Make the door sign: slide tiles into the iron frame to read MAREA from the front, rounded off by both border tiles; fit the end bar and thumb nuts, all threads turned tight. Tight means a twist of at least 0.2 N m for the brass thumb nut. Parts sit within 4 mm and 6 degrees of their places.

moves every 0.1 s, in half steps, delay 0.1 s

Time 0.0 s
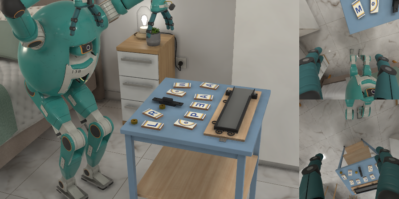C527 R429629660499600499567501575126t500425646i512574647m488574647e373593617 L506645698501600501434501425126t500575645i512426647m488426647e512601770

hold
B503499500
B511496500
B523492500
B534487500
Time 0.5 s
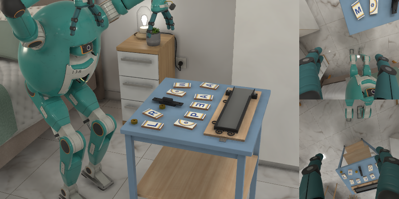C527 R431629658500600499567501575126t500425646i512574647m488574647e374593616 L507645696501600500434501425126t500575645i512426647m488426647e513601769

B544484500
B551481500
B556480500
B559479500
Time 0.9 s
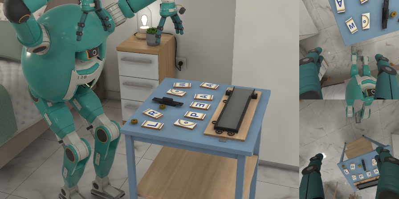C527 R441629639499600499567501575126t500425646i512574647m488574647e383593599 L517645676501600501434501425126t500575645i512426647m488426647e522601752

B561478500
B560478500
B557479501
B551481501
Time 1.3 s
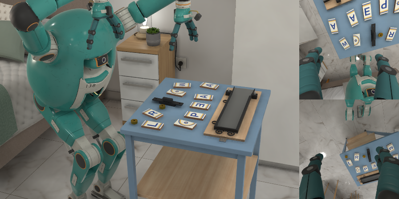C527 R455629614499600500567501575126t500425646i512574647m488574647e397593574 L531645651501600501434501425126t500575645i512426647m488426647e535601727

B544484500
B535487500
B525491500
B513495500
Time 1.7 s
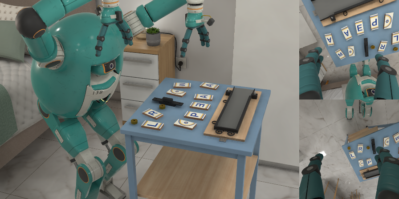C527 R464629597499600500567501575126t500425646i512574647m488574647e407593556 L540646634501600501434501425126t500575645i512426647m488426647e545601709

hold
hold
hold
hold
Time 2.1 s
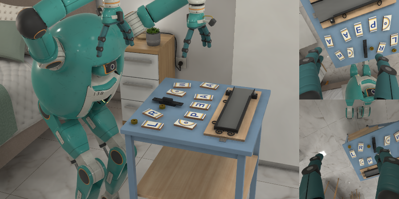C527 R464629596499600499567501575126t500425646i512574647m488574647e408593553 L540645633501600501434501425126t500575645i512426647m488426647e547601705

hold
R493504487 L494512503500498500500t500492500i500508500m500508500
R484506475 L486524508499496502500t500488500i500512500m500512500
R473510458501500498500 L476544514499494502500t500489500i500512500m500512500
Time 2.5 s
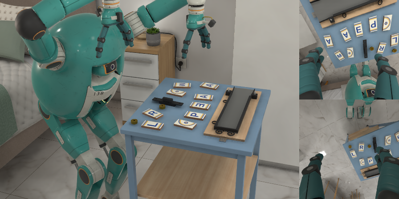C527 R463629594499600499566501575126t500425646i512574647m488574647e408593552 L540647634501600501434501425124t500571646i512430647m488430647e547602706

R468514446 L467560518500490500500t500491499i500511499m500511499
R465514440 L454578525500486500500t500493500i500511500m500511500
R463514439 L447594530499484502500t500494500i500511500m500511500e507520520
R464516441 L446600532499484502500t500494500i500512500m500512500e507520516
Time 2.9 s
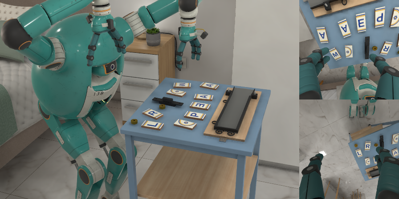C527 R456632582500600500566500575126t500425646i512574647m488574647e397599548 L532662638501600500441500419097t500559646i512445647m488445647e549605710

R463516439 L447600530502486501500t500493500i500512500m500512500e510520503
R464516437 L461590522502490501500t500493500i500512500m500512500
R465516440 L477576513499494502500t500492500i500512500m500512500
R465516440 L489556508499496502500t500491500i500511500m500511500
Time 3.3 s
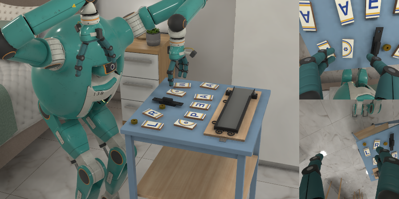C527 R448636569500600501566499575126t500425646i512574647m488574647e385606546 L522682643500600501449501414076t500552646i512458647m488458647e551610711

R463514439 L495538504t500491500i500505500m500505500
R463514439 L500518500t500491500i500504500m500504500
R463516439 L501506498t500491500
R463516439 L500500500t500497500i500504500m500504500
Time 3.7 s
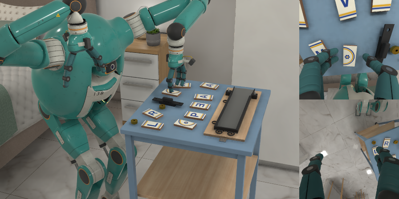C527 R441639555500600501566499575126t500425646i512574647m488574647e375612546 L521689644500600500450500414058t500541646i512466647m488466647e552614710

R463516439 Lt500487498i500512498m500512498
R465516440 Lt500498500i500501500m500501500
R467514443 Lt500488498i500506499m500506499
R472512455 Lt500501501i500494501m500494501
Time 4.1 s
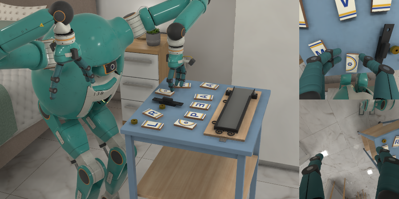C527 R433643542500600501566499575126t500425646i512574647m488574647e367616548 L521689644500600500450500414044t500533645i512472646m488472646e552614710

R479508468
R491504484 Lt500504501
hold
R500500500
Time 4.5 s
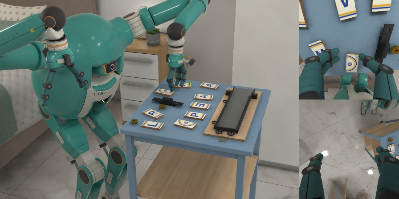C527 R429644536500600501566499575126t500425646i512574647m488574647e363617549 L521689644500600500450500414048t500533646i512468647m488468647e552614710

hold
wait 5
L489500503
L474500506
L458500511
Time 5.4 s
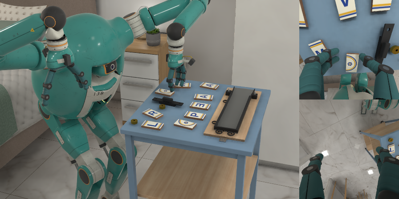C527 R429644536500600501566500575126t500425646i512574647m488574647e363617549 L520689644500600500450500414049t500533646i512468647m488468647e552613709

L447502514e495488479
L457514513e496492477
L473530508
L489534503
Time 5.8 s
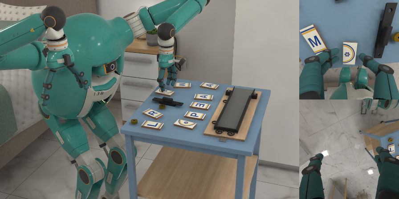C527 R429644536500600501566500575126t500425646i512574647m488574647e363617549 L511691647500600500450500414049t500533646i512468647m488468647e552612706

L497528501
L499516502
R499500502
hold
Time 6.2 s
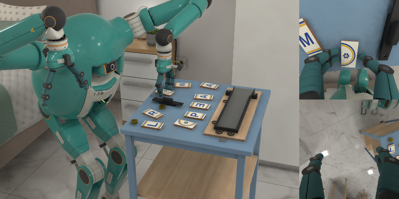C527 R429644536500600501566500575126t500425646i512574647m488574647e363617549 L510696647500600500450500414049t500533646i512468647m488468647e553614703

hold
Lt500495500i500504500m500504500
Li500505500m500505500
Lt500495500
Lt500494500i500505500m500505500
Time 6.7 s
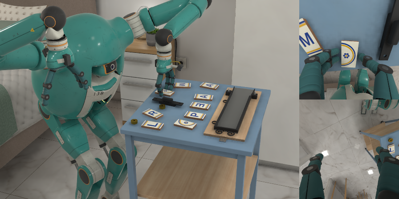C527 R429644537500600501566500575126t500425646i512574647m488574647e363617549 L510696647501600500450500414045t500530646i512469647m488469647e553614703

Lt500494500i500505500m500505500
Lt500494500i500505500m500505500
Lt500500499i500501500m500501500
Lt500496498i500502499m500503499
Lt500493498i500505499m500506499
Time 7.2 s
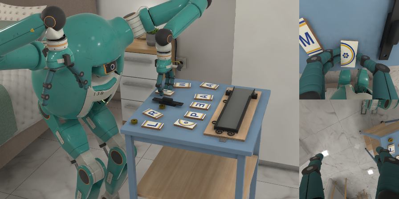C527 R429644537500600501566500575126t500425646i512574647m488574647e363617549 L509696647500600500450500414037t500526646i512472647m488472647e553614703

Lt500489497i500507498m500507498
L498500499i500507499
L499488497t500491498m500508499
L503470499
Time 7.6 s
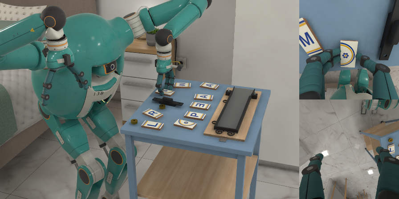C527 R429644537500600501566500575126t500425646i512574647m488574647e363617549 L509696647500600500450500414036t500525645i512472646m488472646e553614703

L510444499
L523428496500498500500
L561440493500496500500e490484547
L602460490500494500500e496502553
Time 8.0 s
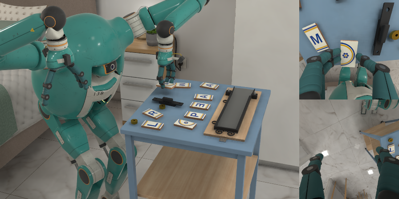C527 R429644537500600501566500575126t500425646i512574647m488574647e363617549 L512685647500600500450500413036t500525646i512472646m488472647e551611708

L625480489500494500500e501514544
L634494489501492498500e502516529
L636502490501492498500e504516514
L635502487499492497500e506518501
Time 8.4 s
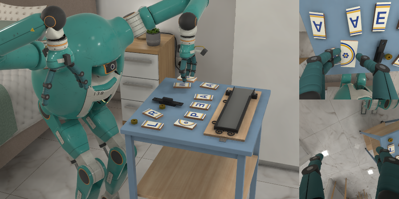C527 R429644537500600501566500575126t500425646i512574647m488574647e363617549 L536680645499600500454500411036t500525646i512472646m488472647e551612717

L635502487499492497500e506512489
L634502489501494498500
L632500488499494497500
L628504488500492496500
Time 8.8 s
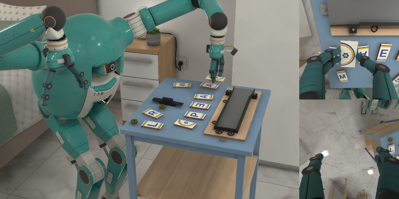C527 R429644537500600501566500575126t500425646i512574647m488574647e363618549 L565680642499600500459499409036t500525646i512472646m488472647e552615715

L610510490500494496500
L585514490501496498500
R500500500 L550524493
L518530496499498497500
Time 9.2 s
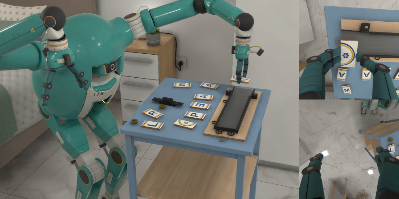C527 R429644537500600500566500575126t500425646i512574647m488574647e363618549 L589681641499600500463500407036t500525646i512472646m488472647e554620706

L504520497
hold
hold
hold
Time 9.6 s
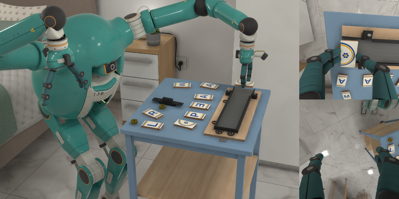C527 R429644537500600501566500575126t500425646i512574647m488574647e363618549 L592685640500600500464500407036t500525646i512472646m488472647e555622705

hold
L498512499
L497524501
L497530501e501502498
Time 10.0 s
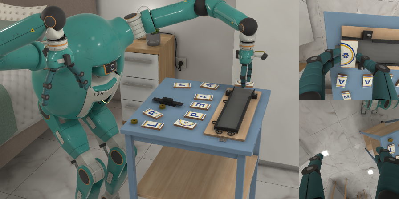C527 R429644537500600501566500575126t500425646i512574647m488574647e363618549 L591686640500600500464500407036t500525646i512472646m488472647e555622705

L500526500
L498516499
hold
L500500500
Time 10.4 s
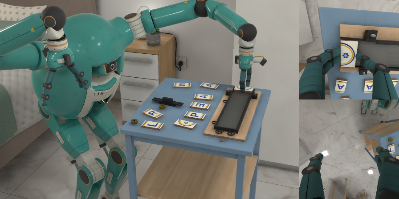C527 R429644537500600501566500575126t500425646i512574647m488574647e363617549 L591692640500600500464500407036t500525646i512472646m488472647e555623704

hold
Lt500494498i500505499m500506498
L499498490t500498500i500502500m500502500
L495498479t500501500i500499500m500499500
L488498468t500502500i500498500m500498500
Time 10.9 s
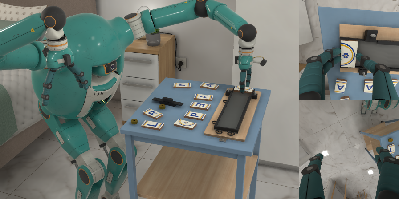C527 R429644537500600501566500575126t500425646i512574647m488574647e363617549 L591692639500600500464500407036t500525646i512472646m488472647e555623704

L484500462t500503500i500496500m500496500
L483500456t500504500i500495500m500495500
L483500456t500506500
L484502455i500497500
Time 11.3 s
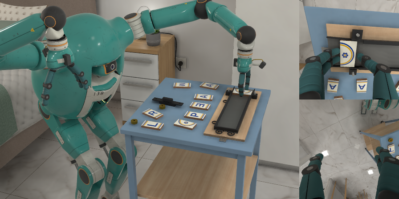C527 R429644537500600501566500575126t500425646i512574647m488574647e363617549 L588691631500600500464500407043t500528646i512469647m488469647e555623697

L483502456
L486502467
L490500476
L496498486
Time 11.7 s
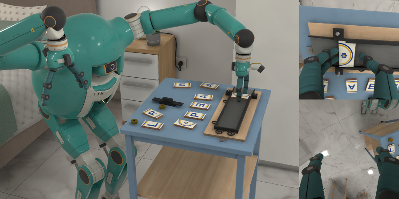C527 R429644537500600501566500575126t500425646i512574647m488574647e363617549 L585692622500600500464500407050t500533646i512466647m488466647e554624690

hold
Li500501500
Li500502500
hold
Lm500501500
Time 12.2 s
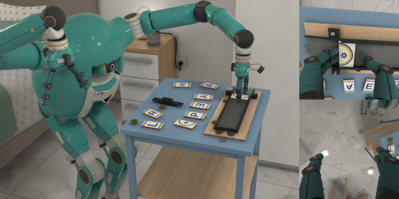C527 R429644537500600501566500575126t500425646i512574647m488574647e363617549 L584691621500600500464500407050t500533646i512467647m488466647e554624688

Lm500502500
hold
L500492500t500501500i500499500m500501500
L499478502i500499500
L493460508i500499500
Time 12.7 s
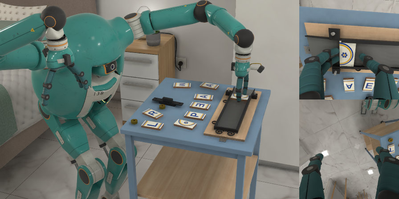C527 R429644537500600501566500575126t500425646i512574647m488574647e363617549 L584690621500600500464500407049t500533646i512467647m488468647e554624688

L480444519500498500500i500501500
L455446537500494500500i500501500
L422470562502490501500e496462582
L401490576502488501500
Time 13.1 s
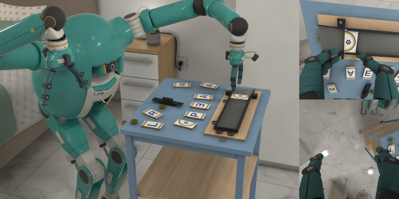C527 R429644537500600501566500575126t500425646i512574647m488574647e363617549 L577680627501600500467500406049t500534646i512468647m488468647e554618695

L391496582499488502500
L389498581499486502500
L391500582501486503500
L391500582503486504500e481494576
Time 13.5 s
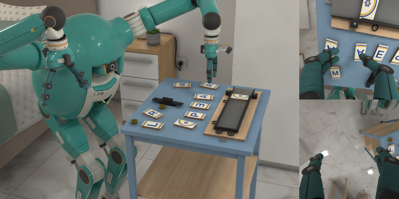C527 R429644537500600501566500575126t500425646i512574647m488574647e363618549 L554679644501600499476500403049t500534646i512468647m488468647e552614716

L392500580501488503500e479498568
L405512569501490503500e483504557
L429532555501490503500
L456542535
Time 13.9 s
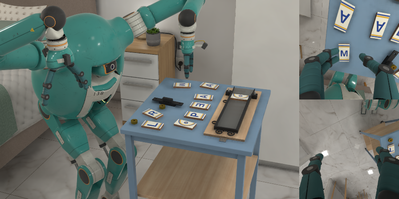C527 R429644537500600501566500575126t500425646i512574647m488574647e363617549 L532681660501600499485499401049t500534646i512468647m488468647e547614732

L480540516
L494528503502500501500
L498512499
hold
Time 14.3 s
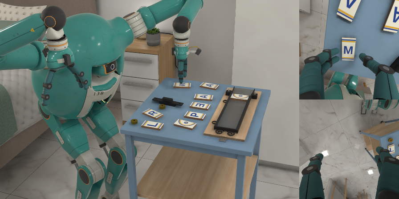C527 R429644537500600501566500575126t500425646i512574647m488574647e363617549 L528688663501600500486500401049t500534646i512468647m488468647e547616734

hold
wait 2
L504508500500498500500
L505516503
L505526503
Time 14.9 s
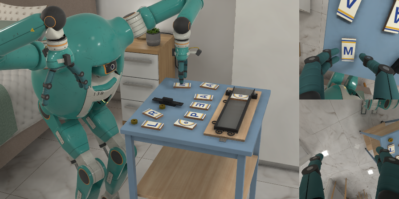C527 R429644537500600501566500575126t500425646i512574647m488574647e363617549 L529689663501600500487500401049t500534646i512468647m488468647e548617734

L504530502
L502528501
L500520500
L498510499
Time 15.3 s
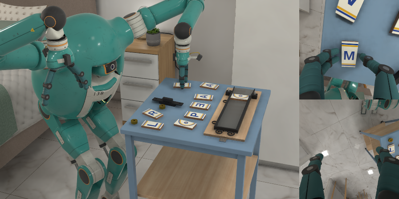C527 R429644537500600501566500575126t500425646i512574647m488574647e363617549 L530695664500600500487500401049t500534646i512468647m488468647e548618733

L500504500
hold
Li500499500
Lt500495500i500504500m500504500
L500502500499500502500i500505500m500505500
Lt500494500
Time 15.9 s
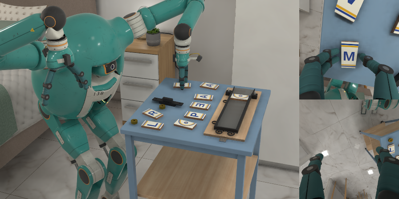C527 R429644537500600501566500575126t500425646i512574647m488574647e363617549 L529696664500600500487500401047t500532646i512469647m488468647e549619733

Lt500494500i500505500m500505500
L500502500500500500500t500494500i500505500m500505500
Lt500494500i500505500m500505500
Lt500497499i500501500m500501500
Lt500494498i500503499m500503499
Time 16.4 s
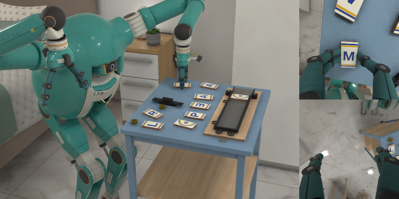C527 R429644537500600501566500575126t500425646i512574647m488574647e363617549 L529696664500600500487500401037t500527646i512473647m488472647e549619733

L500504500t500491497i500506498m500506498
Lt500490497i500507498m500507498
L500500500m500508498
L500488500
L503470499500498500500
L505444498500494500500
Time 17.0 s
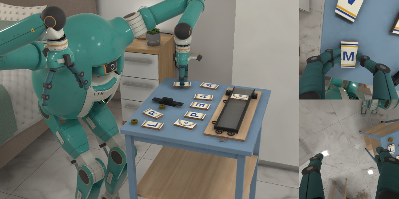C527 R429644537500600501566500575126t500425646i512574647m488574647e363617549 L529694664500600500487500401036t500525646i512473646m488473646e548618733

L512428495500484500500
L532438488500458500500e492482502
L553456479500430500500e498486492
L562478475502418501500e504492484
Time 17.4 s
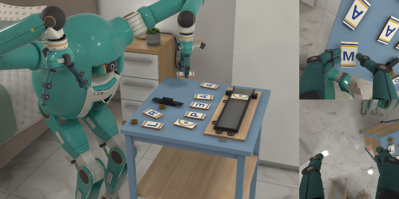C527 R429644537500600501566500575126t500425646i512574647m488574647e363617549 L534681662500600500510500401036t500525646i512473646m488473646e547616735

L564494476502414501500e506494481
L565500477501414498500
L566500475501414498500
L564500476500414500500
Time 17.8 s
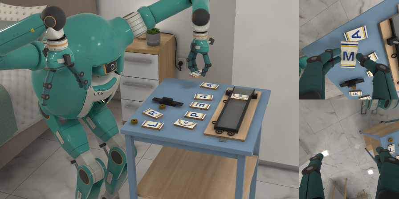C527 R429644537500600501566500575126t500425646i512574647m488574647e363617549 L548679656500600500568500427036t500525646i512473646m488473646e548614731

L564502476500412500500
L564500476501412498500e506490469
L564500476501414498500
L564500476501414498500
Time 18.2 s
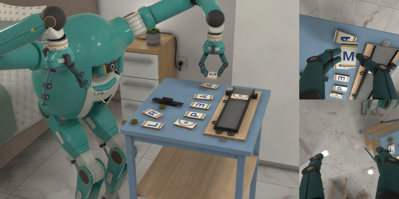C527 R429644537500600500566500575126t500425646i512574647m488574647e363617549 L562679651499600501599501484036t500525646i512473646m488473646e550614725

L563502477500414500500
L564500476499414497500
L564500476501416498500e505496457
L565502477500414500500e505498453
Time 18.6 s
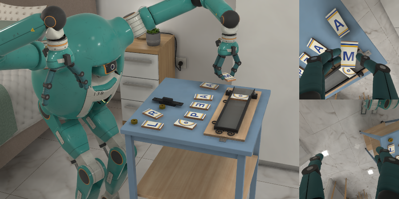C527 R429644537500600500566500575126t500425646i512574647m488574647e363617549 L576679646500600500588500547036t500525646i512473646m488473646e551614717

L564502476498414499500e505502453
L557514479501424498500e505508453
L546522482501438498500e504510459
L528530490501462498500
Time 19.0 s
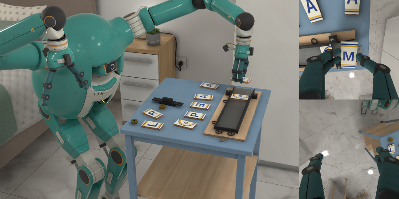C527 R429644537500600501566500575126t500425646i512574647m488574647e363617549 L589681641499600501546500589036t500525646i512473646m488473646e553614706

L511530497498484499500
L502520501
hold
hold
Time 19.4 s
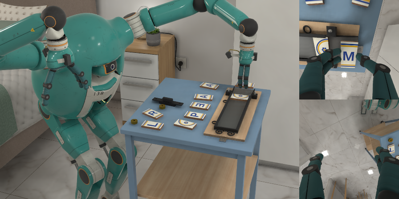C527 R429644537500600501566500575126t500425646i512574647m488574647e363617549 L592686640500600500535500594036t500525646i512473646m488473646e553616703

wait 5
L499500502
hold
hold
hold
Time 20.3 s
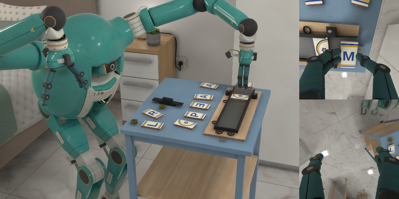C527 R429644537500600501566500575126t500425646i512574647m488574647e363617549 L591686640500600500535500594036t500525646i512473646m488473646e553616703

L497510501
L494520503500502500500
L494524503
L497524501
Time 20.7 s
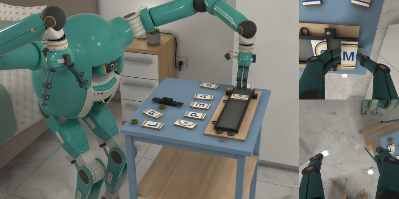C527 R429644537500600501566500575126t500425646i512574647m488574647e363617549 L591689641500600500536500593036t500525646i512473646m488473646e554617704

L499516502
hold
hold
L499502490t500495499i500503500m500504500
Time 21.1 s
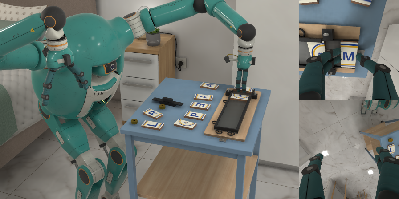C527 R429644537500600501566500575126t500425646i512574647m488574647e363617549 L590691641500600500536500593036t500525646i512473646m488473646e554618704

L496500477t500501500i500501500m500501500
L490500465t500502500i500498500m500498500
L486500458t500503500i500497500m500497500
L483500456t500503500i500496500m500496500
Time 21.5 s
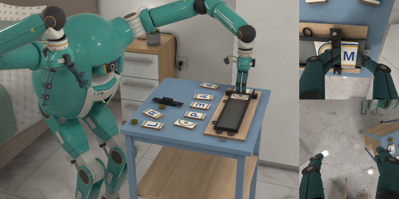C527 R429644537500600501566500575126t500425646i512574647m488574647e363617549 L589692635500600500536500593039t500528646i512472646m488472647e554618700

L482500454t500505500i500495500m500495500
L482500454
L483500456
L485500465
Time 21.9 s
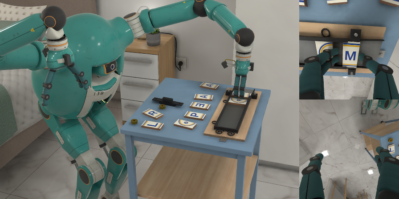C527 R429644537500600501566500575126t500425646i512574647m488574647e363617549 L585692626500600500536500593048t500532646i512468646m488467647e553619692

L488500475
L495500488
hold
Li500501500m500501500
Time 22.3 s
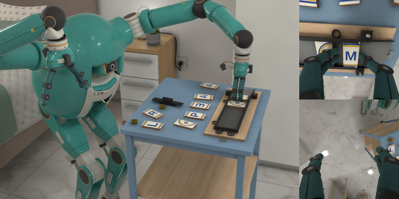C527 R429644537500600501566500575126t500425646i512574647m488574647e363617549 L583691621500600500536500593049t500533646i512467646m488467647e553619687

hold
L500498500t500501500
L500486500
L499470502500502500500
L495452504500516500500
L489442508501536498500
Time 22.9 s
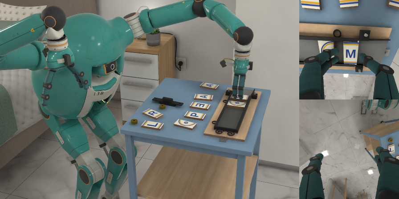C527 R429644537500600501566500575126t500425646i512574647m488574647e363617549 L583687621500600500538500593049t500534646i512468646m488468647e552618688

L477456508501560498500e494474519
L469480510500578500500e499484518
L466494511502584501500
L465498510502586501500
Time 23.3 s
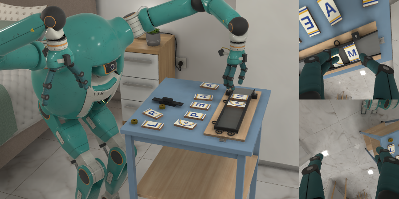C527 R429644537500600501566500575126t500425646i512574647m488574647e363617549 L578680624501600500576500565049t500534646i512468646m488468647e551613692

L465500510500588500500
L467500509499588502500
L466500511500586500500
L465500510500586500500e501498514
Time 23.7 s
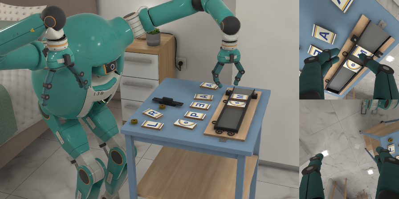C527 R429644537500600501566500575126t500425646i512574647m488574647e363617549 L571679626500600500600500504049t500534646i512468646m488468647e552614697

L465500510500586500500e500498516
L466500511500588500500e501500514
L466500511502588501500
L466500509500586500500
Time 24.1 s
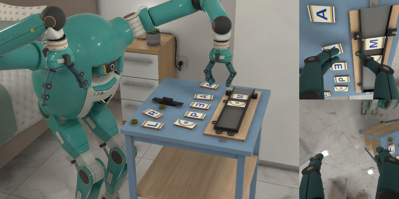C527 R429644537500600501566500575126t500425646i512574647m488574647e363617549 L563679628501600500582500443049t500534646i512468646m488468647e553614701

L465500510500586500500
L466498511500588500500
L466500511500588500500e500502512
L466506511501586503500e500500509
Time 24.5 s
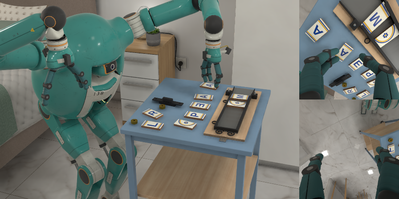C527 R429644537500600501566500575126t500425646i512574647m488574647e363617549 L556679630501600500530500405049t500534646i512468646m488468647e553615704

L470520509501576503500
L476536507500562500500
L484540505500538500500
L495534502500514500500
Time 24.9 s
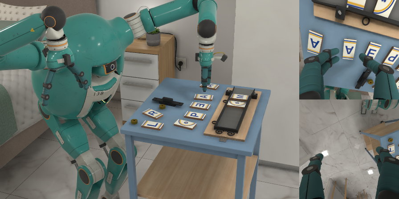C527 R429644537500600501566500575126t500425646i512574647m488574647e363618549 L550684632500600501482501402049t500534646i512468646m488468647e554617706

L498520499
L500508500
hold
hold
hold
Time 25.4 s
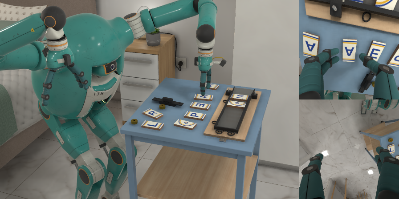C527 R429644537500600501566500575126t500425646i512574647m488574647e363618549 L549688632500600501476501403049t500534646i512468646m488468647e554619705

L498506499
L496516500497500501500
L496526500
L497530501
L500528500
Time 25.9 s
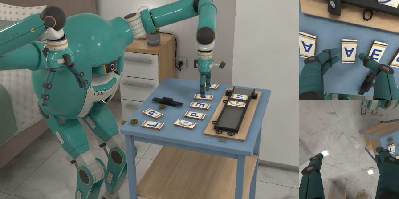C527 R429644537500600501566500575126t500425646i512574647m488574647e363618549 L549691632500600499476499403049t500534646i512468646m488468647e555620706

L500520500
L500510500
L500504500
Li500499500
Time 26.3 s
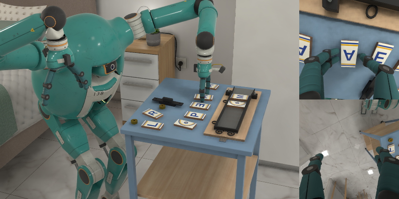C527 R429644537500600501566500575126t500425646i512574647m488574647e363618549 L549696632500600500476500403049t500534646i512468646m488468646e555622705

hold
Lt500495500i500504501m500504501
Lm500505500
Lt500494500
Lt500494500i500505500m500505500
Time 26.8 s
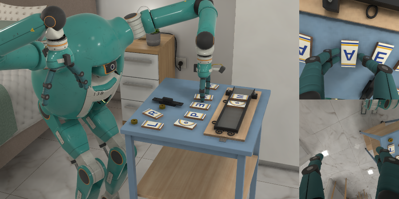C527 R429644537500600501566500575126t500425646i512574647m488574647e363618549 L549696632500600500476500403043t500530646i512469647m488470647e555622705

Lt500494500i500506500m500505500
Lt500494500m500505500
Lt500500499i500506500m500500499
Lt500497499i500502500m500502500
Lt500494498i500504499m500504499
Lt500490497i500506498m500507498
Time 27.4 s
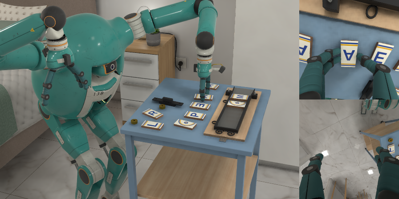C527 R429644537500600501566500575126t500425646i512574647m488574647e363618549 L549696632500600500476500403037t500526646i512472647m488472647e555622705

L500502500t500489497i500508498m500508498
L500492500
L500476500
L504452500e493476508
L512436502500502500500
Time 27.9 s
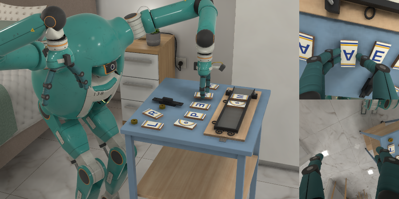C527 R429644537500600501566500575126t500425646i512574647m488574647e363618549 L549692632500600500476500403035t500525645i512473646m488473646e555621705

L544434508500504500500
L579448514500506500500
L604470518500508500500
L615490522501510498500
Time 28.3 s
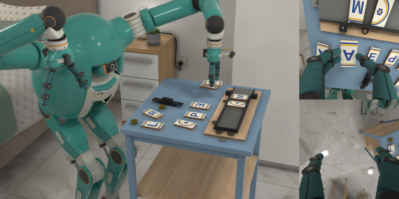C527 R429644537500600501566500575126t500425646i512574647m488574647e363617549 L561680634500600499473499404035t500525645i512473646m488473646e554617709

L615500522501510498500
L612504520501510498500e503510486
L589516517501508498500e503510481
L562526511499506497500
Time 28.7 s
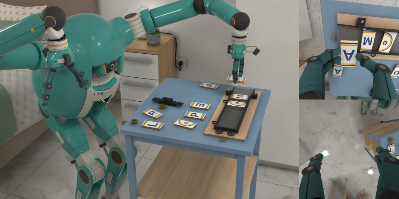C527 R429644537500600501566500575126t500425646i512574647m488574647e363617549 L585680639499600500466499406035t500525645i512473646m488473646e554620708

L533532507
L511528501
L503518499
hold
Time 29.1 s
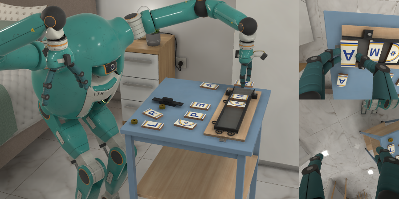C527 R429644537500600501566500575126t500425646i512574647m488574647e363618549 L591686640500600499464499407035t500525645i512473646m488473646e555623706

hold
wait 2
L498510499
L496522498
L498526499502502501500
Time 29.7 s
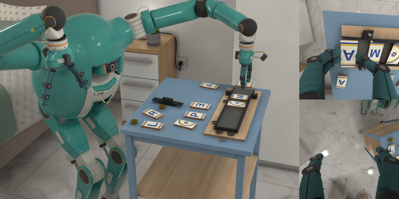C527 R429644537500600501566500575126t500425646i512574647m488574647e363618549 L591687640500600499464499407035t500525645i512473646m488473646e555624706

L498522499
L500514500
hold
L500500500
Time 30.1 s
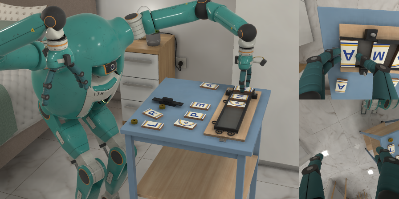C527 R429644537500600501566500575126t500425646i512574647m488574647e363618549 L591692640500600500463500407035t500525645i512473646m488473646e556625705

hold
L498500499t500493498i500505499m500506499
L496500491500498500500t500498500i500502500m500502500
L492498482t500501500i500499500m500499500
L487498470t500502500i500498500m500498500
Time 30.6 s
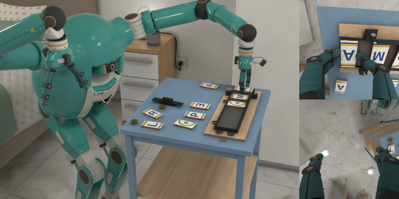C527 R429644537500600501566500575126t500425646i512574647m488574647e363618549 L591692639500600500464500407036t500525645i512472647m488472647e556625705

L484500459t500503500i500496500m500497500
L483500456t500504500i500496500m500496500
L483500456t500506500i500496500m500496500
L483500456
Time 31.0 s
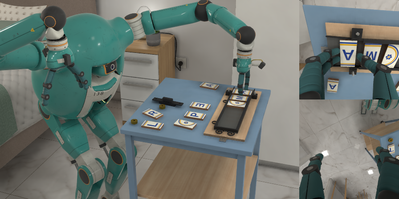C527 R429644537500600501566500575126t500425646i512574647m488574647e363618549 L587692631500600500464500407042t500528646i512469647m488469647e556626698

L485502457t500504500
L487502465t500503500
L489500474
Lt500502500
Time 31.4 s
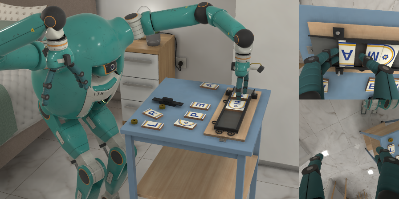C527 R429644537500600501566500575126t500425646i512574647m488574647e363618549 L584692623500600500464500407049t500533646i512466647m488467647e555627691

L499500497t500501500
Li500501500m500501500
Lt500499500
L500498500t500500499
L500486500t500500499
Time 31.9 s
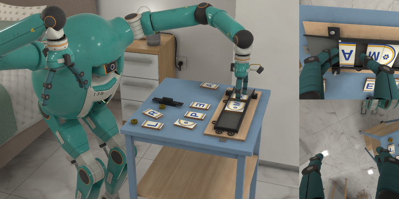C527 R429644537500600501566500575126t500425646i512574647m488574647e363618549 L584692621500600500464500407050t500534645i512467647m488467647e555627690

L499472502t500501500e496478500
L489452499t500500501e494472503
L472442496500504500500e494472506
L437456486500508500500e495474504
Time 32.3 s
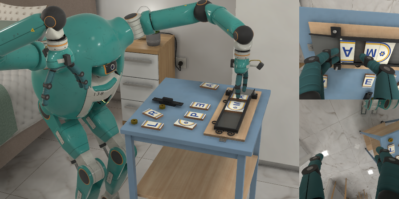C527 R429644537500600501566500575126t500425646i512574647m488574647e363618549 L583686621500600500464500407050t500534645i512467647m488467647e554623690

L402478476500512500500e495478502
L382494469500514500500e494484494
L378498469501516503500e491482484
L376498468501516503500
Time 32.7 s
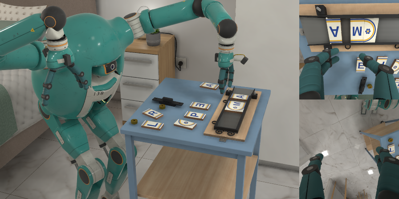C527 R429644537500600501566500575126t500425646i512574647m488574647e363618549 L564680617501600500456500410049t500533646i512467647m488467647e553618690

L378498469499516502500
L376500468499516502500
L378500469502514501500
L378500469502514501500
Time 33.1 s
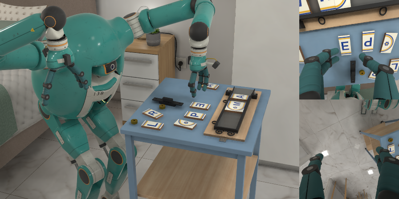C527 R429644537500600501566500575126t500425646i512574647m488574647e363617549 L537679610500600500446500416049t500533646i512467647m488467647e550615683

L378500469499516502500e470488438
L379500470499516502500e464484437
L386504474499514502500e460488435
L411520479499510502500
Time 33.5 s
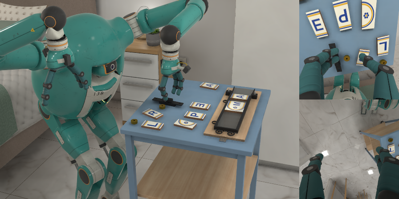C527 R429644537500600501566500575126t500425646i512574647m488574647e363617549 L511680603501600500437501423049t500533646i512467647m488467647e544612669

L440536485499508502500
L470542493
L490534497
L498518499
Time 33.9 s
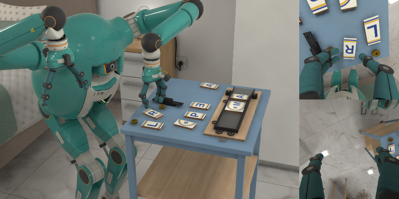C527 R429644537500600501566500575126t500425646i512574647m488574647e363617549 L497686600500600500432500427049t500533646i512467647m488467647e539614660

hold
hold
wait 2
L500508500
L499518502
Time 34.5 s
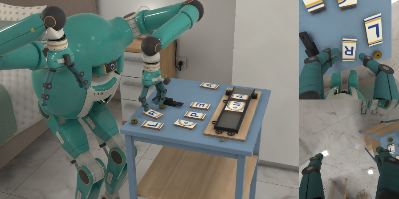C527 R429644537500600501566500575126t500425646i512574647m488574647e363617549 L497688599500600500432500427049t500533646i512467647m488467647e539616660

L499526502
L500530500502500501500
L500528500
L500520500
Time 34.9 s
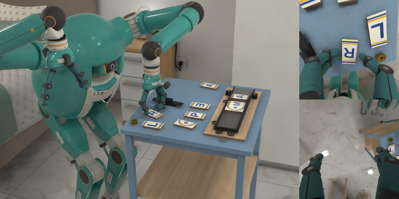C527 R429644537500600501566500575126t500425646i512574647m488574647e363617549 L497693600500600500432500427049t500533646i512467647m488467647e539618659

L498510499
hold
hold
L500504500500500500500t500495500i500504500m500504500
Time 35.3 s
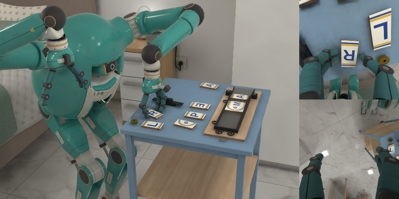C527 R429644537500600501566500575126t500425646i512574647m488574647e363617549 L497696599500600501432500426049t500533646i512467646m488467647e539620658

Lt500494500i500505500m500505500
hold
Lt500494500i500505500m500505500
Lt500494500i500505500m500505500
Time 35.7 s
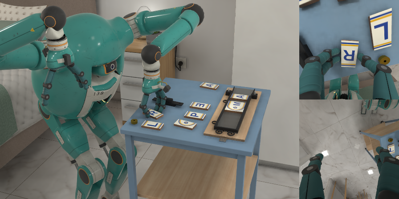C527 R429644537500600501566500575126t500425646i512574647m488574647e363617549 L497696600500600501432501426041t500528646i512470646m488470647e539620658

Lt500494500m500505500
Lt500499499i500501500m500501500
Lt500496498i500502499m500503499
Lt500492498i500505499m500506499
Lt500489497i500507499m500507498
L499500502
L500490500m500508499
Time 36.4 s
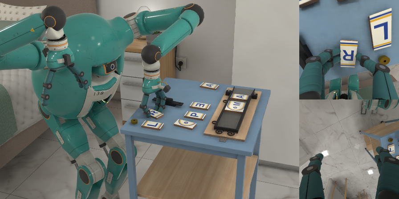C527 R429644537500600501566500575126t500425646i512574647m488574647e363617549 L497696599500600501432501426036t500524646i512472646m488472646e539620658

L500472500
L504448500t500491497
L515432506500498500500e501462523
L550438521500494500500e517464548
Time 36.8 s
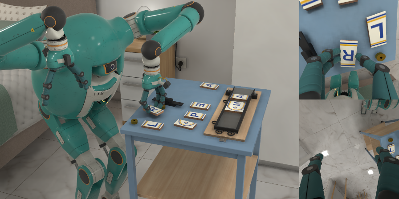C527 R429644537500600501566500575126t500425646i512574647m488574647e363617549 L497690600500600500432500427036t500524646i512472647m488472647e539617659

L584454535500490500500
L606476544500488500500
L615492547500488500500
L619500549501486498500
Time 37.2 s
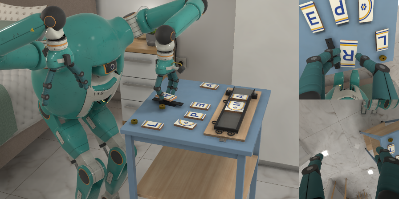C527 R429644537500600501566500575126t500425646i512574647m488574647e363617549 L513680606500600500437500422035t500524645i512472647m488472647e545612673

L618500551501486498500
L618500551501486498500e520506572
L617500548500486500500e514504567
L617500548500486500500
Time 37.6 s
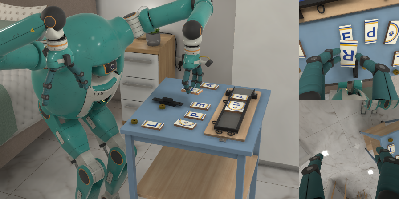C527 R429644537500600501566500575126t500425646i512574647m488574647e363617549 L538680617500600500445500416035t500524645i512472647m488472647e552615690

L616502550501488498500
L619500549501488498500
L617500548501486498500
L614500549501486498500
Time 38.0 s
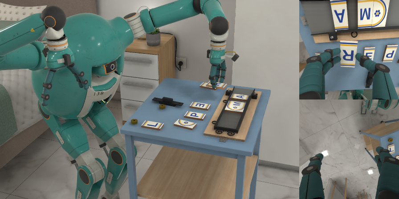C527 R429644537500600501566500575126t500425646i512574647m488574647e363617549 L564680628499600500454500411035t500524645i512472647m488472647e554618702

L607502545501488498500e502508513
L591512538501490498500e503510504
L566524529501492498500e503510499
L534532517e503512499
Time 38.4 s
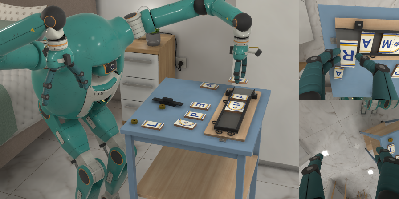C527 R429644537500600501566500575126t500425646i512574647m488574647e363617549 L587680638499600500462500407035t500524645i512472647m488472647e555621705

L511530504
hold
L500504500
hold
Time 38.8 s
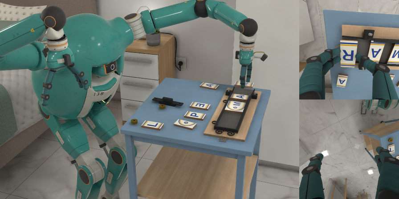C527 R429644537500600501566500575126t500425646i512574647m488574647e363618549 L591686640499600501464500407035t500524645i512472647m488472647e555623705

hold
hold
L499510497t500492498i500507498m500508498
L497520496498500499500
L497526496
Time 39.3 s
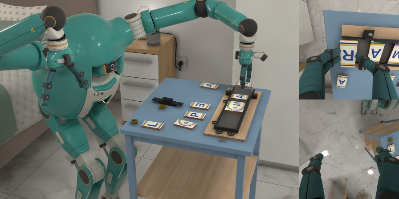C527 R429644537500600501566500575126t500425646i512574647m488574647e363618549 L591687640500600501464500407035t500524645i512472647m488472647e555623705

L500524500
L500514500
hold
hold
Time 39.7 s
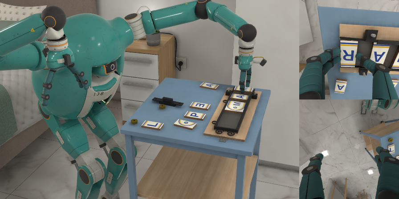C527 R429644537500600501566500575126t500425646i512574647m488574647e363618549 L591692640500600500464500407035t500525646i512472646m488472647e556625705

L496500491t500494498i500505499m500506499
L490498481t500498500i500502500m500502500
L488498468t500501500i500499500m500499500
L485498460t500502500i500498500m500498500
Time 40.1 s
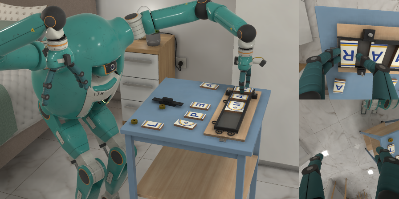C527 R429644537500600501566500575126t500425646i512574647m488574647e363618549 L590692638500600500464500407036t500525646i512472646m488472647e556625704

L483500456t500503500i500496500m500496500
L481500455t500504500i500495500m500496500
L483500456t500507500m500496500
L485500457i500497500
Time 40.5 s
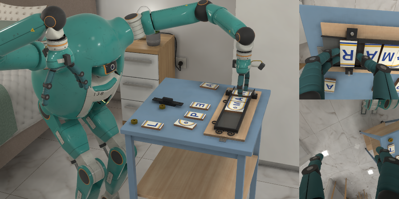C527 R429644537500600501566500575126t500425646i512574647m488574647e363618549 L587692629500600500464500407042t500528646i512469646m488469647e556626696

L485500465t500505500i500498500
L491500475t500504500
L496500486
Lt500502499
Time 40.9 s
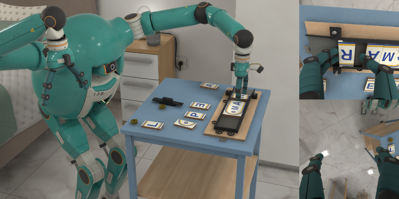C527 R429644537500600501566500575126t500425646i512574647m488574647e363618549 L584691621500600500464500407050t500533646i512466646m488466647e555626690

Li500502500
hold
L500498500t500501500i500500501m500501500
L499486502t500497500i500502500m500503499
L497470501t500493499i500505499m500506499
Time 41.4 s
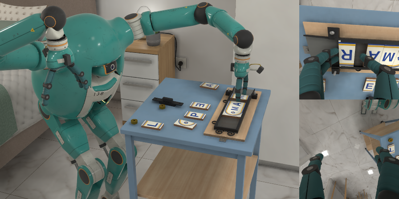C527 R429644537500600501566500575126t500425646i512574647m488574647e363618549 L584691621500600500464500407051t500535645i512466647m488466647e555626689

L484450500t500490499i500507499m500507499
L463440496t500501501i500499500m500499501
L424456485i500497500e492464511
L388482475500502500500e492470502
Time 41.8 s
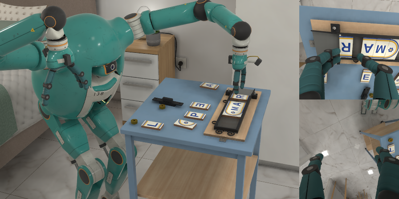C527 R429644537500600501566500575126t500425646i512574647m488574647e363618549 L580682621500600500464500407039t500528644i512471646m488471646e554622691

L370496472m500498500e492478493
L373504474501504503500e492484486
L398518478
L426538485
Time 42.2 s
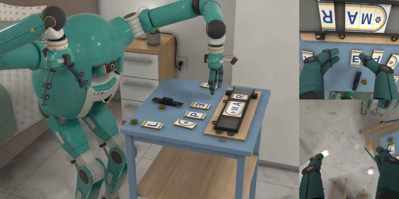C527 R429644537500600501566500575126t500425646i512574647m488574647e363617549 L554680615501600500462500407049t500533646i512467646m488468647e552616690

L459542491
L486536497
L498522499
hold
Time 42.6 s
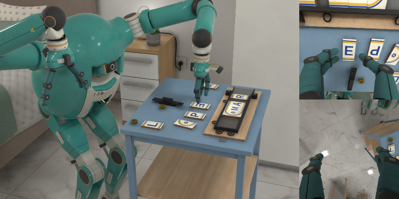C527 R429644537500600501566500575126t500425646i512574647m488574647e363617549 L544688613501600500462500408049t500533646i512467646m488467647e552618686

hold
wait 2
L499508502500502500500
L496516503
L496524503
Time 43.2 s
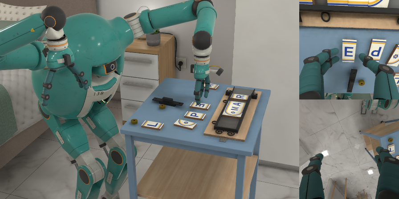C527 R429644537500600501566500575126t500425646i512574647m488574647e363617549 L544689613500600500461500408049t500533646i512467646m488467647e552619686

L497528501
L500526500
L500520500
L498512499
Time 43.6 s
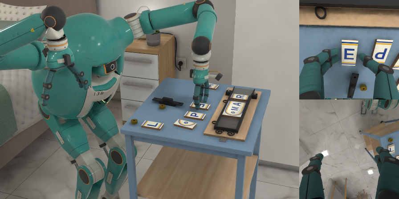C527 R429644537500600501566500575126t500425646i512574647m488574647e363617549 L543694613500600500461500408049t500533646i512467646m488467647e553622686

hold
hold
hold
Lt500495500i500504501m500505500
hold
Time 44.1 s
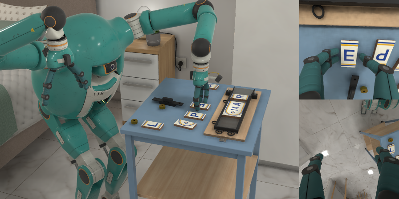C527 R429644537500600501566500575126t500425646i512574647m488574647e363617549 L543696613500600500461500408049t500533646i512467646m488467647e553622685

Lt500495500i500504500
Lt500494500i500505500m500505500
Lt500494500m500505500
Lt500494500i500505500m500505500
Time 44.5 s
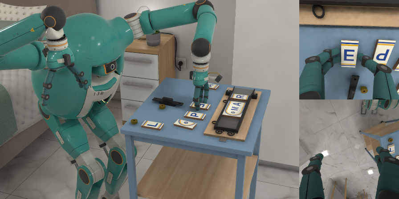C527 R429644537500600501566500575126t500425646i512574647m488574647e363617549 L543696613501600500461501408040t500528646i512470647m488471647e553622685

Lt500499500i500501500m500501500
Lt500496498i500503499m500503499
Lt500492497i500505498m500506498
Lt500490496i500507498m500507498
L500496500
L500482500t500491498m500507499
L502458501499498502500t500492498
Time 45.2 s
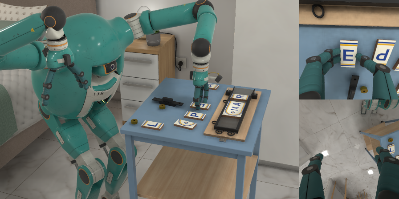C527 R429644537500600501566500575126t500425646i512574647m488574647e363617549 L543695613500600500461500408036t500525645i512472646m488472646e553622685

L505436503499492502500
L518432510500472500500e492464514
L532444517500442500500
L540466522500424500500
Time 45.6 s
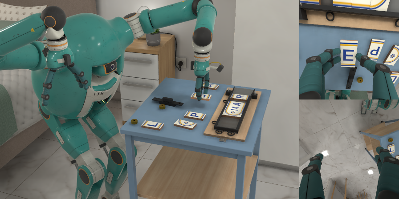C527 R429644537500600501566500575126t500425646i512574647m488574647e363617549 L545684614500600500470500405036t500525645i512472646m488472646e552617688

L546486525502416501500
L546496525502416501500
L544500524500416500500e500492521
L544500524500416500500e498488520
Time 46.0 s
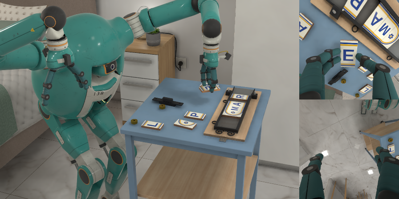C527 R429644537500600501566500575126t500425646i512574647m488574647e363617549 L554679619500600500529500404036t500525645i512472646m488472646e552615694

L546498525500414500500
L546500525502414501500
L544500524502416501500
L543500526500416500500
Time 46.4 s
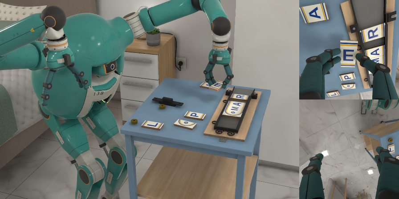C527 R429644537500600501566500575126t500425646i512574647m488574647e363617549 L564679625500600500581500441036t500525645i512472646m488472646e552613698

L543500526500416500500
L546500525500416500500e499494511
L546500525502416501500
L544498524500416500500
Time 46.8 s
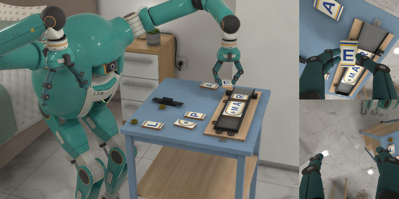C527 R429644537500600501566500575126t500425646i512574647m488574647e363617549 L573680630500600500600500501036t500525645i512472646m488472646e552613701

L543502526500416500500
L545502527500416500500
L546500525500416500500
L542506523500420500500e499498502
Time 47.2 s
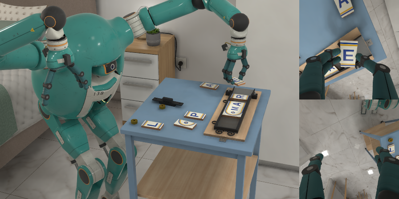C527 R429644537500600501566500575126t500425646i512574647m488574647e363617549 L583679636500600499580501560036t500525645i512472646m488472646e552613704

L537518520500428500500
L526528514500448500500
L512532507503476499500
L504524502501492498500
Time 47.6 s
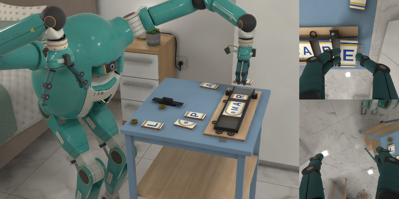C527 R429644537500600501566500575126t500425646i512574647m488574647e363617549 L590683640500600499539501592036t500525645i512472646m488472646e553614704

L500510500
hold
L500500500
hold
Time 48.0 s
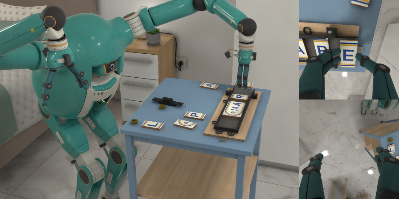C527 R429644537500600501566500575126t500425646i512574647m488574647e363617549 L591686640501600500536500593036t500525645i512472646m488472646e553615703

hold
L500510500499502502500
L501522503
L501528503
L500524500502500501500
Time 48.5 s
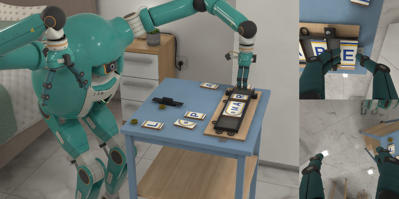C527 R429644537500600501566500575126t500425646i512574647m488574647e363617549 L591689641500600499537501593036t500525645i512472646m488472646e553616703

L500514500
L500504500
hold
hold
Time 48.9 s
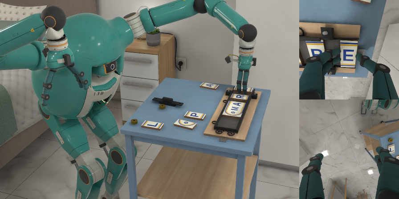C527 R429644537500600501566500575126t500425646i512574647m488574647e363617549 L591692641499600500537500593036t500525645i512472646m488472646e554618703

L496498491t500496499i500503499m500504499
L491498479t500501500i500501500m500501500
L487498465t500502500i500498500m500498500
L484500459t500502500i500497500m500497500
L483500456t500503500i500495500m500495500
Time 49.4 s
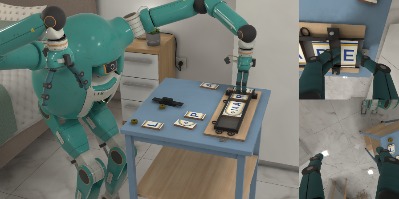C527 R429644537500600501566500575126t500425646i512574647m488574647e363617549 L590692636499600500537500593038t500527646i512472646m488472646e554618700

L482500454t500503500
L482500454
L483500456
L485502465m500498500
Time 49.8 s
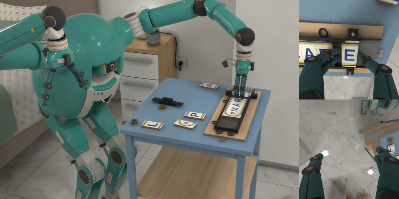C527 R429644537500600501566500575126t500425646i512574647m488574647e363617549 L586692627499600500537500593045t500530646i512468646m488468646e553618692

L488502475m500498500
L493502487m500497500
Li500499500
Li500498500
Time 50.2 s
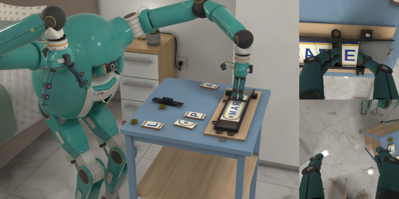C527 R429644537500600501566500575126t500425646i512574647m488574647e363617549 L583692621500600500537500593046t500530646i512467646m488468646e552619687

Li500499500
L500498500t500503500m500497501
L502488501i500498501m500496501
L501474503t500503500i500499501
L497454510i500501500m500501500e493472512
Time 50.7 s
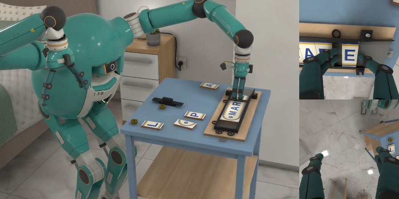C527 R429644537500600501566500575126t500425646i512574647m488574647e363617549 L584691621499600500537500593049t500532646i512466646m488465647e552619687

L487442523i500502500m500503500
L469452552500504500500
L449474579500508500500
L440488597500510500500
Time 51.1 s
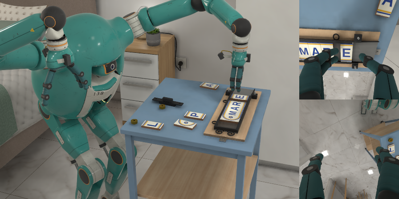C527 R429644537500600501566500575126t500425646i512574647m488574647e363617549 L580681627500600500538500593050t500533646i512467647m488466647e551612695

L435496601499512502500
L433500600501512503500
L437504593502510501500
L453522572502508501500e484512575
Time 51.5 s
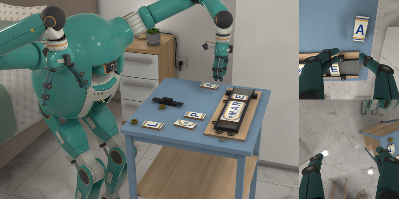C527 R429644537500600501566499575126t500425646i512574647m488574647e363617549 L566679648500600499545501589049t500533646i512467647m488467647e550610720

L469538549
L484540525
L494532511
L499518502
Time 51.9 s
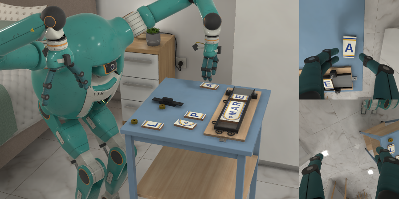C527 R429644537500600501566500575126t500425646i512574647m488574647e363617549 L559686660500600500549500587049t500533646i512467647m488467647e547613732

hold
L501500498500502500500
L500500500
hold
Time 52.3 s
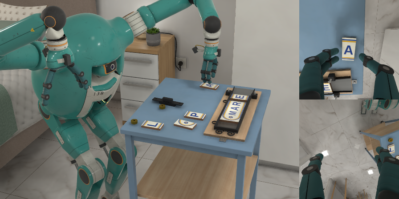C527 R429644537500600501566500575126t500425646i512574647m488574647e363617549 L559688660500600500549500587049t500533646i512467647m488467647e547614732

hold
L498508499
L496518498
L496526498
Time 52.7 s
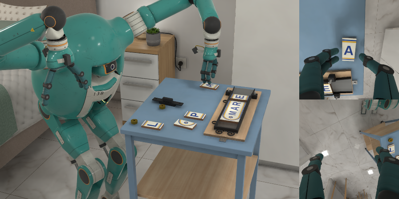C527 R429644537500600501566500575126t500425646i512574647m488574647e363617549 L558689660500600500549500587049t500533646i512467647m488467647e548614732

L498530499
L500528500
L500522500
L500512500
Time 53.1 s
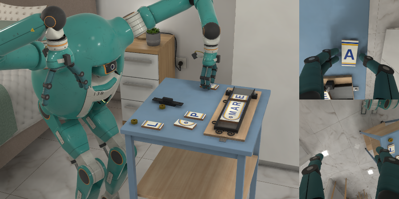C527 R429644537500600501566500575126t500425646i512574647m488574647e363617549 L558695659500600500549500587049t500533646i512467647m488467647e549615730

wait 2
Lt500496500i500504500m500505500
Lt500495500i500505500
Li500505500
Lt500495500i500505500m500505500
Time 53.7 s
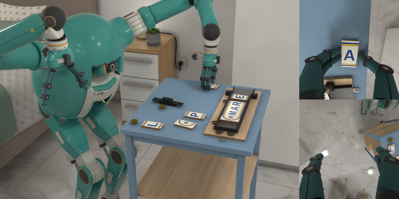C527 R429644537500600501566500575126t500425646i512574647m488574647e363617549 L558696659500600500549500587045t500532646i512470647m488469647e549616730

Lt500495500i500505500m500505500
Lt500495500i500505500m500505500
Lt500499500i500501500m500505500
Lt500498499i500501499m500502499
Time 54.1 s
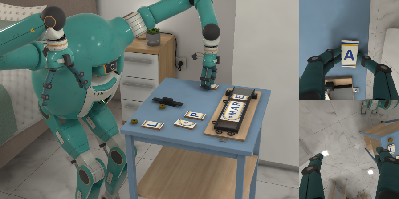C527 R429644537500600501566500575126t500425646i512574647m488574647e363617549 L558696659500600500549500587038t500528646i512474647m488473647e549616730

Lt500494498i500504499m500504499
Lt500490497i500506498m500505498
L499500502i500507498m500506498
L499488502
L501468498
L508442493m500506499
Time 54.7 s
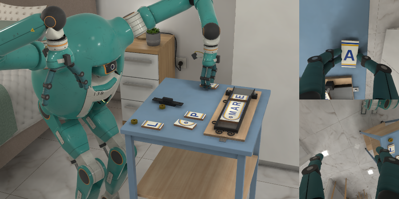C527 R429644537500600501566500575126t500425646i512574647m488574647e363617549 L558694660500600500549500587036t500527645i512475646m488474646e549616730

L520428488500498500500e493478496
L554438468500492500500
L589458446500488500500
L608482436501486498500
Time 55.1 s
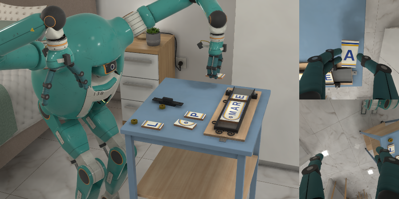C527 R429644537500600500566500575126t500425646i512574647m488574647e363617549 L566681655500600500546500589036t500527645i512475646m488474646e548612728

L610498437501486498500
L593514446501488498500e513508409
L571526457499490497500
L540532476499494497500
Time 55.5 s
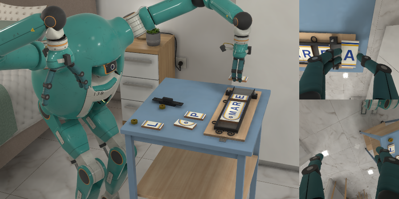C527 R429644537500600500566500575126t500425646i512574647m488574647e363617549 L588681642499600500537500593036t500527645i512475646m488474646e552612708

L516534493
L504520500
hold
hold
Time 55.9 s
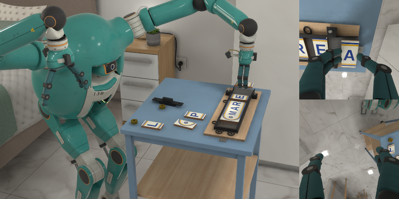C527 R429644537500600501566500575126t500425646i512574647m488574647e363617549 L591686640500600500536500593036t500527645i512475646m488474646e553615702

hold
hold
L500512500
L498522499
L498526499
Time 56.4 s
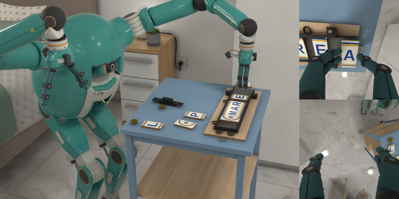C527 R429644537500600501566500575126t500425646i512574647m488574647e363617549 L591687640500600500536500593036t500527645i512475646m488474646e553615703

L500524500
L500514500
hold
hold
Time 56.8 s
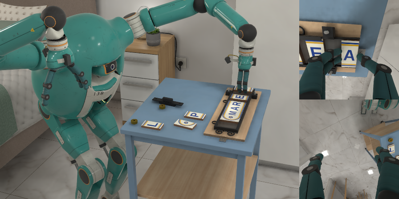C527 R429644537500600501566500575126t500425646i512574647m488574647e363617549 L591692640500600500536500593036t500527645i512475646m488474646e554617702

L496500491t500493499i500505499m500505499
L493500480t500498500i500502500m500502500
L488498468t500501500i500499500m500499500
L483498461t500502500i500498500m500498500
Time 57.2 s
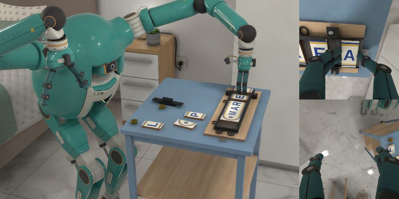C527 R429644537500600501566500575126t500425646i512574647m488574647e363617549 L590692637500600500536500593037t500528646i512474646m488474647e554617701

L481500455t500503500i500496500m500496500
L482500454t500504500i500496500m500496500
L483500456m500496500
L484500459
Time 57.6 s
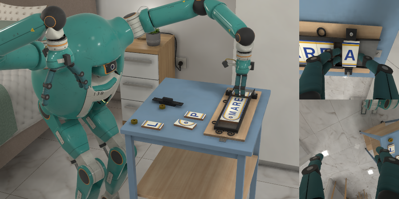C527 R429644537500600501566500575126t500425646i512574647m488574647e363617549 L586692628500600500536500593043t500532646i512471646m488471647e553618693

L487502465i500498500m500497500
L489502474i500498500
L494500485
hold
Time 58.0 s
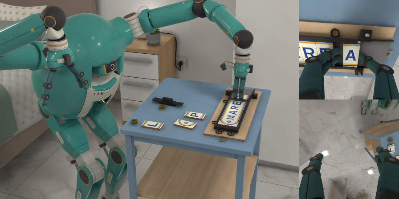C527 R429644537500600501566500575126t500425646i512574647m488574647e363617549 L584692621500600500536500593046t500533646i512470646m488470646e552618687

Lm500498500
Lm500498500
L500498500i500497500m500496500
L500486500t500501500
L500470500500504500500
L493450496500516500500i500499500m500499500
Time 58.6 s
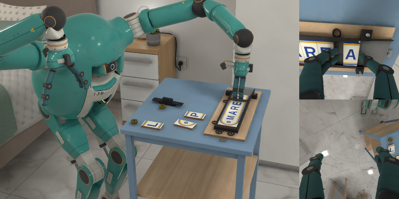C527 R429644537500600501566500575126t500425646i512574647m488574647e363617549 L584690621500600500536500593049t500533646i512468646m488466646e552618687

L482440490500530500500m500501500e489470499
L467456477500554500500
L453482465500576500500
L449498460500586500500
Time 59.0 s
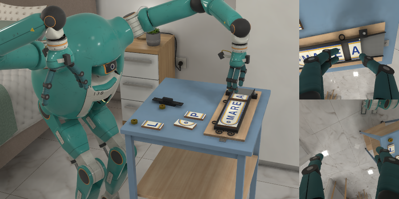C527 R429644537500600501566500575126t500425646i512574647m488574647e363617549 L580680618500600500557500582050t500534645i512467646m488466646e550613686

L450500459500586500500
L447500459500586500500
L447500459500586500500
L447500459500586500500
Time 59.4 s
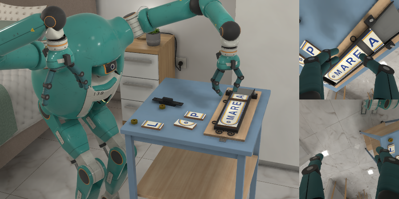C527 R429644537500600501566500575126t500425646i512574647m488574647e363617549 L567679609500600500597500523050t500534645i512467646m488467646e549614681

L447500459500588500500e487500465
L449500460498586499500
L449500460498586499500
L447500459500586500500
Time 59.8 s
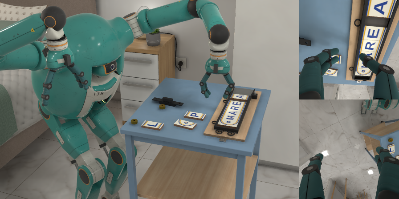C527 R429644537500600501566500575126t500425646i512574647m488574647e363618549 L556679600500600500591500459050t500534645i512467646m488467646e547615674

L447500459500586500500
L447500459498588499500
L449500460498586499500
L449500460500586500500
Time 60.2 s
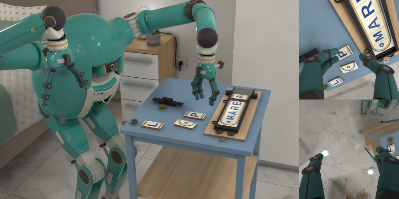C527 R429644537500600501566500575126t500425646i512574647m488574647e363617549 L544679591500600500548500412050t500534645i512467646m488467646e544617667

L447500459500588500500e475506459
L447500459498588499500e474504460
L449502460498584499500
L457520467500574500500
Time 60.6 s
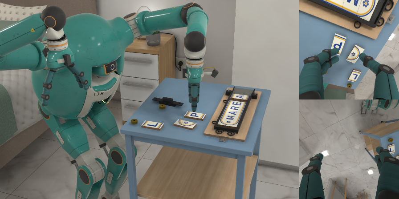C527 R429644537500600501566500575126t500425646i512574647m488574647e363618549 L533679582500600500484500401050t500534645i512467646m488467646e539619658

L464538474500558500500
L479542484498534499500
L494534494498512499500
L500518500
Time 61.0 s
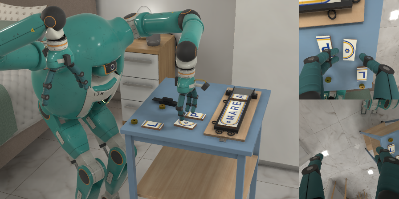C527 R429644537500600501566500575126t500425646i512574647m488574647e363618549 L527687577500600500450500413050t500534645i512467646m488467646e535624651

L500506500499500502500
hold
hold
hold
L497508501
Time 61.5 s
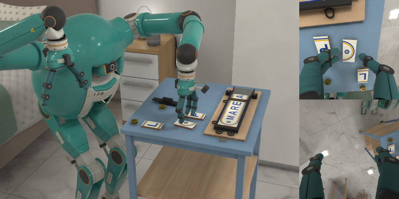C527 R429644537500600501566500575126t500425646i512574647m488574647e363618549 L527688577500600499450499413050t500534645i512467646m488467646e536625651

L496516500
L496526500501500498500
L496530500
L497526501
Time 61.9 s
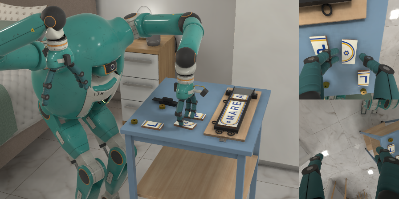C527 R429644537500600501566500575126t500425646i512574647m488574647e363618549 L526692577500600500450500413050t500534645i512467646m488467646e536627651

L500520500
L500512500
hold
hold
Lt500495500i500504501m500504501
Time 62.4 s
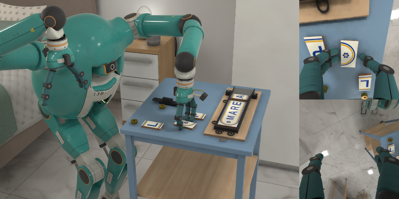C527 R429644537500600501566500575126t500425646i512574647m488574647e363618549 L526695577501600500450500413050t500534645i512467646m488467646e536629651

hold
Lt500495500
Lt500495500i500505500m500505500
Lt500495500i500506500m500506500
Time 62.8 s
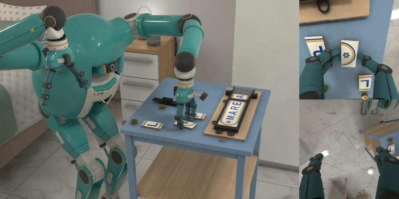C527 R429644537500600501566500575126t500425646i512574647m488574647e363618549 L526695577501600500450501413043t500529646i512469647m488469647e536629651

Lt500495500
Lt500498500i500506500m500506500
Lt500498499i500502499m500502499
Lt500495499i500504499m500504499
Lt500491497i500506498m500506498
L500498500t500490497i500507498
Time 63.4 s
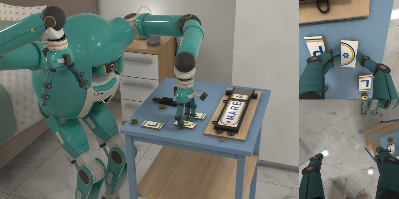C527 R429644537500600501566500575126t500425646i512574647m488574647e363618549 L526695577501600500450500413037t500526646i512472647m488472647e536629651

L500482500i500508498m500507498
L504456502500496500500m500507499
L508432507500490500500
L522430519500470500500i500507499
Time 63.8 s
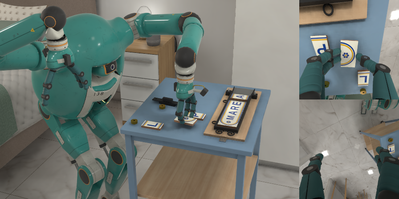C527 R429644537500600501566500575126t500425646i512574647m488574647e363618549 L526691577501600500451501413035t500525645i512473646m488473646e536626651

L541448538502440501500
L555470553501420503500e531470551
L562488557500414500500e533476559
L561496559500412500500e532482559
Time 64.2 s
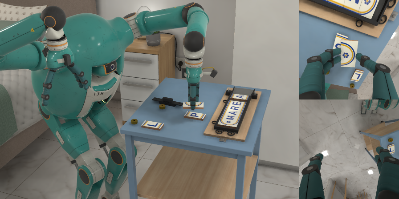C527 R429644537500600501566500575126t500425646i512574647m488574647e363618549 L536679586500600500497500400035t500525645i512473647m488472647e540619659

L561500559502412501500e527486558
L561500559502412501500
L561500559502410501500
L561498559500412500500
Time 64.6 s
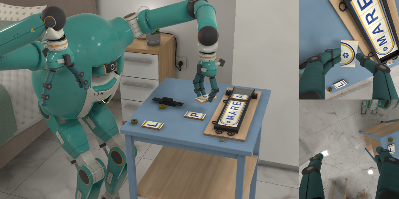C527 R429644537500600501566500575126t500425646i512574647m488574647e363618549 L549679599500600500559500419035t500525645i512473647m488473647e546616672

L562498557501412498500
L560500556503412499500
L561500559502410501500e510490549
L561500559500412500500e507488550
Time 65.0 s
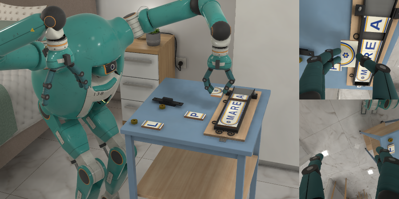C527 R429644537500600501566500575126t500425646i512574647m488574647e363618549 L562679612500600501596500473035t500525645i512473647m488473647e550614684

L561498559500412500500
L561500559500412500500
L562498557501412498500
L561500559501412498500
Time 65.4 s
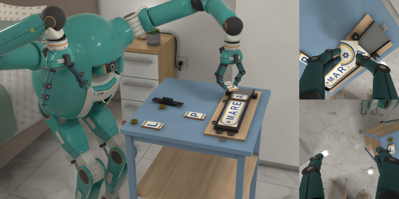C527 R429644537500600501566500575126t500425646i512574647m488574647e363618549 L575679625500600500592500539035t500525645i512473647m488473647e552613694

L560500558500412500500
L557506554500418500500
L549518548500428500500e504504518
L534528534500450500500e502504513
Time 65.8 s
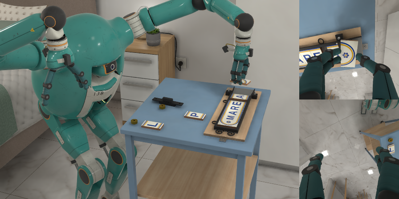C527 R429644537500600501566500575126t500425646i512574647m488574647e363618549 L588680637500600500551500586035t500525645i512473647m488473647e552614702

L516530516501476498500
L506526506501492498500
hold
hold
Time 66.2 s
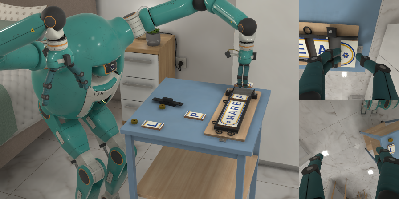C527 R429644537500600501566500575126t500425646i512574647m488574647e363617549 L591686640501600500536499593035t500525645i512473647m488473647e553615703

L498500499
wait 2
L500510500499500502500
L499522502
L501526503
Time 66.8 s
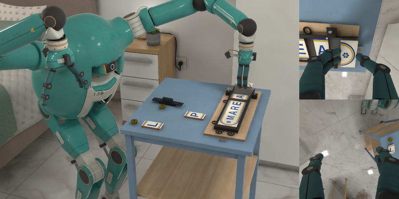C527 R429644537500600501566500575126t500425646i512574647m488574647e363617549 L591687640500600500536500593035t500525645i512473647m488473647e553616703

L502522501
L500514500
hold
hold
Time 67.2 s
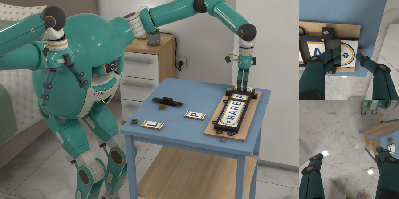C527 R429644537500600501566500575126t500425646i512574647m488574647e363617549 L591692640500600500536500593035t500525645i512473647m488473647e554618703

L500500500
Lt500494499i500505499m500505499
L497500496t500498500i500502500m500502500
L496498491499502502500t500501500i500499500m500499500
L495496488t500502500i500498500m500498500
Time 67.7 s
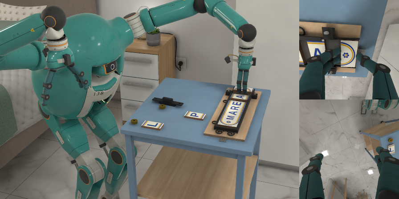C527 R429644537500600501566500575126t500425646i512574647m488574647e363617549 L591692640500600500536500593037t500526646i512472647m488472647e554618703

L495498488495500502500t500503500i500496500m500496500
L494496483486498504500t500504500i500495500m500495500
L492494477482500508500t500505500i500497500m500497500
L489494471479500509500
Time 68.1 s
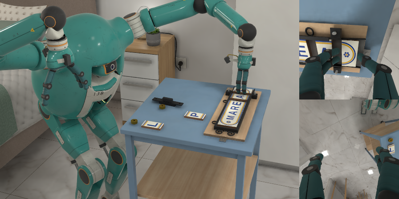C527 R429644537500600501566500575126t500425646i512574647m488574647e363617549 L589691636497600493536507593044t500530646i512469647m488468647e554618703

L487494465477500508500t500503500
L484496462483500506500
L484498459491500504500
L484500459495500502500
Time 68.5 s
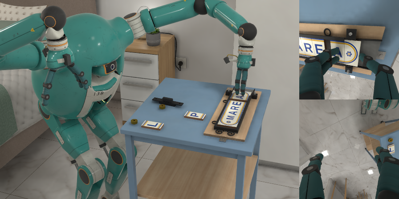C527 R429644537500600501566500575126t500425646i512574647m488574647e363617549 L586690628492598480535522591048t500533646i512468647m488468647e554620704

L485500465
L489500474
L492500477
L494500485
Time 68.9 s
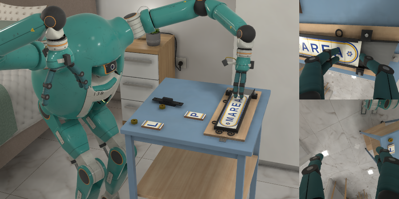C527 R429644537500600501566500575126t500425646i512574647m488574647e363617549 L584690621491597478535523591049t500534646i512468647m488468647e554620699

L494500490
L498500495t500498499
hold
hold
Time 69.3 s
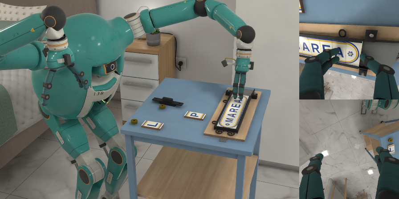C527 R429644537500600501566500575126t500425646i512574647m488574647e363617549 L583690620492597479535523591051t500535645i512468647m488468647e554620698

Lt500496499
L499498497502500501500t500499500i500505500m500505500
L499484497508500498500
L496468498515504494500t500500501i500505500m500505500
L484456500518522492500t500501500i500505500m500505500
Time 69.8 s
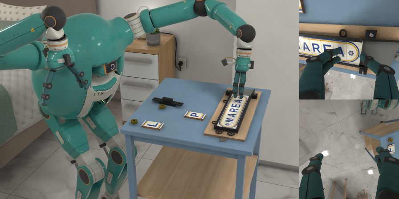C527 R429644537500600501566500575126t500425646i512574647m488574647e363617549 L583687619493598482536519591046t500535645i512472647m488471647e554619696

L469452503517542489500t500498500i500501500m500501500
L449466502516566488500t500494499i500503499m500503499e486466483
L436488501514582487500t500492500i500503500m500503500
L431498501509590491500t500499500i500502500m500502500
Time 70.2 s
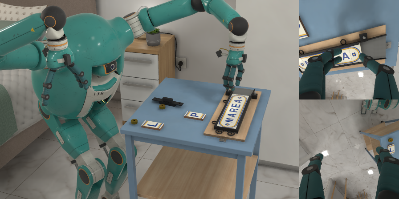C527 R429644537500600501566500575126t500425646i512574647m488574647e363617549 L575679620497600497569504573040t500532645i512475646m488475646e551613692

L433500502502590496500t500497499i500505499m500505499
L433498502500590500500t500495500i500501500m500501500
L431498501500590500500t500495500
L429500500500590500500
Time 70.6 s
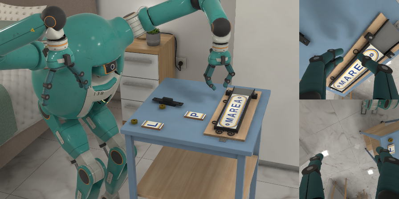C527 R429644537500600501566500575126t500425646i512574647m488574647e363617549 L560679621500600500599500513032t500527645i512478646m488478646e551611694

L430500503500590500500i500501500m500501500e498494504
L432500504499590502500t500496499i500504499m500504499e497494501
L431498501499590502500t500499500i500499500m500499500e498496499
L431500501499590502500m500499500
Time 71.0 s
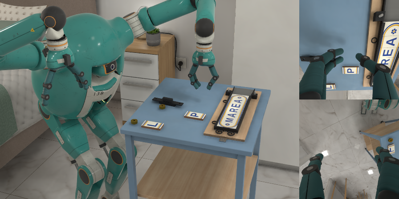C527 R429644537500600501566500575126t500425646i512574647m488574647e363617549 L545679621500600500585500447028t500524645i512479646m488479646e551611695

L431500501500588500500
L430500503500590500500
L431498501497590501500
L431500501497590501500e494496481
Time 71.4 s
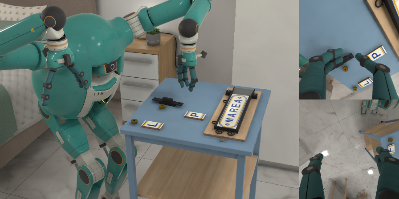C527 R429644537500600501566500575126t500425646i512574647m488574647e363617549 L530679621500600500533500406030t500524645i512477646m488478646e551611693

L433500502500590500500
L435502503500586500500
L442510502499576502500
L462520502499550502500
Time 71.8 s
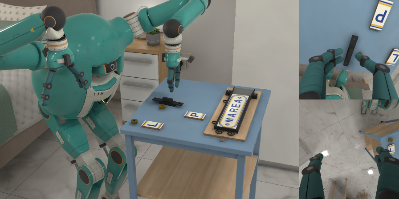C527 R429644537500600501566500575126t500425646i512574647m488574647e363617549 L516680622500600500469500405030t500524645i512477646m488478646e550611688

L484526500500520500500
L496520500500504500500
hold
hold
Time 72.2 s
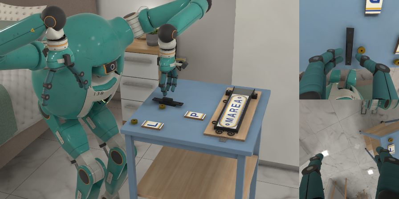C527 R429644537500600501566500575126t500425646i512574647m488574647e363617549 L512684622500600500454500411030t500524645i512477646m488478646e550614685

hold
hold
L500510500
L498520499
L498528499
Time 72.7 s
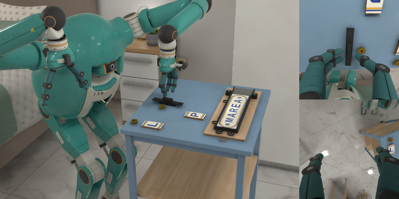C527 R429644537500600501566500575126t500425646i512574647m488574647e363617549 L512685622500600500455500411030t500524645i512477646m488478646e550614685

L498532499e500508491
L500530500
L500522500
L500514500
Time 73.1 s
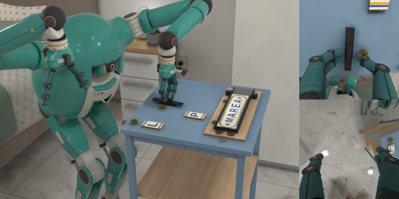C527 R429644537500600501566500575126t500425646i512574647m488574647e363617549 L512691621500600500455500411030t500524645i512477646m488478646e551616683

L500504500
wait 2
L500500500t500496500i500504500m500504500
hold
Lt500496500i500504500
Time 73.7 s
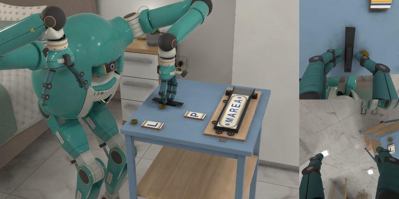C527 R429644537500600501566500575126t500425646i512574647m488574647e363617549 L512692621500600500455500411029t500524645i512477646m488478646e551617683

Lt500496500i500504500m500504500
Lt500496500i500504500m500504500
Lt500496500i500504500m500504500
Lt500496500i500504500m500504500
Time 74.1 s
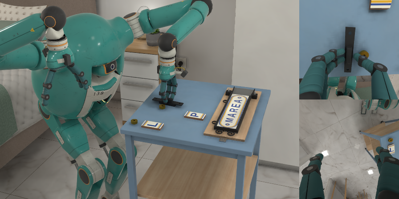C527 R429644537500600501566500575126t500425646i512574647m488574647e363617549 L512692621500600500455500411019t500518645i512482646m488483646e551617683

Lt500496500i500504500m500504500
Lt500496500i500504500m500504500
Lt500496500i500505500m500499500
Lt500498499i500502499m500502499
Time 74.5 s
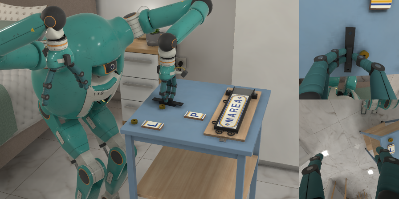C527 R429644537500600501566500575126t500425646i512574647m488574647e363617549 L512692621500600500455500411011t500514645i512486647m488486647e551617683

Lt500493496i500506497m500507497
Lt500487493i500510495m500512495
Lt500485493i500512495m500512495
L500490500t500486494
L500476500
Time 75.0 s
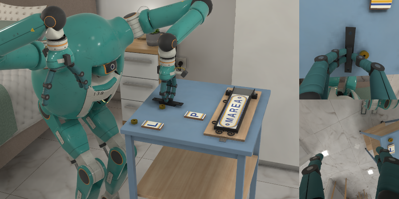C527 R429644537500600501566500575126t500425646i512574647m488574647e363617549 L512693621500600500455500411008t500512644i512487646m488487646e551617683

L510454499
L527434501
L561438506500498500500
L600466509501496498500
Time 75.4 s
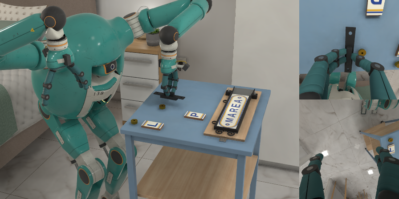C527 R429644537500600501566500575126t500425646i512574647m488574647e363617549 L514684622500600500455500411008t500512644i512487646m488487646e550614686

L628488511501494498500e511508554
L641498514500494500500e510512549
L641498514500494500500e509516537
L638500514499494497500e507514524
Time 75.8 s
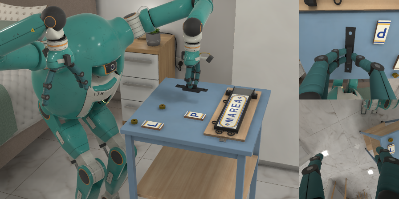C527 R429644537500600501566500575126t500425646i512574647m488574647e363618549 L539679624499600500458500409008t500512644i512487646m488487646e553615697

L636500513499496497500
L636500513501496498500
L626500512501494498500
L607502509
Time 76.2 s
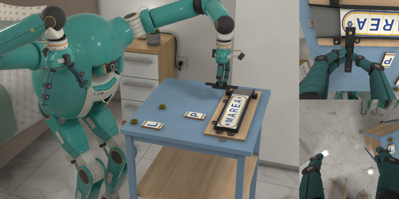C527 R429644537500600501566500575126t500425646i512574647m488574647e363617549 L566679627499600500461500408008t500512644i512487646m488487646e554619700

L577508506499498497500
L538520501
L514520499
L503510499
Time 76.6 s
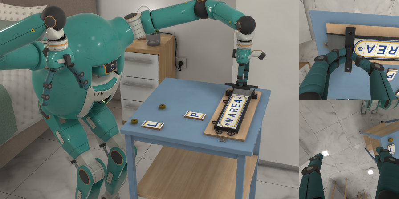C527 R429644537500600501566500575126t500425646i512574647m488574647e363617549 L586681629499600500464500407008t500512644i512487646m488487646e555623696

hold
hold
hold
hold
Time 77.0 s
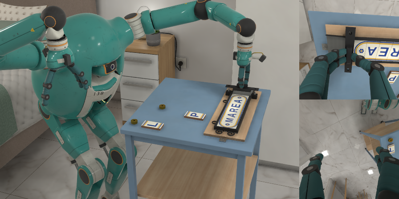C527 R429644537500600501566500575126t500425646i512574647m488574647e363617549 L587683629500600500464500407008t500512644i512487646m488487646e555623696

L500500500500498500500
L500506500
L499510502
L499510502501500498500
L500510500
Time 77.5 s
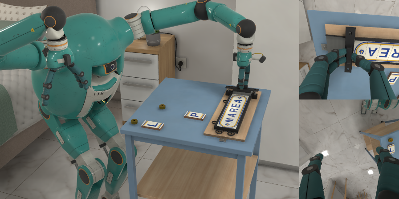C527 R429644537500600501566500575126t500425646i512574647m488574647e363617549 L587684629500600500464500407008t500512644i512487646m488487646e555624697

L500510500
L500510500
L500510500
L500510500
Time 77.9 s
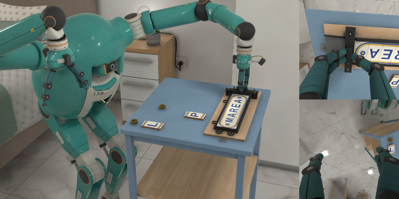C527 R429644537500600501566500575126t500425646i512574647m488574647e363617549 L587687629500600500465500407008t500512644i512487646m488487646e555625697

L500510500
L500506500
hold
hold
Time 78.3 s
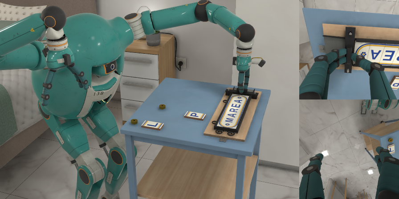C527 R429644537500600501566500575126t500425646i512574647m488574647e363617549 L587688629501600500464500407008t500512644i512487646m488487646e556625697

L500506500t500494498i500506498m500506498
L500504500t500499500i500501500m500501500
Lt500501500i500498500m500498500
L500500500t500503500i500497500m500497500
L499486502t500504500i500496500m500496500
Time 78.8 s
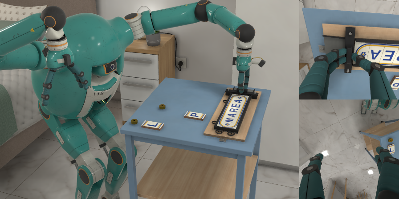C527 R429644537500600501566500575126t500425646i512574647m488574647e363617549 L587688629501600500464500407010t500513645i512486646m488486646e556625696

L496470500500498500500t500509500i500492500m500492500
L476460489500486500500t500511500i500490500m500490500
L451458478499472502500e492470493
L419474465499456502500
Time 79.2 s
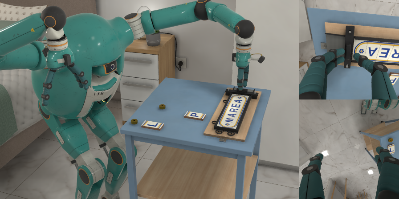C527 R429644537500600501566500575126t500425646i512574647m488574647e363617549 L585683628501600500469500405025t500521645i512479646m488479646e555623697

L393490455500442500500
L378500449500434500500i500499500
L374500447499432502500t500501500e485474460
L374500447501430503500
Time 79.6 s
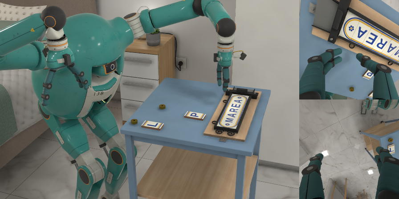C527 R429644537500600501566500575126t500425646i512574647m488574647e363618549 L564680619501600500508500400035t500526645i512475646m488475646e553618693

L372500446501428503500
L372500446501428503500
L374500447499430502500
L374500447499430502500e456472426
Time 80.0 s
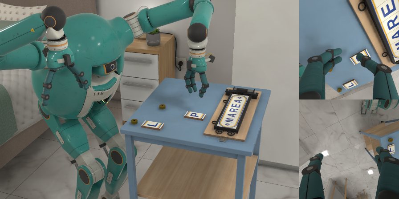C527 R429644537500600501566500575126t500425646i512574647m488574647e363617549 L536680607501600501557500418036t500527645i512474646m488474646e548613680

L374500447501430503500
L376500448501430503500
L374500447499430502500
L376498448499430502500
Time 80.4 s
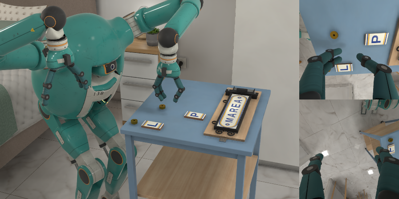C527 R429644537500600501566500575126t500425646i512574647m488574647e363617549 L509680596500600501590500457036t500527645i512474646m488474646e537607663

L384502450500434500500
L406518460500448500500
L433534472499462502500
L465540485499478502500
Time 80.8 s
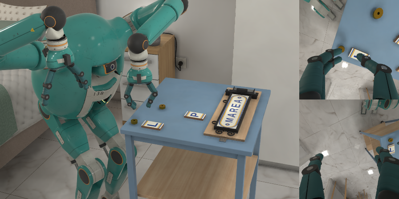C527 R429644537500600501566500575126t500425646i512574647m488574647e363617549 L484681585501600501600499502036t500527645i512474646m488474646e521605647

L489536496
L500522500
hold
L500500500e496494500
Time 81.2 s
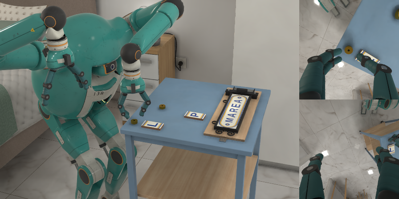C527 R429644537500600501566500575126t500425646i512574647m488574647e363617549 L480689583501600500599499512036t500527645i512474646m488474646e518608643

hold
hold
hold
L501508503
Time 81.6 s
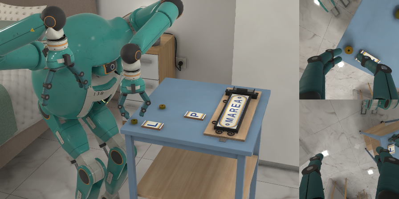C527 R429644537500600501566500575126t500425646i512574647m488574647e363617549 L480689583501600500599499512036t500527645i512474646m488474646e517607643

L499516502
L499524502499500502500
L499528502
L499526502
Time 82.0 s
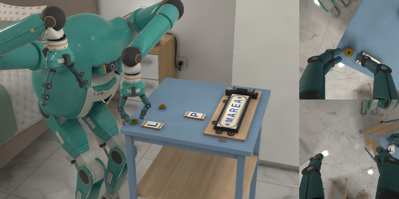C527 R429644537500600501566500575126t500425646i512574647m488574647e363617549 L480692584500600500599500511036t500527645i512474646m488474646e518609643

L499520502
L500512500
hold
Lt500500501m500499501
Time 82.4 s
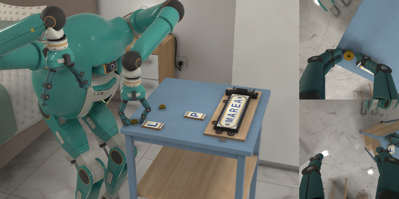C527 R429644537500600501566500575126t500425646i512574647m488574647e363617549 L480696584500600500599500512036t500527645i512474646m488474646e518611642

hold
Lt500498501i500504500m500503500
Lt500496500m500505500
Lt500495500i500504500m500505500
Lt500495500i500504500m500505500
Lt500495500i500504500m500505500
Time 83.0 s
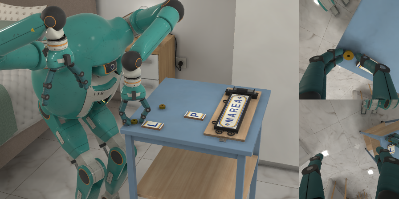C527 R429644537500600501566500575126t500425646i512574647m488574647e363617549 L480696584500600500599500512029t500524645i512478646m488478647e518611642

Lt500495500i500504500m500505500
Lt500495500i500504500m500505500
Lt500495500i500504500m500505500
Lt500495500i500505500m500505500
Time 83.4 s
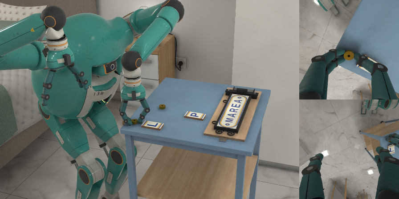C527 R429644537500600501566500575126t500425646i512574647m488574647e363617549 L480696584500600500599500512020t500520645i512482647m488483647e518611642

Lt500501500i500499500m500505500
Lt500499500i500501500m500501500
Lt500495499i500503499m500502499
Lt500491497i500506498m500504498
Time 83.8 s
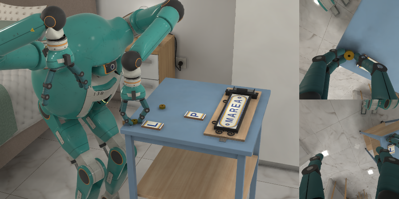C527 R429644537500600501566500575126t500425646i512574647m488574647e363617549 L480696584500600499599500511019t500520646i512482647m488486647e518611642

Lt500489496i500507497m500506497
L500502500
L500488500t500491497i500507498m500507498
L500470500
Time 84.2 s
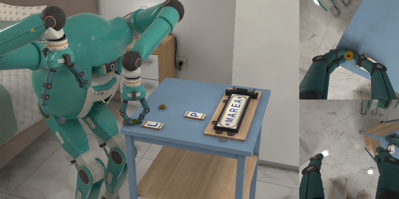C527 R429644537500600501566500575126t500425646i512574647m488574647e363617549 L480696584500600500599500511016t500518645i512483646m488486646e518611642

L505444503500498500500
L518430508500494500500
L552436526502480501500
L588458544502468501500
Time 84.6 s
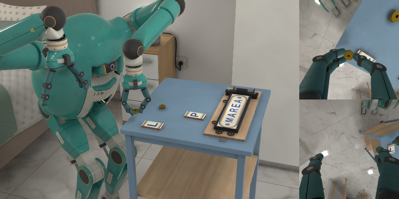C527 R429644537500600501566500575126t500425646i512574647m488574647e363617549 L483683585500600499599500515016t500517645i512483647m488486647e519605646

L609480555500460500500
L616494559500456500500
L618500560503456499500
L619500558503456499500e546494578
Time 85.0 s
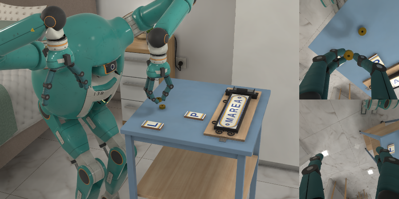C527 R429644537500600501566500575126t500425646i512574647m488574647e363617549 L506679597500600499590501545016t500517645i512483647m488486647e532601662

L619500558502456501500e541496579
L618500560500454500500
L618500560501454498500
L619500561501456498500
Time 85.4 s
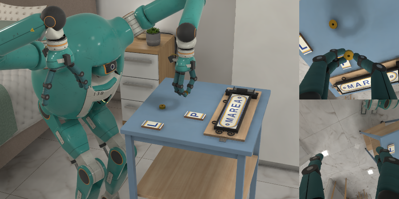C527 R429644537500600501566500575126t500425646i512574647m488574647e363617549 L532680611499600499570501572016t500517645i512483647m488486647e542600679

L620500559503456499500
L618502560503456499500
L616502559501456498500
L611500556501458498500e509510542
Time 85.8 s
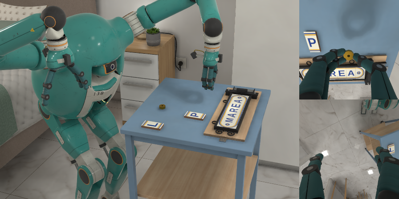C527 R429644537500600501566500575126t500425646i512574647m488574647e363617549 L557680624499600500542500591016t500517645i512483647m488486647e547604694

L597500548501464498500
L575504539501472498500
L547516523501484498500
L520524509500494500500
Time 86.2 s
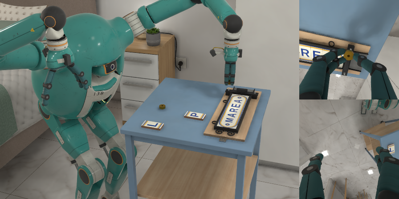C527 R429644537500600501566500575126t500425646i512574647m488574647e363617549 L576680634499600500518500598016t500517645i512483647m488486647e549606701

L505518503500498500500
L500506500
hold
hold
hold
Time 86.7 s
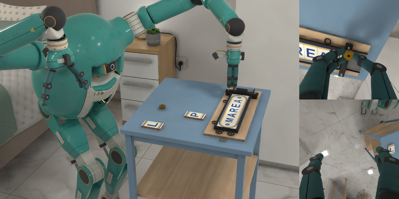C527 R429644537500600501566500575126t500425646i512574647m488574647e363617549 L577683634499600500517500599016t500517645i512483647m488486647e550608701

L497500501
L493504501
L491506500499500497500
L491506500
L492506502
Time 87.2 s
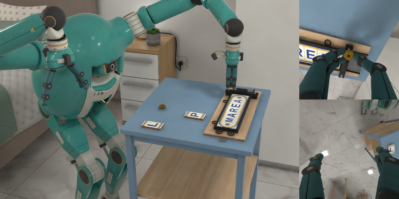C527 R429644537500600501566500575126t500425646i512574647m488574647e363617549 L576684634500600500517500599016t500517645i512483647m488486647e550608702

L495510502
L497510501
L498512499
L500512500
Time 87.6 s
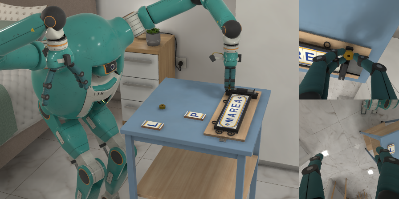C527 R429644537500600501566500575126t500425646i512574647m488574647e363617549 L575686634501600500517500599016t500517645i512483647m488486647e550608702

L500508500
L500500500
hold
hold
hold
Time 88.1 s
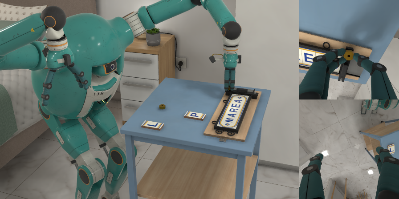C527 R429644537500600501566500575126t500425646i512574647m488574647e363617549 L575687634501600500517500599016t500518645i512484646m488487647e550609702

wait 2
L497500501500526500500
L498502499500556500500
L498502499502582501500
L498502499501602498500
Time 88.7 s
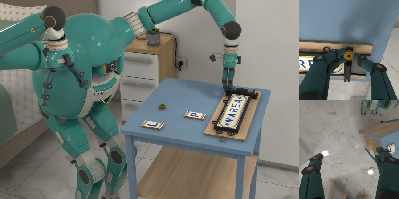C527 R429644537500600501566500575126t500425646i512574647m488574647e363617549 L575687634500600500543500590015t500518645i512484646m488487647e551610702

L498502499501612498500
L498502499500614500500e504508502
L496502500502614501500
L496502500501614498500
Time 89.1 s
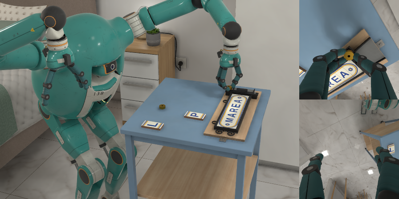C527 R429644537500600501566500575126t500425646i512574647m488574647e363617549 L575687634500600499596500529016t500518645i512484646m488487647e552612703

L496502500501614498500
L497502501500614500500e503508504
L497502501500614500500
L496502503501614498500
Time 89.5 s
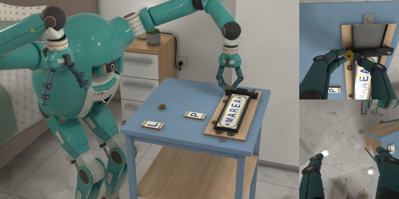C527 R429644537500600501566500575126t500425646i512574647m488574647e363617549 L574687634500600499585499447015t500518646i512484646m488488646e553614704

L496502503501614498500
L496502503501614498500e504508502
L496502503500614500500
L496502503502614501500
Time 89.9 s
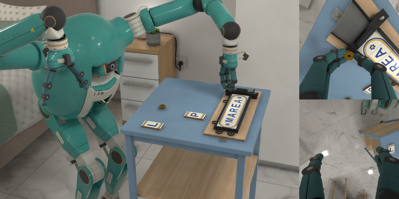C527 R429644537500600501566500575126t500425646i512574647m488574647e363617549 L574687634501600500516499401015t500519646i512484646m488488646e554617705

L498502504501614498500e504510502
L498502504501614498500
L498502504500614500500
L498502504502614501500e501504503
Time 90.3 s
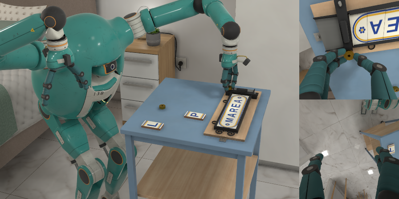C527 R429644537500600501566500575126t500425646i512574647m488574647e363617549 L574687634501600500436500423015t500518646i512484647m488488646e554619706

L499502502500612500500
L499502502501614498500
L501502503501614498500
L501502503500614500500e502506501
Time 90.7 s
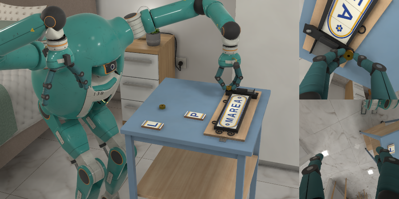C527 R429644537500600501566500575126t500425646i512574647m488574647e363617549 L574687634501600500400501498015t500517645i512483647m488487647e555620706

L501502503500612500500m500507497
L502500501501610498500
L500500500503594499500
L500498500502570501500e500500496
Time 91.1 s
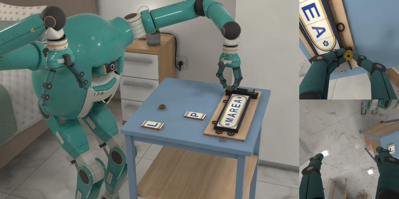C527 R429644537500600501566500575126t500425646i512574647m488574647e363618549 L575687635501600500430501571015t500517645i512483647m488486647e555622707

L500498500500538500500
hold
L499498502500502500500
hold
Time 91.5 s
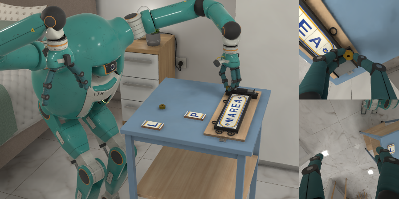C527 R429644537500600501566500575126t500425646i512574647m488574647e363618549 L575687635501600500449500586015t500517645i512483647m488486647e555622706

hold
L500496500
hold
hold
L500494500
hold
L498492499
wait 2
L499498502t500494498i500506498m500506497
L499498502500496500500t500498499i500502499m500502499
L498492499500474500500t500501500i500499500m500499500
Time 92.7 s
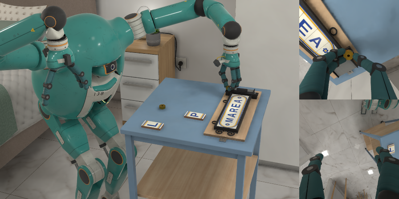C527 R429644537500600501566500575126t500425646i512574647m488574647e363618549 L575687635500600500449500586016t500517645i512483647m488486647e555622706

L498484499500446500500t500502500i500498500m500498500
L498482499500418500500t500503500i500497500m500497500
L500490500499396502500t500504500i500496500m500496500e496484500
L500498500499388502500t500503500i500498500m500495500
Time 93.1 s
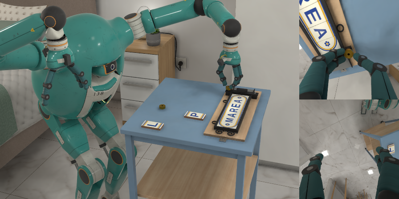C527 R429644537500600501566500575126t500425646i512574647m488574647e363618549 L574684634501600500421501561020t500519646i512481647m488484647e555621706

L498500499500386500500
L498502499500384500500
L500500500500386500500
L500500500499386502500e496488498
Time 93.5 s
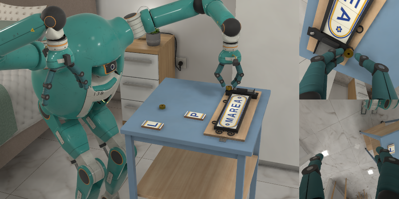C527 R429644537500600501566500575126t500425646i512574647m488574647e363617549 L574684634501600500402501481026t500522646i512479647m488479647e554619706

L500500500499386502500
L500500500499384502500
L500500500500384500500
L500500500500384500500e497488494
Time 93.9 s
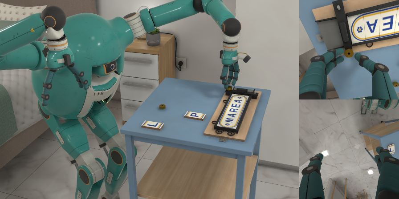C527 R429644537500600501566500575126t500425646i512574647m488574647e363617549 L574684634500600500450500413026t500522646i512479647m488479647e554617706

L500500500499386502500
L500498500499386502500
L499500502502386501500e496488495
L500500500500386500500
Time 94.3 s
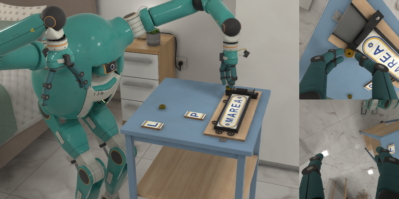C527 R429644537500600501566500575126t500425646i512574647m488574647e363617549 L574684634500600500534499406026t500522646i512479647m488479647e553616705

L500500500500386500500
L500500500499384502500e496488495
L500500500499384502500
L500500500500384500500
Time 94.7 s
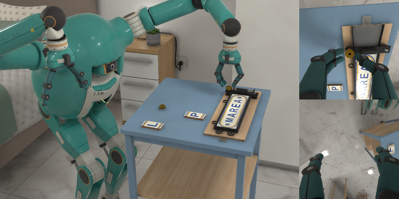C527 R429644537500600501566500575126t500425646i512574647m488574647e363617549 L574684634500600500593500464026t500522646i512479647m488479647e552613704

L500500500500386500500
L500500500499386502500e494486494
L500502500499386502500
L500504500500386500500
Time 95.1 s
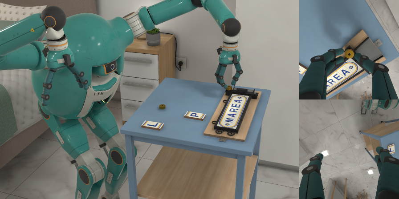C527 R429644537500600501566500575126t500425646i512574647m488574647e363618549 L574684634500600500588500547026t500522646i512479647m488479647e551611704

L500510500500388500500
L500516500499406502500e497492494
L500516500499430502500
L500510500500462500500
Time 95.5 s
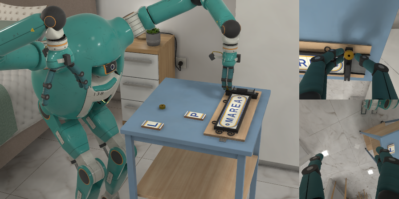C527 R429644537500600501566500575126t500425646i512574647m488574647e363618549 L574686634500600500528500596026t500522646i512479647m488479647e550609702

hold
L500500500500498500500
hold
hold
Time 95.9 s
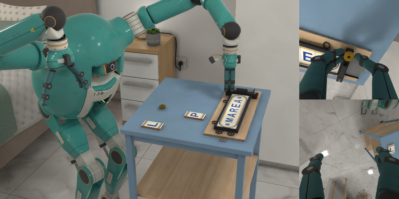C527 R429644537500600501566500575126t500425646i512574647m488574647e363617549 L574687634500600500511500599026t500522646i512479647m488479647e550608702

hold
hold
hold
L502502501
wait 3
L500500500500504500500t500495500i500506500m500505500
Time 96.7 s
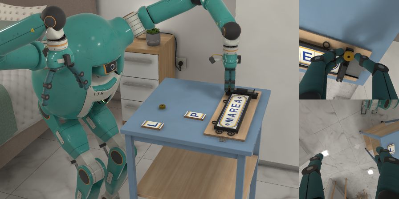C527 R429644537500600501566500575126t500425646i512574647m488574647e363617549 L574687634500600500511500599026t500522646i512479647m488479647e550609702

L500500500500508500500
L500500500500508500500t500495500i500506500m500505500
L499500497500510500500t500500499i500506500m500506500
L499500497500526500500i500501500m500506500
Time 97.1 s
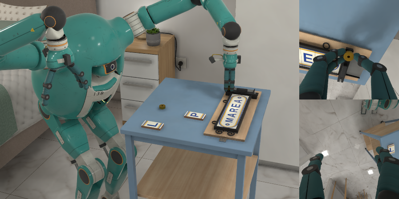C527 R429644537500600501566500575126t500425646i512574647m488574647e363617549 L574687634500600500516500599019t500519646i512484647m488483647e550609702

L500500500500548500500t500495499i500503499m500502499
L500500500500576500500t500490497i500504498m500503498
L499500502501598498500i500505498
L500500500501608498500t500491497i500505498m500504498e504508502
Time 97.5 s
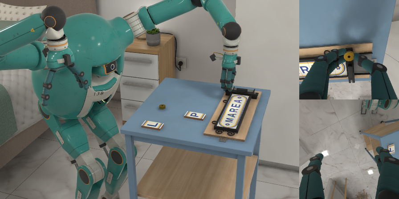C527 R429644537500600501566500575126t500425646i512574647m488574647e363617549 L575687634500600500557500582016t500518645i512485647m488485647e551610702

L498500499500612500500i500506497m500505498
L498498499500610500500t500491497i500507497m500506498
L498498499500610500500t500489496
L498498499501610498500m500506498e502506505
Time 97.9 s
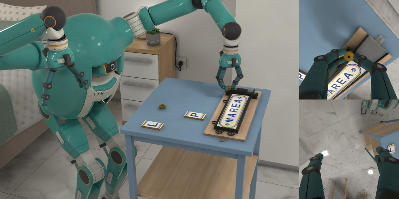C527 R429644537500600501566500575126t500425646i512574647m488574647e363617549 L575687634500600500599500514016t500518645i512486646m488485646e552613703

L497498501501610498500
L497498501500612500500
L497498501500610500500e504508502
L497498501500610500500
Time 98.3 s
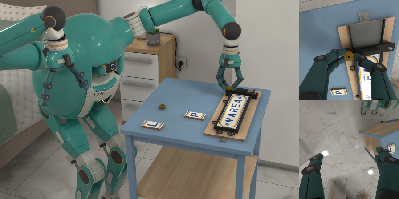C527 R429644537500600501566500575126t500425646i512574647m488574647e363617549 L575688634500600500577500436016t500518645i512486646m488485646e553615704

L497498501501610498500
L499498502500610500500
L499498502500610500500e501504503
L499498502500610500500
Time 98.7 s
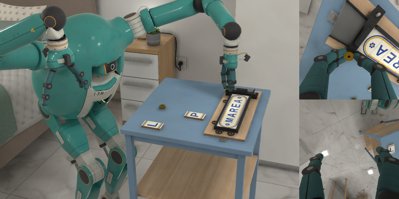C527 R429644537500600501566500575126t500425646i512574647m488574647e363617549 L575688634500600500505500400016t500518645i512486646m488485646e554617705

L499498502501610498500
L499498502501610498500
L499498502500610500500e502504501
L499498502500610500500
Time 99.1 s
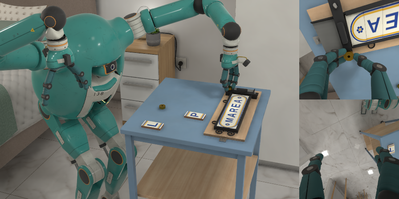C527 R429644537500600501566500575126t500425646i512574647m488574647e363618549 L574687634501600500430500428015t500518645i512485647m488485646e554619705

L499498502500612500500
L500498500500612500500
L502498501501610498500e501504503
L500498500499610497500
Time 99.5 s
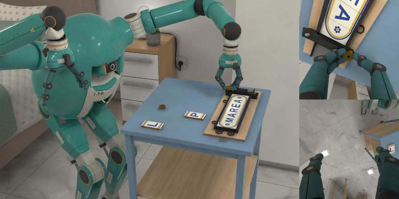C527 R429644537500600501566500575126t500425646i512574647m488574647e363617549 L574688634500600500400500503015t500517645i512485647m488485646e555621706

L500498500500610500500
L500498500500610500500e501504503
L500498500500604500500
L500498500500564500500
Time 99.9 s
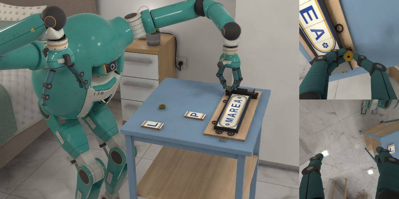C527 R429644537500600501566500575126t500425646i512574647m488574647e363617549 L574688634500600500434500575015t500517645i512485647m488485647e555622706

L501498498500524500500
hold
hold
Lt500493497i500506498m500505498
L498496499500494500500t500498499i500502499m500502499
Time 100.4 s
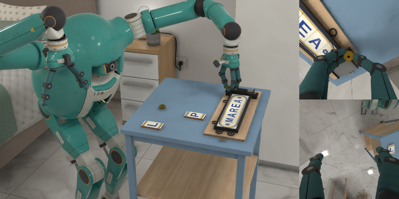C527 R429644537500600501566500575126t500425646i512574647m488574647e363617549 L575688634500600500450500587016t500517645i512485647m488485647e555623706

L498488499500474500500t500501500i500499500m500499500
L500482500500446500500t500502500i500498500m500498500
L500482500500416500500t500503500i500496500m500497500e496484500
L500488500500396500500t500503500i500496500m500496500e495484502
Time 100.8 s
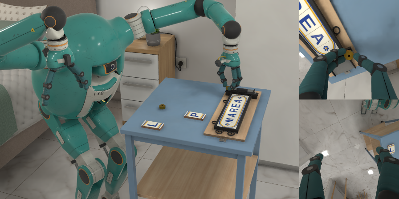C527 R429644537500600501566500575126t500425646i512574647m488574647e363617549 L574686634500600500434500575018t500519645i512484647m488484647e555622706

L500494500500388500500t500502500i500496500m500496500e497490496
L500500500499384502500
L500500500499384502500
L502502501500384500500e497490496
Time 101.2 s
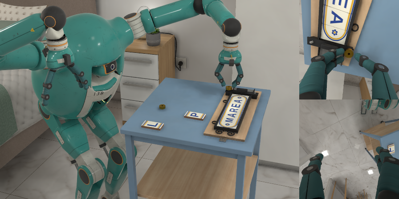C527 R429644537500600501566500575126t500425646i512574647m488574647e363617549 L574684634500600500400500503025t500522645i512480647m488480647e554619706

L500500500500386500500
L498500499499384502500
L500500500499384502500e496490498
L502500501500386500500
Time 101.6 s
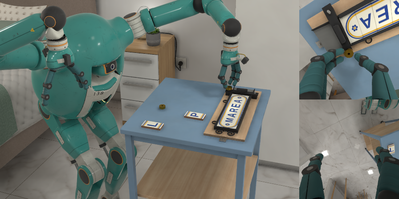C527 R429644537500600501566500575126t500425646i512574647m488574647e363617549 L574684634501600500425500434026t500522645i512479647m488479647e554618706

L500498500500386500500
L500500500500386500500e496490498
L500500500499386502500
L500500500499384502500
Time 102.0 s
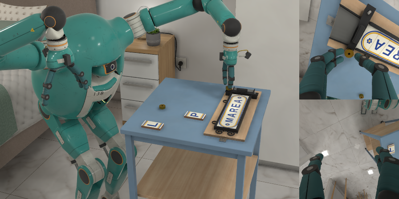C527 R429644537500600501566500575126t500425646i512574647m488574647e363617549 L575684634501600500512500401026t500522645i512479647m488479647e553616705

L500500500500384500500e496488495
L500500500500384500500
L500500500499386502500
L500500500499386502500e496488495
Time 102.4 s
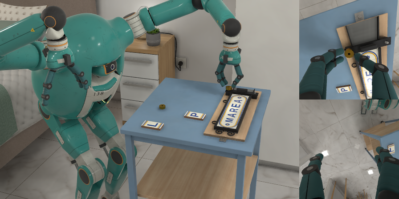C527 R429644537500600501566500575126t500425646i512574647m488574647e363618549 L575684634501600500583499445026t500522645i512479647m488479647e552614705

L500500500502384501500
L500498500500386500500
L500500500499384502500e495486497
L500500500499384502500
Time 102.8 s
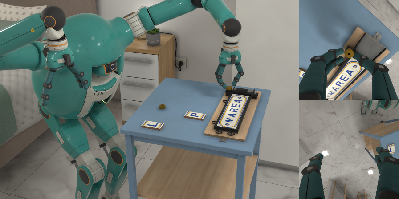C527 R429644537500600501566500575126t500425646i512574647m488574647e363618549 L574684634501600500596499527026t500522645i512479647m488479647e552611704

L500506500500384500500
L500512500500388500500
L500516500499408502500e496492491
L500518500499430502500
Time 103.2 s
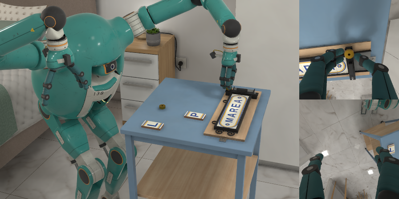C527 R429644537500600501566500575126t500425646i512574647m488574647e363617549 L574685634501600500552500586026t500522645i512479647m488479647e551609703

L500510500500462500500
hold
L500500500500498500500
hold
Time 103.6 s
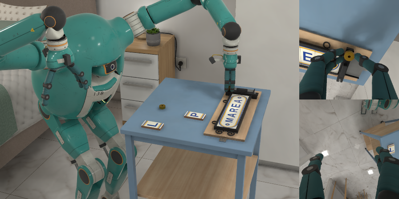C527 R429644537500600501566500575126t500425646i512574647m488574647e363617549 L575687634500600500511500599026t500522645i512479647m488479647e550608701

hold
L500500500500504500500t500496500i500504500m500504500
L500500500500508500500t500495500i500505500m500505500
L500500500500508500500t500495500i500505500m500505500
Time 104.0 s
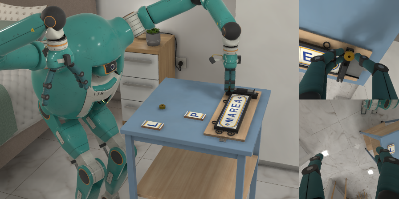C527 R429644537500600501566500575126t500425646i512574647m488574647e363617549 L574687634500600500512500599025t500521645i512480647m488479647e550608701

L500500500500510500500t500501500i500505500m500505500
L500500500500528500500i500505500m500505500
L500500500500548500500i500506500m500501500
L500500500500574500500t500495498i500502499m500501499
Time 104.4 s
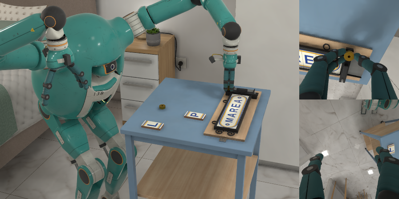C527 R429644537500600501566500575126t500425646i512574647m488574647e363617549 L574687634500600500524500597019t500521646i512485647m488485647e551609702

L499500502501598498500t500491498i500504498m500504498
L499500502501608498500t500489497i500505497m500506498
L500500500500612500500t500492498e504508502
L500500500500612500500t500492497
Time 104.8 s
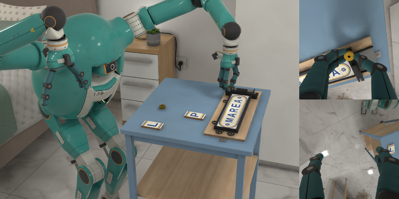C527 R429644537500600501566500575126t500425646i512574647m488574647e363617549 L575687634501600500579499561016t500519646i512486647m488485647e552612703

L500500500501610498500t500491497i500507497m500507497
L500500500501610498500t500490496m500508497
L500500500500610500500e503508504
L500500500500610500500
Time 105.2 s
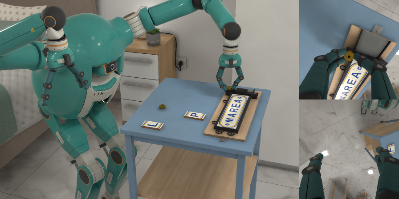C527 R429644537500600501566500575126t500425646i512574647m488574647e363617549 L575688634501600500599499483016t500519646i512486646m488486646e553614704

L500498500500610500500
L499498502501610498500
L499500502501612498500e501502503
L500500500500610500500
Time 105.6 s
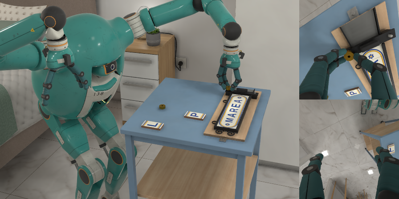C527 R429644537500600501566500575126t500425646i512574647m488574647e363618549 L575688634500600500554500416016t500519645i512486646m488486646e553616704

L500498500500610500500
L500498500500610500500
L500500500500612500500
L499498502498610499500e503506504
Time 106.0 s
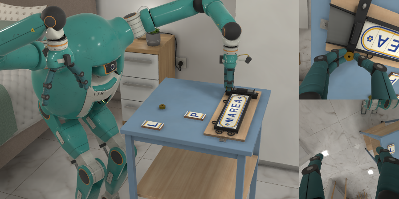C527 R429644537500600501566500575126t500425646i512574647m488574647e363617549 L575688634500600500475500403016t500519645i512486646m488486646e554618705

L499498502499610497500
L500500500501610498500
L500498500500610500500e501504503
L500498500500612500500t500491497i500506498m500506498
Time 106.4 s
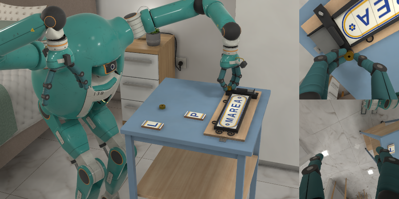C527 R429644537500600501566500575126t500425646i512574647m488574647e363617549 L575688634501600500412501453016t500519645i512486646m488486646e555620705

L500498500501610498500t500490497m500507498
L500498500501610498500
L500498500500610500500m500507497e501504503
L500500500500610500500i500507498m500508497
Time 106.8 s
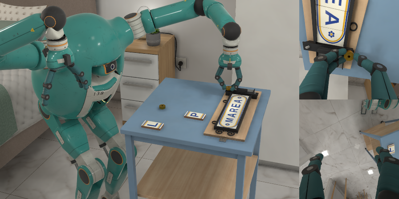C527 R429644537500600501566500575126t500425646i512574647m488574647e363617549 L575688634501600500406501533016t500518645i512486646m488485647e555622706

L500498500500604500500
L500498500500566500500
Lt500493497i500505498m500505498
hold
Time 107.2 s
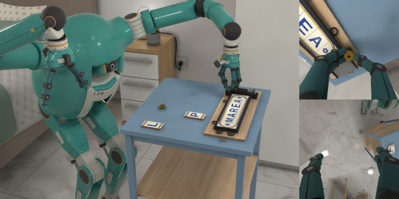C527 R429644537500600501566500575126t500425646i512574647m488574647e363617549 L575688634500600500446500584016t500518646i512486647m488486646e555623706

L500500500500500500500
hold
Lt500495499i500504499m500504499
L500498500t500498500i500501500m500501500
L500496500500496500500t500501500i500499500m500499500
L500490500500474500500t500502500i500498500m500498500
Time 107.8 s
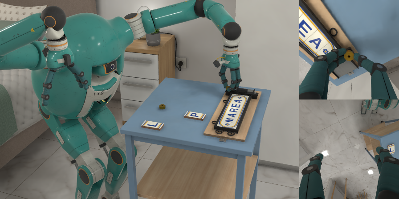C527 R429644537500600501566500575126t500425646i512574647m488574647e363617549 L575687634500600500449500586017t500519646i512485647m488485647e555623706

L500482500500446500500t500503500i500497500m500497500e496484500
L500484500500418500500t500503500i500497500m500497500e495482502
L500490500500398500500t500501500i500495500m500496500e496486500
L500496500499388502500e497492501
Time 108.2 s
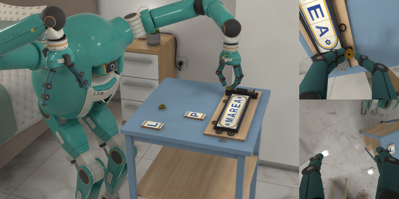C527 R429644537500600501566500575126t500425646i512574647m488574647e363617549 L575685634501600500416501554023t500522646i512482647m488482647e555621706

L500498500499384502500
L502500501500384500500
L500500500500386500500e496488498
L498500499500386500500
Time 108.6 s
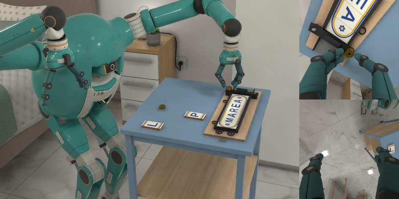C527 R429644537500600501566500575126t500425646i512574647m488574647e363618549 L575684634501600500404501471026t500522646i512479647m488479647e554619706

L498500499499384502500
L500500500499384502500
L502500501500386500500e496488500
L500500500500386500500
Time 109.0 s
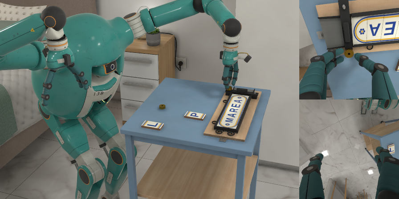C527 R429644537500600501566500575126t500425646i512574647m488574647e363617549 L575684634500600500459500409026t500522646i512479647m488479647e554618706

L500500500499384502500
L500500500499386502500e496488500
L502500501500386500500
L500498500500384500500
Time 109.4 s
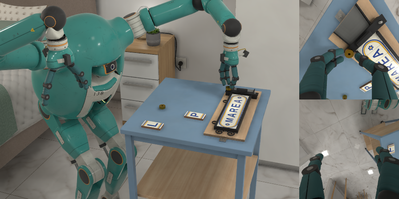C527 R429644537500600501566500575126t500425646i512574647m488574647e363617549 L575684634501600500543499410026t500522646i512479647m488479647e553615705

L500500500499384502500
L500500500499386502500e496488495
L500500500499386502500
L500500500500386500500
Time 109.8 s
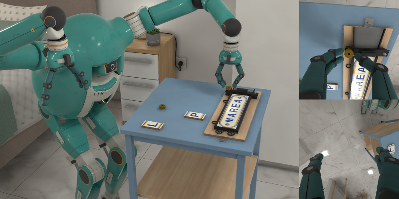C527 R429644537500600501566500575126t500425646i512574647m488574647e363617549 L575684634500600500597499474026t500522646i512479647m488479647e552613704

L500500500502386501500e494486494
L500500500499386502500
L500500500499384502500
L500506500499386502500e495488493
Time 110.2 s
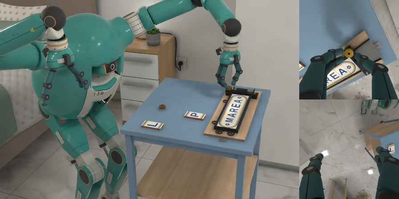C527 R429644537500600501566500575126t500425646i512574647m488574647e363617549 L575684634501600500583500556026t500522646i512479647m488479647e551610703

L500512500500390500500
L500516500500406500500
L500516500500430500500
L500510500500462500500
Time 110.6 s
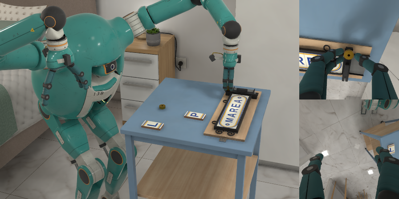C527 R429644537500600501566500575126t500425646i512574647m488574647e363617549 L575687634501600500522500597026t500522646i512479647m488479647e550609702

L500504500500488500500
hold
hold
L500498500500504500500t500495500i500505500m500505500
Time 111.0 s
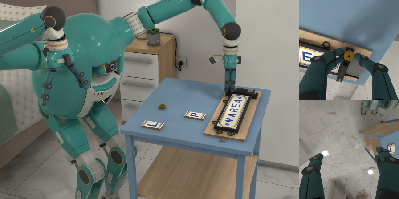C527 R429644537500600501566500575126t500425646i512574647m488574647e363617549 L575688634501600500512500599026t500522646i512479647m488479647e550609702

L500498500500506500500t500494500i500506500
L500500500500508500500t500494500i500506500m500506500
L500500500500512500500t500499500i500506500m500506500
L500500500500528500500t500500499i500502499m500506499
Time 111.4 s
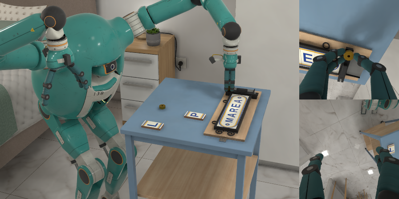C527 R429644537500600501566500575126t500425646i512574647m488574647e363617549 L575687634501600500517500599018t500518646i512483647m488484647e551609702

L500502500500548500500t500495498i500504498m500502499
L500502500500574500500t500490497i500505498m500504498e502504501
L499500502500598500500t500489497i500506498
L498500499500608500500
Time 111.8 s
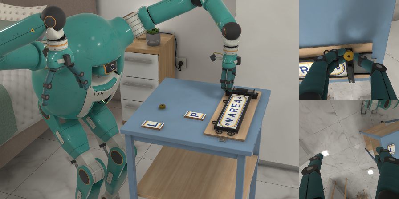C527 R429644537500600501566500575126t500425646i512574647m488574647e363617549 L575688634500600500557500582016t500518646i512484647m488485647e551610702

L498500499501610498500m500506498
L497500501501610498500t500490496i500507497
L497500501500610500500t500489496i500508497m500507497e504508502
L497500501502612501500
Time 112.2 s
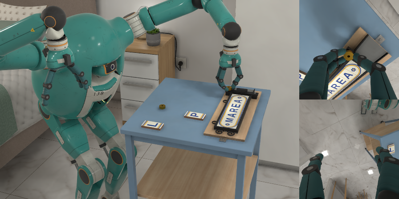C527 R429644537500600501566500575126t500425646i512574647m488574647e363617549 L575688634501600500599499514016t500518646i512485647m488485647e552613704

L497500501501612498500
L499500502501610498500i500507498
L499500502500610500500e502506505
L499500502500610500500
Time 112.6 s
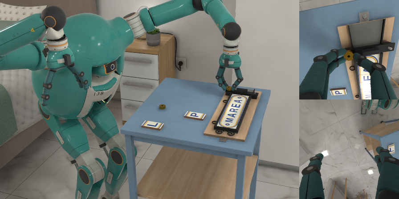C527 R429644537500600501566500575126t500425646i512574647m488574647e363617549 L575688634501600500577499436015t500518646i512485647m488486646e553615704

L499498502501610498500
L501500503501612498500
L501500503501610498500e503508504
L501498503501610498500
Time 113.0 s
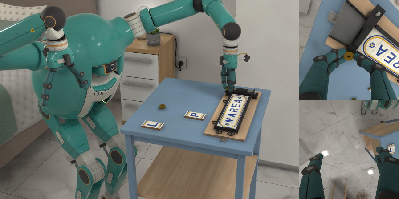C527 R429644537500600501566500575126t500425646i512574647m488574647e363618549 L575688634500600500505500400015t500518646i512485647m488485646e554617705

L501500503500610500500
L501500503500610500500e502504501
L501498503501610498500
L502498501501610498500
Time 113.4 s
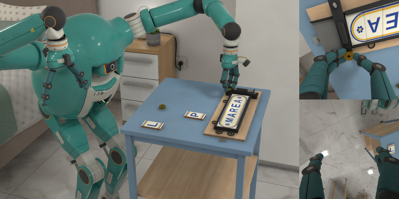C527 R429644537500600501566500575126t500425646i512574647m488574647e363617549 L574688634500600500430500428015t500518646i512485647m488486646e554619705

L502500501500610500500
L502500501500610500500e502506501
L502498501501610498500
L502500501501610498500
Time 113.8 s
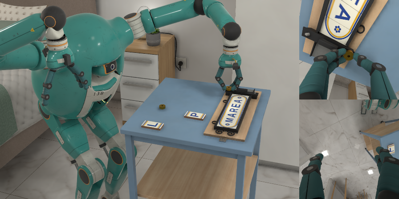C527 R429644537500600501566500575126t500425646i512574647m488574647e363617549 L574688634500600500400500493015t500518646i512485647m488486646e555620706

L502500501500610500500
L501498498500612500500e500502500
L501498498500604500500
L501498498500564500500
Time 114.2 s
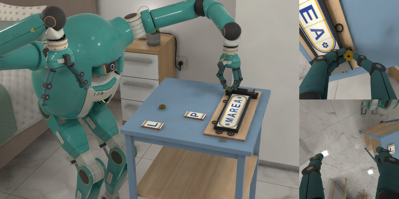C527 R429644537500600501566500575126t500425646i512574647m488574647e363618549 L575688634500600500434500575015t500518646i512485647m488485646e555622706

L500500500500524500500
hold
hold
L501496498t500491497i500506498m500505499
L501494498500496500500t500497499i500502499m500502499
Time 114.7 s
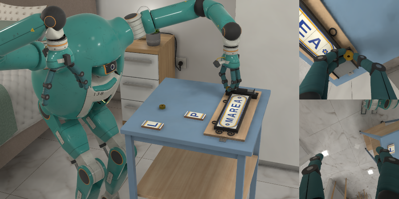C527 R429644537500600501566500575126t500425646i512574647m488574647e363618549 L575688634500600500450500586015t500517646i512485647m488485646e555623706

L500488500498472499500t500501500i500499500m500499500
L500480500498444499500t500502500i500498500m500498500
L500480500500416500500t500503500i500497500m500496500e496486498
L500490500501394503500t500504500i500495500m500495500e496484495
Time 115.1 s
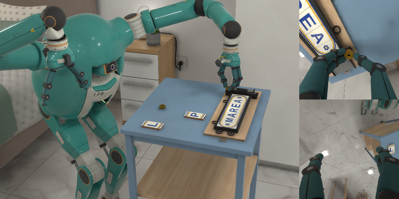C527 R429644537500600501566500575126t500425646i512574647m488574647e363618549 L575685634501600499433501574018t500519646i512484647m488484646e555622706

L498496499499386502500
L500500500500384500500t500501499
L500502500500384500500
L500500500500384500500m500499500e497490496
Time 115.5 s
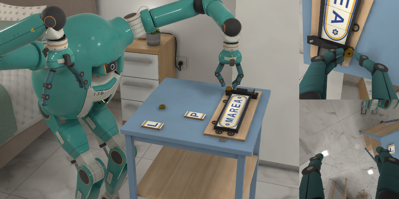C527 R429644537500600501566500575126t500425646i512574647m488574647e363617549 L575684634500600500400500501026t500523646i512479647m488480646e554619706

L500500500499382502500
L500500500499384502500
L500500500499384502500e496488500
L500500500500384500500
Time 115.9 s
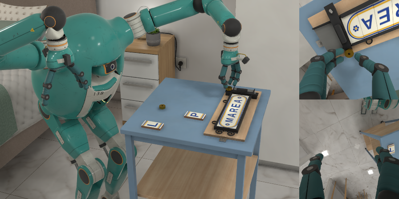C527 R429644537500600501566500575126t500425646i512574647m488574647e363617549 L575684634500600500435500424026t500522645i512479647m488479646e554618706

L500500500500382500500
L500500500499384502500
L500500500499382502500e497488494
L500500500502382501500
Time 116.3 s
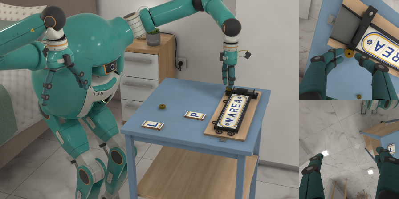C527 R429644537500600501566500575126t500425646i512574647m488574647e363618549 L575684634501600499516499401026t500522645i512479647m488479646e553616705

L500498500500382500500
L500500500499382502500e495486497
L500500500499384502500
L500500500500384500500
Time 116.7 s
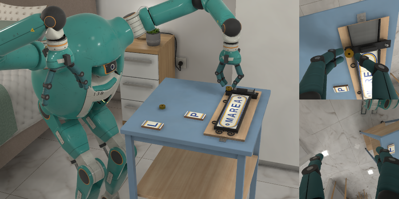C527 R429644537500600501566500575126t500425646i512574647m488574647e363617549 L575684634500600500587500451026t500522645i512479647m488479646e552613704

L500500500500382500500
L500500500499382502500
L500500500499382502500e493484496
L500500500500384500500
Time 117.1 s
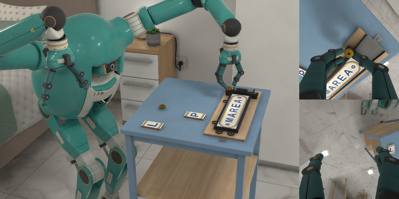C527 R429644537500600501566500575126t500425646i512574647m488574647e363617549 L575684634500600500594500535026t500522645i512479647m488479646e552611704

L500506500500384500500
L500512500499386502500
L500516500499404502500e496492491
L500516500500430500500
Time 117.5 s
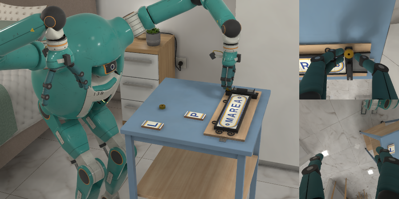C527 R429644537500600501566500575126t500425646i512574647m488574647e363617549 L575685634501600500534500594026t500522645i512479647m488479646e551609702

L500510500500462500500
L499502502500486500500
hold
L500500500
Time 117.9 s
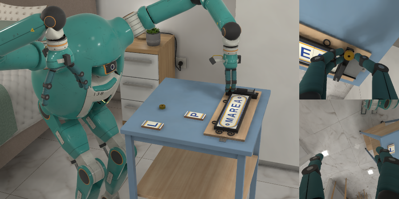C527 R429644537500600501566500575126t500425646i512574647m488574647e363618549 L575688634501600500501500600026t500522645i512479647m488479646e550608701

Lt500496500i500505499m500504500
L501500498500504500500t500495500i500506499m500505500
L500500500500508500500i500506500
L500500500500508500500t500501500i500505500m500505500
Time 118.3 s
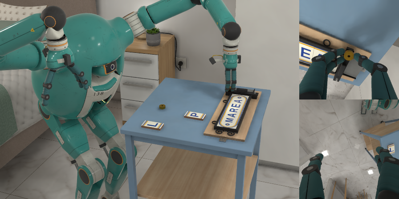C527 R429644537500600501566500575126t500425646i512574647m488574647e363618549 L575687634501600500503500600020t500520646i512483646m488482647e550608701

L500500500500510500500t500501500i500499500m500505500
L500500500500526500500i500499500m500505500
L502500501500548500500t500492497i500506498m500504498
L500502500500576500500t500480492i500516494m500513494
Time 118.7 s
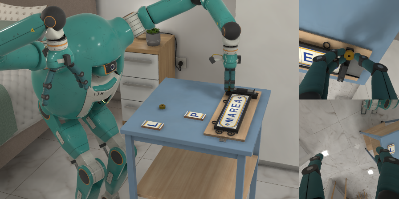C527 R429644537500600501566500575126t500425646i512574647m488574647e363618549 L575687634501600500518500598019t500521646i512483647m488486647e550608702

L499502502500596500500t500478490i500518493m500514493
L497500501501606498500t500478490i500518493m500516493e504506502
L497500501501608498500t500476488i500519491m500518491
L497500501501608498500t500473486i500522490m500521490
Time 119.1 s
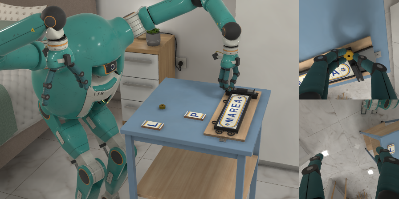C527 R429644537500600501566500575126t500425646i512574647m488574647e363617549 L575688634501600500578500562014t500517645i512486646m488487646e551611703

L499498502502608501500t500470484i500524489m500522489
L499498502502608501500t500469482i500524488m500523488
L499498502501608498500e502506505
L499498502499608497500
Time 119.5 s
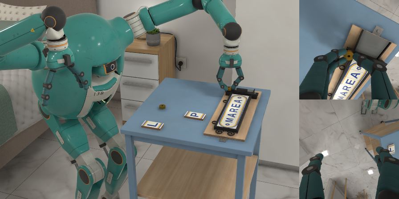C527 R429644537500600501566500575126t500425646i512574647m488574647e363617549 L575688634500600500599500486013t500517644i512486646m488487645e553614703

L499498502500608500500
L499498502500608500500
L499498502501608498500e501502503
L501498503501608498500
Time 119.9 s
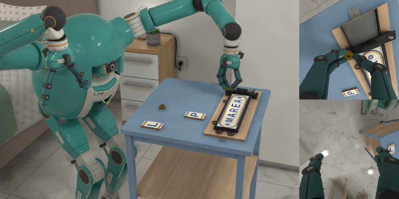C527 R429644537500600501566500575126t500425646i512574647m488574647e363618549 L575688634500600500558500419013t500517644i512486646m488487645e553616704

L501498503501608498500
L501498503500608500500
L501498503500604500500
L501498503498584499500e502504505
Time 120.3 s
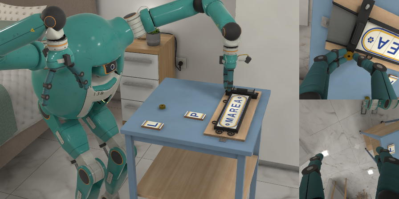C527 R429644537500600501566500575126t500425646i512574647m488574647e363617549 L574688634500600500481500402013t500517644i512486646m488487645e554618704

L501498503498564499500
L502498501500554500500
L502498501500552500500
L502498501500550500500
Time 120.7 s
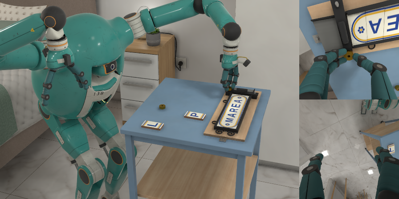C527 R429644537500600501566500575126t500425646i512574647m488574647e363617549 L574688634500600500438500422013t500517644i512486646m488487645e554619705

L502498501500552500500e499498502
L502498501500552500500
L502498501498552499500
L502498501498550499500
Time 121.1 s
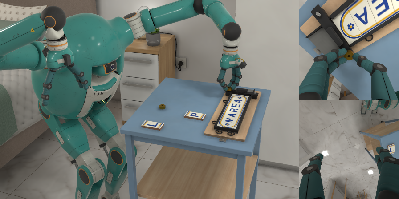C527 R429644537500600501566500575126t500425646i512574647m488574647e363617549 L574688634500600500413500452013t500517644i512486646m488488645e554619705

L502498501501552498500
L502498501501552498500
L502498501500550500500i500525488m500522490
L502498501500538500500
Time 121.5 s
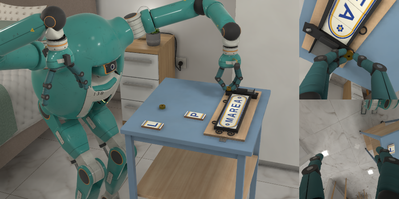C527 R429644537500600501566500575126t500425646i512574647m488574647e363617549 L574688634501600500401501488013t500517644i512486646m488488645e555621706

L503498499500524500500
L503498499500520500500e498494499
L500500500500498500500
hold
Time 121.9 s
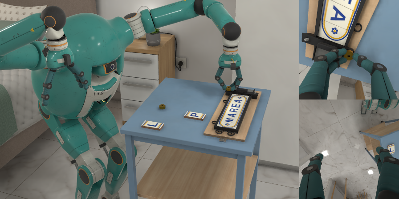C527 R429644537500600501566500575126t500425646i512574647m488574647e363617549 L574688634500600500400500505013t500517644i512486646m488488646e555621706

hold
hold
hold
L500500500500518500500
L500500500500532500500
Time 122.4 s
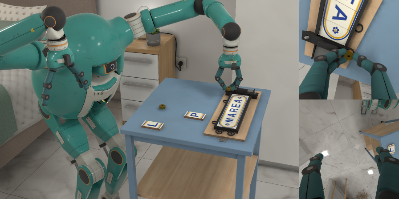C527 R429644537500600501566500575126t500425646i512574647m488574647e363617549 L574688634501600500400501502013t500517644i512486646m488488646e555620706

L500500500500524500500
Li500526487m500522489
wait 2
L500498500t500484493i500514494m500512495
Lt500501500i500501500m500501500
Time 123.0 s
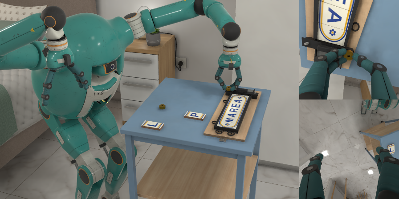C527 R429644537500600501566500575126t500425646i512574647m488574647e363617549 L574688634501600500401501515013t500517644i512486646m488488646e555621706

L500496500t500501500i500499500m500499500
Lt500502500i500498500m500497500
Lt500502500i500497500m500496500
L500494500t500508500i500491500m500489500
L500482500t500509500i500489500m500487500
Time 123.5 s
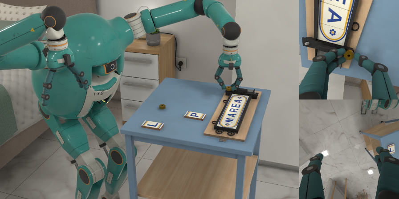C527 R429644537500600501566500575126t500425646i512574647m488574647e363617549 L574687634501600500401501516020t500520645i512483647m488484646e555621706

L496472498499496502500t500506500i500492500
L479468493499480502500t500502500m500496500
L459470487502462501500i500499500
L436482479502442501500
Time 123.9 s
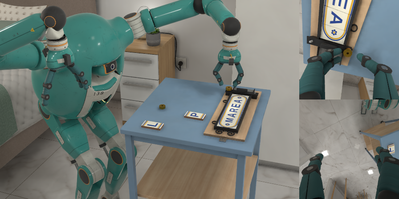C527 R429644537500600501566500575126t500425646i512574647m488574647e363617549 L573682634500600500400500509038t500528645i512473647m488473646e554619706

L419494474499424502500i500501500
L412500472499416502500
L411500471501416503500
L409500471501416503500e491478467
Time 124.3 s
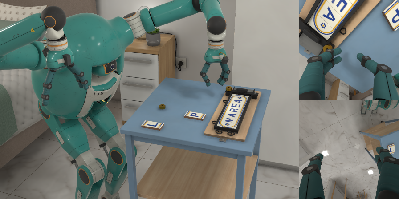C527 R429644537500600501566500575126t500425646i512574647m488574647e363617549 L557680629500600500409500459037t500528645i512474647m488474646e553616703

L411500471502414501500e486470463
L411500474502414501500
L412498472499416502500
L412500472499416502500
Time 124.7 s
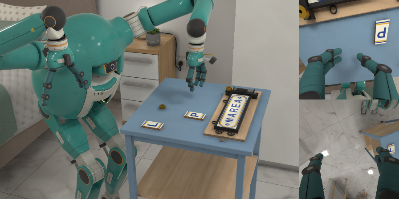C527 R429644537500600501566500575126t500425646i512574647m488574647e363617549 L537680622500600500451500413037t500528645i512474647m488474646e551610695

L411500471501414503500e474470444
L411498471501416503500
L414502473502420501500
L429518479502432501500
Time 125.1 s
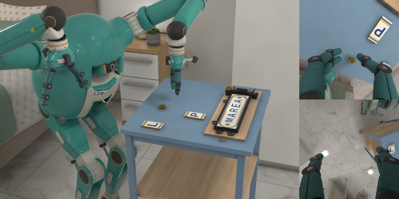C527 R429644537500600501566500575126t500425646i512574647m488574647e363617549 L518680616500600500512500401037t500528645i512474647m488474646e546604684

L449534485501450503500
L473538492499472502500
L490534497
L498518499500498500500
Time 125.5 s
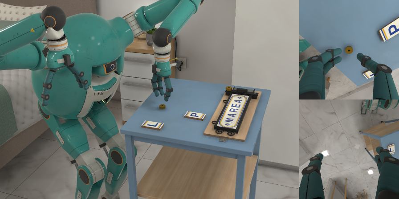C527 R429644537500600501566500575126t500425646i512574647m488574647e363617549 L507686613500600500548500412037t500528645i512474647m488474646e541604674

L500506500
hold
hold
hold
L501508498
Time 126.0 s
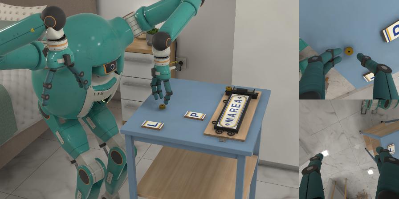C527 R429644537500600501566500575126t500425646i512574647m488574647e363617549 L506688613500600500549500413037t500528645i512474647m488474646e542605673

L499518497
L499528497e500508491
L501532498e500508491
L500528500
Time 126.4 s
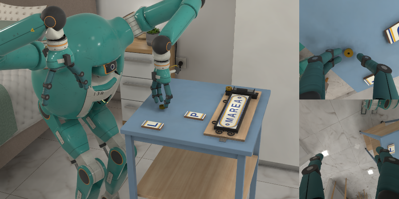C527 R429644537500600501566500575126t500425646i512574647m488574647e363617549 L506693612500600500549500413037t500528645i512474647m488474646e542606672

L499522502
L498512499
hold
Lt500498500i500502500m500501500
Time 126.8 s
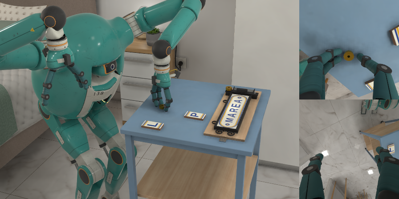C527 R429644537500600501566500575126t500425646i512574647m488574647e363617549 L506696612500600500549500413037t500528645i512474646m488474646e542608670

L500504500t500495499i500504499m500504499
Lt500492498i500506499m500506499
Lt500492498i500507499m500506499
L500500500t500494499
L501488498t500496500i500505500m500504500
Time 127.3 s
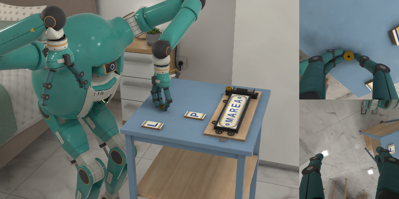C527 R429644537500600501566500575126t500425646i512574647m488574647e363617549 L506696612500600500549500413026t500521644i512478645m488478645e542608670

L503470499t500496500i500505500m500504500
L504460500499496502500t500496500m500504500
L502474501t500496499i500504499m500504499
L501492498t500504502i500498501m500498501
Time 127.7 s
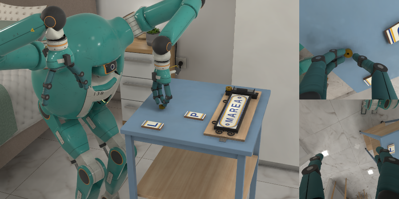C527 R429644537500600501566500575126t500425646i512574647m488574647e363617549 L507691612500600500550500413016t500516643i512484645m488483645e542606672

Lt500500502i500502501m500502501
Li500501502m500501502
Lt500497501i500503501m500503501
Lt500496500i500504500m500504500
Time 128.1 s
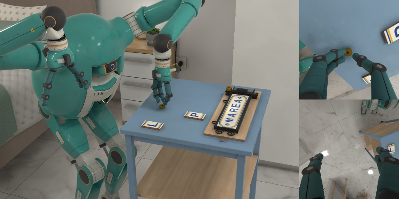C527 R429644537500600501566500575126t500425646i512574647m488574647e363617549 L507690612499600500550500413015t500516645i512485646m488484646e542605673

Lt500496500i500505500m500505500
Lt500495500i500505500m500505500
Lt500496500i500505500m500505500
Lt500496500i500505500m500505500
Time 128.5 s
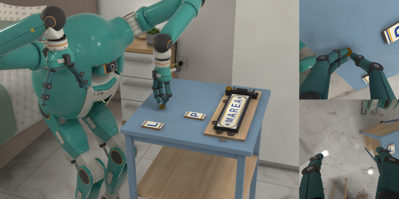C527 R429644537500600501566500575126t500425646i512574647m488574647e363617549 L507690612499600500550500413005t500511645i512490647m488489647e542605673

Lt500503500i500497500m500498500
L497504501t500513500i500487500m500488500
L495508502t500518500i500481500m500482500
L495516502
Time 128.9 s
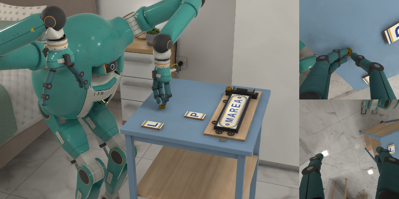C527 R429644537500600501566500575126t500425646i512574647m488574647e363617549 L506691612499600500550500414013t500516645i512486647m488486647e542606672

L497522501501500498500i500491500
L500524500
L500522500
L500516500
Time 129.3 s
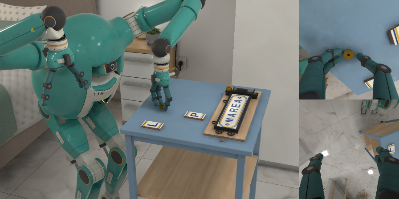C527 R429644537500600501566500575126t500425646i512574647m488574647e363617549 L506695612500600500550500414036t500527645i512474647m488474647e542607671

L500506500
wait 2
Lt500496500i500504500m500505500
hold
Lt500496500
Lt500496500i500504500m500505500
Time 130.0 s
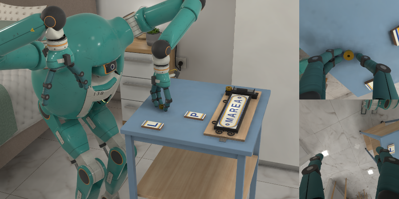C527 R429644537500600501566500575126t500425646i512574647m488574647e363617549 L506696612500600500550500414032t500525645i512476646m488476647e542608670

Lt500496500i500504500m500505500
Lt500496500i500504500m500505500
Lt500496500i500504500m500505500
Lt500496500i500504500m500505500
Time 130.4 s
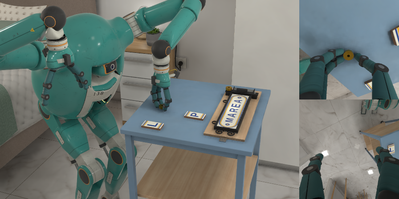C527 R429644537500600501566500575126t500425646i512574647m488574647e363617549 L506696612500600500550500414024t500521645i512480646m488481646e542608670

Lt500496500i500504500m500505500
Lt500501500i500504500m500505500
Lt500498500i500501500m500501500
Lt500495498i500503499m500503499
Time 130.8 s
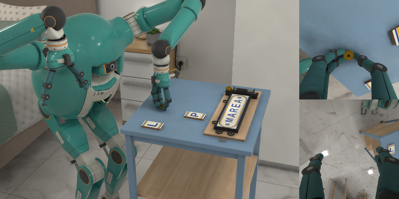C527 R429644537500600501566500575126t500425646i512574647m488574647e363617549 L506696612500600500550500414019t500520645i512483647m488486647e542608670

Lt500491497i500504498m500504498
Lt500491497i500505498m500505498
L500498500t500491497i500506498m500506498
L500484500
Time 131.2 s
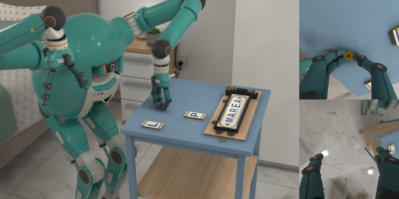C527 R429644537500600501566500575126t500425646i512574647m488574647e363617549 L506696612500600500550500414016t500518645i512483646m488486646e542608670

L503464499498498499500
L509438500498494499500
L525430505500480500500
L558442507502452501500e503470545
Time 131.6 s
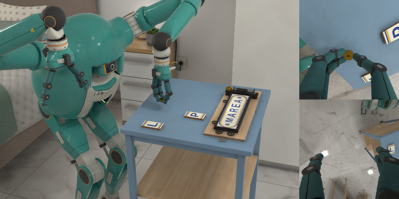C527 R429644537500600501566500575126t500425646i512574647m488574647e363617549 L507686612501600499553499415016t500517645i512483646m488486646e542605673

L584462510502428501500
L596484512502418501500
L601496515500414500500
L601502515500414500500
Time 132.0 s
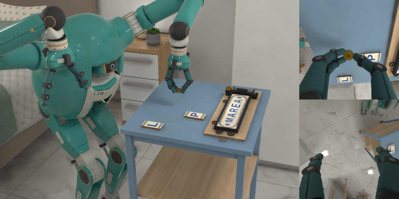C527 R429644537500600501566500575126t500425646i512574647m488574647e363617549 L525679615500600500589500455016t500517645i512483646m488486646e543601683

L601500515501414498500
L602500513503414499500e506502519
L601500512500416500500e504502514
L600500514500414500500
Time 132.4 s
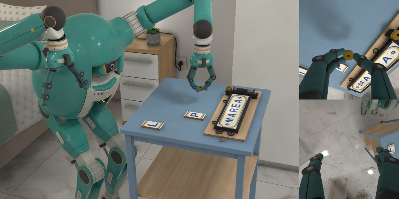C527 R429644537500600501566500575126t500425646i512574647m488574647e363617549 L547679618499600500598501519016t500517645i512483646m488486646e546602689

L600502514501414498500
L601500515501414498500
L601500515501414498500
L600502514501416498500
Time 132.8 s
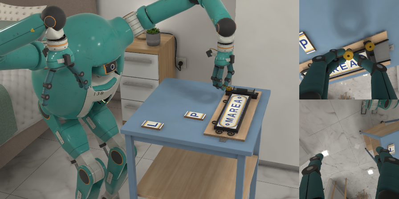C527 R429644537500600501566500575126t500425646i512574647m488574647e363617549 L569679621500600500567500575016t500517645i512483646m488486646e547605691

L600502514500416500500
L600500514500414500500
L595500514501418498500
L585502512501428498500
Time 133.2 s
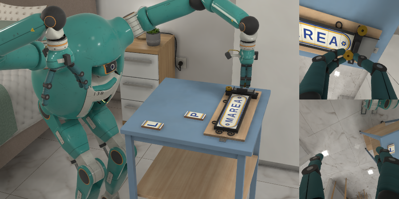C527 R429644537500600500566500575126t500425646i512574647m488574647e363617549 L591679624499600500508500600016t500517645i512483646m488486646e549610686

L566508509499446497500
L537518504499470497500
L513522501501488498500
L504514500
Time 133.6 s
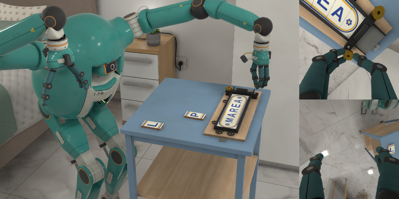C527 R429644537500600501566500575126t500425646i512574647m488574647e363617549 L602682626500600500475500597016t500517645i512483646m488486646e549618678

hold
hold
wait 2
L498500499
L494500499
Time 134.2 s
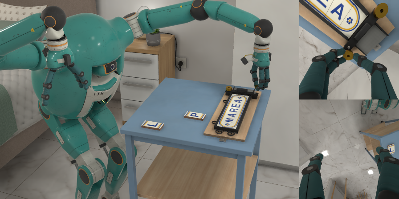C527 R429644537500600501566500575126t500425646i512574647m488574647e363617549 L602683626500600500474500597016t500517645i512483646m488486646e550619678

L489502499
L490502497
L490504497497500501500
L490506497e499490502
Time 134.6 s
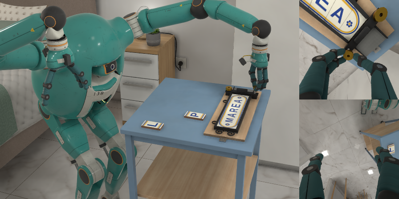C527 R429644537500600501566500575126t500425646i512574647m488574647e363617549 L600684625500600500474500597016t500517645i512483646m488486646e550618679

L494508499
L496508500
L498510499
L500512500
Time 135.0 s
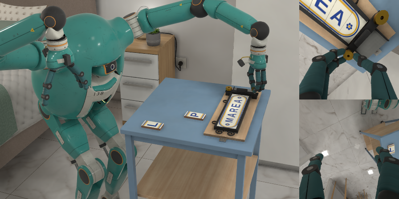C527 R429644537500600501566500575126t500425646i512574647m488574647e363618549 L599686625500600499474501597016t500517645i512483646m488486646e549616680

L500508500
Lt500493498
hold
hold
L498500499500526500500
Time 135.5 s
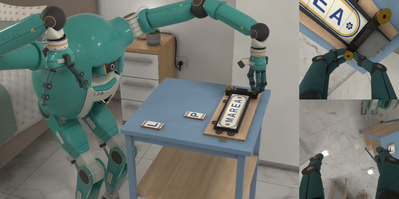C527 R429644537500600501566500575126t500425646i512574647m488574647e363618549 L599687625500600499474501597016t500517645i512483646m488486646e550617680

L498500499500556500500
L499500497501584498500
L499500497501604498500
L499500497501614498500
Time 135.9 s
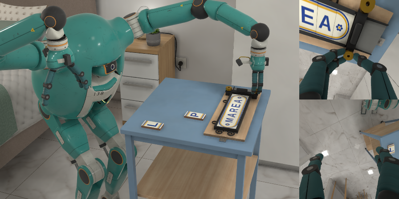C527 R429644537500600501566500575126t500425646i512574647m488574647e363618549 L599687625500600499521501598016t500518645i512483646m488486646e550618680

L499500497500616500500
L499500497500616500500
L499500497501616498500
L496500498501614498500
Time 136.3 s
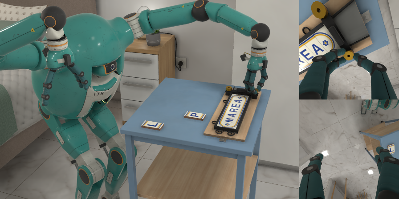C527 R429644537500600501566500575126t500425646i512574647m488574647e363618549 L600687624500600499587501549016t500518645i512484646m488486646e551621681

L496500498501614498500e503502499
L496500498500614500500
L496500498500614500500
L496500498501614498500
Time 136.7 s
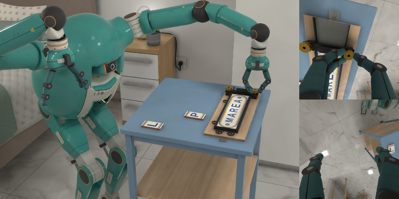C527 R429644537500600501566500575126t500425646i512574647m488574647e363617549 L599687624500600499594500466016t500518645i512484646m488487646e552622681

L496500498501614498500
L496500498500614500500
L496500500500614500500
L497500501498614499500e502500508
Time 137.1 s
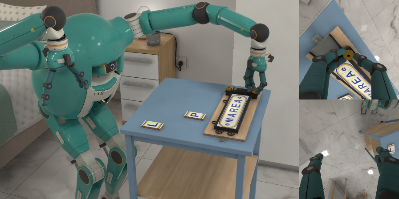C527 R429644537500600501566500575126t500425646i512574647m488574647e363617549 L599687624500600500536500407016t500518645i512483646m488487646e552624682

L497500501498614499500
L497500501500614500500
L497500501501614498500
L497500501501616498500
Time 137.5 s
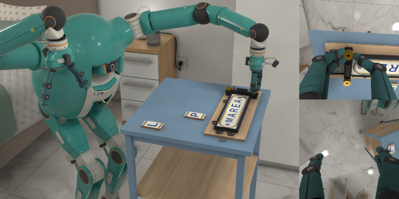C527 R429644537500600501566500575126t500425646i512574647m488574647e363617549 L598687624500600500454500411016t500518645i512483646m488486646e553625683

L497500501500616500500
L499500502500612500500
L499500502500614500500e502502501
L500500500500614500500
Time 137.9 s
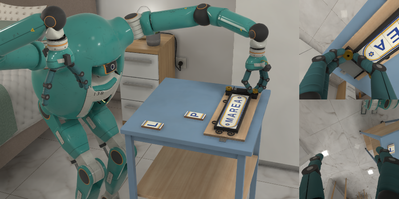C527 R429644537500600501566500575126t500425646i512574647m488574647e363617549 L598687625500600500403500477016t500517645i512482646m488486647e554627684

L500498500500610500500
L500498500500594500500
L500496500500570500500
L498496499500538500500
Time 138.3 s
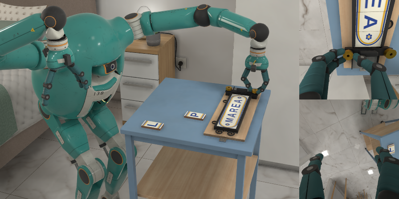C527 R429644537500600501566500575126t500425646i512574647m488574647e363617549 L599687625500600500413500549016t500517645i512482646m488486647e554627685

L498496499500512500500
hold
hold
L500498500500500500500
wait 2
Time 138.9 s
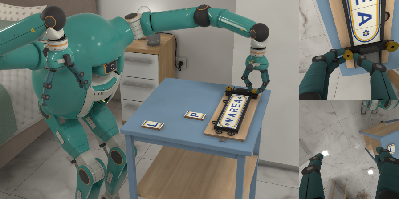C527 R429644537500600501566500575126t500425646i512574647m488574647e363617549 L599687625500600500419500559016t500517645i512482646m488486647e554628684

hold
L500500500
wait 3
Lt500495498i500505498m500505498
L498498499t500499500i500501500m500501500
L498496499t500501500i500499500m500499500
Lt500502500i500497500m500497500
Lt500503500i500497500m500497500
Li500497500m500497500
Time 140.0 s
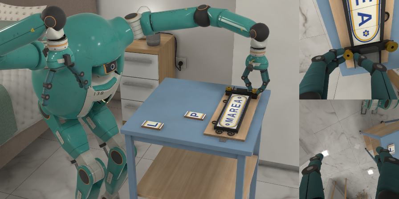C527 R429644537500600501566500575126t500425646i512574647m488574647e363617549 L599687625500600500419500558019t500519646i512481647m488484647e554628684

Li500499500
Lt500503500
L498500499500494500500i500501500
L498492499500470500500t500503500
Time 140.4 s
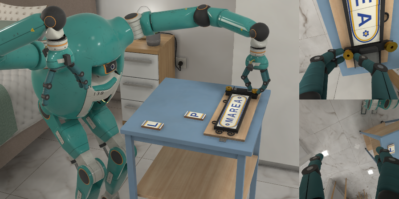C527 R429644537500600501566500575126t500425646i512574647m488574647e363617549 L599686625500600500419500558023t500520645i512479647m488481647e554628684

L500484500500444500500
L501484498500416500500
L501490498499396502500m500498499
L501496498499388502500t500499500
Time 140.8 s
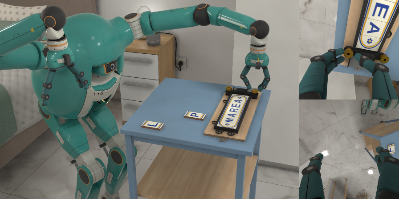C527 R429644537500600501566500575126t500425646i512574647m488574647e363617549 L599684625500600500403500522025t500522645i512480647m488481647e553626684

L501498498500386500500m500498500
L501500498500386500500e496490498
L500500500500386500500
L500500500500386500500t500501500
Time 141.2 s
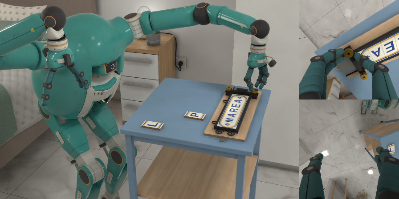C527 R429644537500600501566500575126t500425646i512574647m488574647e363617549 L599683624500600500425500434025t500521645i512480647m488479647e553625683

L500500500499386502500
L500500500499384502500i500499500
L500500500500386500500
L500500500500386500500e497486494
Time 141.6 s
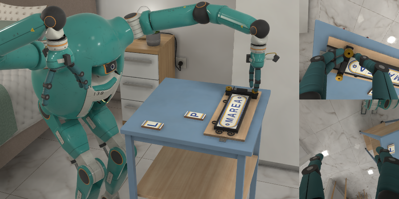C527 R429644537500600501566500575126t500425646i512574647m488574647e363617549 L599683624500600499501499400026t500522645i512479647m488479647e553624683

L500500500499386502500
L500498500499386502500
L500500500499386502500
L500500500500386500500
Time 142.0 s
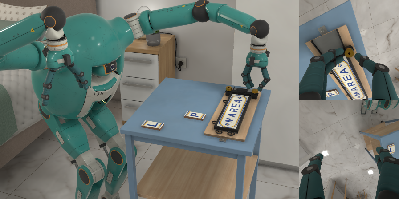C527 R429644537500600501566500575126t500425646i512574647m488574647e363618549 L599683624500600499569500428027t500522645i512479647m488479647e552622683

L500500500502384501500
L500500500501386503500
L500500500499386502500
L500500500500386500500
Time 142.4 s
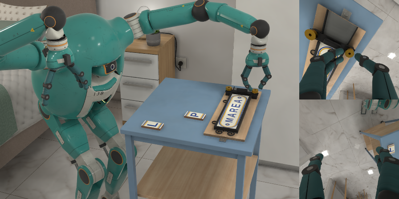C527 R429644537500600501566500575126t500425646i512574647m488574647e363618549 L599683624500600500599500516027t500522645i512479647m488479647e552621682

L499500502500388500500e497486494
L500500500499386502500
L500500500499386502500
L500506500499386502500
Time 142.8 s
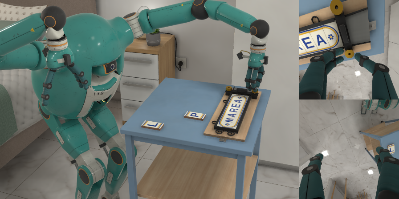C527 R429644537500600501566500575126t500425646i512574647m488574647e363617549 L599683624500600499553501585027t500522645i512479647m488479647e551619681

L500512500500390500500
L500516500500408500500
L500516500500434500500
L500510500500466500500
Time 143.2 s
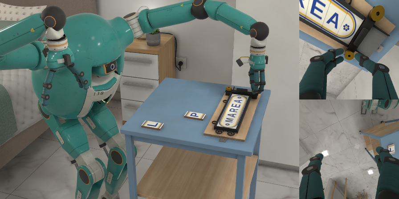C527 R429644537500600501566500575126t500425646i512574647m488574647e363617549 L599686624500600500483500599027t500522645i512479647m488479647e550618681

L500504500500488500500
hold
hold
L500500500499504502500t500496501i500505500m500506500
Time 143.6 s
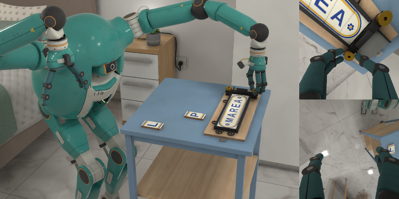C527 R429644537500600501566500575126t500425646i512574647m488574647e363617549 L599687624500600500473500596027t500522645i512479647m488479647e550619680

L500500500499508502500
L500500500500508500500t500496500i500505500m500506500
L500500500501510498500t500499500i500505500m500506500
L500500500500526500500t500500499i500505500m500501499
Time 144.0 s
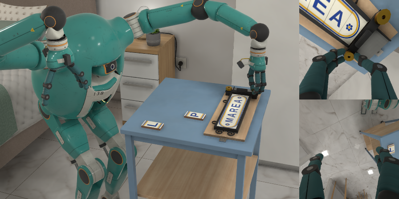C527 R429644537500600501566500575126t500425646i512574647m488574647e363617549 L599687624500600500478500598020t500520646i512483647m488483647e551619680

L500500500500548500500i500505500
L500500500500576500500i500505500m500500499
L500500500501598498500t500497499i500502499m500504499
L502500501501608498500t500493498i500503498m500506499e500502504
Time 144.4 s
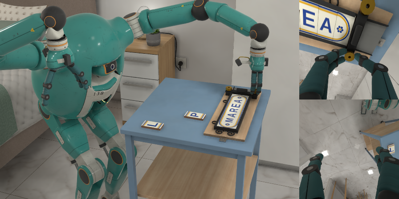C527 R429644537500600501566500575126t500425646i512574647m488574647e363617549 L599687624500600499512501599019t500521646i512487647m488484647e551620681

L502500501500610500500i500502498m500505499
L501500498500612500500t500493498i500504498
L501500498501612498500t500493498i500505498m500506498
L501500498499612497500t500492498i500506498
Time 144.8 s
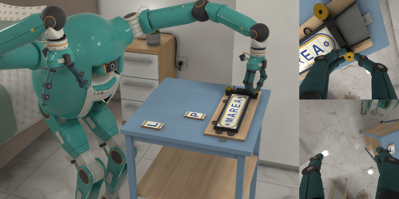C527 R429644537500600501566500575126t500425646i512574647m488574647e363617549 L599687624500600500587500550018t500520645i512486646m488485647e552621682

L499500497500610500500t500491497m500507498
L499500497500610500500t500490497i500506498m500508497
L499500497500610500500i500507498
L497498496499612497500t500490496e503502504
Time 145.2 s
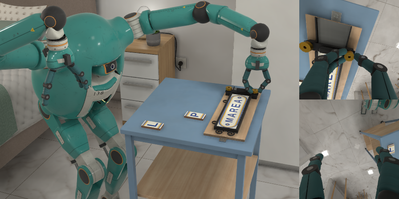C527 R429644537500600501566500575126t500425646i512574647m488574647e363617549 L599687625500600500596500470017t500520646i512487646m488485647e552623683

L497498496499612497500m500508497
L497500496500612500500i500507497
L496500498500610500500
L495500497500610500500
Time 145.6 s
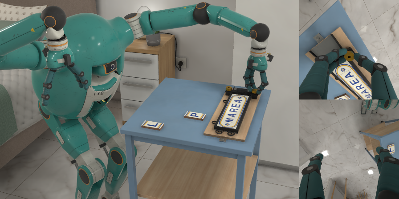C527 R429644537500600501566500575126t500425646i512574647m488574647e363617549 L599687625500600500543500410016t500520645i512487646m488485646e553625683

L495498497500612500500e501502498
L495498497500612500500
L495498497500612500500
L496498500500610500500
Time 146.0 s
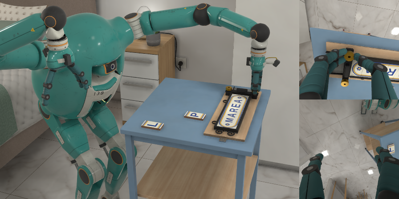C527 R429644537500600501566500575126t500425646i512574647m488574647e363617549 L599687624500600500462500407017t500520645i512487646m488485646e553626683

L496498500500612500500
L496498500500612500500
L496498500500610500500e499498502
L495498502500610500500
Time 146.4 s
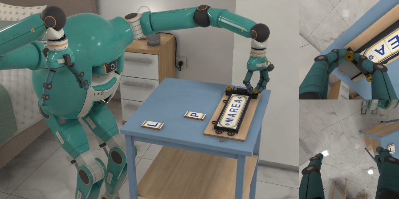C527 R429644537500600501566500575126t500425646i512574647m488574647e363617549 L599687624500600500406500465017t500519645i512487646m488485646e554628683

L496498503500610500500
L497498501500612500500
L497498501500604500500
L499498502500564500500
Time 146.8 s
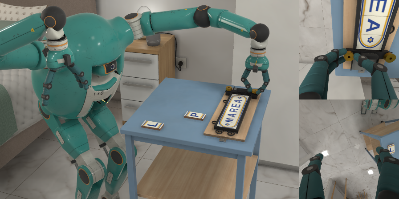C527 R429644537500600501566500575126t500425646i512574647m488574647e363617549 L599687624500600500411500545017t500519645i512486646m488484647e554628684

L499498502500524500500
hold
hold
L499498502500500500500t500496499i500504499m500505499
L499496502500496500500t500499500i500501500m500501500
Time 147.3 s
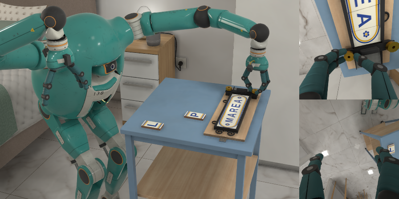C527 R429644537500600501566500575126t500425646i512574647m488574647e363617549 L599687624500600499421500561017t500519645i512486646m488484647e554629684

L499488502500474500500t500502500i500498500m500499500
L499482502500446500500t500503500i500497500m500497500
L500482500500418500500
L500490500499396502500t500501500i500495500m500496500e498484492
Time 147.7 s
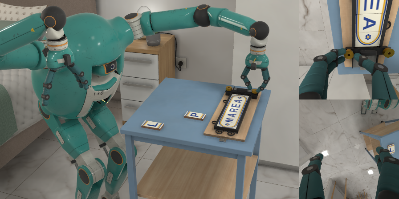C527 R429644537500600501566500575126t500425646i512574647m488574647e363617549 L599684624500600499407501537021t500521645i512484647m488482647e554628684

L500496500499388502500e498488495
L501498498500386500500
L500500500499384502500i500498500
L500498500499384502500
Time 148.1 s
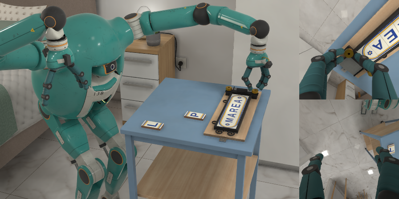C527 R429644537500600501566500575126t500425646i512574647m488574647e363618549 L599684624500600500410500456025t500522645i512480647m488479647e553626684

L500500500502386501500
L498500499502386501500
L500500500500386500500e496488498
L502500501500384500500
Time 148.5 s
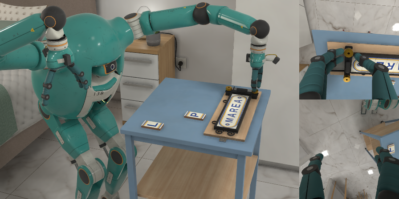C527 R429644537500600501566500575126t500425646i512574647m488574647e363617549 L599683624500600500475500403026t500522645i512479647m488479647e553625683

L500500500499386502500
L500500500499386502500
L500500500500384500500
L500500500500384500500
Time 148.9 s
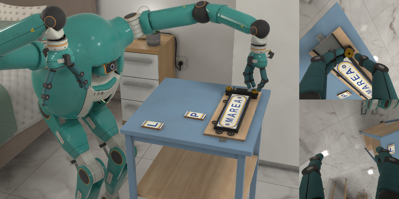C527 R429644537500600501566500575126t500425646i512574647m488574647e363617549 L599683624500600499557500418026t500522645i512479647m488479647e552623683

L500500500500384500500
L500500500499386502500e496488495
L500500500499386502500
L500498500500384500500
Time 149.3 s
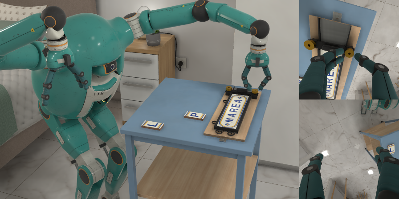C527 R429644537500600501566500575126t500425646i512574647m488574647e363617549 L599684624500600499600500490026t500522645i512479647m488479647e552622682

L500500500500386500500
L500500500499386502500
L500500500499384502500
L500502500499384502500
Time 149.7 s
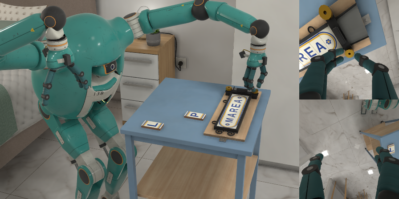C527 R429644537500600501566500575126t500425646i512574647m488574647e363617549 L599683624500600499579500561026t500522645i512479647m488479647e551620682

L498506499499386502500
L500510500502390501500e494494490
L500514500500406500500e498494492
L500516500500430500500e498498495
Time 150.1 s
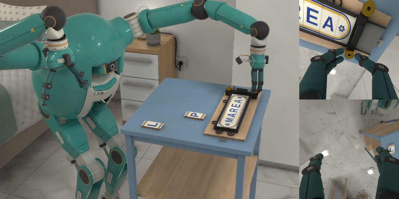C527 R429644537500600501566500575126t500425646i512574647m488574647e363617549 L599685624500600500498500600026t500522645i512479647m488479647e551619680

L501512503499460502500
hold
hold
hold
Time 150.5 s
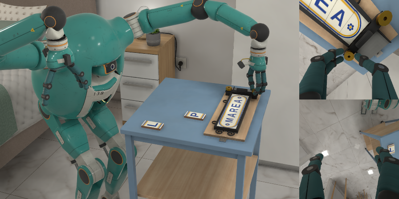C527 R429644537500600501566500575126t500425646i512574647m488574647e363617549 L599687624500600499473501596026t500522645i512479647m488479647e550619680

L500500500500504500500t500495500i500506499m500506499
L500500500500508500500
L500500500501508498500i500506500m500506500
L501500498501512498500t500501500i500505500m500505500
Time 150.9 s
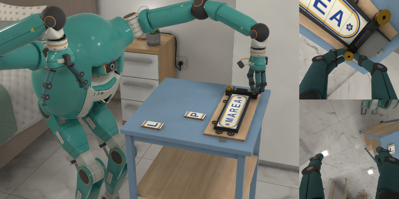C527 R429644537500600501566500575126t500425646i512574647m488574647e363617549 L599687624500600499477500597019t500519646i512484646m488482647e550619680

L501500498500526500500m500500499
L500502500500548500500i500505500m500499500
L500502500500576500500t500497499i500501499m500502499
L500500500500598500500t500493498i500503499m500505499
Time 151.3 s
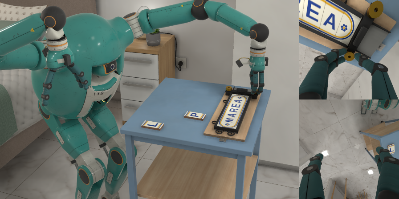C527 R429644537500600501566500575126t500425646i512574647m488574647e363617549 L599687624500600500496500600020t500522646i512486647m488483646e551619680

L502500501500608500500t500489497i500505498m500508498
L500500500501610498500t500488496i500507497m500508497
L500500500501610498500t500490496
L499500497500610500500i500508497m500508497
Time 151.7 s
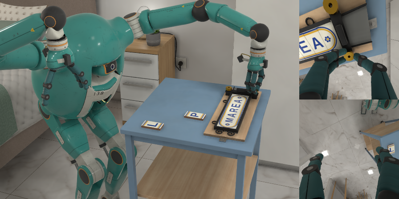C527 R429644537500600501566500575126t500425646i512574647m488574647e363617549 L599687624500600500567500574016t500519645i512486646m488485646e552621682

L499500497500610500500
L498498499498610499500i500507498e503500504
L498498499498610499500
L499500497501610498500
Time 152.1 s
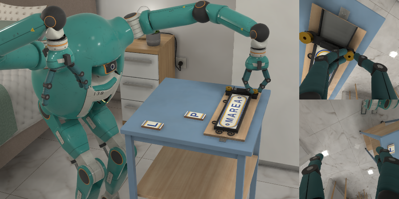C527 R429644537500600501566500575126t500425646i512574647m488574647e363617549 L599687624500600499600500491016t500519645i512487646m488486646e552623682

L499498497501612498500
L499498497500612500500
L498500499500610500500
L496500498499610497500
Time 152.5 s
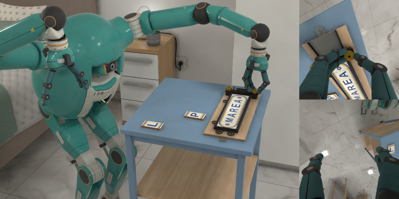C527 R429644537500600501566500575126t500425646i512574647m488574647e363617549 L599687624499600500561500420015t500519645i512487646m488486646e553625683

L496498498498610499500
L496498498500610500500e499500502
L496498498500612500500
L496498498500612500500
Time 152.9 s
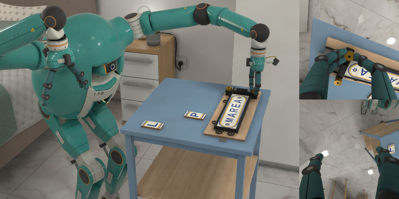C527 R429644537500600501566500575126t500425646i512574647m488574647e363617549 L599687624500600500493500400015t500519645i512487646m488486646e553626683

L496498498500612500500
L496498498500612500500
L498498499498610499500
L497498501498610499500
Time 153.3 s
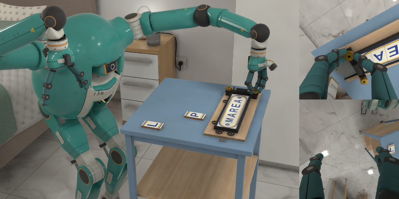C527 R429644537500600501566500575126t500425646i512574647m488574647e363617549 L599687624500600500416500446015t500519645i512487647m488486646e553627683

L497498501501610498500
L497498501501610498500e501498498
L497498501500610500500
L497498501500604500500
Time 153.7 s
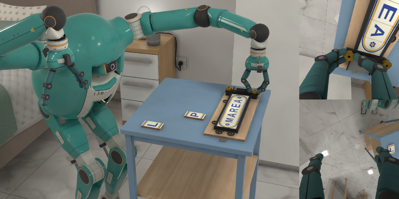C527 R429644537500600501566500575126t500425646i512574647m488574647e363617549 L599687624500600499403500526015t500519645i512487647m488486646e554628684

L498498499500564500500
L498498499500524500500
Lt500492498m500507498
Lt500493498i500506497m500506498
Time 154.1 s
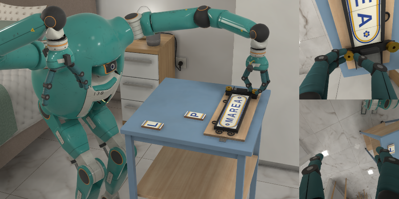C527 R429644537500600501566500575126t500425646i512574647m488574647e363617549 L599687624500600499420500561016t500519645i512487647m488485646e554629684

Lt500495499i500505498m500505499
Lt500498499i500502499m500502499
L500496500500496500500t500501500i500499500m500499500
L500488500500474500500t500502499i500498500m500498499
L500482500500446500500t500503500i500497500m500497500
L499484502500418500500i500497500
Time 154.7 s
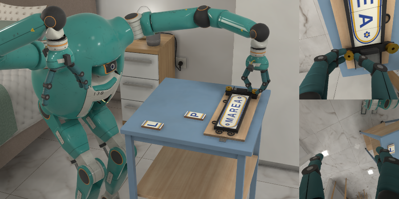C527 R429644537500600501566500575126t500425646i512574647m488574647e363617549 L599686624500600499416500554019t500520646i512485647m488483647e554628684

L501490503502398501500t500501500i500494500m500497500
L502496501501388503500m500497500
L500500500499386502500e496486498
L500500500500384500500
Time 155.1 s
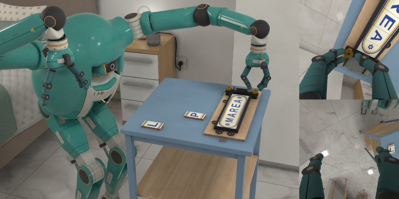C527 R429644537500600501566500575126t500425646i512574647m488574647e363617549 L599684624500600500401500485024t500522645i512481647m488481646e553627683

L500498500500384500500
L500500500500386500500
L500500500499386502500
L500500500499386502500
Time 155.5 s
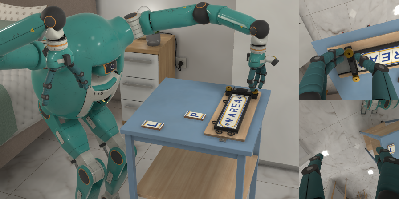C527 R429644537500600501566500575126t500425646i512574647m488574647e363617549 L599684624500600500447500415026t500522645i512479647m488480646e553625683

L500500500500386500500
L500500500500386500500
L500500500499384502500
L500500500499386502500e497488494
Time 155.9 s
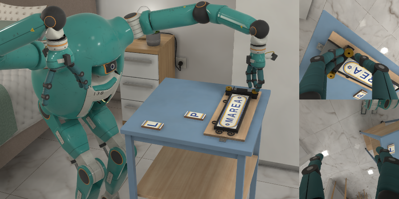C527 R429644537500600501566500575126t500425646i512574647m488574647e363617549 L599684624500600499529499404026t500522645i512479647m488479646e553624683

L500500500501386503500
L500498500500386500500
L500500500500384500500
L500500500499384502500
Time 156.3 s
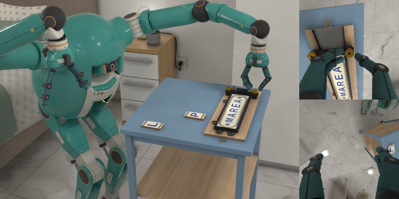C527 R429644537500600501566500575126t500425646i512574647m488574647e363617549 L599684624500600500591500459026t500522645i512479647m488479646e552622682

L500500500499384502500
L500500500499386502500
L500500500502384501500
L500500500502386501500
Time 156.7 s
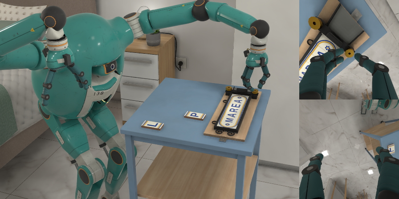C527 R429644537500600501566500575126t500425646i512574647m488574647e363617549 L599684624500600499590500543026t500522645i512479647m488479646e552621682

L500500500499386502500e493486496
L500506500499386502500
L500512500500388500500
L500516500500406500500
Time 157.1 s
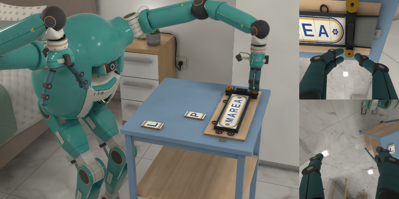C527 R429644537500600501566500575126t500425646i512574647m488574647e363617549 L599684624500600500526501597026t500522645i512479647m488479646e551619681

L500516500500432500500
L500510500500462500500
L500504500
hold
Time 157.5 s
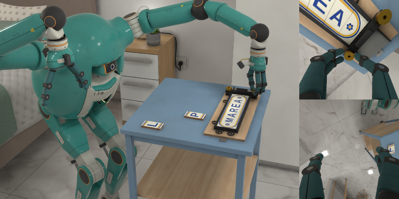C527 R429644537500600501566500575126t500425646i512574647m488574647e363617549 L599687624500600500474500597026t500522645i512479647m488479646e550619680

hold
L500500500500504500500t500496500i500505500m500504500
L500500500500506500500
L500500500500508500500t500496500i500505500m500504500
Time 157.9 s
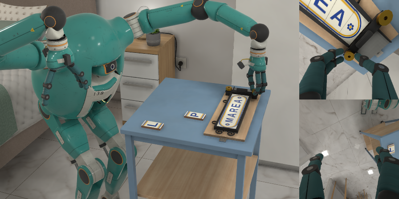C527 R429644537500600501566500575126t500425646i512574647m488574647e363617549 L599687624500600500474500597025t500521645i512480647m488480646e550619680

L500500500500512500500t500501500i500505500m500504500
L500500500500526500500t500502500i500505500m500504500
L500500500500548500500i500505500m500499500
L500500500500576500500i500506500m500499500
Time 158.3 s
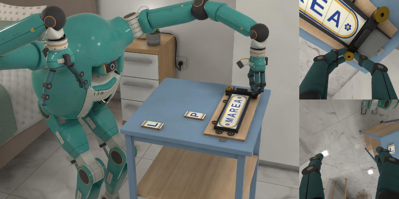C527 R429644537500600501566500575126t500425646i512574647m488574647e363617549 L599687624500600500485500599019t500521646i512485647m488484647e551619680

L500500500500598500500t500496499i500502499m500502499
L501500503501608498500t500492498i500504498m500506499
L502500501501610498500t500488496i500506496m500508497
L500500500500610500500i500508497
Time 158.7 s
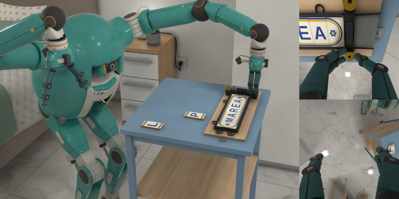C527 R429644537500600501566500575126t500425646i512574647m488574647e363617549 L599687624500600500550500586018t500521645i512486647m488484646e551621682

L500500500500610500500i500509497m500508498
L501500498500610500500i500508497m500508498e498502499
L501500498501610498500t500492498i500506498m500507498
L498500499499612497500t500493498i500504498m500506498
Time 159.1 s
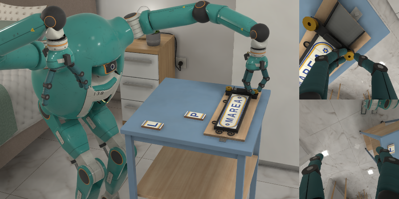C527 R429644537500600501566500575126t500425646i512574647m488574647e363617549 L599687624499600500598501522016t500520645i512487647m488485647e552623682

L498500499498612499500i500505498
L499500497500610500500t500491497i500506498m500506498
L499500497501610498500t500490496i500507497m500507497
L499500497499612497500i500508497m500506498
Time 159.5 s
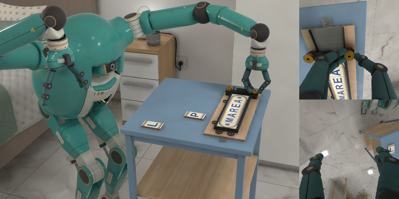C527 R429644537500600501566500575126t500425646i512574647m488574647e363617549 L599687624499600500582500443017t500520646i512487647m488486646e553624683

L498500499498612499500
L498500499500610500500
L496500498501612498500e501500498
L496500498499612497500
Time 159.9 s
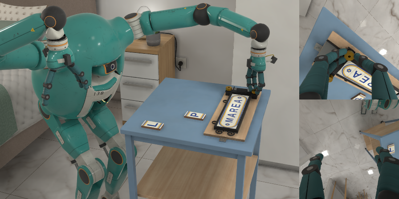C527 R429644537500600501566500575126t500425646i512574647m488574647e363617549 L599687624500600500514500401017t500520645i512487647m488485646e553626683

L496498498498610499500
L498500499500612500500
L496500498500612500500
L496498500500610500500m500508497
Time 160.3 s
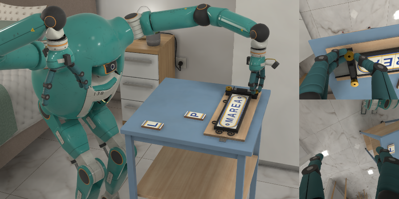C527 R429644537500600501566500575126t500425646i512574647m488574647e363617549 L599687624500600499436500423017t500520645i512487647m488485647e554627684

L497498501500610500500
L497500501501610498500
L497500501501610498500e500498500
L497498501500612500500
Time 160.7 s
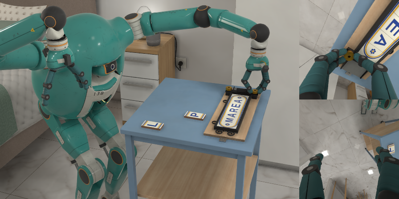C527 R429644537500600501566500575126t500425646i512574647m488574647e363617549 L599687624500600499400500495017t500519645i512487647m488485646e554628684

L497498501500604500500
L499500502500564500500
hold
hold
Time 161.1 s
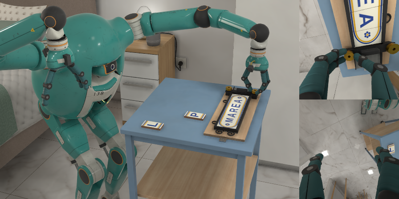C527 R429644537500600501566500575126t500425646i512574647m488574647e363617549 L599687624500600499420501560017t500519645i512487647m488485646e554629684

hold
L499496502t500496499i500504499m500504499
L499494502500496500500t500501500i500501500m500501500
L499488502500474500500t500502500i500499500m500499500
L500482500500446500500t500503500i500497500m500497500
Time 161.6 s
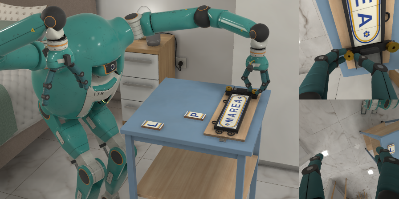C527 R429644537500600501566500575126t500425646i512574647m488574647e363617549 L599687624500600499420500560018t500520645i512486647m488484647e554629684

L500482500499416502500t500503500i500497499
L500488500499394502500t500501500i500494500m500496500
L500494500502386501500t500499500
L500498500502382501500t500499500i500496500e496490495
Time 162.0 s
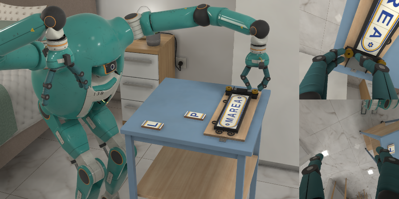C527 R429644537500600501566500575126t500425646i512574647m488574647e363617549 L599684624500600499400500507024t500523645i512483647m488481647e554627684

L500500500499382502500
L500500500499382502500
L500502500500384500500
L500500500500384500500
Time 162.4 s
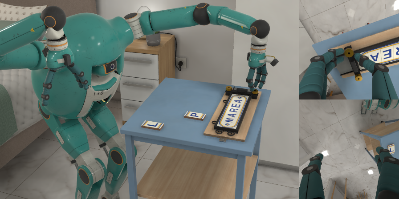C527 R429644537500600501566500575126t500425646i512574647m488574647e363617549 L599684624500600500440499420026t500522645i512479647m488479647e553626683

L500500500500384500500e496488498
L500500500499384502500
L500498500499384502500
L502500501499384502500
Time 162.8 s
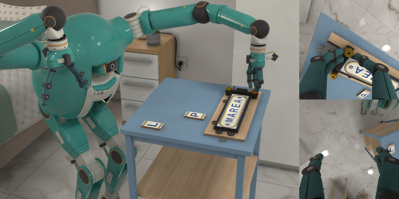C527 R429644537500600501566500575126t500425646i512574647m488574647e363617549 L599684624500600499512499401026t500522645i512479647m488479647e553624683

L500500500500384500500
L500500500502384501500
L500498500499382502500
L500500500499382502500e496488495
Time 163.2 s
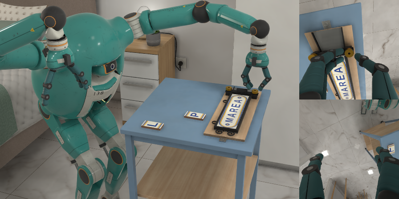C527 R429644537500600501566500575126t500425646i512574647m488574647e363617549 L599683624500600500589500455026t500522645i512479647m488479647e552623683

L500500500500384500500
L500500500500384500500
L500500500499382502500
L500500500499382502500
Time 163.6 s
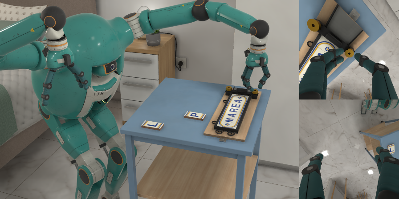C527 R429644537500600501566500575126t500425646i512574647m488574647e363617549 L599684624500600499592500539026t500522645i512479647m488479647e552621682

L500500500499384502500
L500500500499384502500
L500506500501384503500e494492490
L500512500501386503500
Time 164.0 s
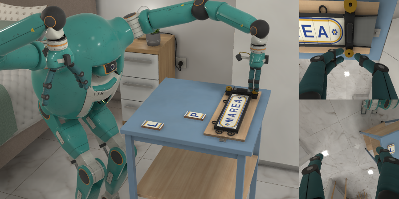C527 R429644537500600501566500575126t500425646i512574647m488574647e363617549 L599684624500600499539501592026t500522645i512479647m488479647e551620682

L500514500500406500500
L500516500500430500500
L500510500500460500500
hold
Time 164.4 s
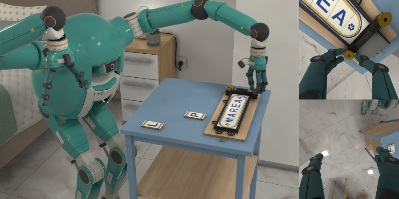C527 R429644537500600501566500575126t500425646i512574647m488574647e363617549 L599686624500600500470500595026t500522645i512479647m488479647e550619680

hold
hold
L500500500500504500500t500496501i500506500m500506500
L500500500500506500500
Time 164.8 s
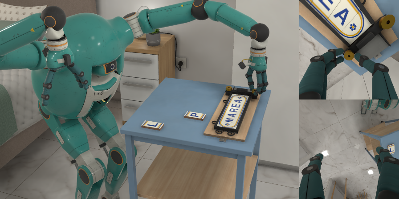C527 R429644537500600501566500575126t500425646i512574647m488574647e363617549 L599687624500600500464500593026t500522645i512479647m488479647e551619680

L500500500500508500500t500495500
L500500500500512500500t500499500i500506500m500506500
L500500500500528500500t500500499i500506499m500501499
L500500500500546500500
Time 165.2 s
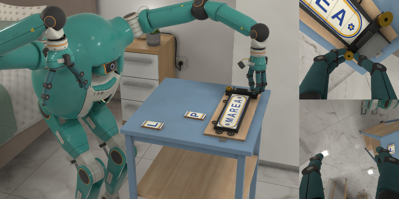C527 R429644537500600501566500575126t500425646i512574647m488574647e363617549 L599687624500600500473500596018t500520646i512485647m488484648e551619680

L500502500500574500500t500485494i500509496m500511495
L500500500500596500500t500473488i500517492m500520492
L499500502501606498500t500472487i500517492m500520492
L500500500499608497500t500474488
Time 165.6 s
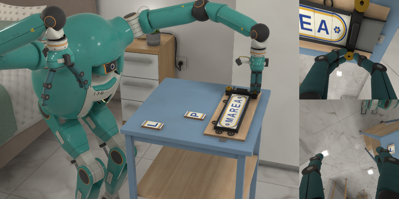C527 R429644537500600501566500575126t500425646i512574647m488574647e363617549 L599687624500600500522500598015t500518645i512487646m488486646e551621681

L500498500500608500500
L498498499500606500500t500473486i500520491m500522491
L498500499501608498500t500470483i500522489m500524489e501502503
L498498499501608498500t500467480i500524487m500526487
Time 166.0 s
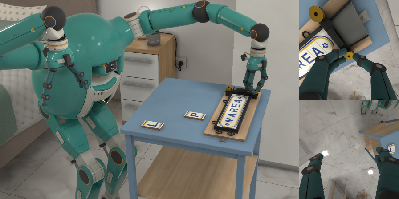C527 R429644537500600501566500575126t500425646i512574647m488574647e363617549 L599687624500600499590500544014t500517645i512487646m488486646e552623682

L498498499500608500500t500469483i500523489m500525489
L498498499500608500500t500468482m500525488
L498498499501608498500t500467481i500524488m500526487
L498498499501608498500
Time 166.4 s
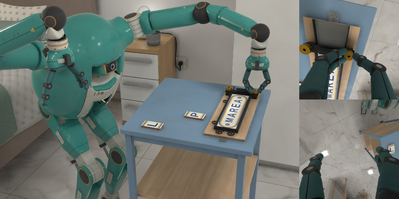C527 R429644537500600501566500575126t500425646i512574647m488574647e363617549 L599687624500600500593500465013t500517645i512488646m488486646e553624683

L498498499500608500500
L497498501500608500500e500500504
L497498501498608499500
L497498501498604499500
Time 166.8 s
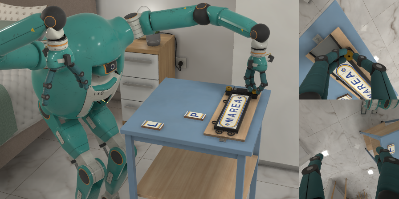C527 R429644537500600501566500575126t500425646i512574647m488574647e363617549 L599687624500600500539500408013t500517645i512488646m488486646e553625683

L497498501501584498500
L497498501501564498500
L497498501500554500500
L497498501500552500500
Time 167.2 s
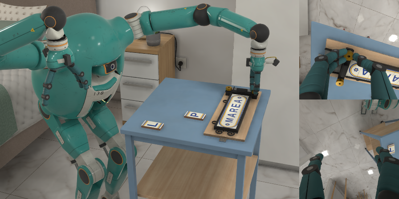C527 R429644537500600501566500575126t500425646i512574647m488574647e363617549 L599687624500600500481500402013t500517645i512487646m488486646e553626683

L499498502500552500500
L499498502500552500500
L499498502500552500500
L499498502500552500500
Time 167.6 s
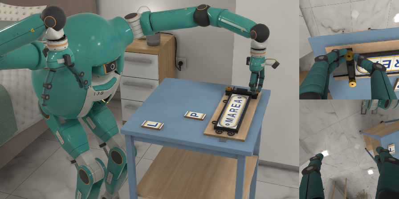C527 R429644537500600501566500575126t500425646i512574647m488574647e363617549 L599687624500600500445500416013t500517645i512487646m488486646e553627683

L499498502500552500500
L499498502500550500500
L499498502500550500500t500469483i500522489m500524489e499496502
L499498502500552500500t500469482i500523488m500524488
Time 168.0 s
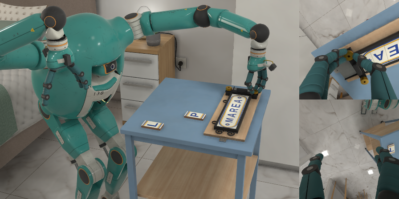C527 R429644537500600501566500575126t500425646i512574647m488574647e363617549 L599687624500600500418500443013t500517645i512487646m488486646e554628683

L499498502500552500500t500467481i500524488m500526488
L499498502500552500500
L499498502500552500500t500470484i500522489m500523489
L499498502500552500500t500467481i500524487m500526487
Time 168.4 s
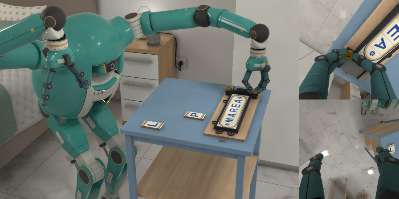C527 R429644537500600501566500575126t500425646i512574647m488574647e363617549 L599687624500600500402500479013t500517645i512487646m488486646e554628684

L499498502500552500500
L499498502500552500500i500525487
L500498500500552500500
L500498500500550500500
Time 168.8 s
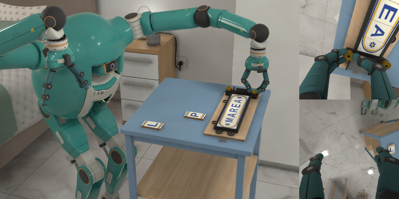C527 R429644537500600501566500575126t500425646i512574647m488574647e363617549 L599687624500600500402500518013t500517645i512487646m488486646e554628684

L500498500500538500500
L500498500500524500500
L500500500500492500500
hold
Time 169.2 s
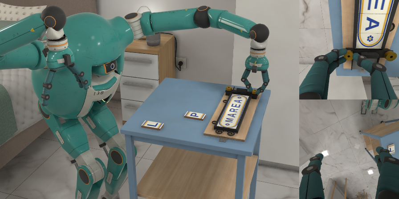C527 R429644537500600501566500575126t500425646i512574647m488574647e363617549 L599687624500600500408500540013t500517645i512487646m488486646e554629684

hold
hold
hold
L500500500500518500500
L500500500500532500500
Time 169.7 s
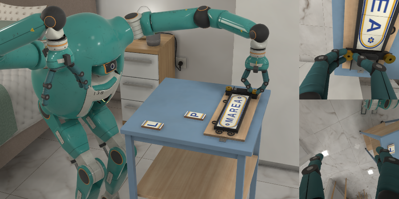C527 R429644537500600501566500575126t500425646i512574647m488574647e363617549 L599687624500600500406500534013t500517645i512487646m488486646e554629684

L500500500500524500500
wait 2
L500498500t500474487i500519491m500520491
Lt500491497i500507498m500507498
L500496500t500501500i500499500m500499500
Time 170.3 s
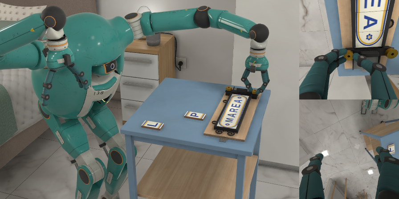C527 R429644537500600501566500575126t500425646i512574647m488574647e363617549 L599687624501600500411500546013t500517645i512487646m488486646e554629684

Lt500502500i500498500m500498500
L500496500t500503500i500497500m500497500
L498494499t500504499i500497499m500496499
L498484499t500513499i500486499m500486499
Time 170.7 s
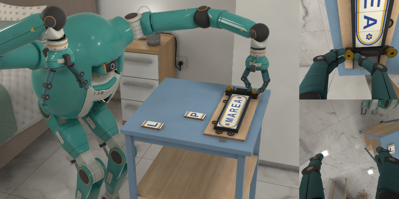C527 R429644537500600501566500575126t500425646i512574647m488574647e363617549 L599687624500600500412500547020t500520646i512484647m488483647e554629684

L500470500t500519500i500484500m500483500
L496450503t500516500m500486500
L490432506t500506500m500493500
L472424519t500499500
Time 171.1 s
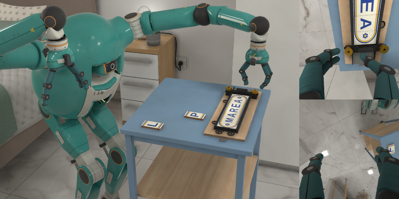C527 R429644537500600501566500575126t500425646i512574647m488574647e363617549 L598678625500600500412500547052t500537645i512469646m488468647e553626684

L453424531
L435436544499500502500i500499500
L425450550t500499500e498466586
L421456552e493468583
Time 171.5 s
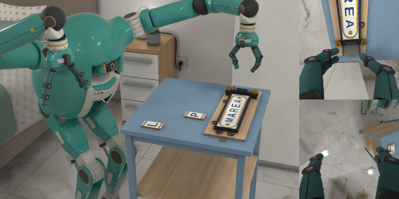C527 R429644537500600501566500575126t500425646i512574647m488574647e363617549 L587664632501600499412501547051t500535645i512468646m488467646e554618696

L422458551
L427462546
L437470541
L455478528
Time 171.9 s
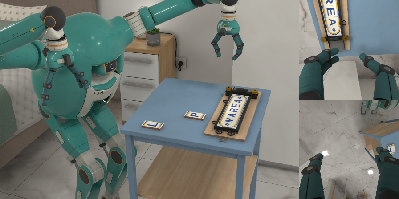C527 R429644537500600501566500575126t500425646i512574647m488574647e363617549 L572656642501600499412501547051t500535645i512467646m488467646e552612712

L472484519
L486492508
hold
hold
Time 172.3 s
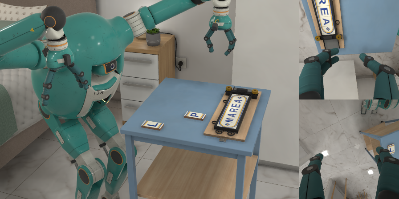C527 R429644537500600501566500575126t500425646i512574647m488574647e363617549 L565652646501600500412501547051t500535645i512467646m488467646e551611717

hold
hold
hold
hold
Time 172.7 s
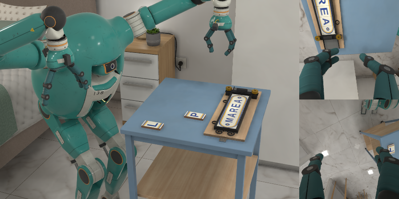C527 R429644537500600501566500575126t500425646i512574647m488574647e363617549 L565652646500600500412500547051t500535645i512467646m488467646e551611717

hold
hold
hold
hold
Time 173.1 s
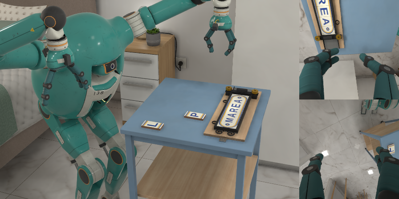C527 R429644537500600501566500575126t500425646i512574647m488574647e363617549 L565652646500600500412500547051t500535645i512467646m488467646e551611717

done
